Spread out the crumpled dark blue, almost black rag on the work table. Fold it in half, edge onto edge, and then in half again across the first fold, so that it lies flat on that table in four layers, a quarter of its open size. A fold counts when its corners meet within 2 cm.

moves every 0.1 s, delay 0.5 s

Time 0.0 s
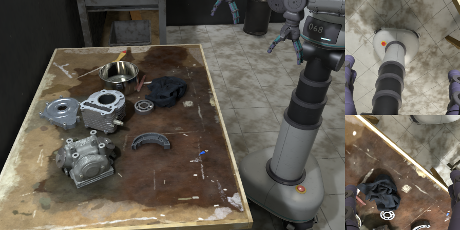C539 R544615524500600500575500434083t500450596i508549597m492549597e595550516 L584623471500600500425500566083t500550596i508451597m492451597e632576443

hold
R500502500 L500502500
R500507500e500507500 L500507500e500507500
R500513500e501515500 L500513500e500514500
R500519500e501520500 L500519500e500519500
R500524500e499521500 L500524500e500522499
R501525500e498521500 L500525500e499523499
R500522500e500520500 L500521500e500521499
R500521500e499520500 L501521501e500520500
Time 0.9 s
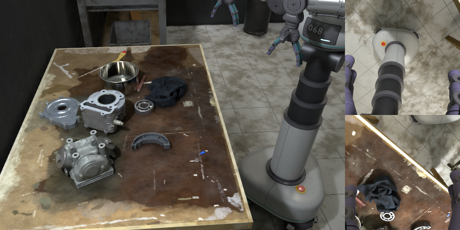C539 R544617524500600500575500434083t500450596i508549597m492549597e595552516 L584625471500600500425500566083t500550596i508451597m492451597e632577443

R500519501e500520500 L501519501e500519500
R500518500e501520500 L500518500e500519500
R500519500e500520500 L500520500e500520500
R500519500e500520500 L500520500e500520500
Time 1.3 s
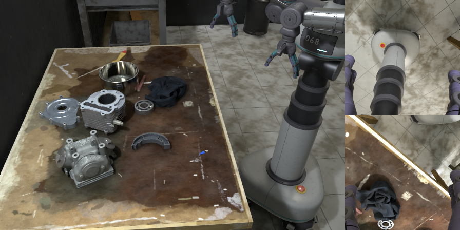C539 R544628524500600500575500434083t500450596i508549597m492549597e594561516 L584636471500600500425500566083t500550596i508451597m492451597e631587443

R500519500e500520500 L500519500e500520500
R500520500e500520500 L500519500e500520500
R501520500e500520500 L500520500e500520500
R501517500e501520500 L500517500e500519500
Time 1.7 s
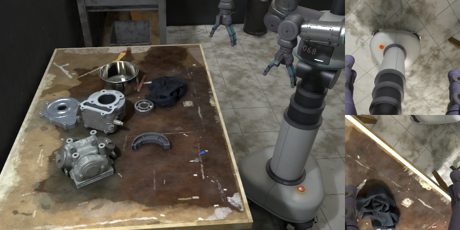C539 R544637524500600500575500434083t500450596i508549597m492549597e594570516 L584645471500600500425500566083t500550596i508451597m492451597e631595443

R500511500e503518501 L500511500e501516501
R500505500e502510501 L500505500
Re501503500
hold
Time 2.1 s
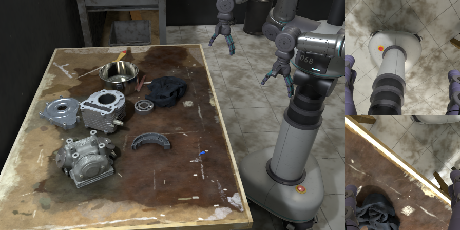C539 R544646524500600500575500434083t500450596i508549597m492549597e594579516 L584654471500600500425500566083t500550596i508451597m492451597e631604443

hold
R494501501500502500500t500503500i500497500m500497500
R487503501500505500500t500506500i500494500m500494500
R480504500500507500500t500509500i500491500m500491500
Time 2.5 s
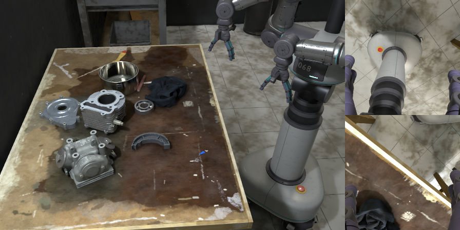C539 R544650524500600500575500434083t500450596i508549597m492549597e595586516 L584658471500600500425500566083t500550596i508451597m492451597e632611443

R474505500500509500500t500510500i500490500m500490500
R469506500500511500500t500510500i500489500m500489500
R467506500500512500500t500508500i500489500m500489500
R467506500500513500500t500506500i500489500m500489500
R467507500500513500500t500505500i500489500m500489500e469516497
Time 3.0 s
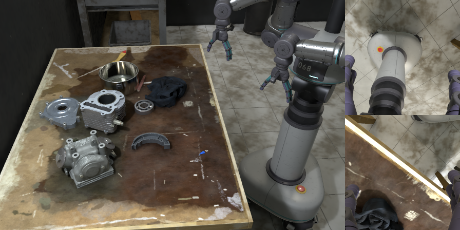C539 R541650524500600500573500432081t500453596i508546597m492546597e592586516 L584658471500600500425500566083t500550596i508451597m492451597e632611443

R466507500500512501500t500506500i500489500m500489500e470517498
R467507500500511501500t500507500i500495500m500495500e472517501
R470507500500511501500t500508499i500495499m500495499e474518502
R472508500499511501500t500508499i500496499m500496499
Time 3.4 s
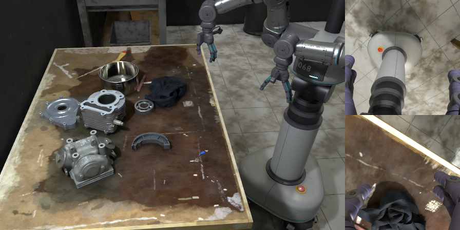C539 R528653524500600500561500421057t500465596i508533597m492533597e579589516 L584658471500600500425500566083t500550596i508451597m492451597e632611443

R475509500499510501500t500505500
R476511499499509502500t500505500i500498500m500498500
R477511499499509502500t500505499i500496499m500496499
R477511500500509502500t500514495i500488497m500488497
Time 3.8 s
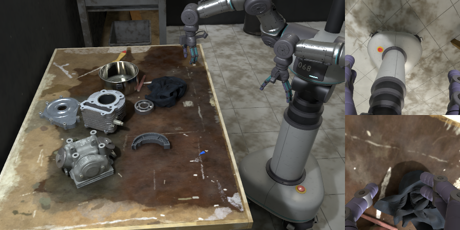C539 R515656524500600500547500412040t500471597i508522597m492522597e566596515 L584658471500600500425500566083t500550596i508451597m492451597e632611443

R477511499500510502500t500502500i500499500m500499500
R477510499499509502500t500497501i500504501m500504501
R478510499499508502500
R481509500499508501500t500497501
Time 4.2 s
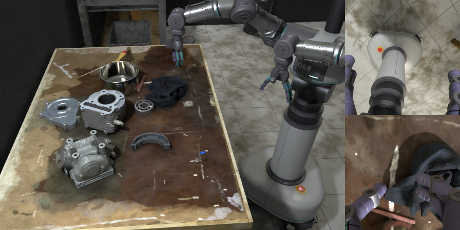C539 R502660524498600499531500405027t500479596i508518596m492518596e556604517 L584658471500600500425500566083t500550596i508451597m492451597e632611443

R485507500499506501500
R490504500500504501500
R495502500
hold
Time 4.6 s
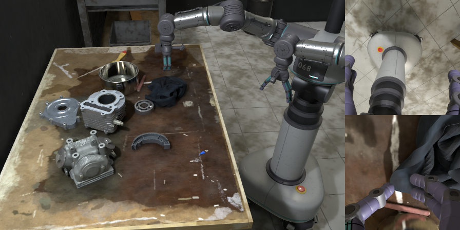C539 R491665524495600499517500401018t500485595i508514596m492514596e548614520 L584658471500600500425500566083t500550596i508451597m492451597e632611443

hold
hold
hold
R499503498500500501500
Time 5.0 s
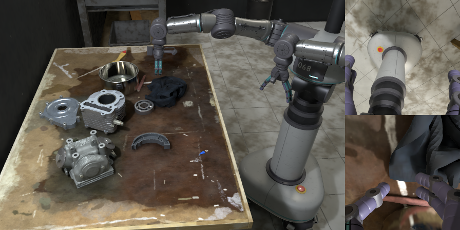C539 R485668524494600499508499400024t500482596i508517596m492517596e543622525 L584658471500600500425500566083t500550596i508451597m492451597e632611443

R498508496
R498513496
R498516498
R499514499
R500511500
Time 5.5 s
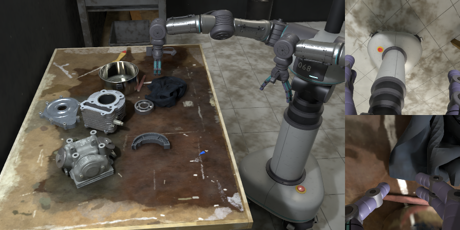C539 R484669523493600499507499400024t500482596i508517596m492517596e542623526 L584658471500600500425500566083t500550596i508451597m492451597e632611443

R500507500
R500504500
hold
hold
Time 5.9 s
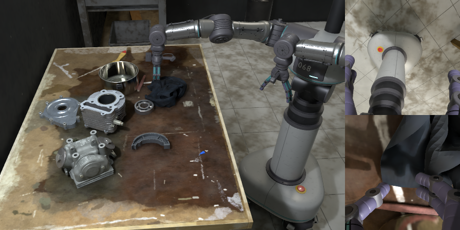C539 R483674522493600499507500400024t500482596i508517596m492517596e542627525 L584658471500600500425500566083t500550596i508451597m492451597e632611443

hold
hold
hold
R500500500
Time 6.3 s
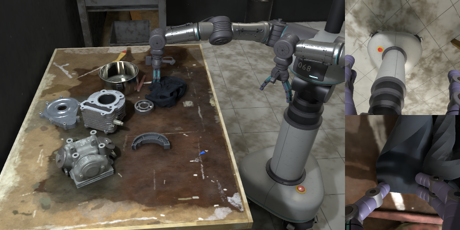C539 R483678522493600499507500400024t500482596i508517596m492517596e541628525 L584658471500600500425500566083t500550596i508451597m492451597e632611443

R500501500
hold
hold
R501500500
R501501500
R500502500
R500502500
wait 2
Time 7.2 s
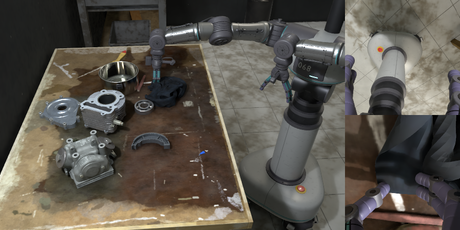C539 R483678522493600499507500400024t500482596i508517596m492517596e541629525 L584658471500600500425500566083t500550596i508451597m492451597e632611443

hold
hold
R500500500
R500501500
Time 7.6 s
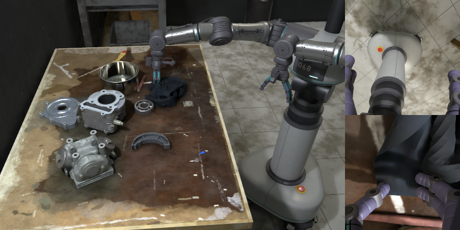C539 R483679522493600499507499400024t500482596i508517596m492517596e541629525 L584658471500600500425500566083t500550596i508451597m492451597e632611443

R500502500
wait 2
R500501501
hold
R501502500i500500501
hold
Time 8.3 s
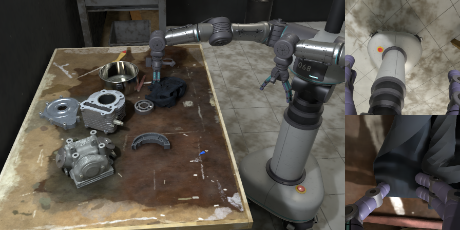C539 R483679522493600499507499400024t500482596i508517596m492517596e541629525 L584658471500600500425500566083t500550596i508451597m492451597e632611443

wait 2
Rt500503500i500497500m500497500
Rt500505500i500496500m500496500
Rm500496500
Rt500505500i500496500m500496500
Rt500504500m500496500
R499503500t500504500i500496500m500496500
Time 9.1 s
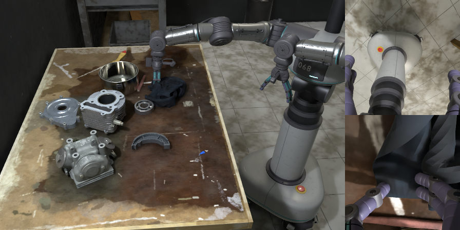C539 R483679522493600499507499400024t500482596i508517596m492517596e541629525 L584658471500600500425500566083t500550596i508451597m492451597e632611443

Rt500504500m500496500
Rt500504500i500497501m500496500
Ri500497501m500496500
Rt500503501i500497501m500496500
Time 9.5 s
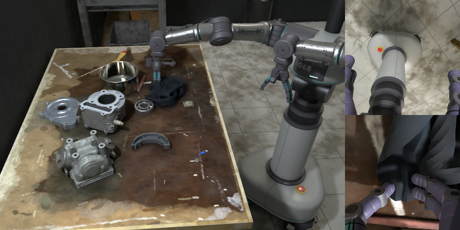C539 R483679522493600499507499400015t500487596i508514596m492513596e541629525 L584658471500600500425500566083t500550596i508451597m492451597e632611443

Rt500503501i500497501m500496500
Rt500504501i500497501m500495500
R500503501t500504500i500496501m500495500
Rt500505500i500496500m500495500
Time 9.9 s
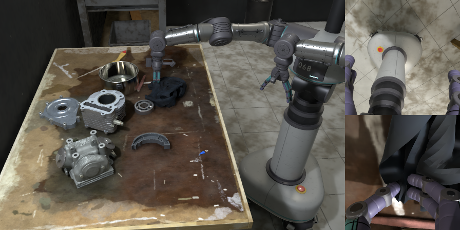C539 R483679522493600499507499400005t500492595i508510596m492508596e541629525 L584658471500600500425500566083t500550596i508451597m492451597e632611443

Rt500500499i500495500m500493499
R500503500i500494500m500493499
hold
R500502501t500502499i500494499
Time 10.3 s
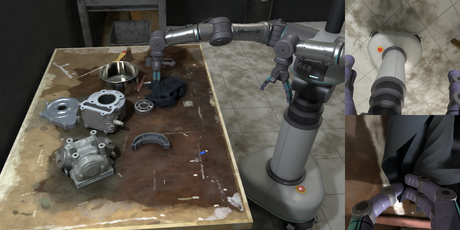C539 R483679522493600499507499400000t500496596i508507597m492505597e541629525 L584658471500600500425500566083t500550596i508451597m492451597e632611443

Rt500508496i500495497m500492496
Rt500521487i500485491m500483489
R500503501t500530475i500477483m500475480
Rt500531472i500476482m500473478
Ri500476482
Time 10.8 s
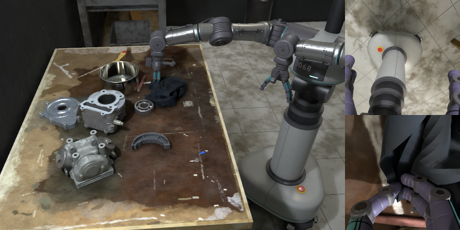C539 R483679521493600499507499400000t500493597i508504597m492502598e541629525 L584658471500600500425500566083t500550596i508451597m492451597e632611443

hold
R500503501
hold
hold
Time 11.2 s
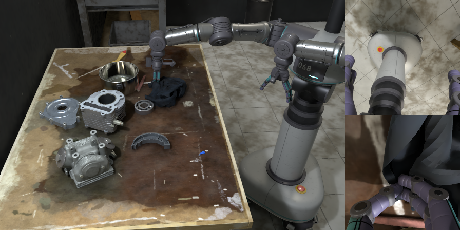C539 R483679522493600499507499400000t500495596i508501596m492500597e541629525 L584658471500600500425500566083t500550596i508451597m492451597e632611443

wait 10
R500503501500501500500e500496505
Re499494508
Re498496509
R500503500e498497510
Re498498510
Re499499510
Re499500510
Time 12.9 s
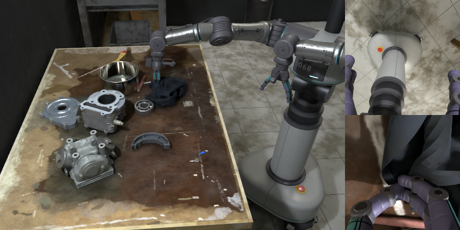C539 R483679522493600499506500400000t500495595i508501596m492499597e541628526 L584658471500600500425500566083t500550596i508451597m492451597e632611443

Re499501510
Re498502510
Re498503510
Re498504509
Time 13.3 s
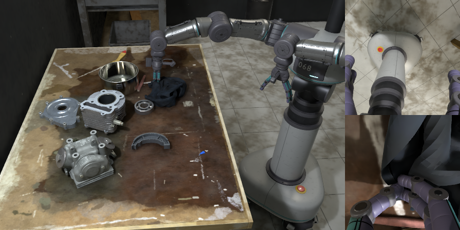C539 R483679522493600499506499400000t500495595i508501596m492499597e540626530 L584658471500600500425500566083t500550596i508451597m492451597e632611443

Re498505509
Re498506509
hold
Re498507507
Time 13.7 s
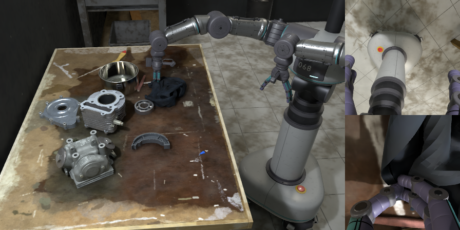C539 R483679522493600499506499400000t500495595i508501596m492499597e540626534 L584658471500600500425500566083t500550596i508451597m492451597e632611443

Re498509509
Re499508508
R501500500 L501499499500500501500
R502492500500500502500e500495511 L503497497499501502500
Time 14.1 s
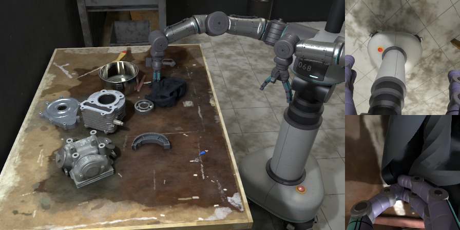C539 R483679522493600499506499400000t500495595i508501596m492499597e539628538 L584658471500600500425500566083t500550596i508451597m492451597e632611443

R503479500499500504500e502488517 L505494493498502505500
R504465499498500505500 L508491489497504508500
R506457498498500507500 L510489486496505510500
R509453497498500508500 L511488484496506511500
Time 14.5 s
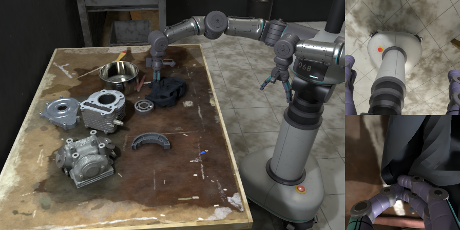C539 R483679522493600499506499400000t500495595i508501596m492499597e538631541 L584658471500600500425500566083t500550596i508451597m492451597e632611443

R512451495497500509500 L511487483496508513500
R515452492495500511500 L512487483496510514500
R518453490494500512500e510488521 L512487482497512515500
R519454488493499513500e509492518 L512487482497514516500
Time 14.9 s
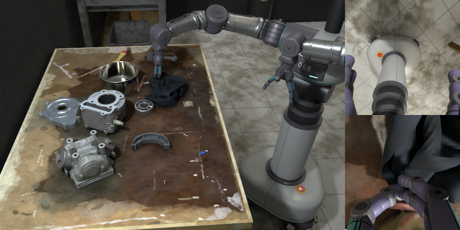C539 R484671522488599498506498400000t500495595i508501596m492499597e539626547 L586655468493600497427496568083t500550596i508451597m492451597e636609440

R520455487493499514500e510490514 L513487482497514517500
R521455487493500514500e510489510 L513486482497514517500
R521455487493500513500e507492506 L512487482496514516500
R521456486492499512500m500476480e503495501 L512487482496515516500
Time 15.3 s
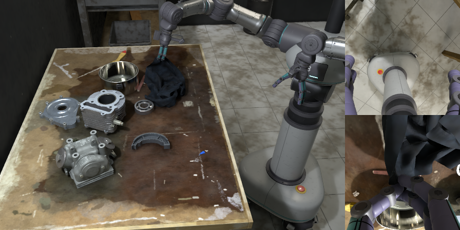C539 R489650519474596493507494400000t500496595i508501596m492499597e544616556 L590650460473596493437488577083t500550596i508451597m492451597e649608434

R522458484492498511500e503494498 L511487482497515517500
R525462482492498510500e503491495 L510488483497514517500
R527466480492497507500e505488493 L510489485497514517500
R528470477492496505500e506486491 L508490486498515517500
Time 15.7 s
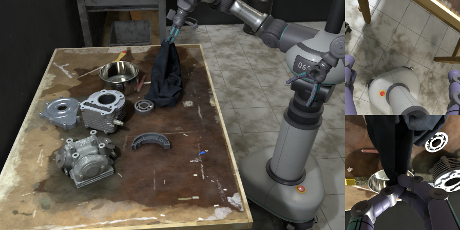C539 R497629514454587483509485402000t500496595i508501596m492498596e548612563 L595644452448586498460478589083t500550596i508451597m492451597e667613428

R529472475491495503500 L507491486498515517500
R530474474491495502500e505488487 L507491487497514517500
R530475474491495502500e505489485 L507490487497514517500
R530475474491495502500e508487486 L506490487497514517500
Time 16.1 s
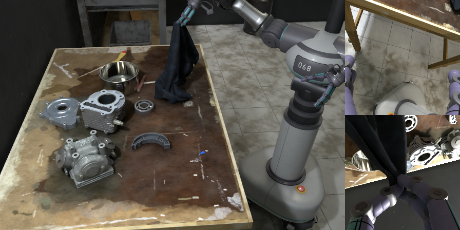C539 R507611506441575472515476404000t500496595i508500596m492498596e550608562 L600638445429570508487476596083t500550596i508451597m492451597e682622426

R532476475492494502500e510485487 L506491488498514517500
R534481475492494501500e510487487 L505492489498513516500
R537487475493494499500e509489488 L503493491499512515500
R540494477494493497500 L501494495500512514500
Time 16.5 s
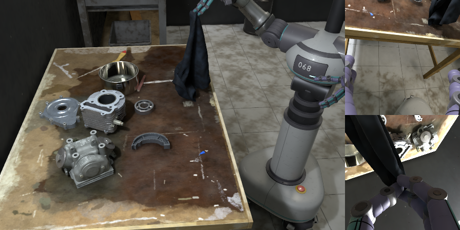C539 R520598495439567458523464409000t500495595i508500596m492498596e553602557 L603633439416550523514479597083t500550596i508451597m492451597e692630428

R542499478495492495500 L500495497501511513500
R540502479495492495500e505496495 L499496498501509512500e491513496
R536503481496493496500e506495490 L499497498501507510500e491514496
R527503486498495496500e505496491 L499498499501506508500
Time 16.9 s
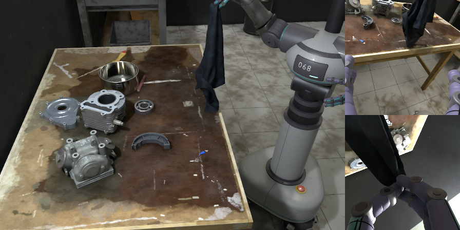C539 R533589485441560446531455416000t500495595i508500596m492498596e557596551 L605629434413531538535487593083t500550596i508451597m492451597e694635429

R518502492498497497500e503498494 L499498500501504505500
L499499500
R501500499
R500499500
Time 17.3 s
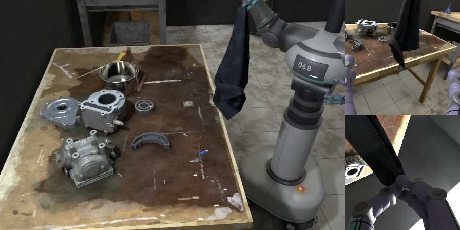C539 R553587473452557434537445425000t500495596i508500596m492498596e560592546 L606626432416511554554497584083t500550596i508451597m492451597e691640427

hold
hold
hold
hold
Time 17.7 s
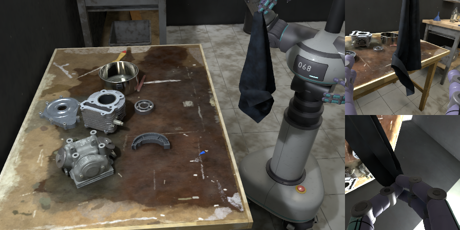C539 R561588469458557430539442429000t500495596i508500596m492498596e562591544 L605626432419503559559500581083t500550596i508451597m492451597e689642426

hold
hold
hold
hold
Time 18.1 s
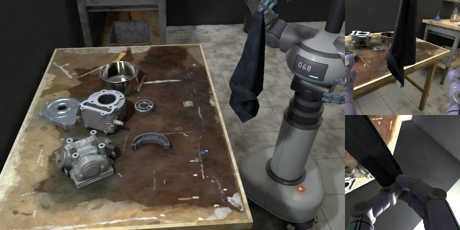C539 R561588469458557430539442429000t500495596i508500596m492498596e562591544 L605626432419503559559500581083t500550596i508451597m492451597e689642426

hold
R500500500
hold
hold
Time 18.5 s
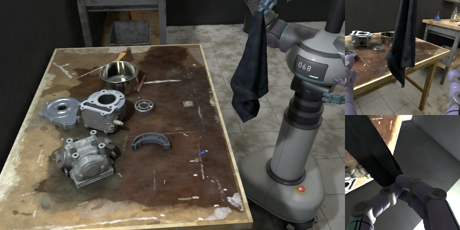C539 R561588469457557430539442429000t500495596i508500596m492498596e562591544 L605626432419503559559500581083t500550596i508451597m492451597e689642426

hold
hold
hold
hold
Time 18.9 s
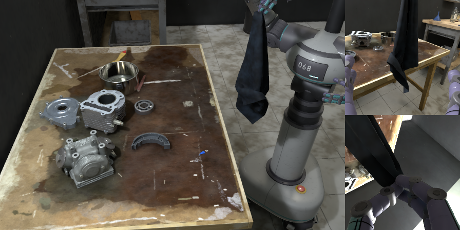C539 R561588469457557430539442429000t500495596i508500596m492498596e562591544 L605626432419503559559500581083t500550596i508451597m492451597e689642426

hold
hold
hold
hold
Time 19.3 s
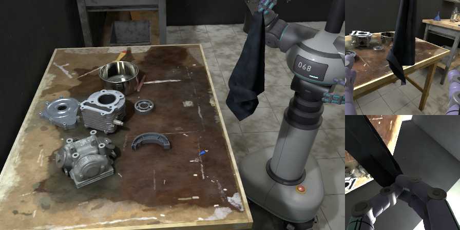C539 R561588469457557430539442429000t500495596i508500596m492498596e562591544 L605626432419503559559500581083t500550596i508451597m492451597e689642426

hold
hold
hold
hold
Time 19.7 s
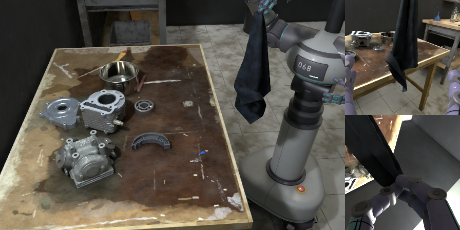C539 R561588469457557430539442429000t500495596i508500596m492498596e562591544 L605626432419503559559500581083t500550596i508451597m492451597e689642426

hold
R500500500501499501500 Lt500498500i500502500m500502500
R500500500502498501500 L500501501t500495500i500505500m500505500
R501501501503496501500 L500502501t500492500i500508500m500508500
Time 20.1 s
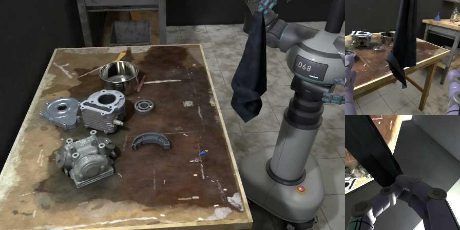C539 R561588469457557430539442429000t500495596i508500596m492498596e562591544 L605626432419503559559500581083t500550596i508451597m492451597e689642426

R502502501505494503500 L500503501t500490500i500510500m500510500
R502503500507492504500 L500505501t500490500i500510500m500510500
R502504500510489506500 L500507502t500492500i500511500m500511500e501507501
R503505501513485507500 L500509503t500494500i500511500m500511500e501508501
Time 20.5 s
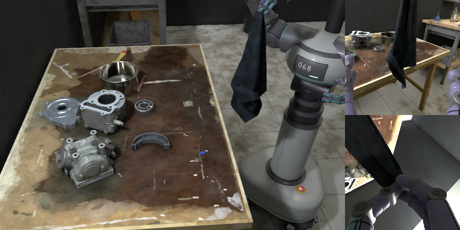C539 R561588469458557430540442429000t500495596i508500596m492498596e562591544 L605626432419503559559500581083t500549596i508451597m492451597e689642426

R503505501515483508500 L500510503500501501500t500495500i500511500m500511500e501507501
R504506500516481509500 L500511503t500494500i500504500m500504500
R504507500517479510500 L500512504t500493500i500505500m500505500
R504507501517479510500 L500512504t500492500i500504500m500504500
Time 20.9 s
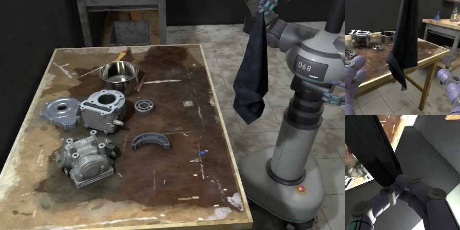C539 R562588469460560431546448428000t500495596i508499595m492498596e561591543 L605627432419503559559500581068t500540596i508461597m492461597e690643426

R504507501516478510500 L500512504t500499499i500504499m500504499
R504507500515477511500 L499512503501500500500t500486497i500515497m500515497
R504507500514477510500 L499512504t500498500i500501500m500501500
R504506500513476510500e498503489 L499512504e500509502
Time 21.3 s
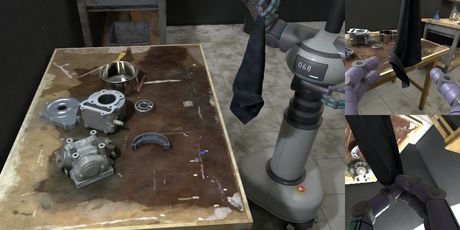C539 R563591469470572437570472435000t500495595i508499595m492498596e561592540 L605632433419503559559500581046t500531596i508474597m492474597e690646427

R504506501512475509500e497504490 L499512504500501501500t500503501i500494501m500494501
R504507500511474509500e498504492 L499512504
R504506500510474509500 L499511504
R503506501510474508500 L498512504
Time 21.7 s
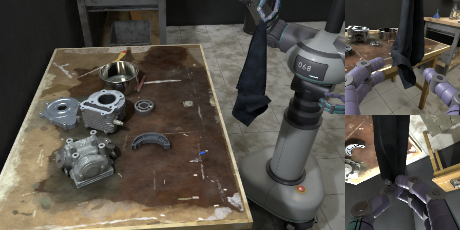C539 R565595470477582447591499459000t500495595i508499595m492498596e561592536 L605637435419502559559500581032t500524596i508480596m492480596e691648428

R503506500509473508500i500479483e502500497 L498512504500501500500
R503506500509473508500e503499497 L499512504
R504505501509474508500e504498496 L499511504500501500500e498510502
R503505500509475507500e505497497 L498511503
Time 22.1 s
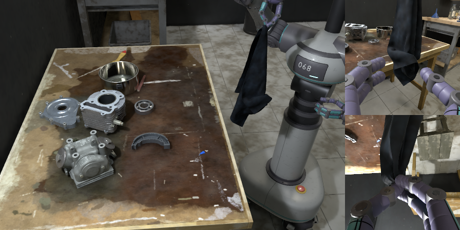C539 R567598470484588456599516497000t500496595i508499595m492498596e561593531 L605643437420501560560500580033t500523596i508478597m492478597e691651428

R503505500508477507500e506496497 L499510503
R503505500507480506500 L499508503500501501500
R503504501506483505500 L499507503
R502502500504487504500 L499506502e499507502
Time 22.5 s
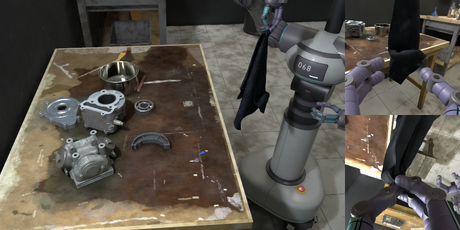C539 R568600470489592462591525534000t500496595i508499595m492498596e561594529 L604648438420501561561500580033t500523596i508478597m492478597e691653429

R501501500503491502500 L500504501e499507502
R501501500502495501500e504497501 L500502501
R501501500501497501500
L500500500
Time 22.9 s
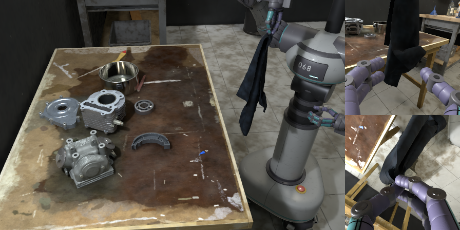C539 R570603470491596472567527569000t500496595i508499595m492498596e563593528 L603653440421501562562501579033t500523596i508478597m492478597e690657429

hold
hold
hold
hold
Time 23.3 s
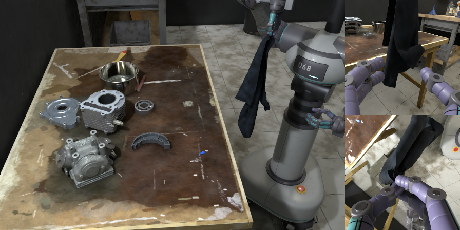C539 R570604470491597476555525580000t500496595i508499595m492498596e564592527 L603655440421500562562501579033t500523596i508478597m492478597e690659430

hold
hold
hold
hold
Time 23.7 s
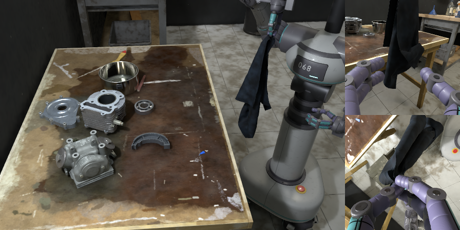C539 R571604470491597476553525581000t500496595i508499595m492498596e564592527 L603655440421500562562501579033t500523596i508478597m492478597e690659430

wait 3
L499501500500499499500
L497503498499498498500
L494506496498497497500
L490509494497494495500e495505500
L487510491496492494500e493507500
L486511488495490494500e493505499
L483511485494487495500e492505499
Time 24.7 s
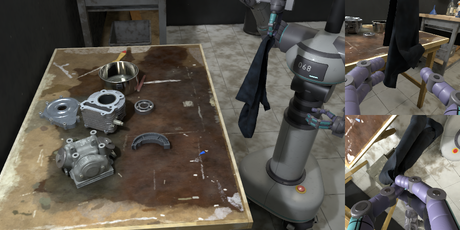C539 R571604470491597476553525581000t500496595i508499595m492498596e564592527 L603655440421501561561500579033t500523596i508478597m492478597e690659430

L481510482494485496500e490506499
L480507480494483497500e489506499
L479503478493482500500e488506499
L479498476493481503500e487506499
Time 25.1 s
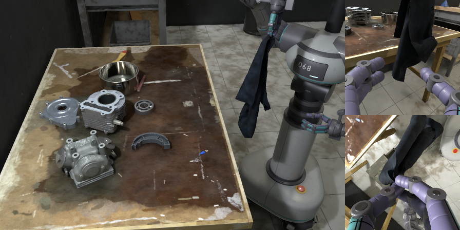C539 R571604470491597476553525581000t500496595i508499595m492498596e564592527 L599659437417509554555500584033t500523596i508478597m492478597e688660430

L479492476493481506500e486506499
L480486479493483510500e485506500
L482481482493485514500e484506500
L484476487493487516500e484506501
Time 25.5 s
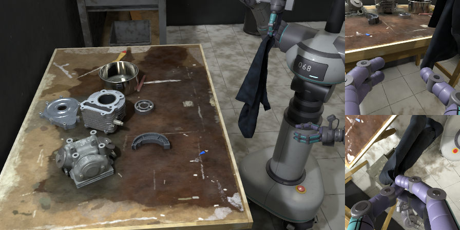C539 R571604470491597476553525581000t500496595i508499595m492498596e564592527 L590663429408519533535505594033t500523596i508478597m492478597e683663429

L485472493493490518500e483506501
L487470499492494519500e483505501
L490473504493498519500e485506502
L495484506498502518500
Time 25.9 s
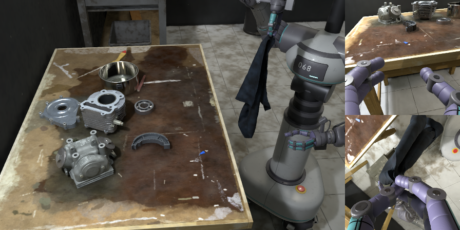C539 R571604470491597476553525581000t500496595i508499595m492498596e564592527 L581660419401511505507516598033t500523596i508478597m492478597e677666429

L499499506505506514500e495509506
L501511508508510510500e498510507
L502517512507513507500e500510506
L502519514506515503500e500509505
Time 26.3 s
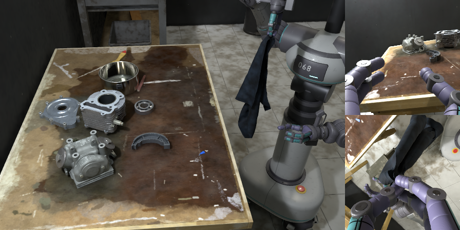C539 R570604470491597476553525581000t500496595i508499595m492498596e564592527 L574648415402484491487526596033t500523596i508478597m492478597e669668429

R500499501 L502520516506515500500e500507505
L501521516505514498500e501506505
L501520515504513496500e500506504
L502517513504511496500e501505503
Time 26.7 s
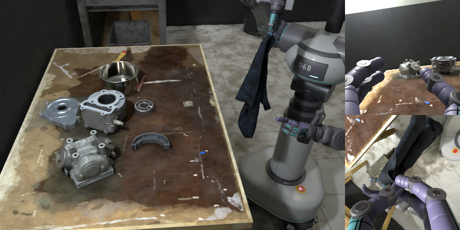C539 R571604470491597476553525581000t500496595i508499595m492498596e564592527 L573645418407463497490519598033t500523596i508478597m492478597e666672431

L502513511503509496500e501503502
L501510507502506497500e500501502
L500505503501503498500e500501501
R500500500
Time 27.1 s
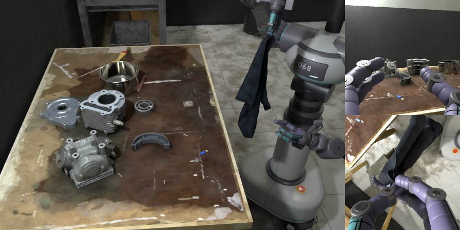C539 R570604470491597476553525581000t500496595i508499595m492498596e564592527 L574654425409461514511510599033t500523596i508478597m492478597e667675434

hold
hold
L499500502500502501500t500499500i500501500m500501500
L498501505500505501500t500498500
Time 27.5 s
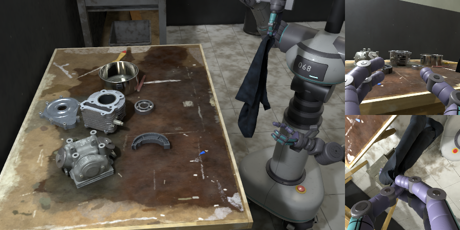C539 R570604470491597476553525581000t500496595i508499595m492498596e564592527 L574660430410465525525505597033t500523596i508478597m492478597e667677435

L496503510501511501500t500490498i500508499m500508499
L493504515502517502500t500498500i500501500m500501500
L491505519502520503500t500494498i500505499m500505499
L490505521502522503500t500503500i500499500m500499500
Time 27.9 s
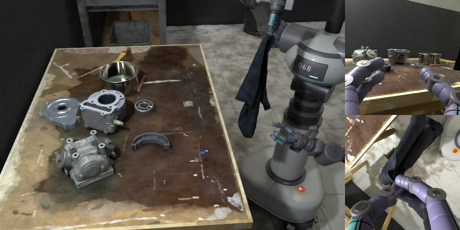C539 R570604470491597476553525581000t500496595i508499595m492498596e564592527 L574661430410466526526504596033t500523596i508478597m492478597e667677435

L489505521503523503500
L489506520503522503500t500504501
L491505519502521503500
L492504517502519503500
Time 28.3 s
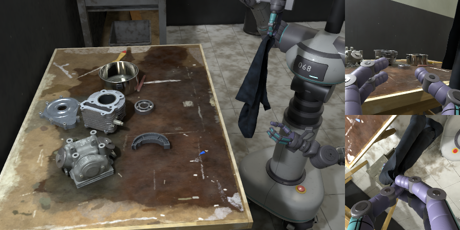C539 R570604470491597476553525581000t500496595i508499595m492498596e564592527 L573662435416463540541503591024t500517595i508482596m492482596e662676434

L494503512501513502500
L497502507501507501500
L499501503
hold
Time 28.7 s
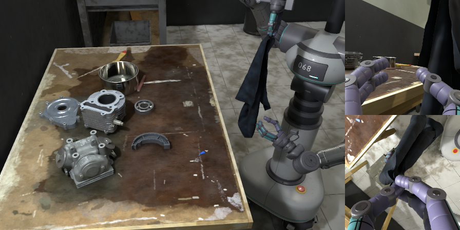C539 R570604470491597476553525581000t500496595i508499595m492498596e564592527 L569664443433458561566503575026t500519595i508482596m492482596e647674437

hold
R500500500500499500500 Lt500499500i500501500m500501500
R500500500500498500500 L501500500t500496499i500502500m500502500
R500500500500497500500 L502500500500501500500t500487496i500509498m500509498
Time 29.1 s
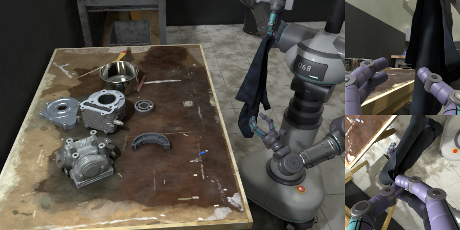C539 R570604470491597476553525581000t500496595i508499595m492498596e564592527 L566666450451454575583504556028t500520596i508481596m492481596e635670442

R500499500500495500500 L503500499t500499500i500501500m500501500
R500499501500492500500t500528474 L504500499500501501500
R500500501500490500500 L505500499501502501500
R500500500500487500500 L506500498501502500500i500498501m500498501
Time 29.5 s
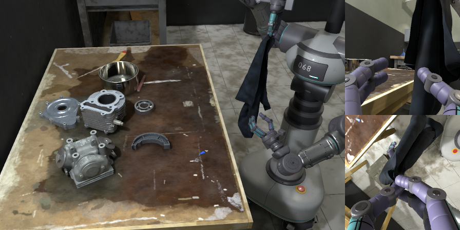C539 R570604470491597476553525581000t500496595i508499595m492498596e564592527 L566666450452454575583504556027t500520596i508481596m492481596e634670442

R500500500500485500500 L507501498501503500500
R500500500500484500500 L508501498501503500500
R500499500500483500500 L508500498501503500500
R500499500500484500500 L508500498501503501500
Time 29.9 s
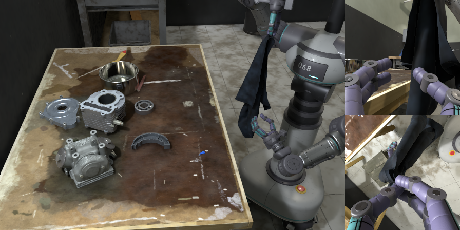C539 R570604470493597475545525586000t500496595i508499595m492498596e564593527 L567666450453454575584504554021t500516595i508484596m492484596e635670441

R500500500500485500500 L507500498501503501500
R500500501500486500500 L506500498501502500500
R500500500500488500500 L506500499501502500500
R500500500500491500500 L505500499
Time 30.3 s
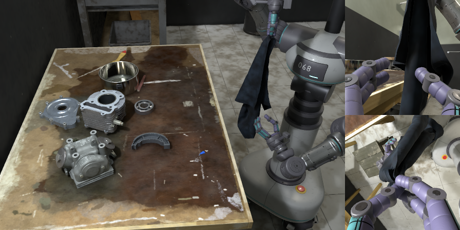C539 R570604470499597474524525594000t500496595i508499595m492498596e562594527 L570667449456453577586503551024t500518596i508483597m492483597e636670441

R500499500500494500500 L503500499
R500499500500497500500
R501500500500498500500 L501500500500501500500
hold
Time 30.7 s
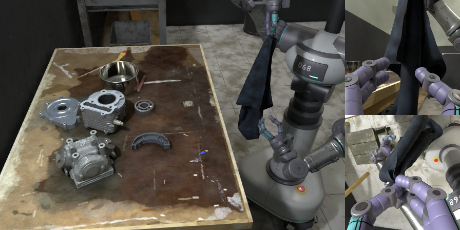C539 R570604470505597475502525597000t500496595i508499595m492497596e561595526 L573667448460451577588503548024t500518596i508483597m492483597e637671440

hold
hold
hold
hold
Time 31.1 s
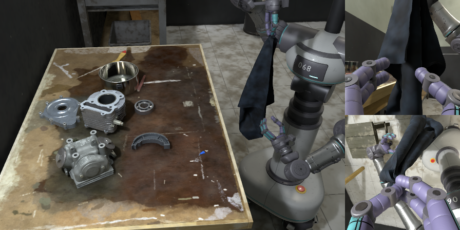C539 R570604470507597475495525597000t500497595i508499595m492497596e560596525 L575667448461451578588503547024t500518596i508483597m492483597e638671440

hold
hold
hold
hold
hold
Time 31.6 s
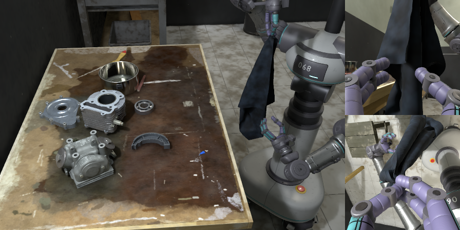C539 R570604470507597475494525597000t500497595i508499595m492497596e560596525 L575667448461451578589503546024t500518596i508483597m492483597e638671440

hold
hold
hold
L499499502
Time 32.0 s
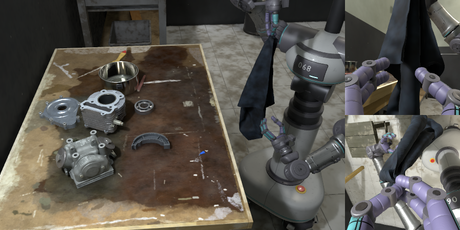C539 R570604470507597475494525597000t500497595i508499595m492497596e560596525 L575667448461451578589503546024t500518596i508483597m492483597e638671440

L498498504
L496496506
L495493509
L494492511501499501500
L494492511
L493492511
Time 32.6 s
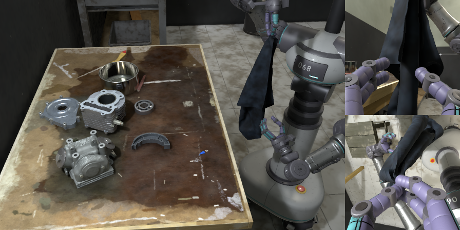C539 R570604470507597475494525597000t500497595i508499595m492497596e560596525 L574667448461451578589503546024t500518596i508483597m492483597e638671440

L494493510
L496495507
L498497504
L499499502
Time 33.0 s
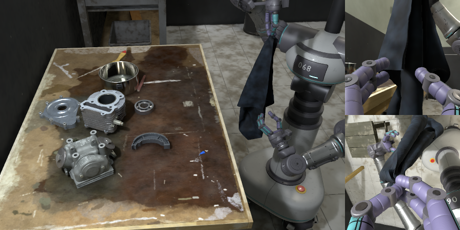C539 R570604470507597475494525597000t500497595i508499595m492497596e560596525 L572665452461450577588503547024t500518596i508483597m492483597e638671440

hold
hold
hold
hold
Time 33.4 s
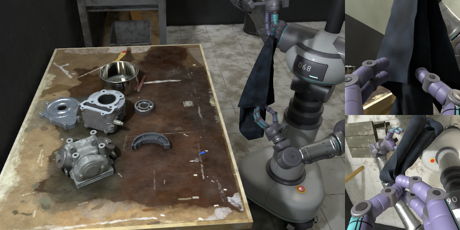C539 R570604470507597475494525597000t500497595i508499595m492497596e560596525 L570662456461450577588503547024t500518596i508483597m492483597e638672440

hold
hold
hold
hold
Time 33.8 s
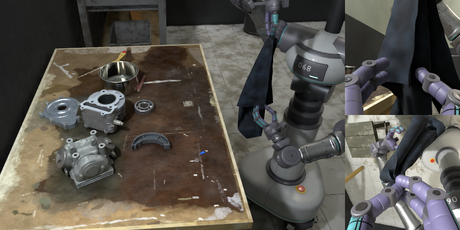C539 R570604470507597475494525597000t500497595i508499595m492497596e560596525 L570662456461450577588503547024t500518596i508483597m492483597e638672440

hold
hold
Lt500499501i500502500m500502500
Lt500496501i500505500m500505500
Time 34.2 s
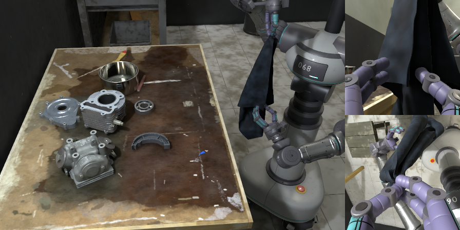C539 R570604470507597475494525597000t500497595i508499595m492497596e560596525 L570662456461450577588503547024t500518596i508483597m492483597e638672440

Lt500495500i500505500m500505500
Lt500494500i500506500m500506500
Lt500494500i500506500m500506500
Lt500495500i500506500m500506500
Lt500494500i500506500m500506500
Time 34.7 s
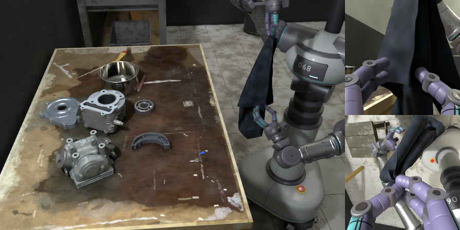C539 R570604470507597475494525597000t500497595i508499595m492497596e560596525 L570662456461450577588503547024t500518596i508483597m492483597e638672440

Lt500494500i500506500m500506500
Lt500494500i500506500m500506500
Lt500494500i500506500m500506500
Lt500494499i500506499m500506499
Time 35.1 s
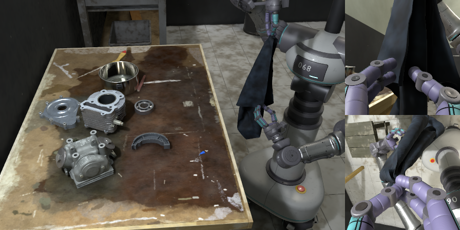C539 R570604470507597475494525597000t500497595i508499595m492497596e560596525 L570662456461450577588503547011t500511596i508489597m492489597e638672440

Lt500493497i500506497m500506497
Lt500480487i500517490m500517490
Lt500471475i500525482m500525482
Lt500470470i500526480m500527479
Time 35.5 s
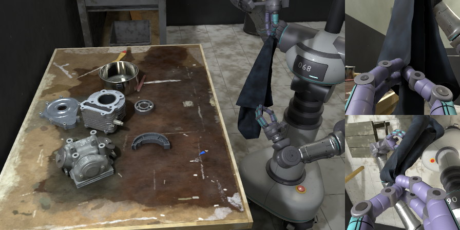C539 R570604470507597475494525597000t500497595i508499595m492497596e560596525 L570662456461450577588503547000t500505597i508496598m492496598e638672440

hold
hold
hold
hold
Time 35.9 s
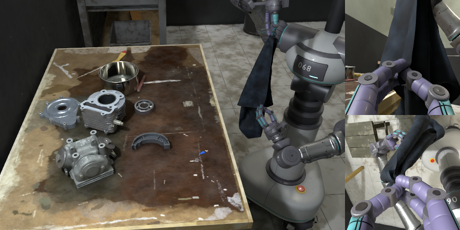C539 R570604470507597475494525597000t500497595i508499595m492497596e560596525 L570662456461450577588503547000t500502596i508500597m492499597e638672440

hold
hold
hold
hold
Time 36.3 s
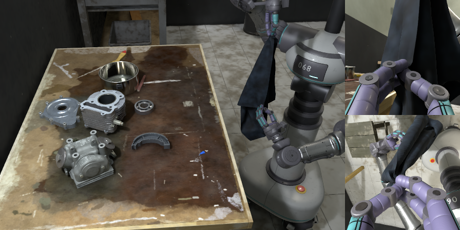C539 R570604470507597475494525597000t500497595i508499595m492497596e560596525 L570662456461450577588503547000t500501596i508500596m492499597e638672440

hold
hold
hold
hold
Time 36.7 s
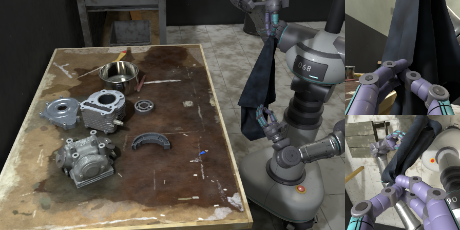C539 R570604470507597475494525597000t500497595i508499595m492497596e560596525 L570662456461450577588503547000t500501596i508500596m492499597e638672440

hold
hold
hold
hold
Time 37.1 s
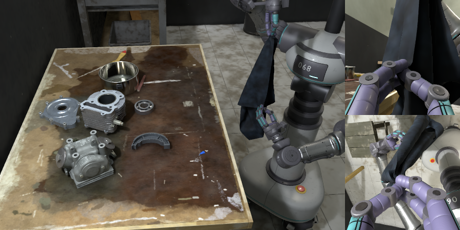C539 R570604470507597475494525597000t500497595i508499595m492497596e560596525 L570662456461450577588503547000t500501596i508500596m492499597e638672440

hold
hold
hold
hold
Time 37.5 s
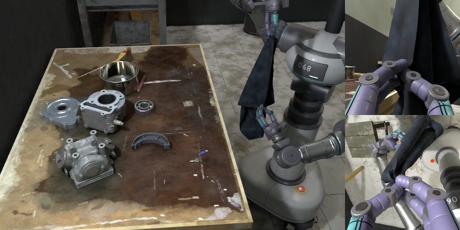C539 R570604470507597475494525597000t500497595i508499595m492497596e560596525 L570662456461450577588503547000t500501596i508500596m492499597e638672440

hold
R499499500499500501500 L500498500
R497498500498501501500 L500497500500499499500
R495497500497502502500 L500495499499496499500e508504498
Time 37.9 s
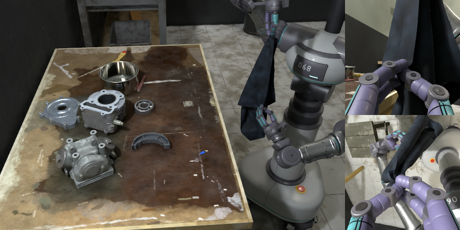C539 R570604470507597475494525597000t500497595i508499595m492497596e560596525 L570662456461450577588503547000t500501596i508500596m492499597e638672440

R492496499495504503500 L501492498499494499500
R488494498492505505500 L501488498499492498500
R484492498490507507500 L501484498498490497500
R480490497488509508500 L501481497498487496500
R477489496486509509500 L501478496497485496500
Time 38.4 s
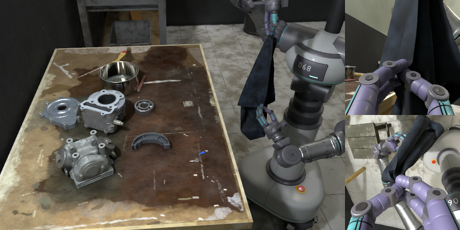C539 R570604470506596474494527596000t500497595i508499595m492497596e560596526 L569661456460450577588503547000t500501596i508500596m492499597e639672440

R475488496485510510500 L501476496497484496500
R474488496484510510500 L501475496497484496500
R474489496484510511500 L500474496497484495500
R473490495485509512500e493505509 L499473496497483495500t500472472
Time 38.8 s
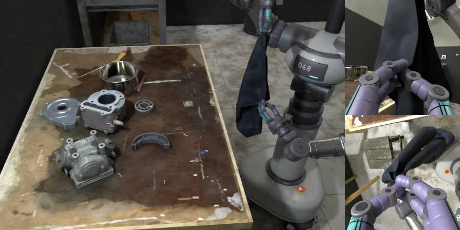C539 R564602469497593463500537593000t500497595i508500595m492497596e559595529 L570656455450453573582502558000t500501596i508500596m492499597e645673437

R472490494487507514500e493506506 L499471497497482494500
R471492494489506516500 L497469497497483493500
R470494493491504518500 L496468498498483493500
R468495493492503519500 L495467499498482493500
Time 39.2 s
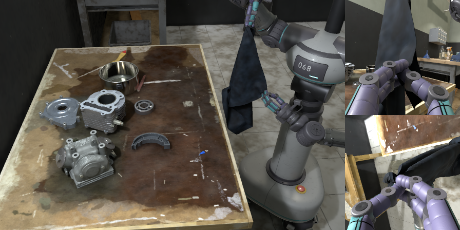C539 R552596467475578443506560580000t500497595i508500595m492498596e558595535 L570644453429461558564500577000t500501595i508500596m492499597e654670432

R467496493494502520500 L494466498498483492500
R468496492495502521500 L493465498498483491500
R469497492497501521500 L492466499498484491500
R469499492499501521500 L491468499498486491500
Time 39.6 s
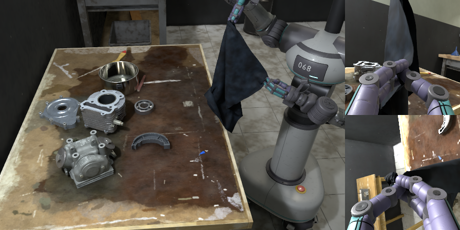C539 R538592464453558434498575567000t500497594i508500595m492498596e555597538 L568631452413471539542499591000t500501596i508500596m492499597e659660426

R470500492501501520500e492510495 L489470499498488490500
R471501492503500520500e495507494 L488472500499491490500
R473503492506500520500e504496495 L486476500500494489500
R476504493508500519500e510489494 L486479500500496489500
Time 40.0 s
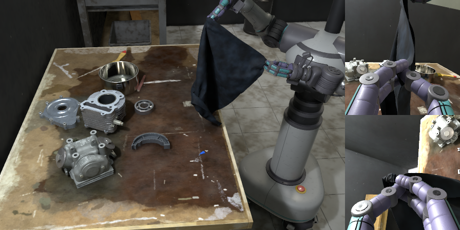C539 R525590461438538431479577561000t500497594i508499595m492498597e552600539 L566619451404482519520498598000t500501596i508500596m492499597e658637423

R480503495508500516500m500475479e509490492 L488483500500497490500
R484503496507501512500e507494491 L488492504500500490500
R487503496506501511500e505496491 L488495505501501491500e490460557
R487502496506500511500e503498491 L491484498501499496500e487463567
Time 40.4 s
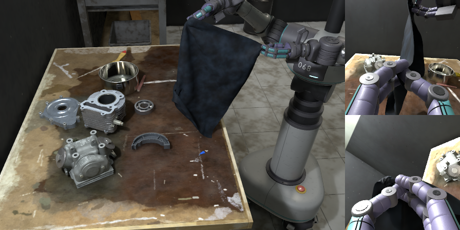C539 R510590457428516432455563563000t500498594i508499595m492498597e550603537 L560605450400499500500499600000t500501595i508500596m492499597e656612429

R487502496506500510500e502500490 L493479495500497497500e485480556
R487504495506500510500t500509493i500492495m500490492e501502489 L492487496500498494500
R486504495507500511500t500503501i500496499m500496498e500504488 L491491498501498492500
R485503496507501512500i500495498m500495498e500505487 L490488500501499492500
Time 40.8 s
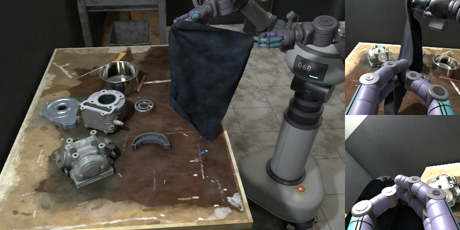C539 R503591455425508434444546569000t500498594i508499595m492499597e553600534 L555600450401513497497500600000t500501595i508500596m492499597e653595444

R486504495507501512500t500481516i500515509m500518510e500505487 L490489500500499492500e479509510
R489503496506500509500e500505489 L492492499500499494500
R492502498504500506500e500504492 L495494499501499496500
R496500499 L497497501
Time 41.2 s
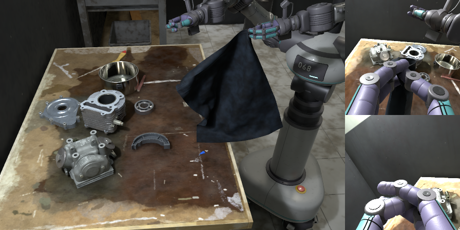C539 R496593452425501434437527573000t500517580i508486587m492482586e554600530 L550594449403523495495500600000t500501595i508500596m492499597e646585469

R498500499501500502500 L498498500500500499500
hold
hold
Rm500506502
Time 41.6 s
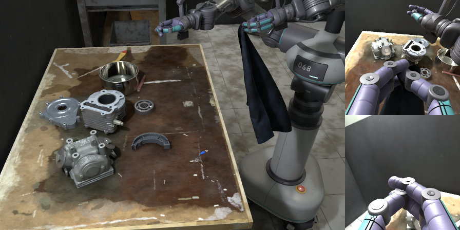C539 R491594451425496435435511575000t500513587i508493593m492491593e555602524 L547590449405532494494500600000t500501595i508500596m492499597e636588475

R500499500
hold
hold
hold
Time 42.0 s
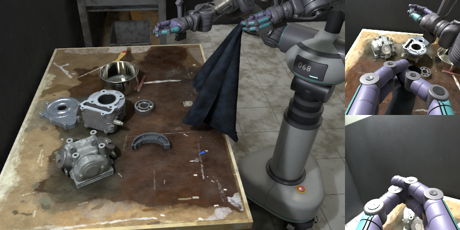C539 R489594450425495434434507575000t500507592i508496594m492495594e554603523 L546589449406534494493500600000t500500595i508500596m492499597e634590475

hold
hold
hold
hold
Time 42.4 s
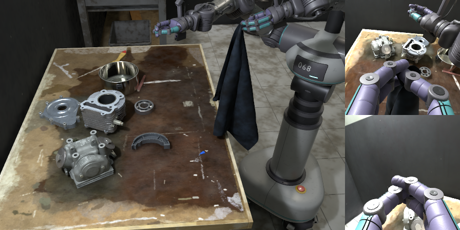C539 R489594450425494434434507575000t500507592i508496594m492496594e554603523 L546589449406534494493500600000t500500595i508500596m492499597e634590475

hold
hold
hold
hold
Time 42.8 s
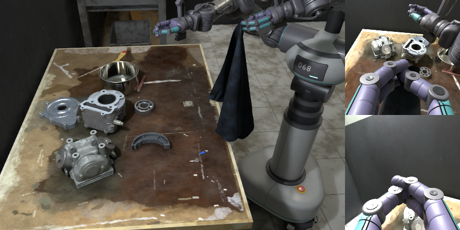C539 R489594450425494434434507575000t500507592i508496594m492496594e555603523 L546589449406534494493500600000t500500595i508500596m492499597e634590475

hold
Rm500506503
hold
Rt500492504
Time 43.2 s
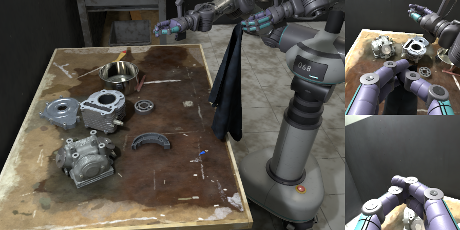C539 R489594450425494434434507575000t500506592i508496594m492496594e555603523 L546589449406534494493500600000t500500595i508500596m492499597e634590475

Ri500505503
hold
hold
Rt500492503
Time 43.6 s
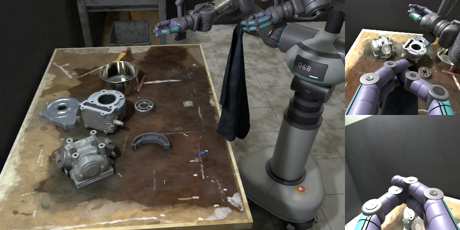C539 R489594450425494434434507575000t500506592i508496594m492496594e555603523 L546589449406534494493500600000t500500595i508500596m492499597e634590475

Ri500505502
hold
Rt500492504
hold
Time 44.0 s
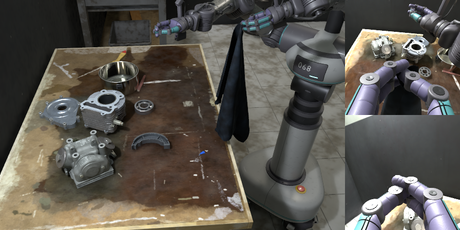C539 R489594450425494434434507575000t500506592i508496595m492496595e555603523 L546589449406534494493500600000t500500595i508500596m492499597e634590475

Ri500506503
hold
hold
Rm500505503
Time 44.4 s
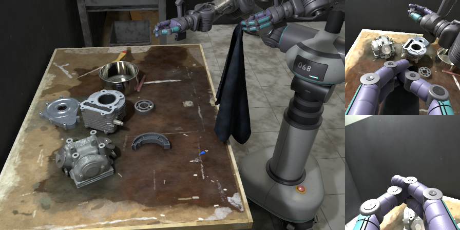C539 R489594450425494434434507575000t500506591i508496595m492496595e555603523 L546589449406534494493500600000t500500595i508501596m492499597e634590475

hold
hold
hold
Rt500492503
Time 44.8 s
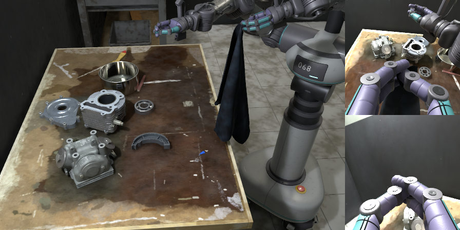C539 R489594450425494434434507575000t500506592i508496595m492496595e555603523 L546589449406534494493500600000t500500595i508501596m492499597e634590475

hold
hold
Rm500506503 Lt500474474
hold
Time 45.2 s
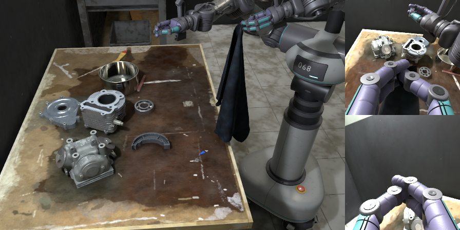C539 R489594450425494434434507575000t500506592i508496595m492496595e555603523 L546589449406534494493500600000t500499594i508501596m492500597e634590475

Ri500506503
hold
hold
hold
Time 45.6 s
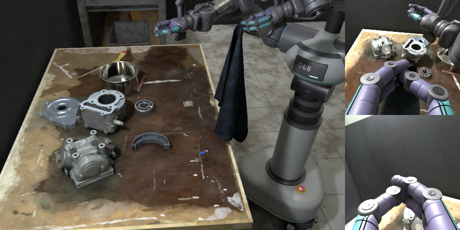C539 R489594450425494434434507575000t500505591i508496595m492495595e555603523 L546589449406534494493500600000t500499594i508501596m492500596e634590475

Rm500506503
Rt500493503i500506503
hold
hold
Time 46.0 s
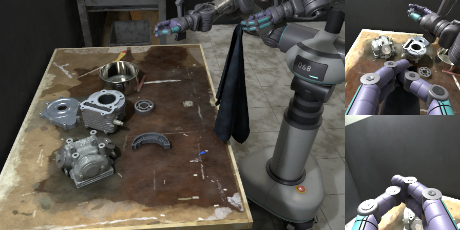C539 R489594450425494434434507575000t500504591i508496595m492495595e555603523 L546589449406534494493500600000t500499594i508501596m492500596e634590475

hold
hold
hold
hold
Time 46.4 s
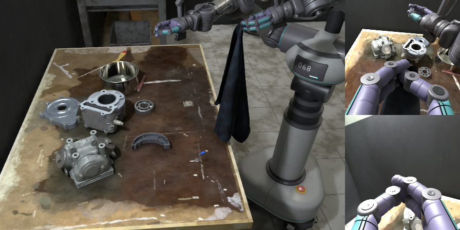C539 R489594450425494434434507575000t500504591i508496596m492495595e555603523 L546589449406534494493500600000t500499594i508501596m492500596e634590475

Rm500506503
Lm500525481
hold
hold
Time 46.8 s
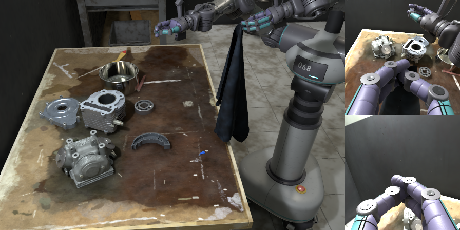C539 R489594450425494434434507575000t500504591i508495596m492495595e555603523 L546589449406534494493500600000t500499594i508501596m492500596e634590475

Rt500493502
hold
Ri500507504
Rm500507504
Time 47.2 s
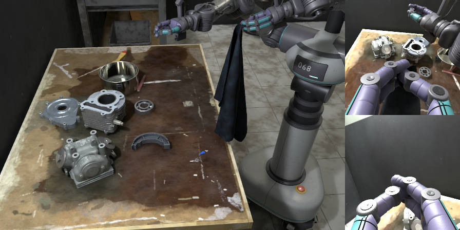C539 R489594450425494434434507575000t500504591i508495596m492495596e555603523 L546589449406534494493500600000t500499594i508501596m492500596e634590475

hold
hold
Rm500507503
hold
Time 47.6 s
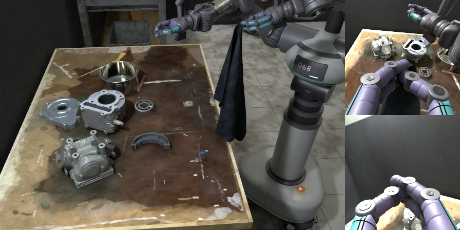C539 R489594450425494434434507575000t500503591i508495595m492495596e555603523 L546589449406534494493500600000t500499594i508501596m492500596e634590475

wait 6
Rt500494502
hold
hold
hold
Rm500508503
hold
hold
Rt500494502
hold
hold
hold
hold
hold
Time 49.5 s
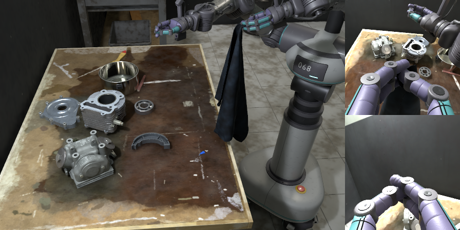C539 R489594450425494434434507575000t500502590i508494596m492494596e555603523 L546589449406534494493500600000t500499594i508501596m492500596e634590475

Rt500498500i500505502m500505502
hold
Rt500487504i500508504m500508504
Rt500474504i500509504m500509504
Rt500479501i500506502m500506502
Rt500482501i500507503m500507503
Rt500492500i500504501
Rt500509498i500493495m500492495
Rt500489503i500503501m500503501
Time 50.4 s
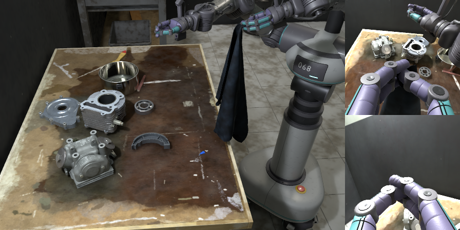C539 R489594450425494434434507575000t500501590i508494596m492494595e555603523 L546589449406534494493500600000t500499594i508501596m492500596e634590475

Rt500479502i500505501m500505501
Rt500482502i500506502m500506502
Rt500495500
Rt500505501i500501500
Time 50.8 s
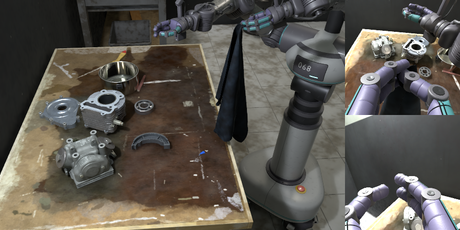C539 R489594450425494434434507575005t500482592i508498598m492499598e555603523 L546589449406534494493500600000t500499594i508501596m492500596e634590475

Rt500506501
Rt500505501
Rt500505500m500500499
Rt500505500
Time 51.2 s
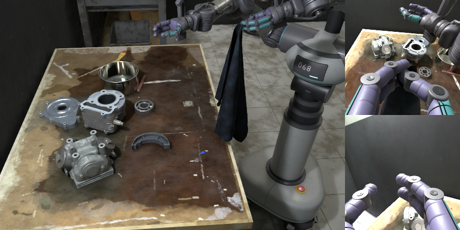C539 R489594450425494434434507575019t500470595i508500597m492500597e555603523 L546589449406534494493500600000t500499594i508501596m492500596e634590475

Rt500505500
Rt500504500i500500499
Rt500504500
Rt500504500
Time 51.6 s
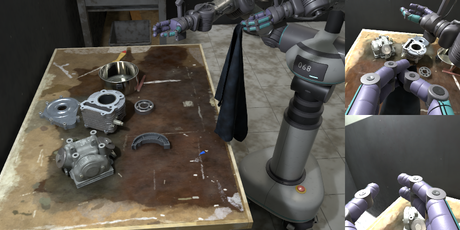C539 R489594450425494434434507575017t500473596i508501598m492501598e555603523 L546589449406534494493500600000t500499594i508501596m492500596e634590475

Rt500504500
Rt500504500
Rt500504500
Rt500504500
Rt500504500
Rt500504500
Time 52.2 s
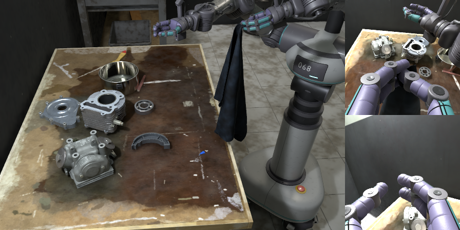C539 R489594450425494434434507575008t500481596i508501597m492501597e555603523 L546589449406534494493500600000t500499594i508501596m492500596e634590475

Rt500504500i500505500m500506500
R501500502499500499500t500499500i500511500m500511500
R501501503498501497500t500495500i500514500m500514500
R503503507497501493500t500491500i500514500m500514500e505491505
R505505512495501488500t500492500i500511500m500511500e508486510
R506507518492502483500
R507510522490502478500i500503500m500503500
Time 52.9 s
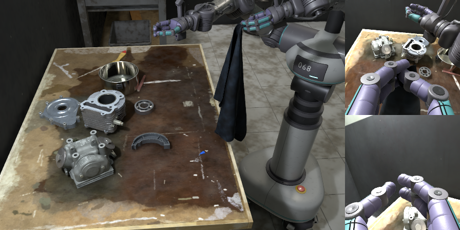C539 R489594450425494434434507575002t500489596i508502596m492502597e555603523 L546589449406534494493500600000t500499594i508501596m492500596e634590475

R508511525489502475500
R509512527489502473500
R510512527488502473500
R509512527488503473500e497501532
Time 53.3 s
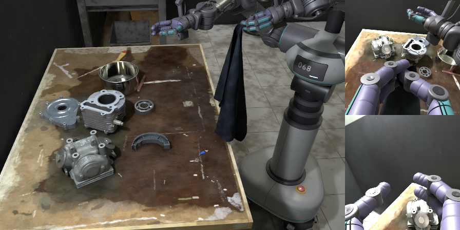C539 R490595453424499435436518575025t500481596i508517597m492517597e556599526 L546589449406534494493500600000t500499594i508501596m492500596e634590475

R509513527488503472500
R510513526488503472500
R512513523489504473500e488517530
R513513519490504473500e485523527
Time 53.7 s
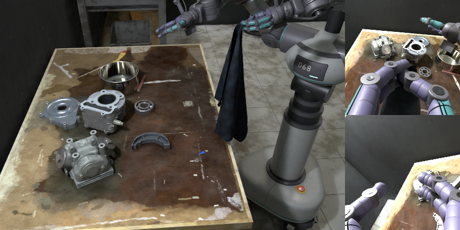C539 R493600463424514437449547572030t500479596i508520597m492520597e559594536 L546589449406534494493500600000t500499594i508501596m492500596e634590475

R513514515491506472500e487521519
R515515510493508472500e489518511
R517516507494508472500e490516507 L501500500
R517516505495509472500e491515504
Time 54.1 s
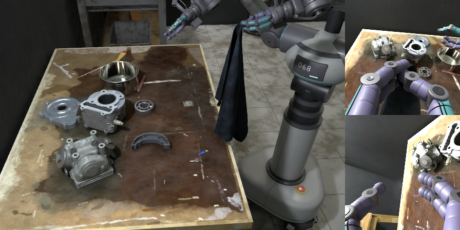C539 R498607476433535435483578560030t500479596i508520597m492520597e557596550 L546589449406534494493500600000t500499594i508501596m492500596e634590475

R518516504495509472500e494511503
R518516504495509472500e497507504
R518516504495509472500
R518517504495509472500
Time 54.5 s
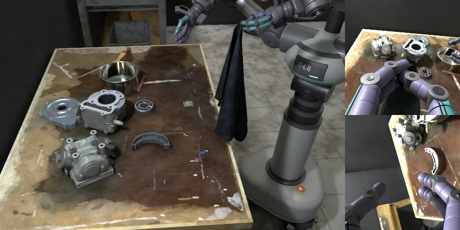C539 R504613483446552434523584548030t500479596i508520597m492520597e551605559 L546589449406534494493500600000t500499594i508501596m492500596e634590475

R518517504495509472500
R518517504496508472500
R517516504496508473500
R516515504495508474500
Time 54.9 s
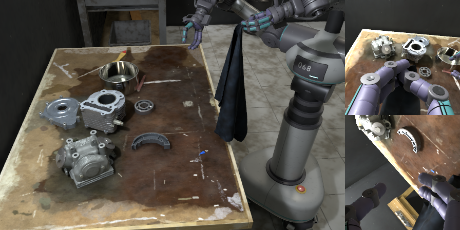C539 R513621485463567436563569536030t500479596i508520597m492520597e549610561 L546589449406534494493500600000t500499594i508501596m492500596e634589475

R514513503496507478500
R511510502497505483500
R507507501498503489500
R504504501499502494500
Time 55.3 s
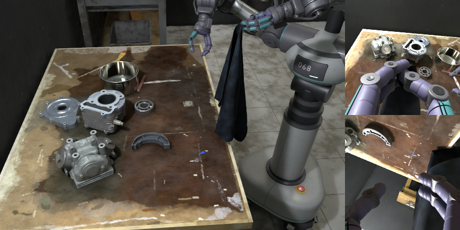C539 R521629487485574434590538521030t500479596i508520597m492520597e548613564 L546589449406534494493500600000t500499594i508501596m492500596e634589475

hold
hold
hold
Le502500496
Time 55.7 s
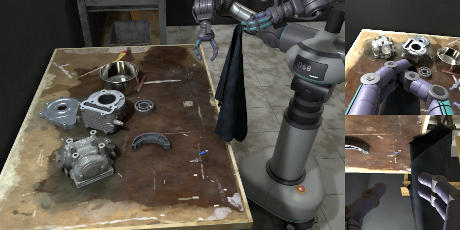C539 R527634488502572430599506510030t500479596i508520597m492520597e547618567 L546589449406534494493500600000t500499594i508501596m492500596e634589475

R499500500500499500500 L501499501500501500500
R499500500500497500500 L501499502501503500500
R499500501500496500500 L501500503500504501500
R498500501500495500500 L501500504500505501500
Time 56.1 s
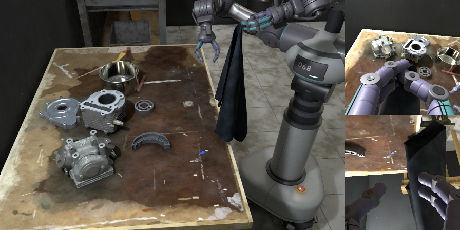C539 R528636488505571430600501508030t500479596i508520597m492520597e547619568 L546589449406534494493500600000t500499594i508501596m492500596e634589475

R497500501500492500500 L502500506500507501500
R495500501499490500500 L503500508501509502500
R495500501499488499500 L503500509501511502500
R495501502499487499500 L503500510500513501500
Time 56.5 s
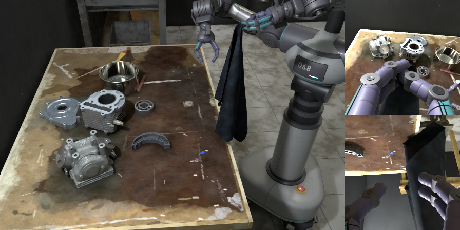C539 R528636488507571430599501511030t500479596i508520597m492520597e547619568 L546589450406534497496499600000t500499594i508501597m492500596e635589474

R494501502499486500500 L503500511500514502500
R493501502500485500500 L504500512501514502500
R493501501500485500500 L504500511501514502500
R494501501499485500500 L503500511501514502500
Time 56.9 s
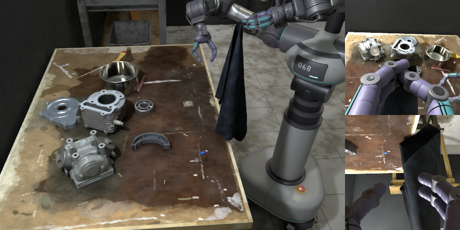C539 R526636489516570431597501524030t500479596i508520597m492520597e546619566 L547589453405532508508499600000t500499594i508501597m492500596e637589471

R494501501499485499500 L503500511501514502500
R494501501499487499500 L503500511500513502500
R495501501500488500500 L503501510500512502500
R495500502500489500500 L503500508501510502500
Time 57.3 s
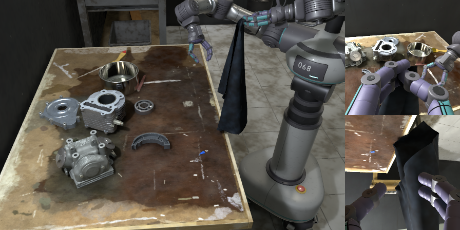C539 R524636489532570436590500544030t500479596i508520597m492520597e544619561 L548589458408529528529499596000t500499594i508501596m492500596e638589466

R496500501500491500500e496506484 L502500506501508501500
R498501500500494500500e496509490 L501500505500506501500
R498501501500496500500 L501500504500504501500
Re498506496 L501500503500503500500m500524481
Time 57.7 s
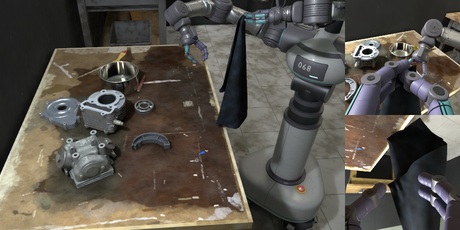C539 R521637490545568443578500562030t500479596i508520597m492520597e542618552 L550589464415526546548499588000t500500594i508501596m492501596e637591461

R500499500500499500500
hold
R500500500
hold
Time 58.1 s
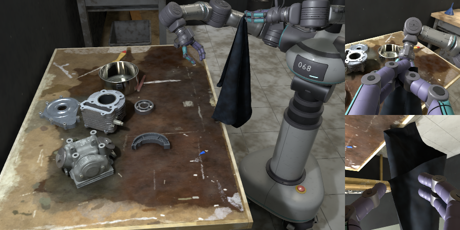C539 R520637490552568449570500572030t500479596i508520597m492520597e541620546 L550590466420524556557500582000t500500595i508502596m492501596e636593459

hold
hold
hold
hold
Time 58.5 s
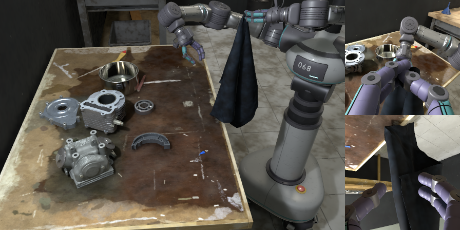C539 R520637490553568450569500573030t500479596i508520597m492520597e540622544 L550590467422524557559500581000t500500595i508502596m492500596e635594459

hold
hold
hold
hold
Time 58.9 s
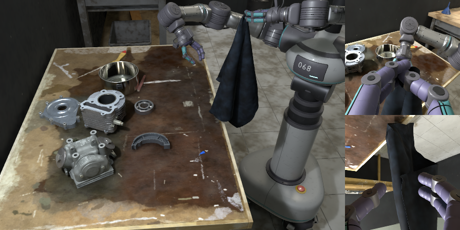C539 R520637491553568450569500573030t500479596i508520597m492520597e540622544 L550590467422524557559500581000t500499594i508502596m492500596e635594459

hold
hold
hold
hold
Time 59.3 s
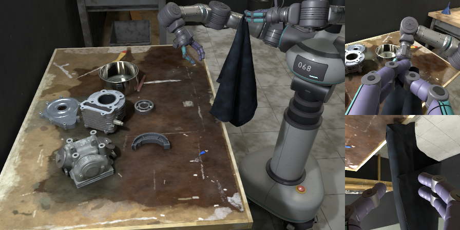C539 R520637491553568450569500573030t500479596i508520597m492520597e540622544 L550590467422524557559500581000t500499594i508502596m492500596e635594459

hold
R500499500501502499500m500499500
R500499500504505498500t500501500i500499500
R500499500508510495500t500509498i500493499m500493499
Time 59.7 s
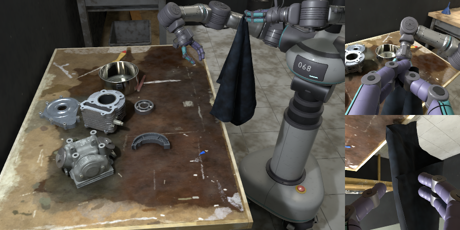C539 R520637491553568450569500573030t500479596i508520597m492520597e540622544 L550590467422524557559500581000t500499594i508502596m492500596e635594459

R500499500513517492500t500501500i500499500m500499500
R499498500519525488500t500505499i500496499m500495499
R499498500524531485500t500497501i500502500m500502500
R498498499527534484500t500498501i500501501
R498498499528536483500i500502501
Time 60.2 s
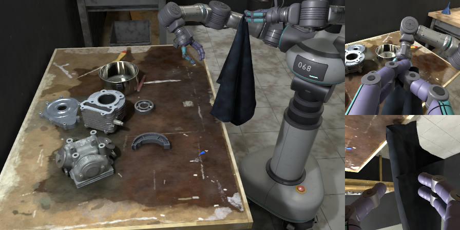C539 R519637491552569450571497570029t500479596i508520597m492520597e540621544 L550590467422524557559500581000t500499594i508502596m492500596e635594459

R499498499528538483500
R500498499527539484500
R500498498526540486500
R500499497526541487500
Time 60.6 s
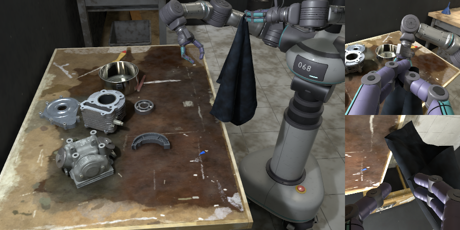C539 R519637491547574452587468536021t500484595i508516596m492516596e541619545 L550590467422524557559500581000t500499594i508502596m492500596e635594459

R501500497525542489500e503494494
R502500496524543490500
R502500496524544491500
R502501495524544491500
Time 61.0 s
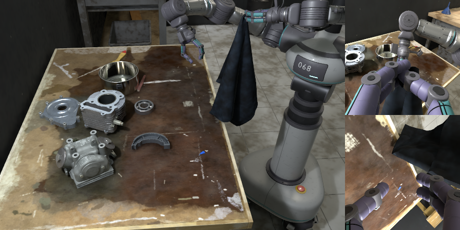C539 R518636490542581459581446476026t500481596i508518597m492518596e543615541 L550590467422524557559500581000t500499594i508502596m492500596e635594459

R502501494522544491500
R503501494521545492500
R503502493520546494500
R504502491519547496500
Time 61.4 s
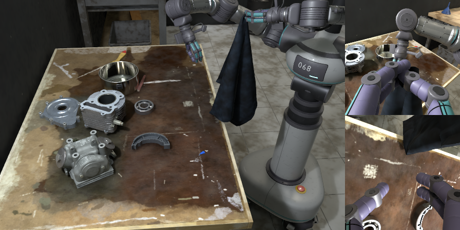C539 R518636489533589468528459413026t500481596i508518597m492518596e545611538 L550590467422524557559500581000t500499594i508502596m492500596e635594459

R504502490517547497500
R505503490516547497500
R505503489516548497500
R505503489516548498500
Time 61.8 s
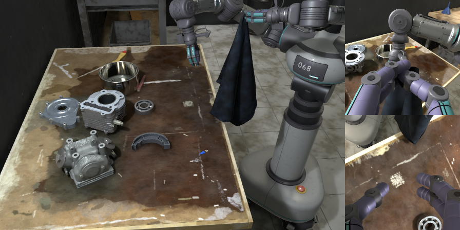C539 R519637487527594480461492408026t500481596i508518597m492518596e548608532 L550590467422524557559500581000t500499594i508502596m492500596e635594459

R507503488515548499500
R508502487513549500500
R509502487512549501500
R510503487511549501500e507499490
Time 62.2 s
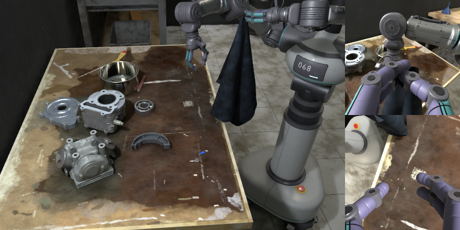C539 R521638482522597489411515458026t500481596i508518597m492518596e551606525 L550590467422524557559500581000t500499594i508502596m492500596e635594459

R510503487510547502500
R509502488510544502500
R508502490508536501500
R506502492506527501500
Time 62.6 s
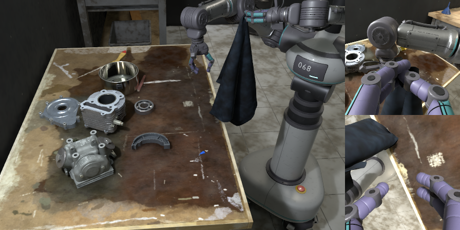C539 R524640477518598496407518533026t500481596i508518597m492518596e555605518 L550590467422524557559500581000t500499594i508502596m492500596e635594459

R504500495504518501500
R502500497502510500500
hold
R500500500500501500500
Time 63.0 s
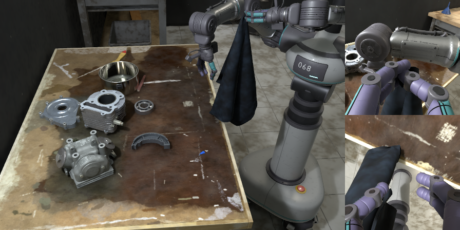C539 R528641472514599501452506587026t500481596i508518597m492518596e559605512 L550590467422524557559500581000t500499594i508502596m492500596e635594459

hold
hold
hold
hold
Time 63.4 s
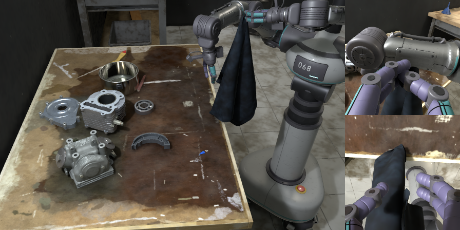C539 R529641469514599503478500598026t500481596i508518597m492518596e560607509 L550590467422524557559500581000t500499594i508502596m492500596e635594459

R501500501
R502500502500500499500
R504501504501500497500
R506503506501500495500
R507503508501500495500
R507503509501500494500
R507503508501500494500
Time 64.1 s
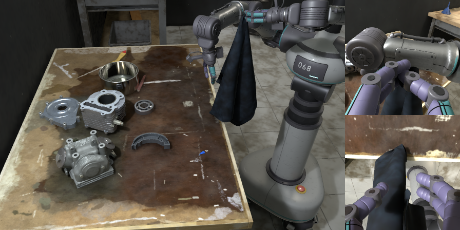C539 R530642469514599503480500598026t500481596i508518597m492518596e560607509 L550590467422524557559500581000t500499594i508502596m492500596e635594459

R507502507501500494500
R506501507501500495500
R505501507501500496500
R504501507501500497500
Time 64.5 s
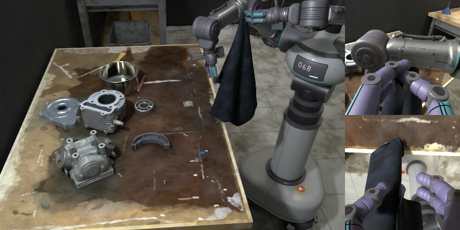C539 R532643471520598504480500598026t500481596i508518597m492518596e560604511 L550590467422524557559500581000t500499594i508502596m492500596e635594459

R504500506501500497500
R503500503
R501500502500500499500
hold
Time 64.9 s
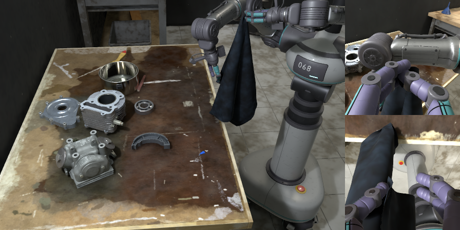C539 R535644474528596505480500598026t500481596i508518597m492518596e559603514 L550590467422524557559500581000t500499594i508502596m492500596e635594459

hold
hold
hold
hold
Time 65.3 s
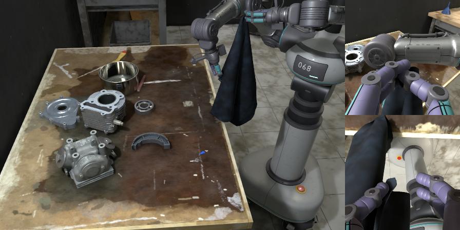C539 R537644477533594507480500598026t500481596i508518597m492518596e559602516 L550590467422524557559500581000t500499594i508502596m492500596e635594459

hold
hold
R501499500501502500500t500502500i500498500
R502499500501506500500t500501500i500499500
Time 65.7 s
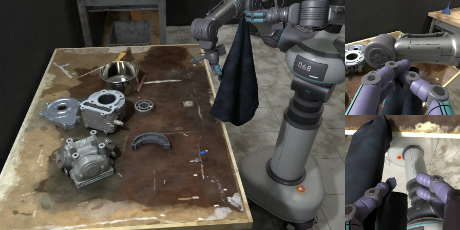C539 R537644477533594506480500598026t500481596i508518597m492518596e559602516 L550590467422524557559500581000t500499594i508502596m492500596e635594459

R502499499503512500500t500510497i500492498m500493499
R503499499505518500500t500501500i500498500m500500501
R504499499506524500500t500501500i500499500m500499500
R504499499506527501500t500497501i500502501m500500501
R503499499507528501500m500499500
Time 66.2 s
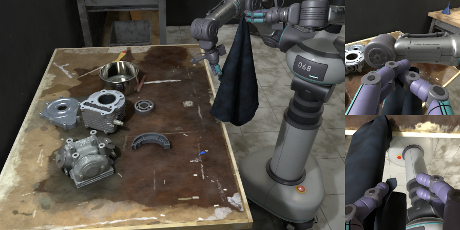C539 R537644477533594507482499598025t500482596i508518597m492518596e559601516 L550590467422524557559500581000t500499594i508502596m492500596e635594459

R503499499507527500500
R503499499506525500500
R503499499505521500500e509495496
R502499499503514500500
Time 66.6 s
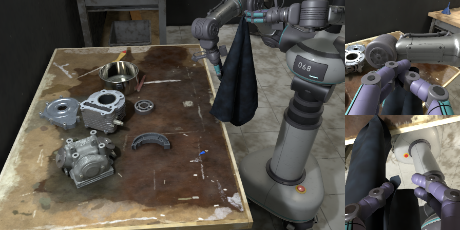C539 R538644477535594504508493599019t500485595i508514596m492516597e561600516 L550590467422524557559500581000t500499594i508502596m492500596e635594459

R501500499502508500500e506499495
R501500500
hold
R500499500500500500500
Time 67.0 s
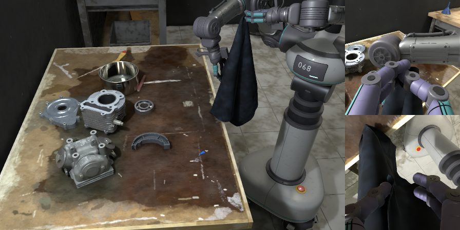C539 R539643476535594500543485589020t500484596i508515597m492516597e564598516 L550590467422524557559500581000t500499594i508502596m492500596e635594459

hold
hold
hold
R501500500t500501500i500498500m500499500
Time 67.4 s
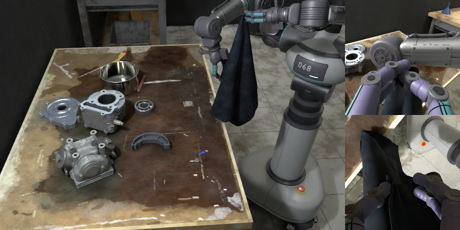C539 R540643476534594497559481578020t500484596i508515597m492515597e566597514 L550590467422524557559500581000t500499594i508502596m492500596e635594459

R502499499t500504500i500494500m500495500
hold
Rt500504500i500494500m500495500
Rt500504500i500494500m500495500
Rt500504500i500494500m500495500
Rt500504500i500494500m500495500
Rt500505500i500494499m500495500
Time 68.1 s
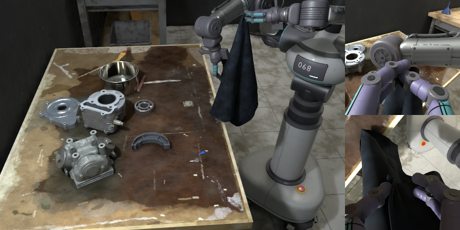C539 R540643476534594497559481578017t500485596i508513597m492514597e567597514 L550590467422524557559500581000t500499594i508502596m492500596e635594459

Ri500494499m500495500
Rt500505500i500494500m500495500
Rt500505500m500495500
Rt500506500m500494500
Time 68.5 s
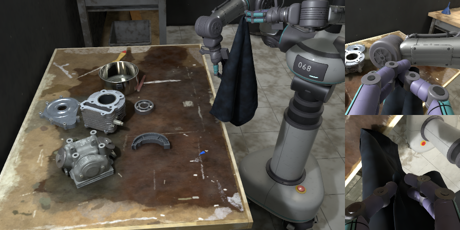C539 R540643476534594497559481578007t500490596i508507597m492509597e567597514 L550590467422524557559500581000t500499594i508502596m492500596e635594459

Rt500507499
Rt500510495i500490495m500492496
Rt500523484i500480487m500481488
Rt500530472i500473479m500473479
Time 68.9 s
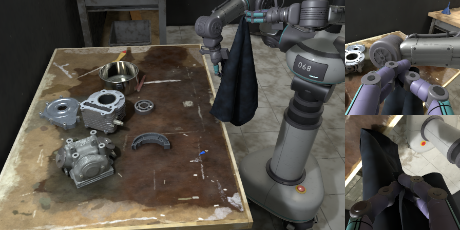C539 R540643476534594497559481578000t500494596i508501597m492503597e567597514 L550590467422524557559500581000t500499594i508502596m492500596e635594459

Rt500530469i500473477m500472477
Rt500528472i500475479m500474479
Rm500476480
hold
hold
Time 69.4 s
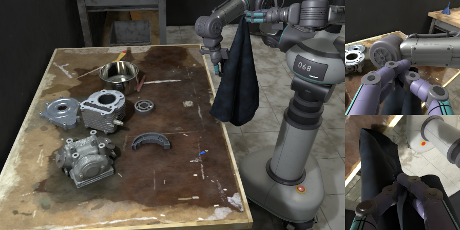C539 R540643476534594497559481578000t500497597i508499598m492500598e567597514 L550590467422524557559500581000t500499594i508502596m492500596e635594459

hold
hold
hold
hold
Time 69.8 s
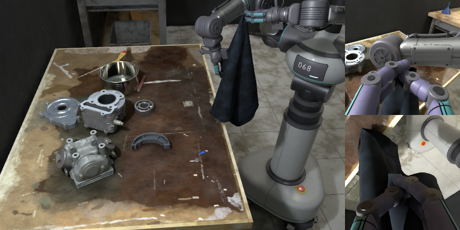C539 R540643476534594497559481578000t500500595i508497596m492497596e567597514 L550590467422524557559500581000t500499594i508502596m492500596e635594459

hold
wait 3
Rt500522477i500490492
Ri500494495
hold
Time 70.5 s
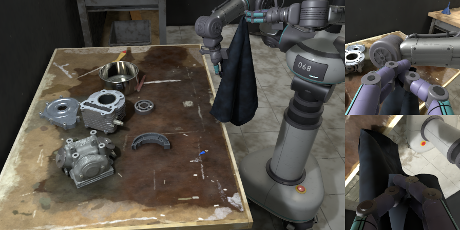C539 R540643476534594497559481578000t500500595i508497596m492497596e567597514 L550590467422524557559500581000t500499594i508502596m492500596e635594459

Rt500521478i500493494
hold
hold
Ri500493493
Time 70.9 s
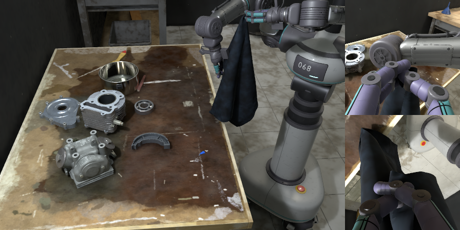C539 R540643476534594497559481578000t500505593i508482586m492496595e567597514 L550590467422524557559500581000t500499594i508502596m492500596e635594459

hold
hold
hold
hold
hold
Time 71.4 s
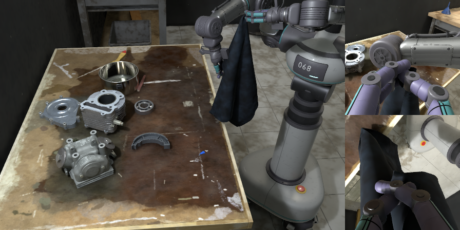C539 R540643476534594497559481578000t500507592i508483588m492496595e567597514 L550590467422524557559500581000t500499594i508502596m492500596e635594459

Rt500517482m500479483
Rt500513487m500484487
hold
Ri500494494
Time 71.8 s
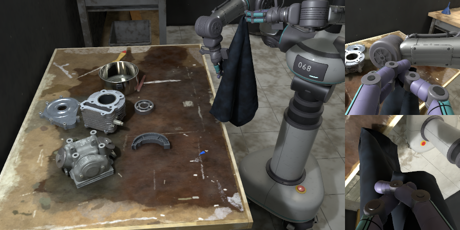C539 R540643476534594497559481578000t500508592i508483587m492495595e567597514 L550590467422524557559500581000t500499594i508502596m492500596e635594459

hold
Rt500513486
Ri500494495
Rt500512488
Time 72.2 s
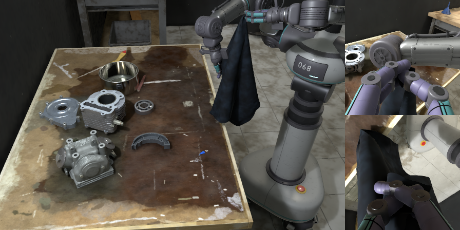C539 R540643476534594497559481578000t500513588i508482587m492490591e567597514 L550590467422524557559500581000t500499594i508502596m492500596e635594459

hold
hold
Rt500512487
hold
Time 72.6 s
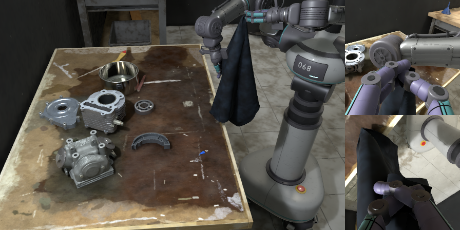C539 R540643476534594497559481578000t500513587i508482587m492490592e567597514 L550590467422524557559500581000t500499594i508502596m492500596e635594459

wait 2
Rt500512487
Rt500508491i500500499m500491493
Rt500493503i500516507m500508502
Rt500474510i500529510m500521505
Rt500469510i500526508m500526505
Rt500466509i500521506m500530506
Rt500469505i500516504m500531506
Rt500470504i500515504m500534506
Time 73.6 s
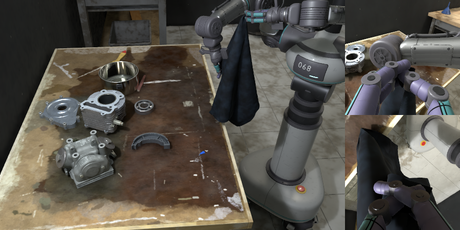C539 R540643476534594497559481578000t500514587i508482587m492489591e567597514 L550590467422524557559500581000t500499594i508502596m492500596e635594459

Rt500472504m500539507
Rt500469509i500493498m500517509
Rt500477511i500481492m500502504
Rt500491508i500473485m500493498
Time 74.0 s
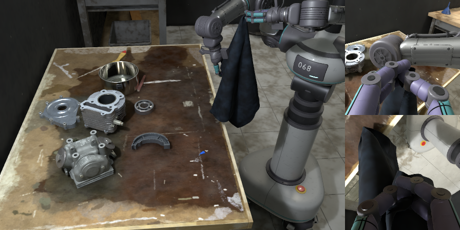C539 R540643476534594497559481578000t500503590i508500593m492495590e567597514 L550590467422524557559500581000t500499594i508502596m492500596e635594459

Rt500503499i500471486m500486495
Rt500503498i500485496m500491498
Rt500498500i500494501m500497501
Rt500497501i500500502m500501502
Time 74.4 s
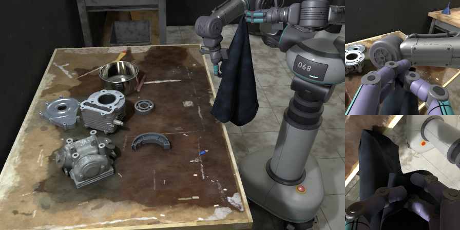C539 R540643476534594497559481578000t500498587i508512596m492494587e567597514 L550590467422524557559500581000t500499594i508502596m492500596e635594459

Rt500494501i500502502m500504503
Rt500493502i500503502m500505504
Rt500492502i500504502m500507504
Rt500491503m500508505
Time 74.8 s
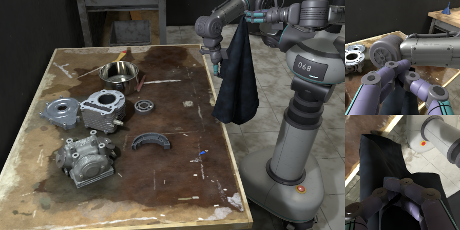C539 R540643476534594497559481578000t500491593i508490591m492489591e567597514 L550590467422524557559500581000t500499594i508502596m492500596e635594459

Rt500491503i500504503
R501500500t500493501e503500497
R501500500499500499500e504500496
R502499499497500497500t500508500i500516501m500517502e502500498
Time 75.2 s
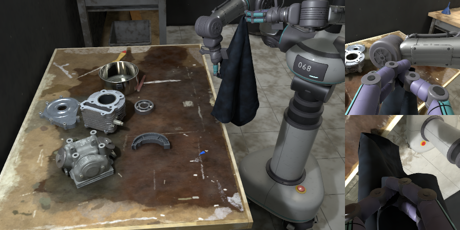C539 R540643476534594497559481578000t500489593i508491593m492487591e567597514 L550590467422524557559500581000t500499594i508502596m492500596e635594459

R503498499495499495500t500505501i500519501m500520502
R504499499493499493500m500517501
R504499499493500493500i500510500
R504499499494500495500
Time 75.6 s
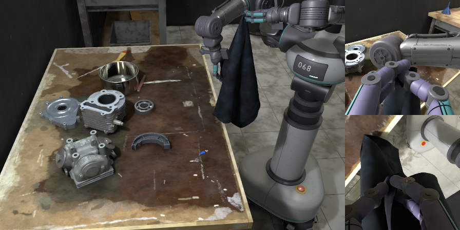C539 R540643476534594497559481578003t500480596i508495596m492494595e567597513 L550590467422524557559500581000t500499594i508502596m492500596e635594459

R503499500496499497500
R501499500498500498500
hold
hold
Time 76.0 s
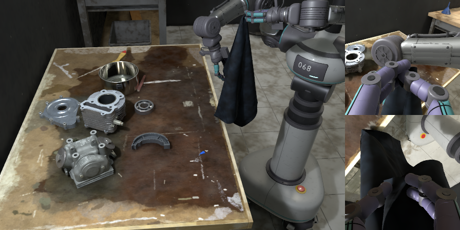C539 R542643475541591491557482580015t500484596i508510597m492511597e567597514 L550590467422524557559500581000t500499594i508502596m492500596e635594459

hold
hold
hold
hold
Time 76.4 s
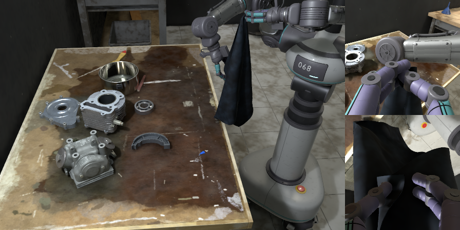C539 R543642475546588486556484581019t500484596i508515597m492514597e565596516 L550590467422524557559500581000t500499594i508502596m492500596e635594459

hold
hold
hold
hold
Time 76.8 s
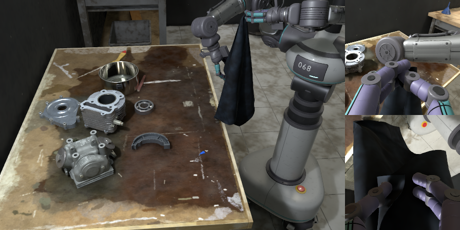C539 R543642475546587485556484581019t500484596i508515597m492515597e565596516 L550590467422524557559500581000t500499594i508502596m492500596e635594459

hold
R500500500499499499500
R498500500498499499500
R496501500495498498500
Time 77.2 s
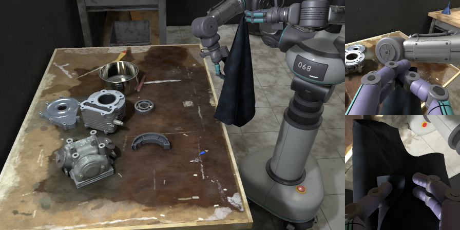C539 R543642475546587485556484581019t500484596i508515597m492515597e565596516 L550590467422524557559500581000t500499594i508502596m492500596e635594459

R494501500493497497500
R493501500492497497500
R493502499492497497500
R496501499494498497500
R498500500
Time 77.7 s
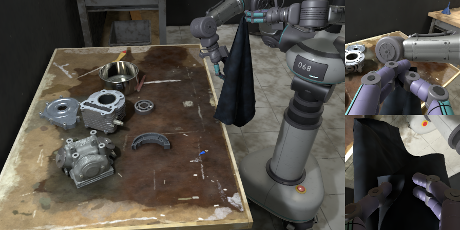C539 R542643474547587484555485582019t500484596i508515597m492515597e565597516 L550590467422524557559500581000t500499594i508502596m492500596e635594459

R499500500499499500500
hold
hold
hold
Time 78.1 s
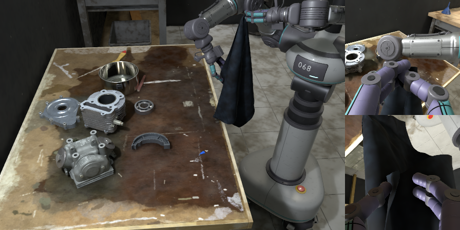C539 R539643474552582476551493586019t500484596i508515597m492515597e560599518 L550590467422524557559500581000t500499594i508502596m492500596e635594459

hold
hold
hold
hold
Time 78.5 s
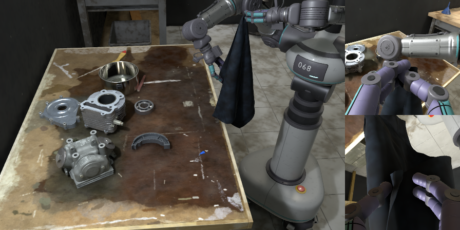C539 R539643474553581475550494587019t500484596i508515597m492515597e559600519 L550590467422524557559500581000t500499594i508502596m492500596e635594459

hold
hold
hold
hold
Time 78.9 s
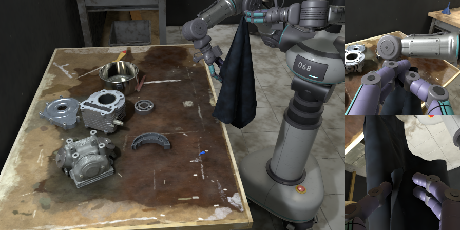C539 R539643474553581475550494587019t500484596i508515597m492515597e559600519 L550590467422524557559500581000t500499594i508502596m492500596e635594459

hold
hold
R501501501t500505500i500496500m500496500
R502502501t500506500i500495500m500494500
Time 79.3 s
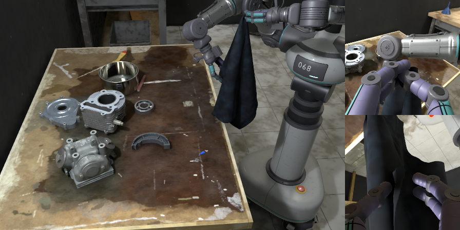C539 R539643474553581475550494587019t500484596i508515597m492515597e559600519 L550590467422524557559500581000t500499594i508502596m492500596e635594459

Rt500506500i500495500
Rt500506500i500495500m500494500
Rt500506500i500495500m500494500
Rt500506500i500495500m500494500
Rt500506500i500495500m500494500
Rt500506500i500495500m500494500
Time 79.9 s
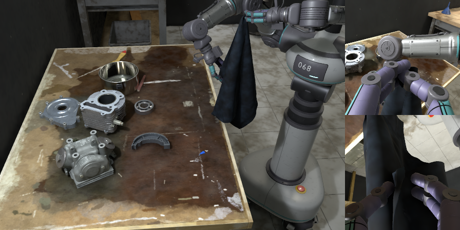C539 R539644474553581475550494587013t500488597i508512597m492512597e559600519 L550590467422524557559500581000t500499594i508502596m492500596e635594459

Rt500506499i500494500m500493499
Ri500493499
Ri500495499m500495498
Rt500518489i500487493m500485492
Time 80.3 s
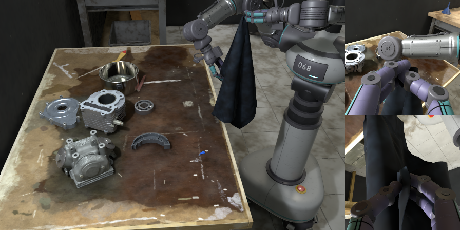C539 R539644474553581475550494587002t500494597i508508597m492506597e560599519 L550590467422524557559500581000t500499594i508502596m492500596e635594459

Rt500529477i500478485m500476484
Rt500533467i500473478m500471477
hold
Rt500530469
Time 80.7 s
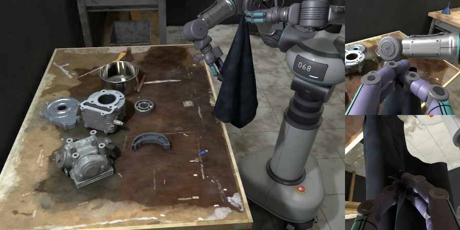C539 R539644474553581475550494587000t500496598i508504598m492503599e560600519 L550590467422524557559500581000t500499594i508502596m492500596e635594459

hold
hold
hold
R500499500500500501500
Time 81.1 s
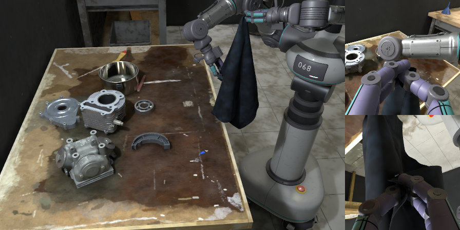C539 R539644474553581475550494587000t500500596i508502597m492501598e560600519 L550590467422524557559500581000t500499594i508502596m492500596e635594459

R498498499500499502500 L500499500
R496495499500498506500 L500498500500499500500
R493493499500496510500 L500498499500498500500
R490490498500495514500 L501497499500497500500
R487487497501494517500 L500497498499496499500
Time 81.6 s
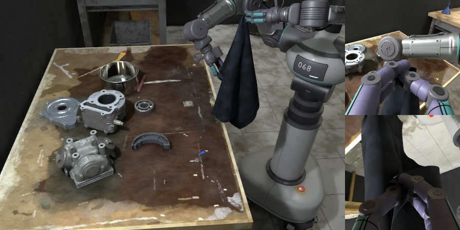C539 R539644474553581475550494587000t500500596i508502597m492501598e560599519 L550590467422524557559500581000t500499594i508502596m492500596e635594459

R485486498501493519500 L499496498499496499500
R485486498500492521500 L499496498500496500500
R485485497500492521500 L500497498499496500500
R485485497501493521500 L500496497499495499500
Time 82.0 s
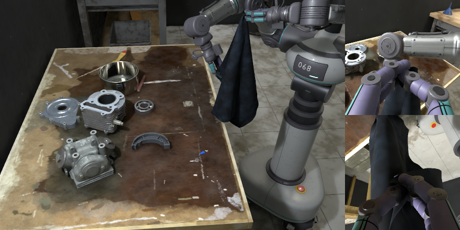C539 R537642474544587478546499589000t500500596i508502597m492501598e561599518 L550589467420525555557499582000t500499594i508502596m492500596e635594459

R484485497500493521500 L499496497500495499500
R484484497499493521500 L499496497500495500500
R483483495498493520500 L499496497499494499500
R482481494496494520500 L499496496499494499500
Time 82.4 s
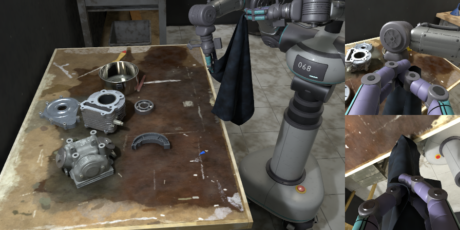C539 R530636473519597482534511593000t500500596i508502597m492501598e564597516 L550588465417526550552500585000t500499594i508502596m492500596e636593461

R481479493493495520500 L499497495500493499500
R481477492490496519500 L499497494500492499500
R480476491489496519500 L498497494499491499500
R480476491489496519500 L497497493499491499500
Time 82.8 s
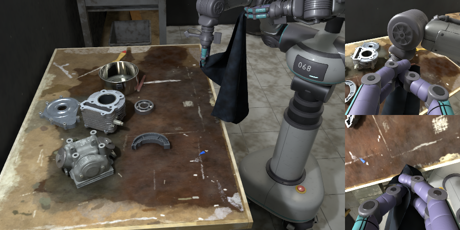C539 R522629471489598482519520596000t500500596i508502597m492501598e568595514 L550586464414527543545500589000t500499594i508502596m492500596e636591462

R480476490489496519500 L498497493500491499500
R481477490489496519500 L498498493500491499500
R484478489490496519500 L498500492500491499500
R486479489491496520500 L498501492500491499500
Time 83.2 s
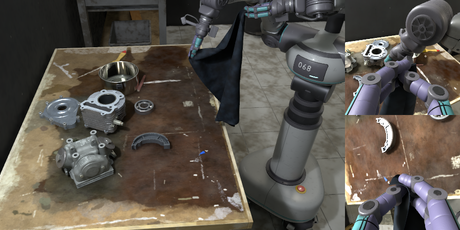C539 R513619467463588469504535594000t500501596i508502597m492501598e571593515 L549585461410529533535500594000t500499594i508502596m492500596e637590465

R488480488492496521500 L498503492500492498500
R490481487492496521500 L498505492500492499500
R491482487493496521500 L499506492500492499500
R491483488494496521500 L499506492499492499500
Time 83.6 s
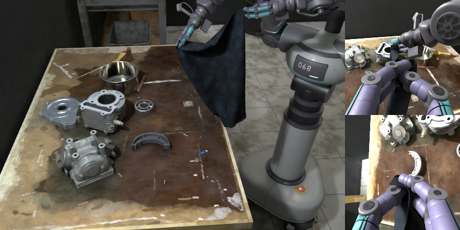C539 R505610463445570455488547588000t500501596i508502597m492501598e571592517 L548584458407530522523500597000t500499594i508502596m492500596e637590468

R491483488494496520500 L498505493499492499500
R492484489494497518500 L499505493500493499500
R494487491495497515500 L499504494500494499500
R495491493496498512500 L499503496500495499500e500500499
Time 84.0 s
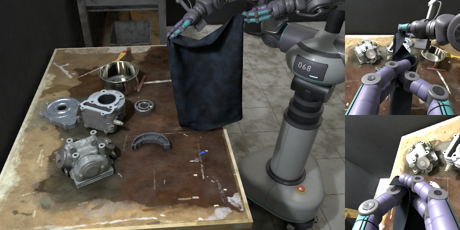C539 R499600457429540443465550579000t500501596i508502597m492501598e572592517 L547586454406532508509499600000t500499594i508502596m492501596e636589470

R496494496497499507500t500529470 L500501497e501500497
R499496497498499504500i500475480 L501501498500499500500e501500498
R500498499i500476481
hold
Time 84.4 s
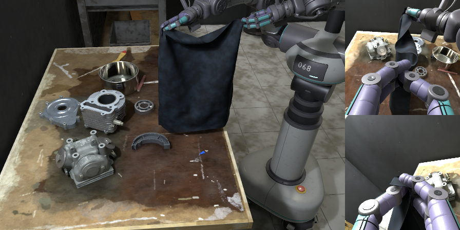C539 R495592452424514436447544573000t500501596i508503597m492501598e570594515 L546588451406533498498500600000t500499594i508502596m492501596e636589472

L500499500
hold
hold
hold
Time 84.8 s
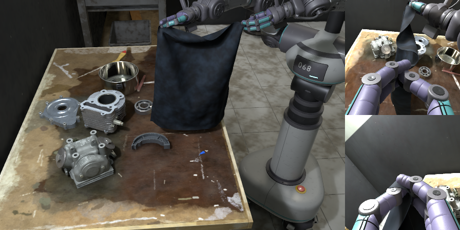C539 R494590450424503435441541570000t500501596i508500596m492501598e568596515 L546589449406534494494500600000t500499594i508502596m492501596e636589472

hold
hold
hold
hold
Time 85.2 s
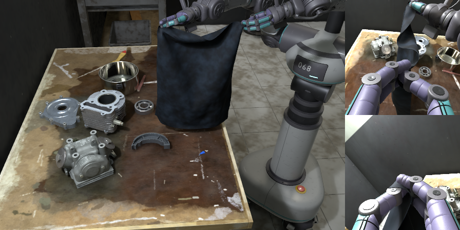C539 R494590450424503435441541570000t500501596i508500596m492501598e568596515 L546589449406534494494500600000t500499594i508502596m492501596e636589472

hold
hold
hold
hold
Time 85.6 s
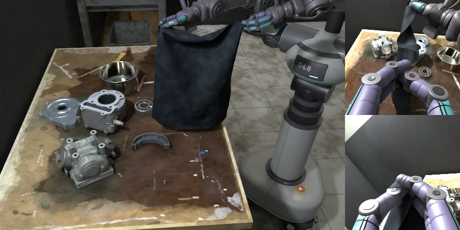C539 R494590450424503435441541570000t500501595i508500596m492502598e568596515 L546589449406534494494500600000t500499594i508502596m492501596e636589472

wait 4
R500500500501500500500 L500500501
R499502500t500528471 L500501501
R498504501501500500500 L500503501
R497507502502500500500 L500505501501501500500
R496510503503501500500 L500508502
R495513504503501500500 L500511503500502500500
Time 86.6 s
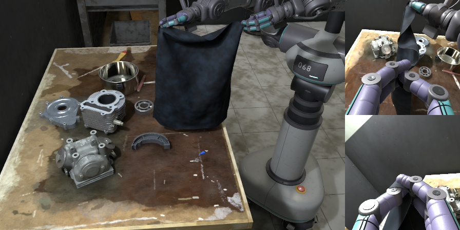C539 R494590450424503435441541570000t500501595i508500596m492502598e568596515 L546589449406534494494500600000t500499594i508502596m492501596e636589472

R496515507504502500500 L500512507500503500500
R496516511505503499500 L499514512500503500500
R497516517505503497500 L500516518500504501500
R499517523506504496500 L500518523500506501500
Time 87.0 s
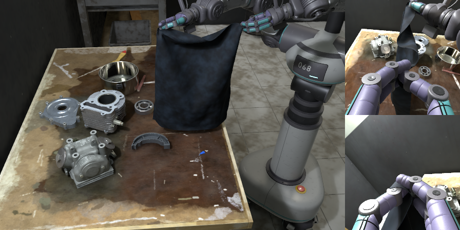C539 R493592451424505435441539571000t500501595i508500596m492502598e567596515 L546590450406534495495500600000t500499594i508502596m492501596e636589472

R500518527507505495500 L501519526500507501500
R500519528507505495500 L501520528500507501500
R500519529507505495500 L500520530500507501500
R501519529507505495500 L500521530501507502500
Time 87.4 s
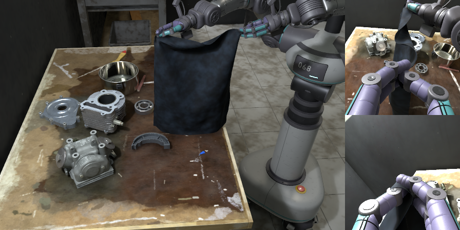C539 R491598454422509438444535575000t500501595i508500596m492502598e567595516 L545596453406534498498500600000t500499594i508502596m492501596e638588471

R501520529507505494500 L500522530501507502500
R500521530507505494500 L500522530501508503500m500524482
R500523531506506493500 L500524531501508504500
R500523530506506493500 L501525531501508505500
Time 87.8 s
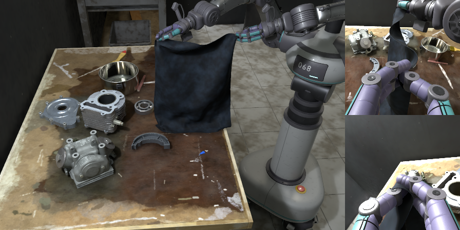C539 R490607465420521444451531582000t500501595i508500596m492502598e570591520 L546604464406532508508500600000t500499594i508502596m492501596e641587468

R500523531506505493500 L501525531501509506500
R500524531506505492500 L500525531502509506500
R500525531506505492500 L500525531502509506500
R500525530506505492500 L500526530502509506500
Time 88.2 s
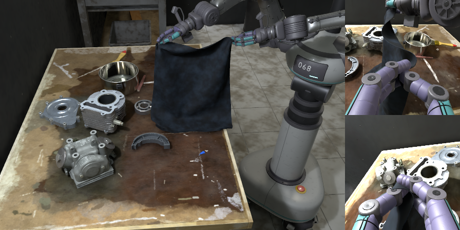C539 R490616478418533453460526588000t500501595i508500596m492501598e572588525 L546614478406529519519499598000t500499594i508502596m492501596e640591460

R500525529505505492500 L500527529502508505500
R500526528505505493500 L500527528502508504500
R501527527505505493500 L501528528501508504500
R500527526504505493500 L500529526501507503500
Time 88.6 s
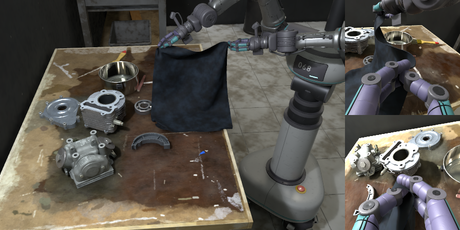C539 R491627492419546464471522593000t500501595i508501597m492501598e572587529 L546625492407521531532499595000t500499594i508502596m492501596e632603450

R500528525503504493500 L500529525501507502500
R500529524503504493500 L500530525501507502500
R500528524503504493500 L500530524501507502500
R500527523503504493500 L501528523501507502500
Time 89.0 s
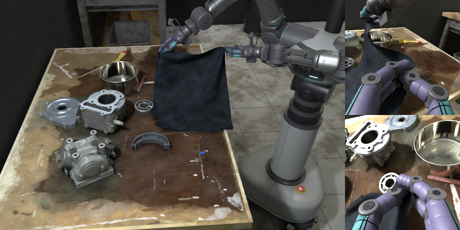C539 R491637504422556473479518596000t500501595i508501597m492501598e570587532 L546635503410513542542499591000t500499594i508502596m492501596e622619447

R500526521503504493500 L501527521501507501500
R500524518503503494500 L500526519501506501500
R500523516502503495500 L500524516500505501500
R500522515501503495500 L501523515500505501500
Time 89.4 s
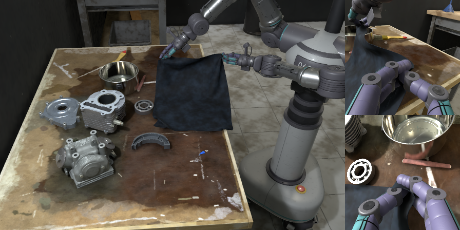C539 R491651517428567482489514598000t500502595i508500596m492501598e565589535 L546650517416508553553499585000t500499594i508502596m492501596e616635451

R500520513501502495500 L500521513501504501500
R500519511501502495500 L500519512500504500500
R500515509501502496500 L500516509500503500500
R500511507 L500512507500502500500
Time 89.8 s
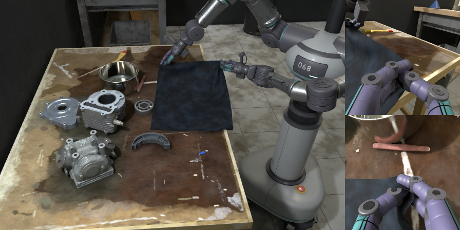C539 R491663526434575489495510599000t500502595i508501597m492501598e559593537 L546662526421505561561499579000t500499594i508502596m492501595e614650456

R500507504500501499500 L500507505500502500500
R500504502 L501504503
R500501501500500499500
hold
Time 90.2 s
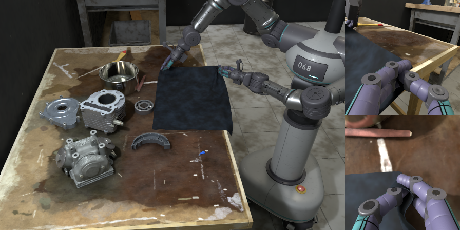C539 R491673532440580493500509600000t500502595i508501597m492501598e554598540 L546671532425504567567500575000t500499594i508502596m492501595e615661462

hold
hold
hold
hold
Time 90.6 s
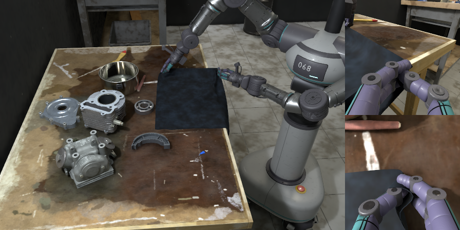C539 R491676534442581494501508600000t500502595i508501597m492501598e552600540 L546675535427504568569500573000t500499594i508502596m492501595e616666465

hold
R501498499 L500498499
R501496498501499501500 L500496498
R501492495501498501500 L500492495501499499500
R500488492500497502500 L500487492501498499500
R500482488500496503500 L501481489501497498500
R500478485501495503500 L502478486501496497500
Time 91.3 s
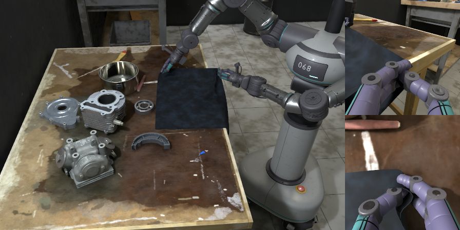C539 R491676534442581494501508600000t500502595i508501597m492501598e552600541 L546675535427504568568499573000t500499594i508502596m492501595e616666465

R501476483502494504500 L501476483502496496500
R501476480502493505500 L501475481502496495500
R501477476502492505500 L501477477502494494500
R501479474502490505500 L501479474503493493500
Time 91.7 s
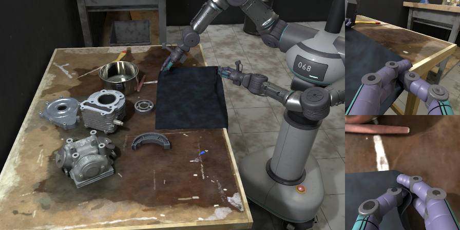C539 R491673532441580493498508600000t500502595i508501597m492501598e554598540 L546672532426504567567498574000t500499594i508502596m492501595e615662463

R501482471502489505500 L502480472504493492500
R500484469502488506500 L502482470505493491500
R500487468503488506500 L501486468506492491500
R501489468503488506500 L501489467506492490500
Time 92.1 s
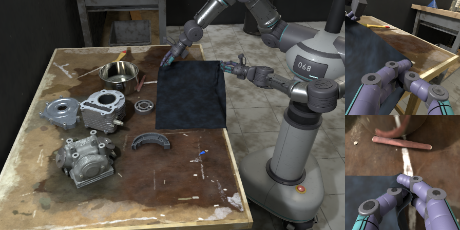C539 R491663525437577489489505599000t500502595i508501597m492501598e559593536 L547662525423507563562492578000t500499594i508502596m492502595e614649455

R501493467502488505500 L501493466507493488500
R501497466502488505500 L501496466509493487500
R500501466503489505500 L501500466510493487500
R500502466503489504500t500527472 L501502466510493488500
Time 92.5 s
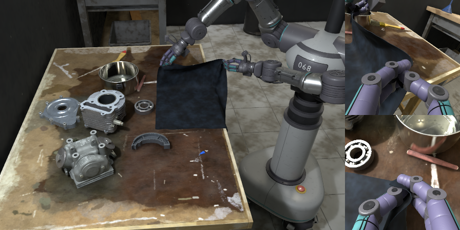C539 R491654510433571480470499595000t500502595i508501597m492501598e563591533 L547653511417515554550479584000t500499594i508502596m492502595e618636447

R501505468503489503500 L501505468510494488500
R501508471503490503500 L501508470510494488500
R500511473503491502500 L501512472510494489500i500524480
R500513474503491501500 L501514475510494490500
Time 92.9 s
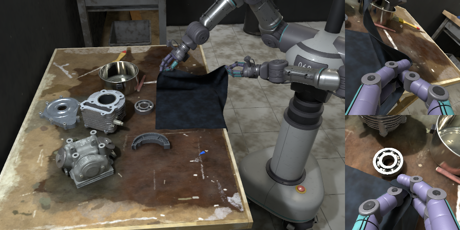C539 R491652495432567470454492588000t500502595i508501596m492501598e563592528 L548650495415524546535460585000t500499594i508502596m492501595e625627441

R500514477503492501500 L501515477510495490500
R500513479503493501500 L501514479510495491500
R500511482503494501500 L500511482508496493500
R501508487502496500500 L500508486506497494500
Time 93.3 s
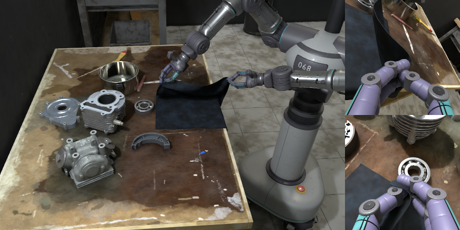C539 R491654481434565463441486580000t500502595i508501596m492501598e561597521 L548653481416533543518443580000t500499594i508501597m492501596e630623437

R501505492502497500500 L500505492504498496500
R500502496 L501503496502499498500
R500501498
hold
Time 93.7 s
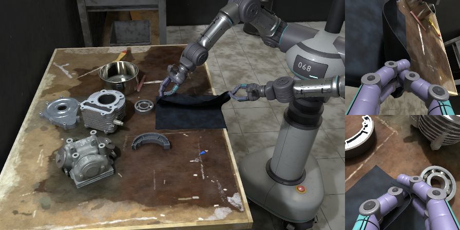C539 R491661470438566458432481571000t500503594i508500596m492501598e558603516 L548660471417538541503430571000t500499594i508501597m492501595e632624435

hold
hold
hold
L500500500
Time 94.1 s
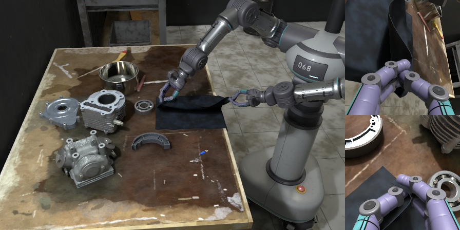C539 R491663467439567458430479568000t500503594i508500596m492501598e557606514 L548662468419541542498426567000t500499594i508501596m492502595e633624435

hold
R500500500
R500501499 L500501499501499499500
R500504497501499500500 L500504496502499498500
R499507494502498499500 L500508493504499498500
R498510491502497499500 L499512491506498497500
R498513489503496499500 L498514488506497495500
R498514489503496499500 L499515488507497495500
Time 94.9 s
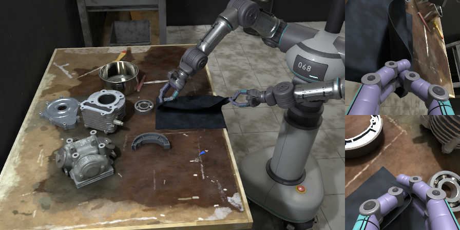C539 R491663467439567458430479568000t500503594i508500596m492501598e557606514 L548662468419541542498426567000t500499594i508501596m492502595e633624435

R498514490503497499500 L499514489507497495500
R498513491503497498500 L499514490506497495500
R498512492503497498500 L499513492506498496500
R499511494502497498500 L499511494505498497500
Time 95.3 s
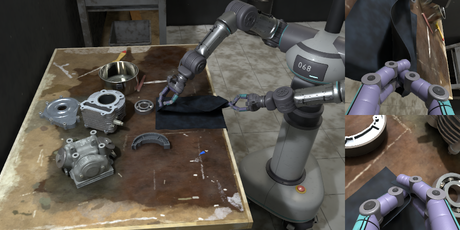C539 R491666465441568458428478566000t500503594i508500596m492501598e555610512 L548665465419541542493422563000t500499594i508501596m492502595e632626435

R499509495501498499500 L500508495504498497500
R499506497501499499500 L500506496503498497500
R500503498 L500504497502499498500
R500501499
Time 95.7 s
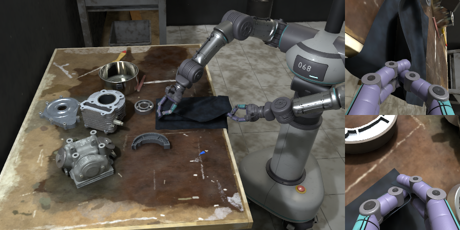C539 R490672460445572458424477561000t500503594i508500596m492501598e553617510 L547672460420543543484418554000t500499594i508501596m492501596e631629435

L500500500
hold
hold
hold
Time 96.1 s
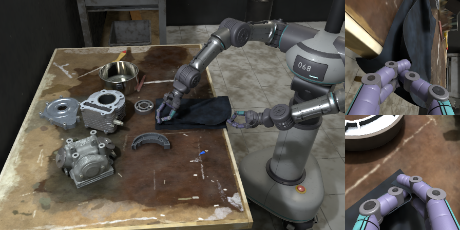C539 R489676458447574458422477558000t500503594i508500596m492501598e551623509 L547676458421544543480415549000t500499594i508501596m492501596e630631435

hold
hold
hold
hold
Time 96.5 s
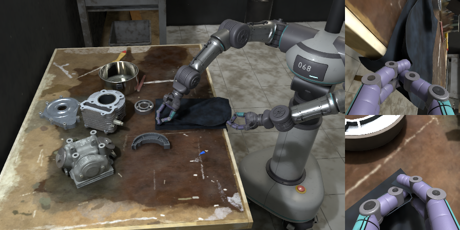C539 R489677457448574458422477558000t500503594i508500596m492501598e551623509 L547677457421544543478415548000t500499594i508502596m492501596e630632435

hold
R500500500t500526474 L502500500
R499500500t500521481i500482486m500479484 L504500501t500479481i500517486m500517487
Rt500503495i500499496m500497495 Lt500497495i500500496m500500497
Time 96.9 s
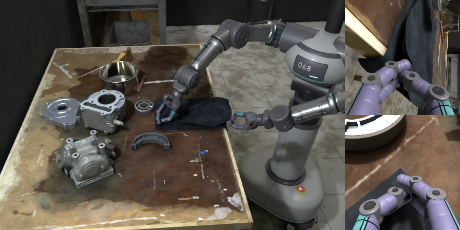C539 R489677457448574458422477558000t500503594i508500596m492501598e551623509 L547677457421544543478415548000t500499594i508502596m492501596e630632435

Rt500482501i500515500m500514499 Lt500516501i500484500m500484501
Rt500477502i500518501m500517500 Lt500521502i500480501m500480502
Rt500473504i500521502m500518500 Lt500524504i500478502m500476503
Ri500517502 L502499499t500526505i500484501m500472505
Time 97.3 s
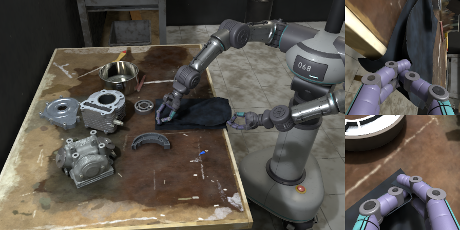C539 R489677457448574458422477558000t500503594i508500596m492501598e551623509 L547677457421544543478415548000t500499594i508502596m492501596e630632435

R500499499t500495501i500505501m500504500 L503499499500500501500t500529505i500495500m500467505
R499499497t500502500m500499500 L506500497500500502500t500533506i500501500m500463505
R498500495501499500500i500498500 L509500496500500503500t500524503m500471502
R497499493 L511499495499500503500t500499501m500499501
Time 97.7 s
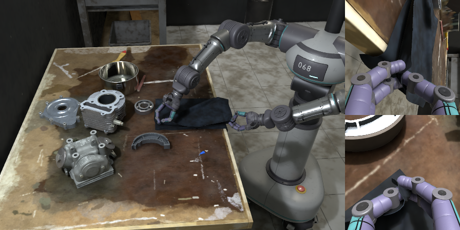C539 R489677457448574458422477558002t500495593i508506595m492510596e551624509 L548677457421544543478415548000t500501591i508492595m492502592e631632435

R497499492 L513499494498500504500t500489500m500510500
R498498494 L513499495498500505500t500489500i500501500m500512500
R500495496500501499500 L513500496497499506500t500493500m500508500
R503491499500503498500 L511502498493499508500
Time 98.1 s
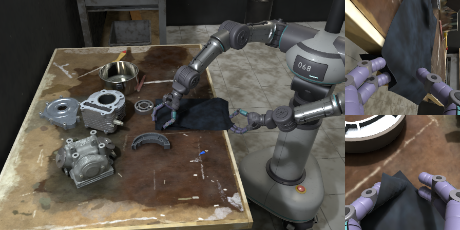C539 R489677457448574458422477558030t500479596i508520597m492520597e551625508 L549677457421543543480414548035t500524596i508479596m492478596e632632433

R507486503499504498500 L509503500488498510500
R511482508499505497500 L506504503484497513500
R513480512500507495500 L505505505482496515500
R516481515500509494500 L504505505481496514500
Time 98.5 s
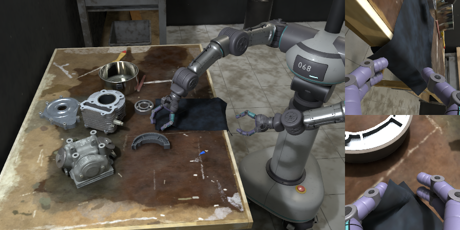C539 R488676454448574458421477557027t500481596i508519597m492518597e551630507 L554676454418539542485414549031t500522596i508481596m492478596e639635429

R520484518500510493500 L503505505481496513500
R526490523501513491500 L501504505482495511500
R532495527501517490500 L499504505482495508500
R536499531502519488500 L498505506482495507500
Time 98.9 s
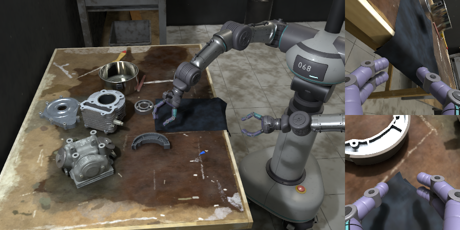C539 R490671455448576460424480562026t500481596i508519597m492518597e553622507 L558677454411532534496422563026t500519596i508482596m492482597e647646426

R539502534502519487500 L498505506483495506500
R539503534502519486500 L498505506483495505500
R539503534502520486500 L497505506483495505500
R539504534502520487500e519483511 L497504506483495505500
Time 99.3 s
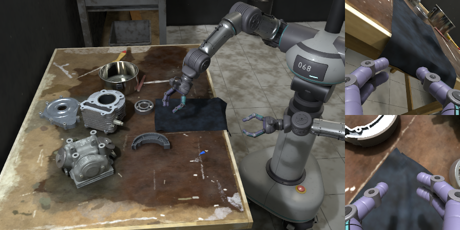C539 R498665462451581467431487571026t500481596i508519597m492518597e559607509 L559679456405522522504441580026t500519596i508482596m492482597e652662428

R538503533502519487500 L497504505484495505500
R534503529502517488500 L498504505486496505500
R528502524502514490500 L498504504488497504500
R519501516501509493500 L499503502492497502500
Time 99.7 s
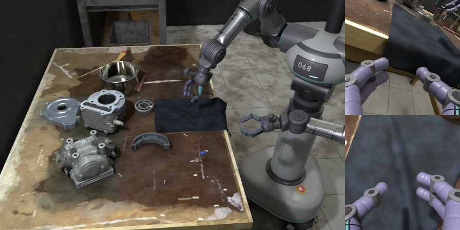C539 R516665477461591484456497590026t500481596i508519597m492518597e571596511 L558682458401516507502468595026t500519596i508482596m492482597e651669432

R510501508501505496500 L499501502496498501500
R504500504
L500500500499500500500
hold
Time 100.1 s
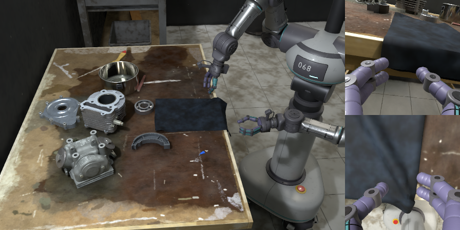C539 R533666492476597495483501599026t500481596i508519597m492518597e579589516 L557683460400508497496492600026t500519596i508482596m492482597e649674436

hold
R499500499500499502500t500497500i500502500m500503500 L500499500501500500500
R498500499500498505500 L500499500503501500500
R497500499500495510500i500502500 L500500499505502501500
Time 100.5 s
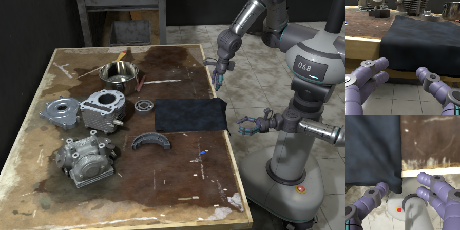C539 R538667497483599499493500600026t500481596i508519597m492518597e581587518 L557684461400505493493500600026t500519596i508482596m492482597e648675438

R496500498501491515500 L500500499508502501500
R494500497501488520500 L499500499511503500500
R493501497501487524500 L499501498512504501500
R494501498501489521500 L499500498511503501500
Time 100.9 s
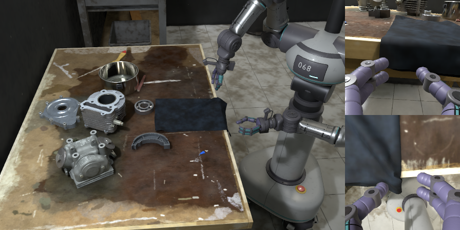C539 R538667497482598499492500600027t500480596i508519597m492519597e582587518 L557684461400506493493500600026t500519596i508482596m492482597e648675437

R496500498501492516500 L500499499508502500500
R497500499501493513500 L500500500507502500500
R497501498501493512500e504505492 L500500500507502501500
R497501499503493517500e499504494 L499500499509503500500
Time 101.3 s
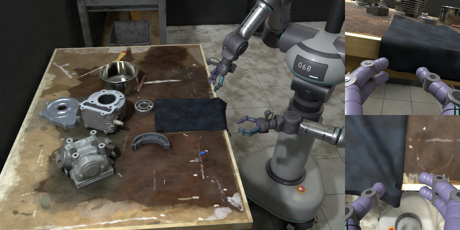C539 R536667496461592496480496598032t500478596i508521597m492521597e588588514 L556684461400505498497488599026t500519596i508482596m492482597e649676438

R498501502508493524500e497507491 L499500499512504500500
R500501503512493527500e494511488 L500500498515505500500
R502501504514494528500e491515485 L500501498515505499500
R504501505515496528500e489519482 L500500499515505499500
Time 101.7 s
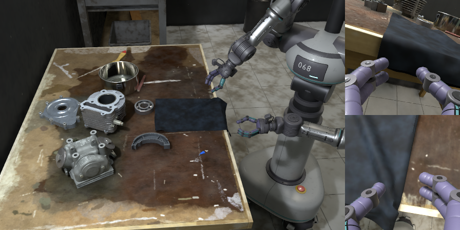C539 R533667495439578491469487594032t500478596i508521597m492521597e595591507 L556684460400505502501474597026t500519596i508482596m492482597e650677438

R506500505516497527500e486523481 L500500499515505499500
R507501506518497525500e486525481 L500500498516505498500
R509501507521498522500e487526483 L500500499516506498500
R512501507524499517500e488522488 L500500498516506498500
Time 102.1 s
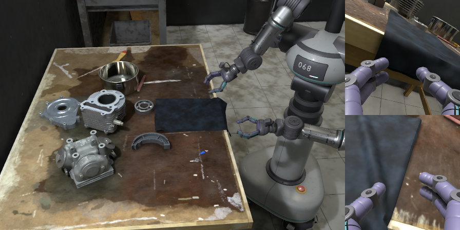C539 R532667495421560489466470589032t500478596i508521597m492521597e594594503 L556684460400504508506460591026t500519596i508482596m492482597e652679439

R514501508526501513500e486518493 L500501498517506497500
R515503509527502510500e485518495 L500501498517506496500
R515504508527502508500e484519496 L500500498516506496500
R512507507524502506500e485520496 L500501498516507496500
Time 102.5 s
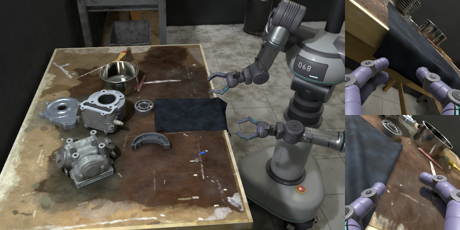C539 R535667497402521494482434573032t500478596i508521597m492521597e588604495 L556685459402503518512437577026t500519596i508482596m492482597e652679439

R508511505520501504500e492521494 L500501498517507495500
R505515502516500501500e493522495 L500501498517506494500
R503518501513499499500e490522497 L500501498516506494500
R501520500509498498500e491522498 L500501498516507493500
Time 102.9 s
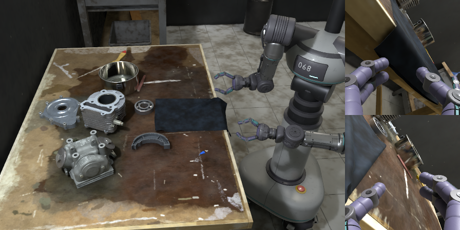C539 R541668501400501499498409542032t500478596i508521597m492521597e582613491 L556685458404501527515419557026t500519596i508482596m492482597e652679439

R500520498506498498500 L500500498516508493500
R499517497503498498500 L500500499514507493500
R499513496501498497500 L500500499512506494500
R500509497500498498500 L500500499508505496500
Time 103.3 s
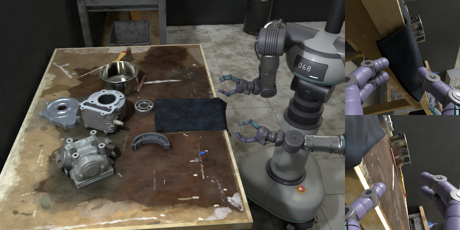C539 R544672503400495500505401513032t500478596i508521597m492521597e577622489 L556685458407500536514408536026t500519596i508482596m492482597e651676437

R500505498500499499500 L500500500504503497500
R500502499 L500500500502501499500
hold
hold
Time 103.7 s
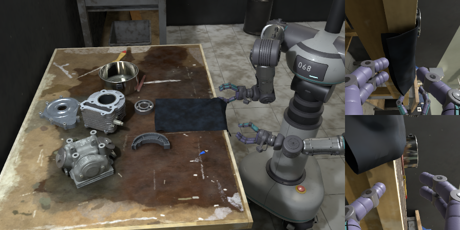C539 R545681502400498497502400500032t500478596i508521597m492521597e575630488 L556686457412500547504400509026t500519596i508482596m492482597e648672435

R500500499501500500500
R500499497503500500500
R500499495506499500500
R501499492509499501500
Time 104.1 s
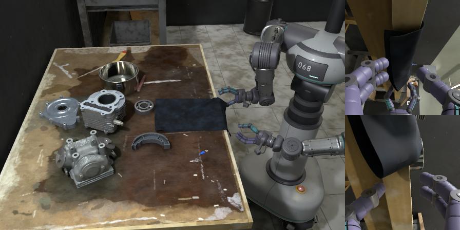C539 R545684501400500495500400500032t500478596i508521597m492521597e575632487 L556686457414500551500400500026t500519596i508482596m492482597e646671435

R501498490511500501500e499496501
R501498490512500501500e493496503
R501498490511500501500
R501497491508500500500
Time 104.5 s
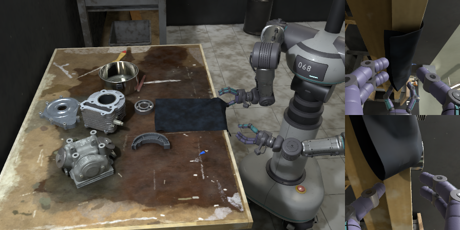C539 R545684501400500495500400498032t500478596i508521597m492521597e575632487 L556686457414500551500400500026t500519596i508482596m492482597e646671435

R502496493503500500500
R503495494499500500500
R504494496496500500500
R504494498493500500500
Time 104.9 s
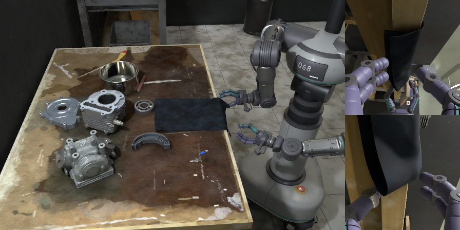C539 R545684497400500495501402482032t500478596i508521597m492521597e575631488 L556686457414500551500400500026t500519596i508482596m492482597e646671435

R504494499492500500500
R504493501492500499500
R505493502491500499500
R505494502492500500500
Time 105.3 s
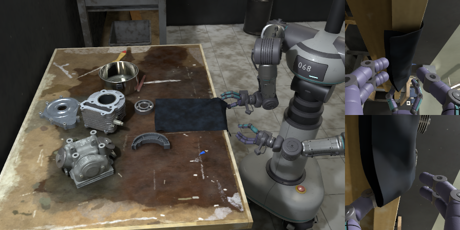C539 R546682494400500495501403476032t500478596i508521597m492521597e576628488 L556686457414500551500400500026t500519596i508482596m492482597e646671435

R503495501495500500500
R502497500497500500500
R501499500498500500500
hold
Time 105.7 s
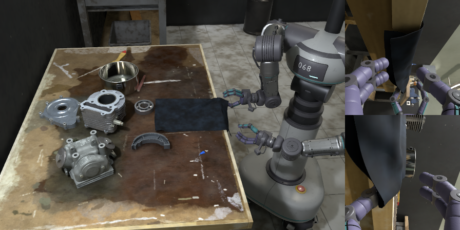C539 R548679493400500495500401487032t500478596i508521597m492521597e576626488 L556686457414500551500400500026t500519596i508482596m492482597e646671435

hold
R499500500501500500500
R497500499503500500500
R495500497504500500500
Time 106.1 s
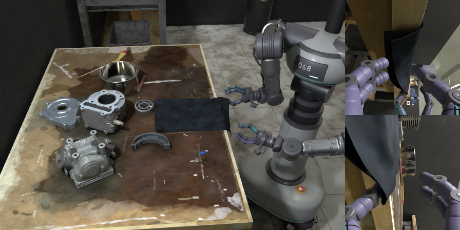C539 R549677493400500495500400496032t500478596i508521597m492521597e577624489 L556686457414500551500400500026t500519596i508482596m492482597e646671435

R494499495505500500500
R495499495505500501500
R497500496505501501500
R502500497
R505499497501500500500
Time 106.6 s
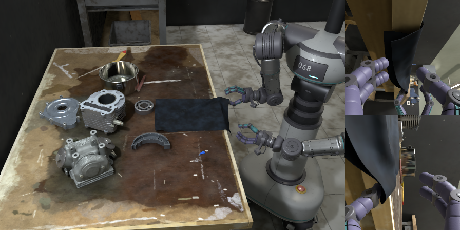C539 R548677493400500495500400494032t500478596i508521597m492521597e577624489 L556686457414500551500400500026t500519596i508482596m492482597e646671435

R505499497
R504499498
hold
hold
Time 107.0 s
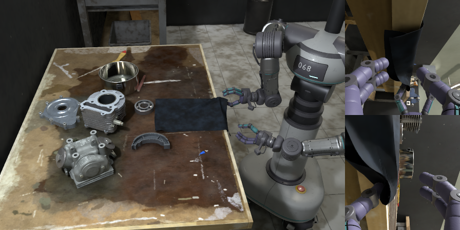C539 R546677491400500495501401487032t500478596i508521597m492521597e577623489 L556686457414500551500400500026t500519596i508482596m492482597e646671435

hold
hold
hold
hold
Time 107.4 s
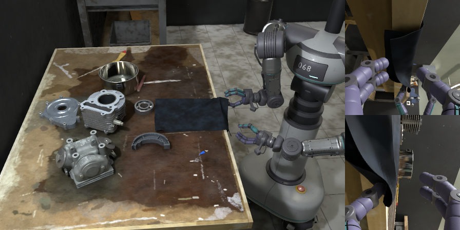C539 R548677490400500495501401486032t500478596i508521597m492521597e578623488 L556686457414500551500400500026t500519596i508482596m492482597e646671435

R500501500t500503500i500497500m500497500
R500502500t500505500i500495500m500495500
R500502500i500495500
R499502501t500505500i500495500m500495500
R499502501t500505500i500495500m500495500
R500502500t500505500i500495500m500495500
R500502500t500505500i500495500m500495500
R499502500t500505500i500495500m500495500
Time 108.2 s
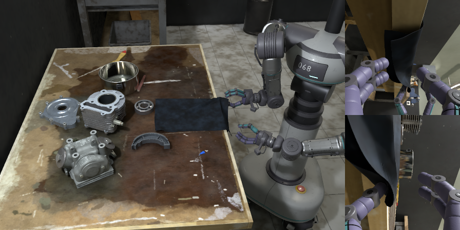C539 R548678490400500495501401486027t500480596i508519597m492519597e578624488 L556686457414500551500400500026t500519596i508482596m492482597e646671435

R499502500t500505500i500495500m500495500
R500502500t500505500i500494500m500495500
R500502500t500505500i500494500m500495500
R499502500t500505500i500494500m500495500
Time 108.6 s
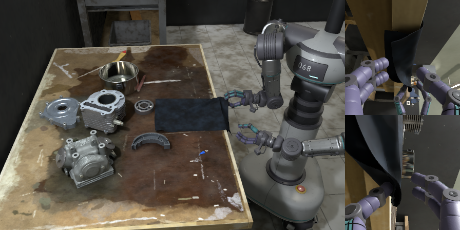C539 R548679490400500495501401486016t500486596i508513597m492513597e578625488 L556686457414500551500400500026t500519596i508482596m492482597e646671435

Rt500505500i500494500m500495500
Rt500505500i500494500m500495500
Rt500506499i500494499m500494499
Ri500496498m500495499
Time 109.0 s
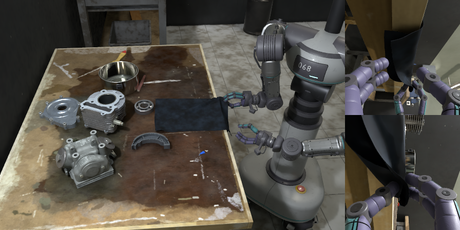C539 R548680490400500495501401486006t500491596i508508597m492508597e577626488 L556686457414500551500400500026t500519596i508482596m492482597e646671435

Rt500517490i500485492m500486493
Rt500527478i500475483m500477484
Rt500532468i500470476m500471477
Rt500531469i500472477m500472478
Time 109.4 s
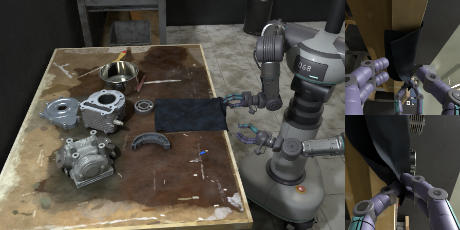C539 R548680490400500495501401486000t500495597i508503598m492504598e577626488 L556686457414500551500400500026t500519596i508482596m492482597e646671435

Rt500530471i500474478
hold
hold
hold
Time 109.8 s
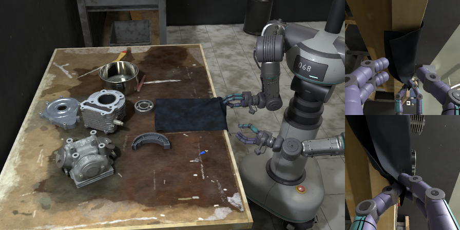C539 R548680490400500495501401486000t500497597i508500598m492503598e577626488 L556686457414500551500400500026t500519596i508482596m492482597e646671435

R501498501
R501497501499500500500
R501494502497500500500
R501490503495500501500
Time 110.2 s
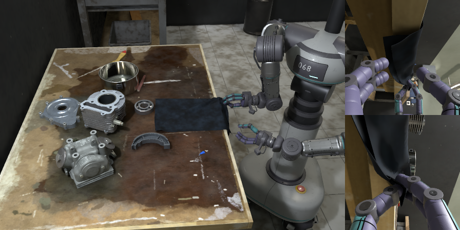C539 R548680490400500495501401486000t500498596i508499597m492503597e577626488 L556686457414500551500400500026t500519596i508482596m492482597e646671435

R502487503494500501500
R502486504494500501500
R502486504494500501500
R502489503495500501500
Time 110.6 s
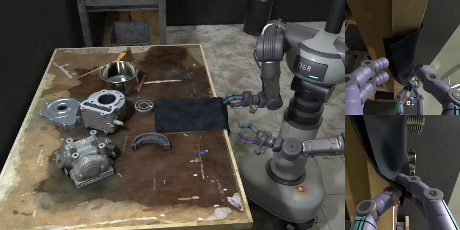C539 R548680490400500495501401486000t500498596i508499597m492503597e577626488 L556686457414500551500400500026t500519596i508482596m492482597e646671435

R501493502497500501500
R500496502498500501500
R500498501
hold
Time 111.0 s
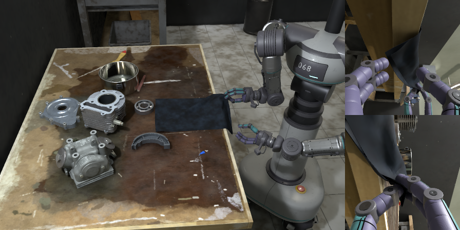C539 R548675491400499495502400494000t500498596i508499597m492503597e577622489 L556686457414500551500400500026t500519596i508482596m492482597e646671435

hold
hold
hold
L500500500500500501500t500502500i500498500m500498500
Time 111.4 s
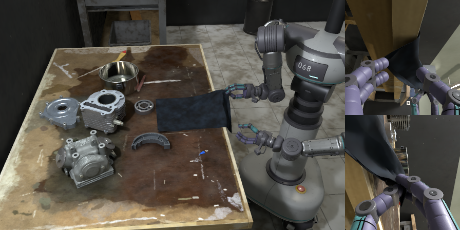C539 R549671492400497495503400500000t500498596i508499597m492503597e577619490 L556686457414500551500400500026t500519596i508482596m492482597e646671435

L500501501499500502500t500505500i500495500m500495500
L500503501498499505500
L500504501497499509500
L500505502495499513500
L500507503494498516500
L500507503493498518500
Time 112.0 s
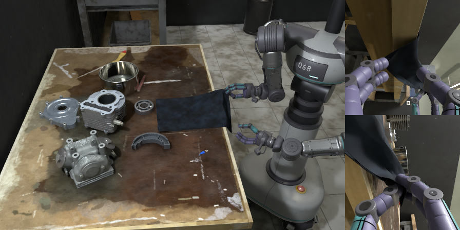C539 R549671492400496495503400500000t500498596i508499597m492503597e578619490 L556686457414499551502400500027t500520596i508481596m492481597e646671435

L499507503493498517500
L497505504495498514500
L495502505497498511500
L493499506498499506500
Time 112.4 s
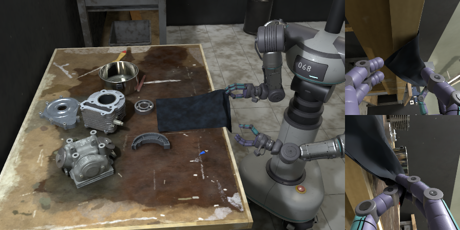C539 R549671492400496495503400500000t500498596i508499597m492503597e578619490 L556688457414488550517402506035t500524596i508477596m492477597e646676439

L492497506499500503500
L491496505
L491495505
L493496504
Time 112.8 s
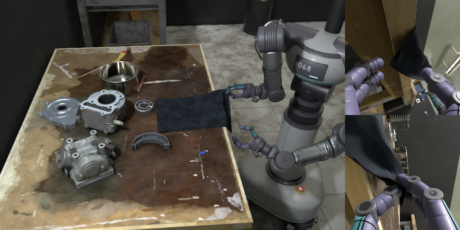C539 R549671492400497495503400500000t500498596i508499597m492503597e578619490 L555690459417472549539409515035t500524596i508477596m492477597e642681447

L495497503
L497498502499500500500
L498499502
hold
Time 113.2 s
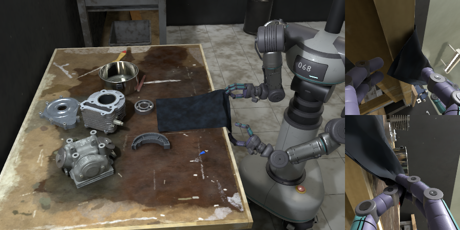C539 R549671492400496495503400500000t500498596i508499597m492503597e578619490 L552689461419469549544412517035t500524596i508477596m492477597e637681450

L500500500
hold
hold
L499500501t500498500i500501500m500502500
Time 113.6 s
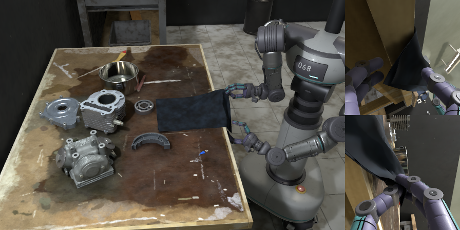C539 R549671492400496495503400500000t500498596i508499597m492503597e578619490 L549688462419470550544412517035t500524596i508477596m492477597e635680451

L499500502t500495500i500505500m500505500
L499499502t500495500
L499500501t500495500i500505500m500505500
L499500501t500494500i500505500m500505500
Lt500494500i500504500m500505500
Lt500494500i500504500m500505500
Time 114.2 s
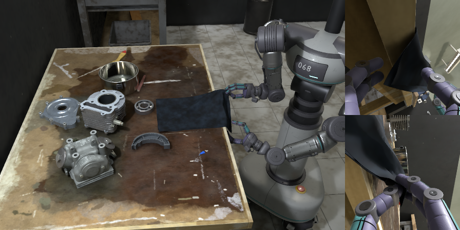C539 R549671492400496495503400500000t500498596i508499597m492503597e578619490 L549688463419470549543412517035t500523596i508477596m492478597e634680452

Lt500494500i500504500m500505500
Lt500494500i500504500m500505500
Lt500494500i500504500m500505500
Lt500494500i500504500m500505500
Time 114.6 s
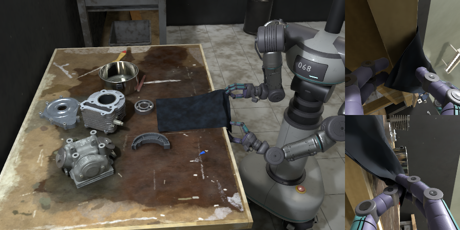C539 R549671492400497495503400500000t500498596i508499597m492503597e578619490 L548688463419470550543412517023t500517596i508483597m492483597e634680452

Lt500494500i500504500m500505500
Lt500494500i500505500m500505500
Lt500494500i500505500m500505500
Li500505500m500506499
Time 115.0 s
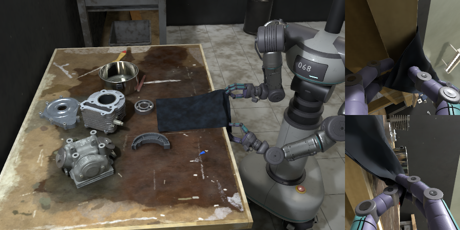C539 R549671492400496495503400500000t500498596i508499597m492503597e578619490 L548688463419470550543412517010t500510596i508487597m492489597e634680452

Li500505500m500507499
Li500506499m500508498
Li500507499m500508498
Li500508499
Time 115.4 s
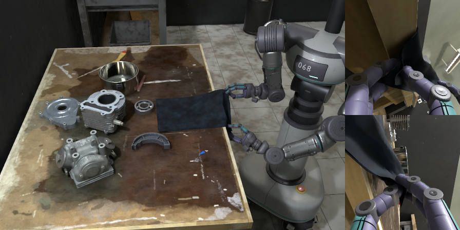C539 R549671492400496495503400500000t500498596i508499597m492503597e578619490 L548688463419470550543412517000t500503597i508492597m492494597e634680452

Lt500494497i500505498m500506497
Lt500481489i500513493m500516492
Lt500470476i500522485m500525484
Lt500466465i500528478m500530476
Lt500468467m500529477
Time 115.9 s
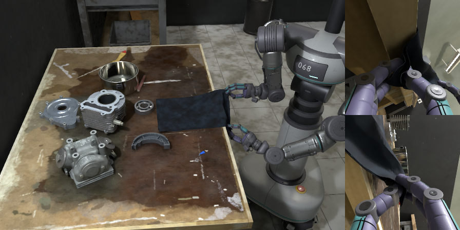C539 R549671492400496495503400500000t500498596i508499597m492503597e578619490 L548688463419470550543412517000t500504598i508495598m492496599e634680452

hold
Lt500470469
Li500527479
hold
hold
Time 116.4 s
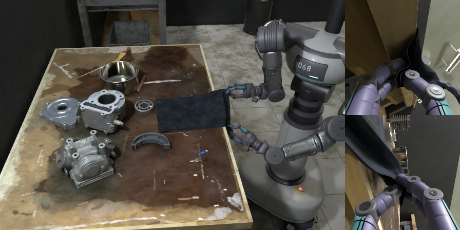C539 R549671492400496495503400500000t500498596i508499597m492503597e578619490 L548688463419470550543412517000t500500597i508497598m492499598e634680452

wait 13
Le498495497
Le497492494
Le497492493
Le497492493
L500499500e497492494
R499499500 L500498500e499494494
R498498500 L499496500501500498500
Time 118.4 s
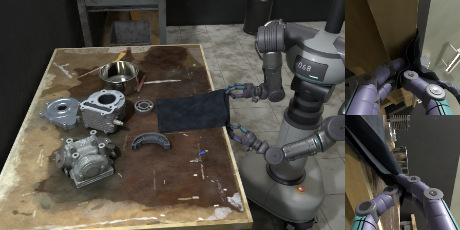C539 R549671492400497495503400500000t500498596i508499597m492503597e578619490 L548688463419470550543412517000t500499596i508497598m492499597e634679452

R494496500500499499500 L499490498501499494500
R489494499 L499484497502499491500t500471470
R484491499500498498500 L498478497502499488500
R480488499501497498500 L497473497502499485500
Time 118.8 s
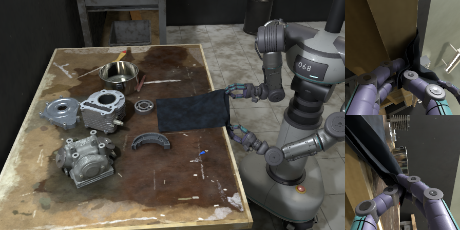C539 R549671492400496495503400500000t500498596i508499597m492503597e578619490 L548688463419470550543412517000t500499596i508497598m492499597e632675449

R477486499501496497500 L496468498503498484500
R475483499500495496500 L494465500503497483500
R473480499501494494500 L492464502502496483500
R472478499501492493500 L491463505501495483500
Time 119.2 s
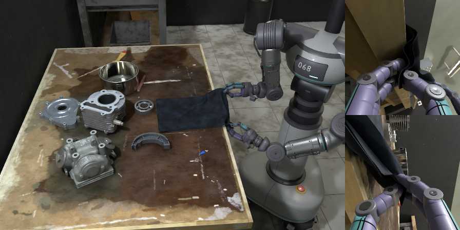C539 R546669492400497494503400500000t500498596i508499597m492503597e576616491 L548684462416476548536408516000t500499596i508497598m492499597e635672443

R472476500502490492500 L490462507500494484500m500526479
R472475501502489491500 L489463508500493485500
R475474502503488490500 L490465510500493487500
R478473502504487490500 L492467511500493489500
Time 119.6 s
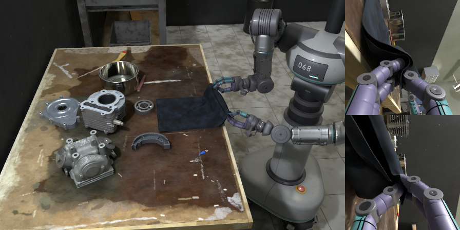C539 R538664491401501489499400499000t500498596i508499597m492503597e573607499 L546673462411492546516402513000t500499596i508497598m492499597e638660434

R481473503505487489500 L493470513500493492500
R483474504505487489500 L493472514500493494500
R486477503504488491500t500529471i500474479e512491527 L495476513500494495500
R489481502503489492500e521492501 L497480511500495496500
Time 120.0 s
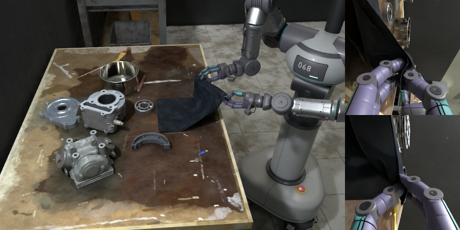C539 R523653491404515475486401496000t500498596i508499597m492503597e571593515 L541655464409517537487402512000t500499596i508497598m492500597e633640432

R491483501504490493500e523494486 L497483509500495497500
R492484502504492494500e517496487 L497484509500496498500
R493486504504492494500e509498492 L497485509500496498500
R494487503504492495500e504499496 L498486508500496498500
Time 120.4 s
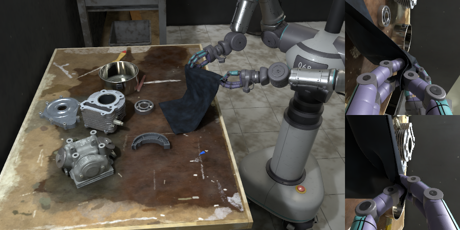C539 R515642492415532459472405485000t500498596i508499597m492503597e574585536 L538642470408530527472404510000t500499596i508497598m492500597e629622439

R494487503504492495500e501500500 L499486508500496498500e499486514
R494484503504490495500e499501500 L499484510500496498500
R494482505505488495500e498502493 L499481512500495497500
R495481506506486494500e496503487 L499479513500493497500
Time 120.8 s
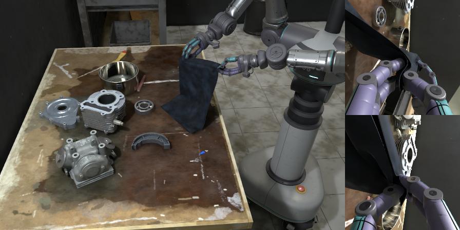C539 R510634493425542449466409475000t500498596i508499597m492502597e582582534 L537634474408534521467406508000t500499596i508497598m492500597e627614445

R495480506506485494500e492505487 L499478514500493498500e496491517
R496481506506487494500e489506490 L499480513499494498500e496494515
R497484504505489495500m500473479e489505493 L500485510500495498500
R498489503503492497500e491504496 L500489508500496499500
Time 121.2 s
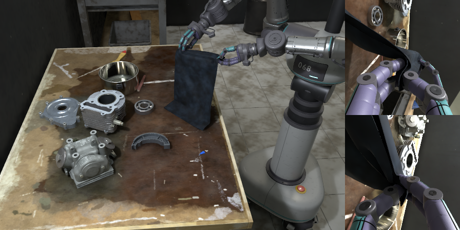C539 R507627494436550442463414465000t500498596i508498597m492502597e583582533 L536628478408537515463407506000t500499596i508497598m492500597e627608451

R499494502501495499500 L500493504
R500497501 L500496502500499500500
R500498500500499500500
hold
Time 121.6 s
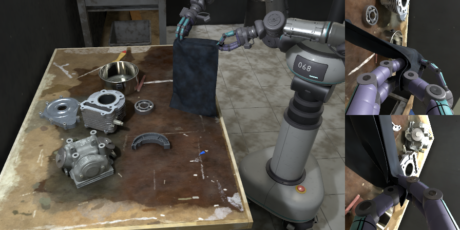C539 R505619497453561436465421450000t500498596i508498597m492502597e580584528 L535619484409541505459409502000t500499596i508497598m492500597e625604458

hold
hold
hold
hold
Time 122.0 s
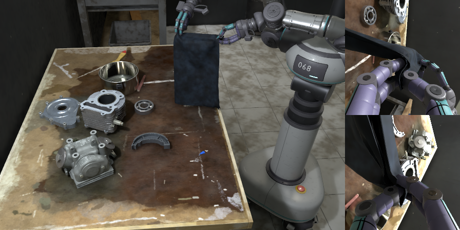C539 R505616498460564434467423445000t500498596i508498597m492502597e577585528 L535616486409542502458409501000t500499596i508497598m492500597e624602461

hold
hold
hold
hold
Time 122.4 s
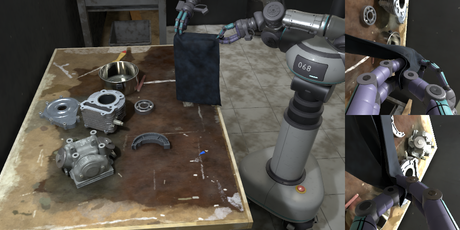C539 R505616498461564434467423445000t500498596i508498596m492502597e577585528 L535616486409542502458409501000t500499596i508497598m492500597e624602461

hold
hold
hold
hold
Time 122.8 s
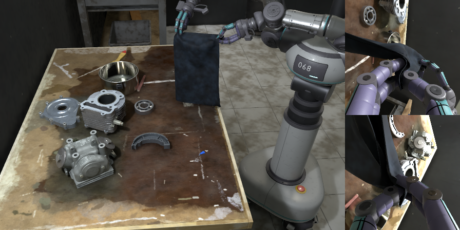C539 R505616498461564434467423445000t500498596i508498597m492502597e577585528 L535616486409542502458409501000t500499596i508497598m492500597e624602461

hold
hold
hold
hold
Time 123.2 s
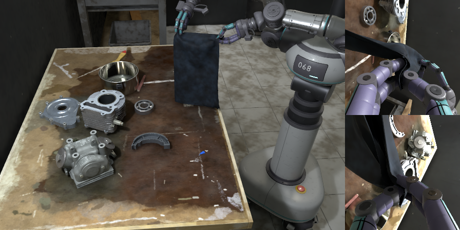C539 R505616498461564434467423445000t500498596i508498597m492502597e577585528 L535616486409542502458409501000t500499596i508497598m492500597e624602461

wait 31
R500500498 L500501498
R499499495 L499502496500499500500
R496499490499499501500 L497504491500498500500
R494501486497498502500 L495507486500497500500
R493505481496498502500 L493512480500496500500
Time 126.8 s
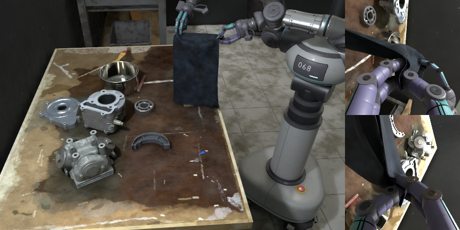C539 R505616498461564434467423445000t500498596i508498597m492501597e577585528 L535616486409542502458409501000t500499596i508497598m492500597e624602461

R492509477496498502500 L491515477500495500500
R490516475496498502500 L491518475500495500500
R490521475496498502500 L491521475500495500500
R491524475496499502500 L491522475500495500500
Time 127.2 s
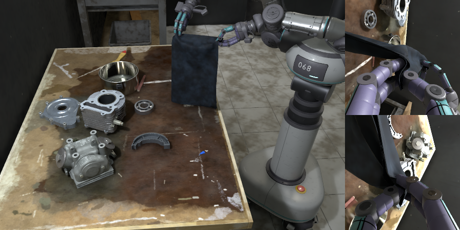C539 R504616495461563433468422446000t500498596i508498597m492501597e576586527 L534617483409542500458409500000t500499596i508497598m492500597e624603461

R491525476496499502500 L491523476500495500500
R491526476497499502500 L491524477500496500500
R491527477497499502500 L491526477499496501500
R491527477 L491527476499496501500
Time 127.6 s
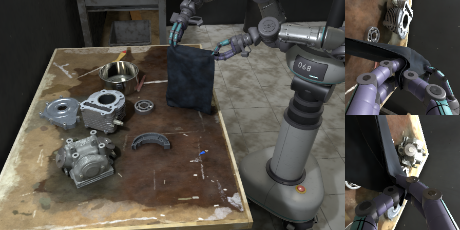C539 R499621484461558428472418449000t500498596i508498597m492501597e572589524 L530624472409542494458409497000t500499596i508497598m492500597e622607458

R491527477498500501500 L491526477500497501500
R492527477498500501500 L492526477500497501500
R492527478498500501500 L492526477500496501500
R492526479 L492526479500496501500
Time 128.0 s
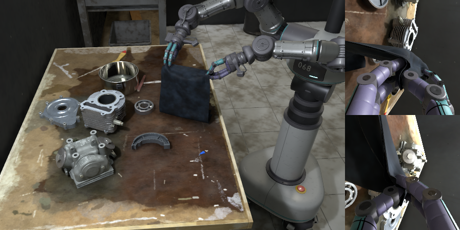C539 R495632473461553425476415453000t500498596i508498597m492501597e565594520 L526635462410542487459409494000t500499596i508496598m492500597e620614456

R493524482 L493524483500497500500
R496520490 L497519490500499498500
R500515500501499500500 L500514500500501497500
R505509511503498499500 L504508511501502495500
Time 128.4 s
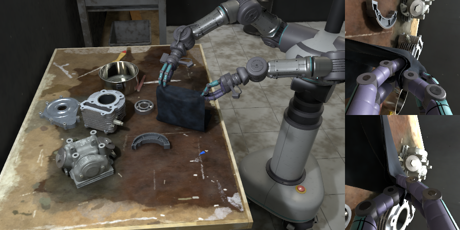C539 R491645463460550423477413456000t500498596i508498597m492501597e559603514 L522647451410540483461408492000t500499596i508496598m492500597e616623454

R508505519504498498500e500488510 L507504519501503494500
R509505523504498498500 L509503522501503493500
R509507524504498498500 L510505524502504493500
R509509523505498498500 L509508524502504493500
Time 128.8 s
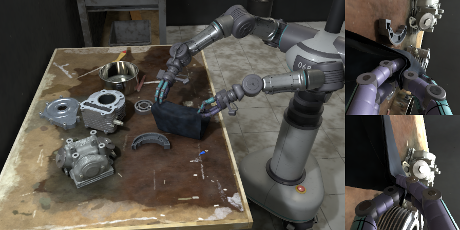C539 R489655457460549423477413456000t500498596i508498597m492501597e554613510 L520657445411542480459409491000t500499596i508496598m492500597e613632456

R509511522505498498500 L508510522501504493500
R508510519504498498500 L507510519501504494500
R506509515503498498500 L506508515500503495500
R504506510502499499500 L504505510500501497500
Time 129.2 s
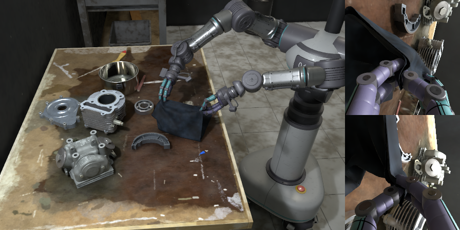C539 R492658465464554424477416451000t500498596i508498597m492501597e554610514 L523659453415550485451413492000t500499596i508496598m492500597e614630455

R502503506 L502503506500501499500
L502501502500501499500
hold
hold
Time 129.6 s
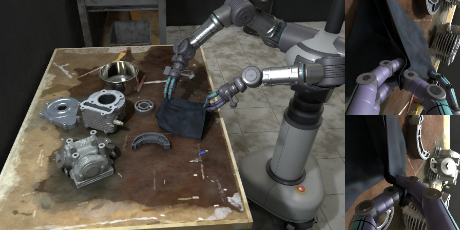C539 R496663474468560427476420445000t500498596i508498597m492501597e555606517 L526664462419558491442419493000t500499596i508496598m492500597e614627455

hold
hold
hold
hold
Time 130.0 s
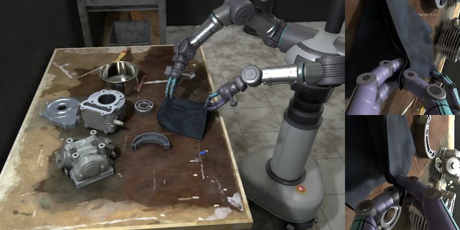C539 R497664477468561428476421444000t500498596i508498597m492501597e554606518 L527665464421560492440420494000t500499596i508496598m492500597e614627456

R500497499 L500498500500500501500
R500494498 L499495498
R499488496499500500500 L498488496500499503500
R497482494498501501500 L498482494500498505500
R496475492497502501500 L497476492499498506500
R496471490497502501500 L496471489499498507500
R496470488497502502500 L496470488499498507500
R496470487496502502500 L496471488499498507500
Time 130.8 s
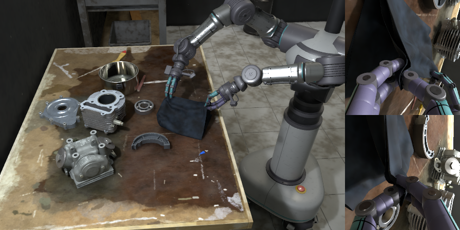C539 R496663476468561428476421444000t500498596i508498597m492501597e555605518 L527664464420559492441420494000t500499596i508496598m492500597e615627456

R495473487496501502500 L495475487499498507500
R495478487497501501500 L495479486499498507500
R495481486498501501500 L495482485499498506500
R495483486498501501500 L495484486499498505500
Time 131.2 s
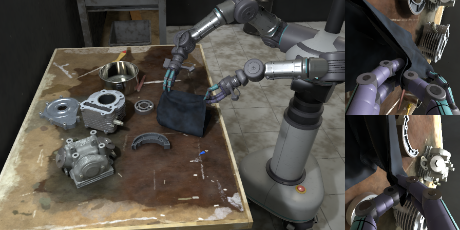C539 R495654473466559426475419447000t500498596i508498597m492501597e557603517 L526656461416553489447415493000t500499596i508496598m492500597e616623455

R495487488498501501500 L495487488500498504500
R496490490498501501500 L496490491500499503500
R498493494 L498494494499499502500
R499496497 L499497497
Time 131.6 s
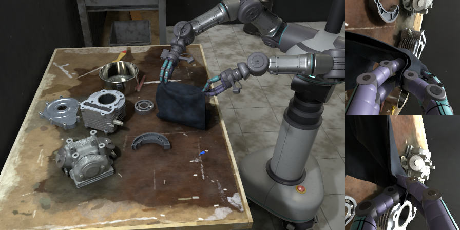C539 R493641467463554424476416452000t500498596i508498597m492501597e559602515 L523643455411543485458410493000t500499596i508496598m492500597e617621455

L500498499500500501500
R500499500
hold
hold
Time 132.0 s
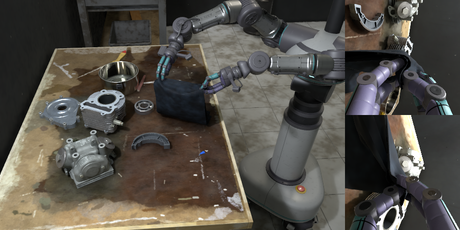C539 R490635461461551423477414455000t500498596i508498597m492501597e559605513 L521637449409537483464407493000t500499596i508496598m492500597e616622455

hold
hold
hold
hold
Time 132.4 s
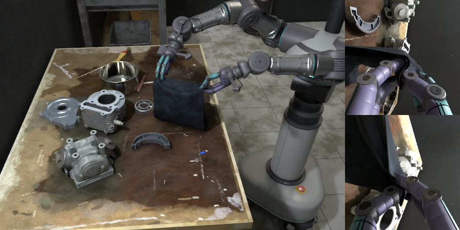C539 R490634460461551423477414455000t500498596i508498597m492501597e559605512 L521636448408536482465407493000t500499596i508496598m492500597e616622455

hold
R501498501 L500498501
R501496502 L501496502
R502492504501500500500 L502492504500501500500
R503488507 L503487506500502500500
R504482510502501499500 L504480510500503500500
R505477513503502498500 L505476513500503500500
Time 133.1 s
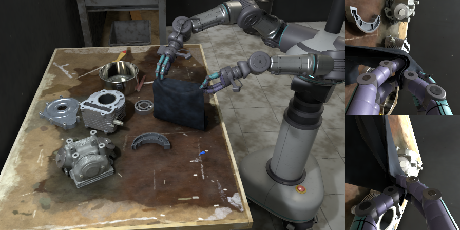C539 R490634460461551423477414455000t500498596i508498597m492501597e559605512 L521636448408536482465407493000t500499596i508496598m492500597e616622455

R507474516503502498500 L506473516500504500500
R508473518503502498500 L508472518500505500500
R510476522503502498500 L509475520500505500500
R511481525503503498500 L510479522500505500500
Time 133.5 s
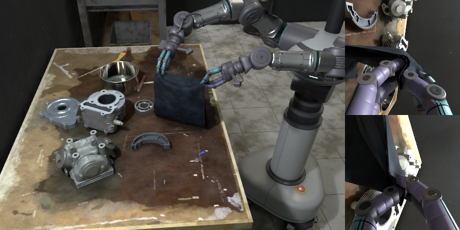C539 R491630463461552424476414454000t500498596i508498597m492501597e560603513 L522632451408536484465407494000t500499596i508496598m492500597e617620455

R513486528503504498500 L511484525500506499500
R515491530503504498500e520482513 L513489526500506499500
R516495532503504499500 L514493527500506499500
R517497534503505499500 L514496528500506499500
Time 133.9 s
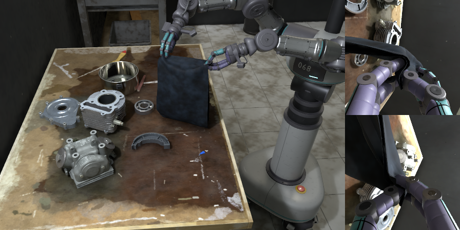C539 R494619470460557428472418451000t500498596i508498597m492501597e564598515 L525620458407536490464407496000t500499596i508496598m492500597e619615456

R517498535503505498500 L514497529500506499500
R518499534503505498500 L514497529500506499500
R518499534503505498500e521493502 L515498528500506499500
R519499533502506498500e520496497 L516498527500506499500
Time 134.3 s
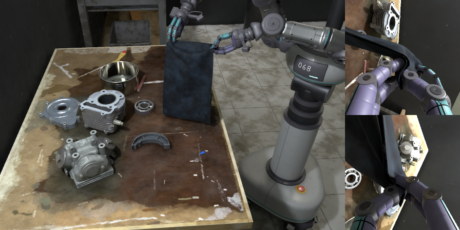C539 R500613483458561433467421449000t500498596i508498597m492501597e572590520 L530614469407537498463407499000t500499596i508496598m492500597e622608456

R520499532502507498500e521497496 L516499526500506499500
R522500531503507498500e520499494 L517499525500506499500
R523500530503507498500e520500493 L517499523500506499500
R523501528502507498500e518502492 L517500521500506499500
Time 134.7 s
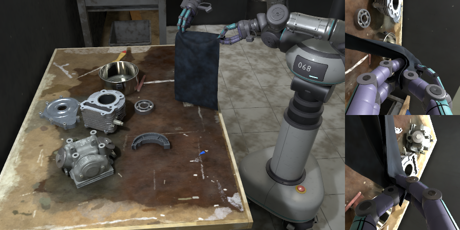C539 R508613499454565439461424448000t500498596i508498597m492501597e582585524 L536613482408539507461408503000t500499596i508496598m492500597e626603457

R521501526502507498500e513504489 L516500519500506499500
R519501523502506498500e509505488 L515500517500505499500
R515501518501505499500e505505489 L512500513500503499500
R511500513501504499500e502504491 L508500509499502499500
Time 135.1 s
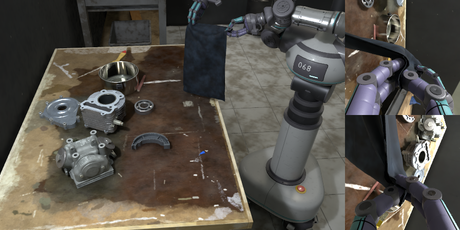C539 R516613511451568445455427449000t500499595i508498597m492501597e591583523 L543613492409540514460408506000t500499596i508496598m492500597e629599458

R507500508e502501497 L505500506500502499500
R504500504e503499502 L503500504
R501500502500501500500e503499502 L501500502500501500500
hold
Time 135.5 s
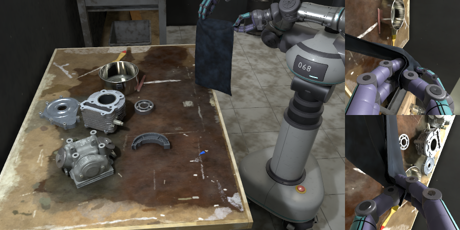C539 R525613523448571452448429452000t500499595i508498597m492501597e597585518 L550613501411541521460409509000t500499596i508496598m492500597e632597458

hold
R500499500
hold
hold
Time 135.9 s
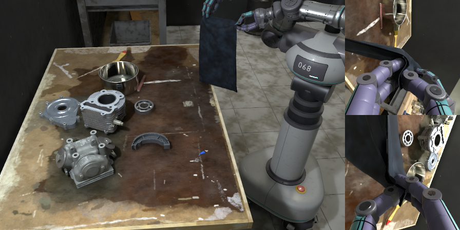C539 R529614527447571455446430454000t500499595i508498597m492501597e599585517 L552613504412542523459409511000t500499596i508496598m492500597e633596459

hold
hold
hold
hold
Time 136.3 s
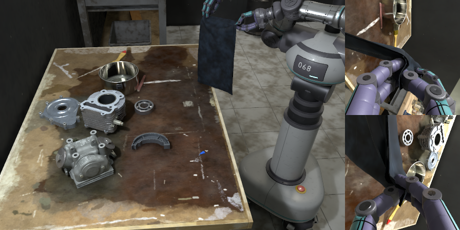C539 R529613527446571455445430454000t500499595i508498597m492501597e599585517 L552613504413542524459409511000t500499596i508496598m492500597e633596459

hold
hold
hold
hold
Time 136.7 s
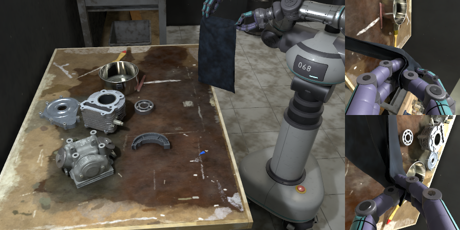C539 R529613527446571455445430454000t500499595i508498597m492501597e599585517 L552613504413542524459409511000t500499596i508496598m492500597e633596459

hold
hold
R500501499 L500501499
R498503498 L498502497
R496506495e494503493 L496506495500499500500
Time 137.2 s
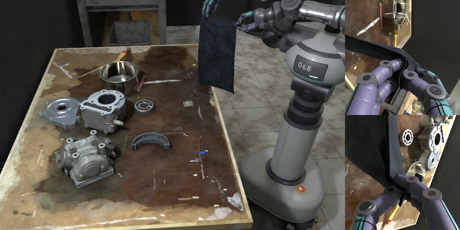C539 R529613527446571455445430454000t500499595i508498597m492501597e599585517 L552613504413542524459409511000t500499596i508496598m492500597e633596459

R494510493500499499500e490506489 L494511493
R492515491e490506490 L493516492500499500500
R491520491500499500500 L492520491500499500500
R492522491500499501500 L492524491500498500500
R492523490499499501500 L492525492500498500500
R489520488498498502500 L491521491500497500500
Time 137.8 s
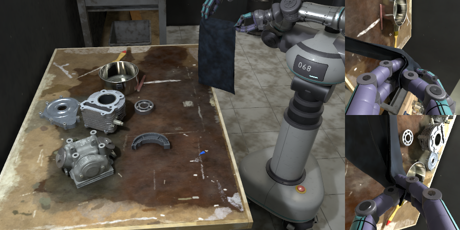C539 R528614526446571455445430454000t500499595i508498597m492501597e598586516 L552614503412542523459409511000t500499596i508496598m492500597e633596458

R486515485498496502500e488501501 L490516488500496501500
R483510481498494503500e487500502 L487511485500495501500
R481506479497494503500 L486507484500494500500
R480504478496493503500 L485505483500493500500
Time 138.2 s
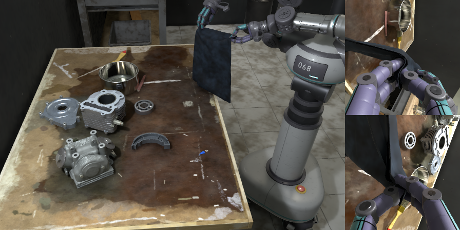C539 R524623522447572454446430453000t500499595i508498597m492501597e594588512 L548623499412542521459409510000t500499596i508496598m492500597e630600457

R480502477496493503500 L485504483500493501500
R481502475497493503500 L485504481500494501500
R482502473497493503500 L486504479500494501500
R484502471497494503500 L488503477500494501500
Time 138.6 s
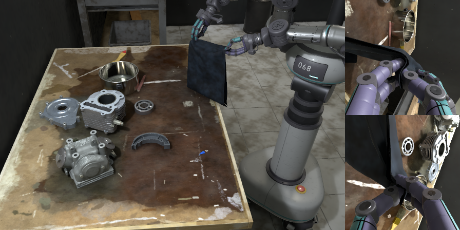C539 R518630515448568449451427452000t500499595i508498596m492501597e588589512 L543631494411542516459409508000t500499596i508496598m492500597e627604455

R486502470497495502500 L489502475500494501500
R486502469497495502500 L490502473500494501500
R487501468497495502500 L490502473500495501500
R487501467497495502500 L490502473500495501500
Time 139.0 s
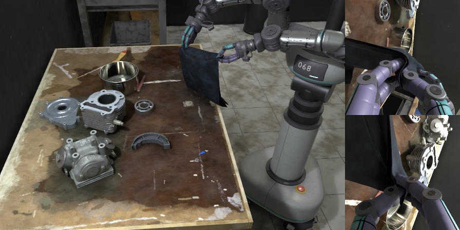C539 R509632504451563440459423451000t500499595i508498596m492501597e581591511 L536633486409541507459409503000t500499596i508496598m492500597e624607456

R487502467497495502500 L490502473500494501500
R487502468497495502500 L490502473500494501500
R488501469497495502500t500528472 L490503473500495501500
R489501472498496502500 L491502476500496501500
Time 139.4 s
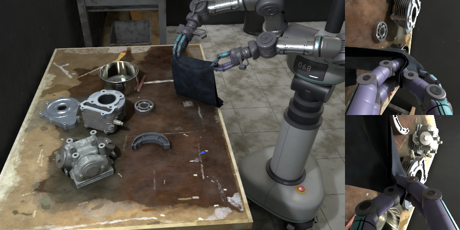C539 R502633491454559434466419452000t500499595i508498596m492501597e575595509 L531634475408540499460408500000t500499596i508496598m492500597e622611455

R491501477498497501500 L493501481500496500500
R494500484499497501500 L496500487500497500500
R497500492 L498500493
R499500497
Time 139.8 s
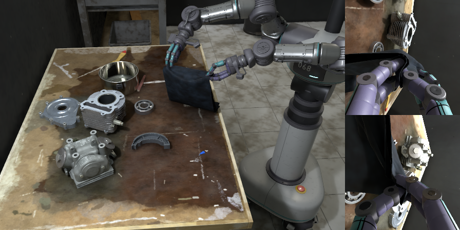C539 R497634478457555429471417453000t500499595i508498597m492501597e569600507 L527635464408538492462408497000t500499596i508496598m492500597e620614454

R500499499499500500500
hold
hold
hold
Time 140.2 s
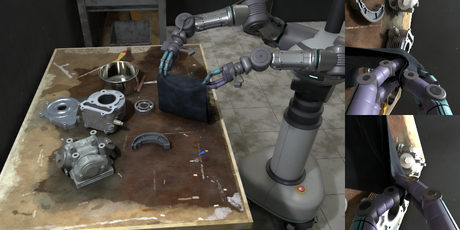C539 R492634466461552424476415454000t500499595i508498596m492501597e564606506 L523636453408538486463407494000t500499596i508496598m492500597e618619454

hold
hold
hold
hold
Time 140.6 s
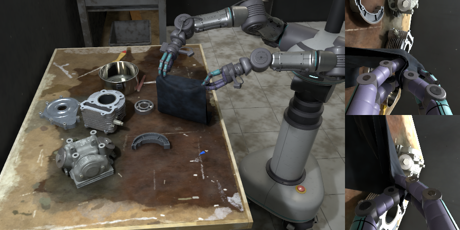C539 R492634465461551424476414454000t500499595i508498596m492501597e564606506 L523636453408538486463407494000t500499596i508496598m492500597e618619454

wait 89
R500501499 L500501498500499501500
R499504496 L499503495499498502500
R498509491498501501500 L498508491499497503500
R498513486496501502500 L498513486499496505500
R497516481496501503500 L498517481499495506500
R497519478495502503500 L497519479498495507500
R497518479495502502500 L497519479498495507500
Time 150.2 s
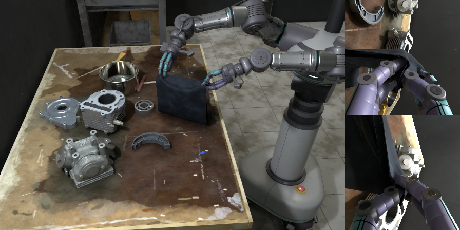C539 R492634465461551424476414454000t500499595i508498596m492501597e564607506 L523636453408537486463407494000t500499596i508497598m492498597e618619454

R498516481495501502500 L498517480498495506500
R499514482496501503500 L498514481498495505500
R499512483496502503500 L499512483499495505500
R499510483496501502500 L499511484499496505500
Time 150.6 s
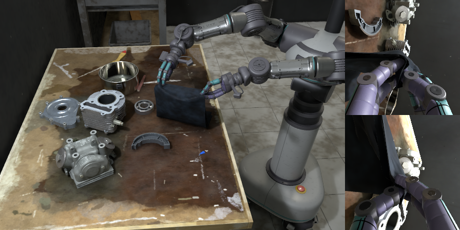C539 R491640459458547422478412458000t500499595i508498596m492501597e562611503 L522641446407530480470405494000t500499596i508497598m492499597e617623453

R499509485496501502500 L499510485498496505500
R499509487496501502500 L499508487498496504500
R500507488497501502500 L500507489499497503500
R500504492498501502500 L500505493
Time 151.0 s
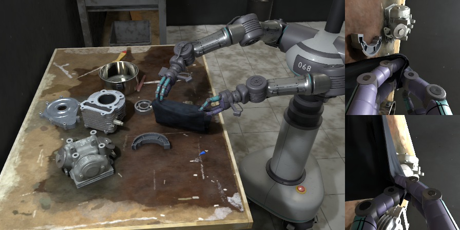C539 R490647450455540420481408465000t500499595i508498596m492501597e561617501 L520649437406521472480402494000t500499596i508497598m492499597e616633451

R500502496 L500502496499499501500
hold
hold
hold
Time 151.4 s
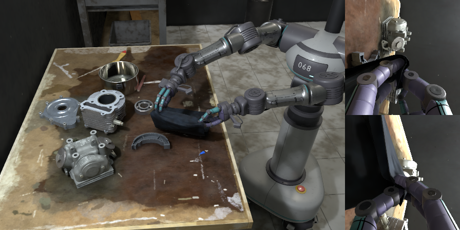C539 R489651444452534419483406471000t500499595i508498596m492501597e559624499 L520653431407515467486401495000t500499596i508497598m492499597e614641453

hold
hold
R501499500
hold
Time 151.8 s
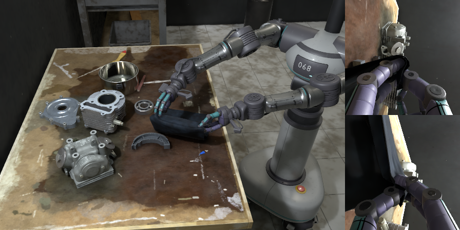C539 R489653441451531419484405473000t500499595i508498596m492501597e559626499 L520655428407512464489401496000t500499596i508497598m492499597e614643455

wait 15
R500500501 L501500501500500499500
R500502502501499499500 L501502503501501498500
R500506504502497498500 L501505507502501496500
R499510507504496498500 L502508512503502494500
R500511510505494497500 L503510516503502492500
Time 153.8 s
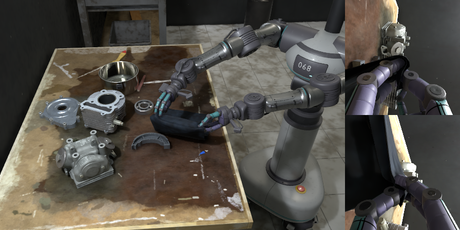C539 R489653441451531419484405473000t500499595i508498596m492501597e559626499 L520655428407512464489401496000t500499596i508497598m492499597e614643455

R501511514506493496500 L503509520503503490500
R502508519508493496500 L504506524504503488500
R504504524508494497500 L506503526505503487500
R506502527508494497500 L507501528504504487500
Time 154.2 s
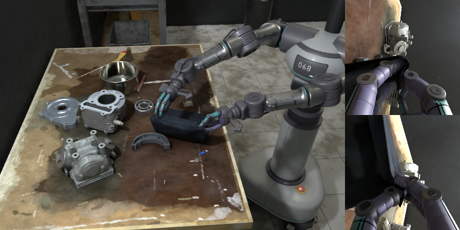C539 R489654441453533418483406471000t500499595i508498596m492501597e558626499 L520656430408516465485401495000t500499596i508497598m492499597e614642454

R507502527508494497500 L507501528504504488500
R507503527507495497500 L507503527504504489500
R506504525506496498500 L506504526503503491500
R505505521505497498500 L505504522502503493500
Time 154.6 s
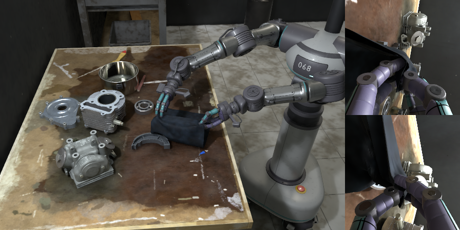C539 R490659447463544418482410460000t500499595i508498596m492501597e556626502 L521660439410531470471405490000t500499596i508497598m492499597e615637452

R504505517504498498500 L504504518502503494500
R502503511503499499500 L503503511501502496500
R501502506502499500500 L502501506500501498500
R501501503 L501500503500500499500
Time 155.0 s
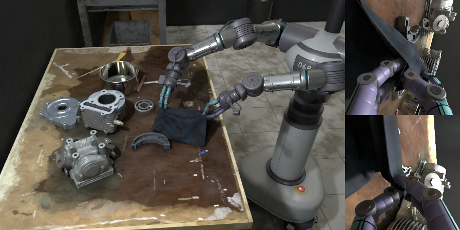C539 R493661459472554421482416449000t500499595i508498597m492501597e557620503 L524662451416549477453413487000t500499596i508497598m492499597e615630454

hold
hold
hold
hold
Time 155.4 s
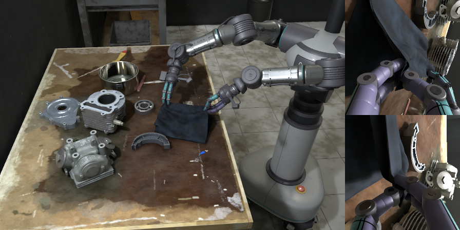C539 R494663467476560424481420443000t500499595i508497597m492501597e557618504 L526664459420557482445418487000t500499596i508497598m492499597e614628455

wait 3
R500501501 L500501501500500499500
R501502503 L501502502
R502505506502499500500 L502506505501501497500
R503509509504499499500 L503509507502501495500
R503512511505499499500 L503512508502501494500
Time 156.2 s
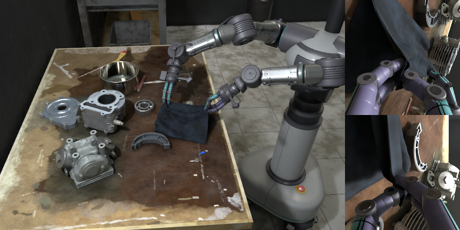C539 R494663468477560424482420442000t500499595i508497597m492501597e557618504 L526664459420557482444418487000t500499596i508497598m492499597e614628456

R503513511505498499500 L503513509501501493500
R502513510505498498500 L503513508501501493500
R502513508505499498500 L503513507501500494500
R502512506504499499500 L503512506501500495500
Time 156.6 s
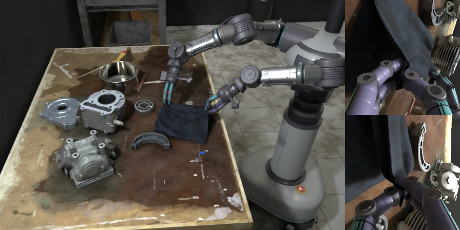C539 R495664469477561424482421441000t500499595i508497597m492501597e556618504 L527665460422559482442420487000t500499596i508497598m492499597e614629456

R502509505504499499500 L502510504501500496500
R501506504t500528473 L501506502
R501503502501500500500 L501503501501500499500
hold
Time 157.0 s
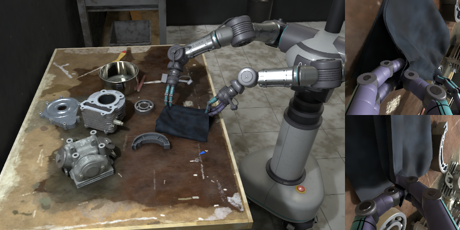C539 R496671474480568429481427435000t500499595i508498597m492501597e556620505 L528672464428568485433427486000t500499596i508497598m492499597e612631458

R500500500
hold
hold
hold
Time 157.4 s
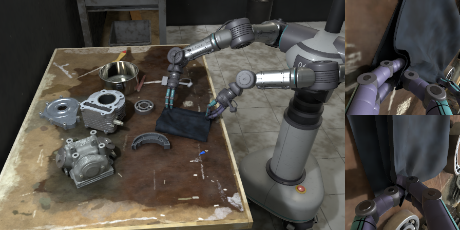C539 R497675476482571432481430431000t500499595i508498597m492501597e555621504 L529676466432572486430430485000t500499596i508497598m492499597e611634460

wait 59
R500499499t500526475i500476480m500475481 Lt500472472i500526480m500526480
Rt500516486i500487489m500485489 L500499500t500482484i500516489m500515489
R499499499t500497498i500505498m500502497 Lt500501496i500499497m500497497
R499499499t500485502i500516500m500513500 L499499500t500516500i500488499m500486500
R499499499t500482503i500518501m500514501 Lt500518501i500487500m500484501
R500499499t500481503i500519501m500512500 L500498499t500521503i500488500m500480502
R500499499t500492501i500509500m500505500 Lt500522504i500494500m500476504
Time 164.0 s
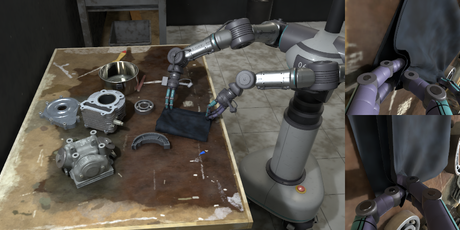C539 R497675476482571432481430431000t500500595i508498597m492502597e555621504 L529676466432572486430430485000t500499596i508497598m492499597e611634460

Rt500499500i500502500m500501500 Li500499500
R501500502t500502500i500498500 L502500500t500501501m500497501
R501500504t500502500m500499500 L504500500t500495500m500504500
R502499508 L508500499
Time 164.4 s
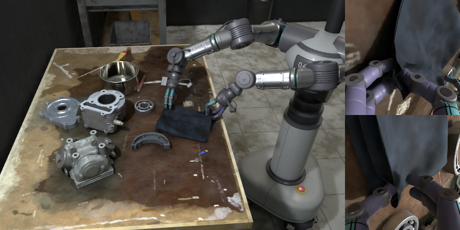C539 R496675475482571433481430431015t500487596i508512597m492513597e555622504 L529676466432572486430431485000t500502591i508487596m492501592e611634460

R502500513 L512500498t500497500m500504500
R503500516e500498501 L516500498
R503499517 L517500498
R503496516 L518497500
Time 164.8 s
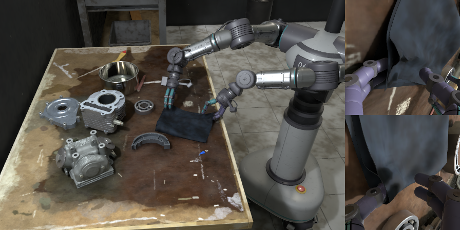C539 R496675476482572433481430431022t500483596i508516596m492516597e555622504 L529675465432572486430431485027t500521596i508484596m492480597e612634460

R503492515 L518493503
R503487514 L519487506e509480494
R503481512 L519483509
R503480510 L518482510
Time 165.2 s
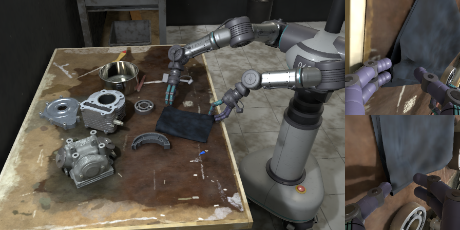C539 R497675481482571432481430431021t500484596i508515596m492516597e555620505 L534676465432572486430430485021t500516596i508484596m492484597e614630455

R502482508 L516482509
R501487506 L511487506
R501492503 L506493504
hold
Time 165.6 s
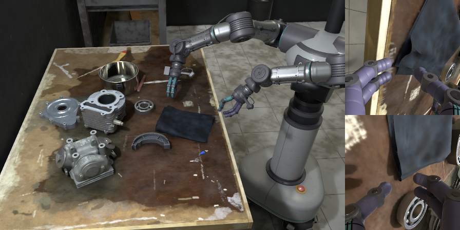C539 R498670488482571432481430431020t500484596i508515596m492516597e555617506 L543671466432572486430430485020t500516596i508484596m492485597e619623450

hold
hold
hold
hold
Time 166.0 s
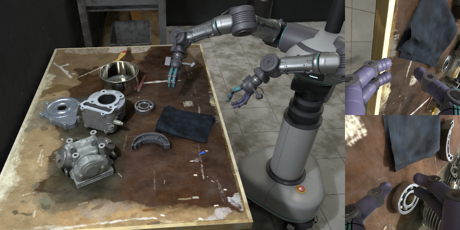C539 R499664491482571432481430431020t500484596i508515596m492516597e557612508 L549665469432572486430431485020t500516596i508484596m492485597e623616449

L500500500
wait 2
L498501500500502500500t500502500i500498500m500498500
L494502499500504499500
L488504498501508497500
L483506497503512495500
L479507496504515495500
L477508495504516495500
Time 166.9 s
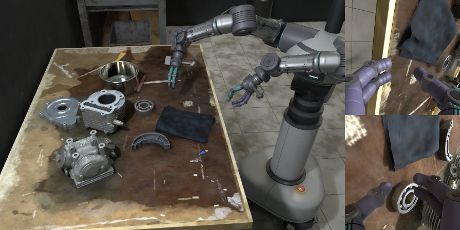C539 R499663491482571432481430431020t500484596i508515596m492516597e557612508 L549665470432572486430431485020t500516596i508484596m492485597e623615449

L478509496503515495500
L482510497502512496500
L487510499501508498500
L492509499
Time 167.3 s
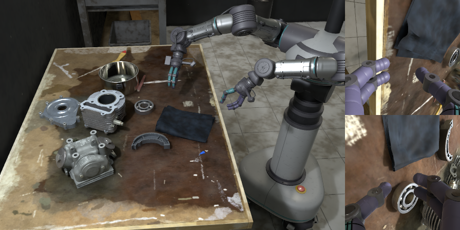C539 R499663491482571432481430431020t500484596i508515596m492516597e557612508 L543667469435576498424435493024t500518596i508483596m492483597e621620449

L496506500500501500500
L499503500
L500501500
L500500500
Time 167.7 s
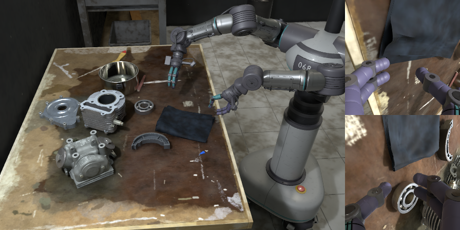C539 R499663491482571433481430431020t500484596i508515596m492516597e557612508 L534672468441580514420440506024t500518596i508482596m492483597e615632453

hold
hold
hold
L500500500
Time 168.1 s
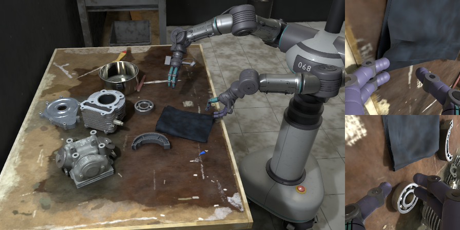C539 R499663491482571432481430431020t500484596i508515596m492516597e557612508 L532674468442580516420440507024t500518596i508482596m492483597e613636456

L499500500
hold
L499500501
hold
L500500500
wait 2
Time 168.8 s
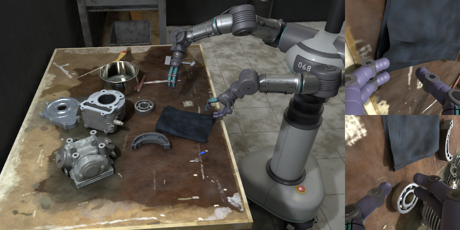C539 R499663491482571432481430431020t500484596i508515596m492516597e557612508 L532674468442580516420440507024t500518596i508482596m492483597e613636457

L501501500
hold
L500499501
L500499503
L501500504
L501501503
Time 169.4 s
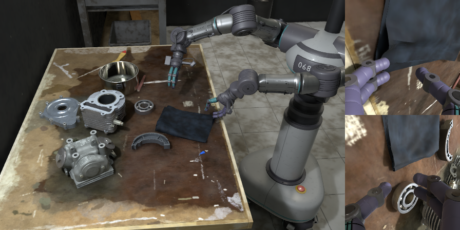C539 R499663491482571432481430431020t500484596i508515596m492516597e557612508 L532674468442580516420440507024t500518596i508482596m492483597e612637457

L501500503
L501500503
L501500503
L501500503
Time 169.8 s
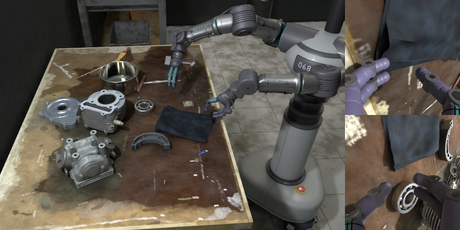C539 R499663491482571432481430431020t500484596i508515596m492516597e557612508 L532674468442580516420440507024t500518596i508482596m492483597e612637457

hold
hold
hold
L500499497
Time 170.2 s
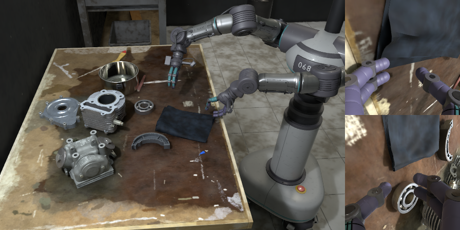C539 R499663491482571432481430431020t500484596i508515596m492516597e557612508 L532675470442580516420440507024t500518596i508482596m492483597e613636457

L499498495
L499499495
L499500495
L499503497
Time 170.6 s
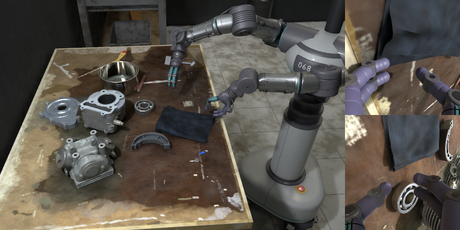C539 R499663491482571432481430431020t500484596i508515596m492516597e557612508 L533675471442580516420440507024t500518596i508482596m492483597e613636457

L500505499
L500505500
L500504500
hold
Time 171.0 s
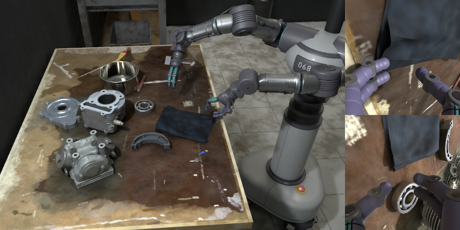C539 R499663491482571432481430431020t500484596i508515596m492516597e557612508 L532675469442580515420440507024t500518596i508482596m492483597e613636457

hold
L501501501i500499501
L501501502
L501500503
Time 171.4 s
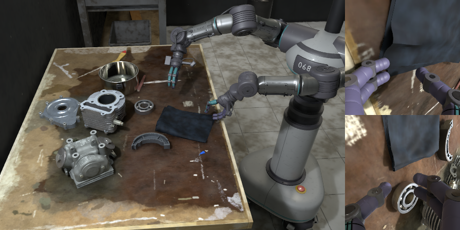C539 R499663491482571432481430431020t500484596i508515596m492516597e557612508 L532677468442580516420440507024t500518596i508483596m492483597e612638457

L501500503i500497501
L501500504i500496501
L501500504
L500500503
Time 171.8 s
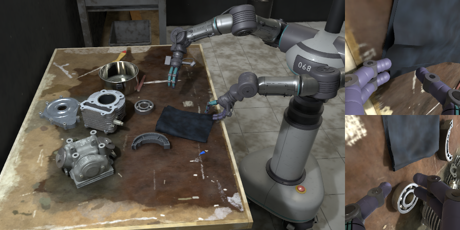C539 R499663491482571432481430431020t500484596i508515596m492516597e557612508 L532677468442580516420440507023t500518596i508485596m492483597e612638457

L500500503i500495502
hold
Li500494502
Li500494501
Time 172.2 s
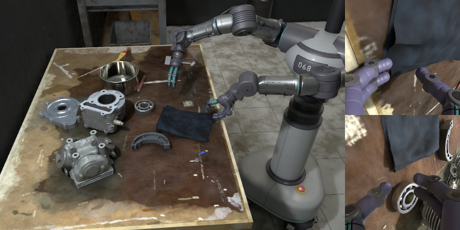C539 R499663491482571432481430431020t500484596i508515596m492516597e557612508 L533677470442580515420440507023t500518596i508485596m492483597e613638457

Li500493501
L501500500
L501496500500499501500i500493501
L500493499500498502500i500493501
L496491494500496504500
L493491488500493506500i500502499
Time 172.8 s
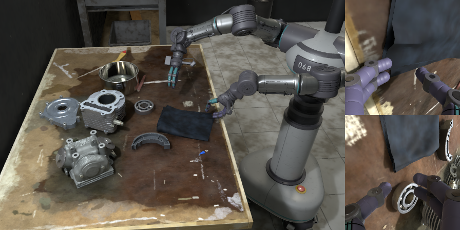C539 R499663491482571432481430431020t500484596i508515596m492516597e557612508 L533677471442580515420440507023t500518596i508485597m492483597e613637457

L491494484500491507500i500504499
L491498483500492507500
L494503489500495504500
L497506496
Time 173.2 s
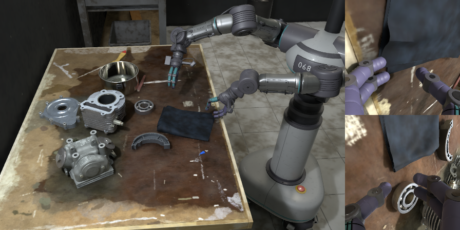C539 R499663491482571432481430431020t500484596i508515596m492516597e557612508 L533676471441579515421439506026t500518596i508479598m492483597e613636456

L500505503i500501500
L502503506
L502501507
L502500508
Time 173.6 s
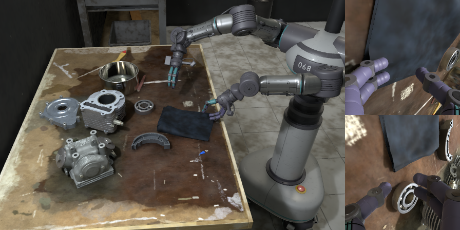C539 R499663491482571432481430431020t500484596i508515596m492516597e557612508 L528673463431572507427431497025t500518596i508481597m492483597e613636455

L502499509
L503498509
L504495507
L505491503
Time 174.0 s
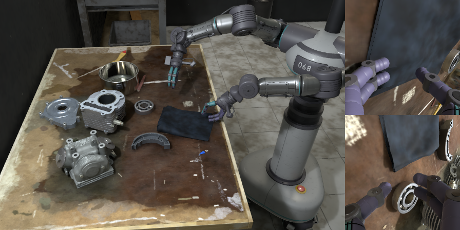C539 R499663491482571432481430431020t500484596i508515596m492516597e557612508 L528675464431572506428431496024t500518596i508482597m492483597e613637456

L510487502499498500500
L517483503498497500500
L524483502497495500500
L528485502497494500500
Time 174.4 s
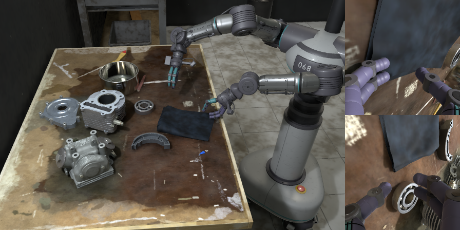C539 R499663491482571432481430431020t500484596i508515596m492516597e557612508 L530675468431572506428431496024t500518596i508482597m492483597e613635456

L527488502497494500500
L524491502498495500500
L517495501499496500500
L509497500499498500500
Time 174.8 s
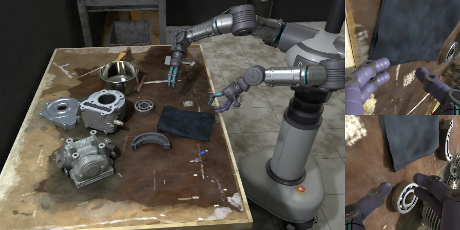C539 R499663491482571432481430431020t500484596i508515596m492516597e557612508 L535669469431572502428431495024t500518596i508482597m492483597e616628452

L504499501
hold
hold
hold
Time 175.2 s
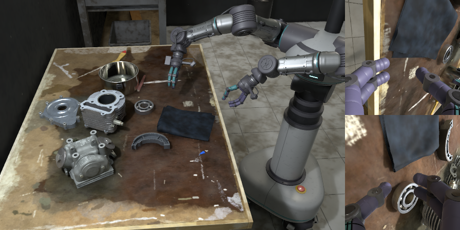C539 R499663491482571432481430431020t500484596i508515596m492516597e557612508 L546664470431572494429431492024t500518596i508482597m492483597e623616449

R501497501t500497500i500504500m500503500 L501498500t500504500i500497500m500496500
R501494503t500493500i500507500m500507500 L504495501t500507500i500493500m500493500
R502489506t500490500i500510500m500510500 L508490501t500510500i500490500m500490500
R502484509t500489500i500511500m500511500 L512485502500499500500t500511500i500489500m500489500
R503478511501500500500t500488500i500512500m500512500 L517480502t500511500i500488500m500488500
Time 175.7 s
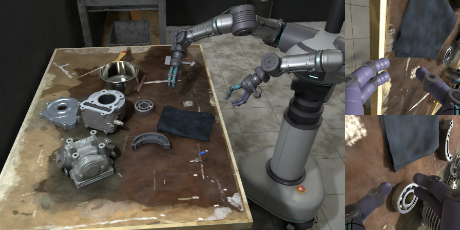C539 R499663491482571432481430431020t500484596i508515596m492516597e557612508 L548664470431572492429431492024t500518596i508482597m492483597e624614449

R504474513t500490500i500511500m500511500 L520477503t500508500
R504476513 L518479502
R503481511 L514483502
R502487507 L509489501
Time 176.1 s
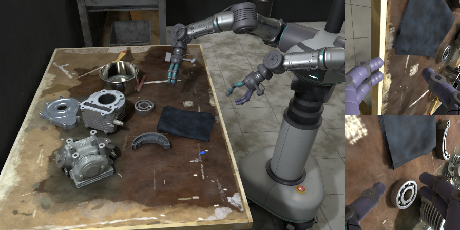C539 R500661493482571433481430431032t500478596i508521596m492521597e558610509 L550661470431572492429431492036t500524596i508477597m492477597e626612448

R501492503 L505494501m500499500
hold
L501499500
hold
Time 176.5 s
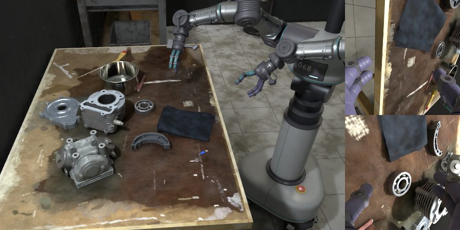C539 R501650499482572433481431430058t500465596i508534597m492534597e560605511 L558652471431572492429430491058t500535596i508466597m492466597e632605447

hold
hold
hold
hold
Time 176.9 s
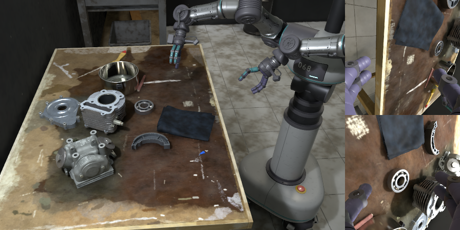C539 R502647500482572433481431430059t500465596i508535597m492535597e561603512 L560649471431572492429431491059t500536596i508465597m492465597e635603446

hold
hold
hold
hold
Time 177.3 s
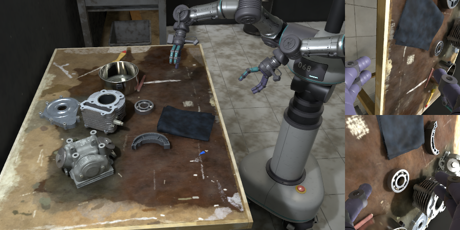C539 R502647500482572433481431430059t500465596i508535597m492535597e561603512 L560649471431572492429431491059t500536596i508465597m492465597e635603446

hold
hold
hold
hold
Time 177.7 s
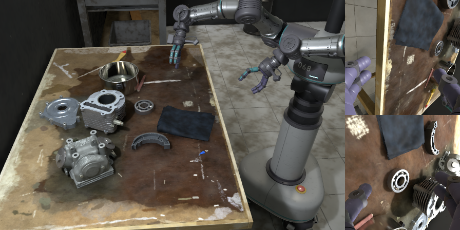C539 R502647500482572433481431430059t500465596i508535597m492535597e561603512 L560649471431572492429431491059t500536596i508465597m492465597e635603446

done
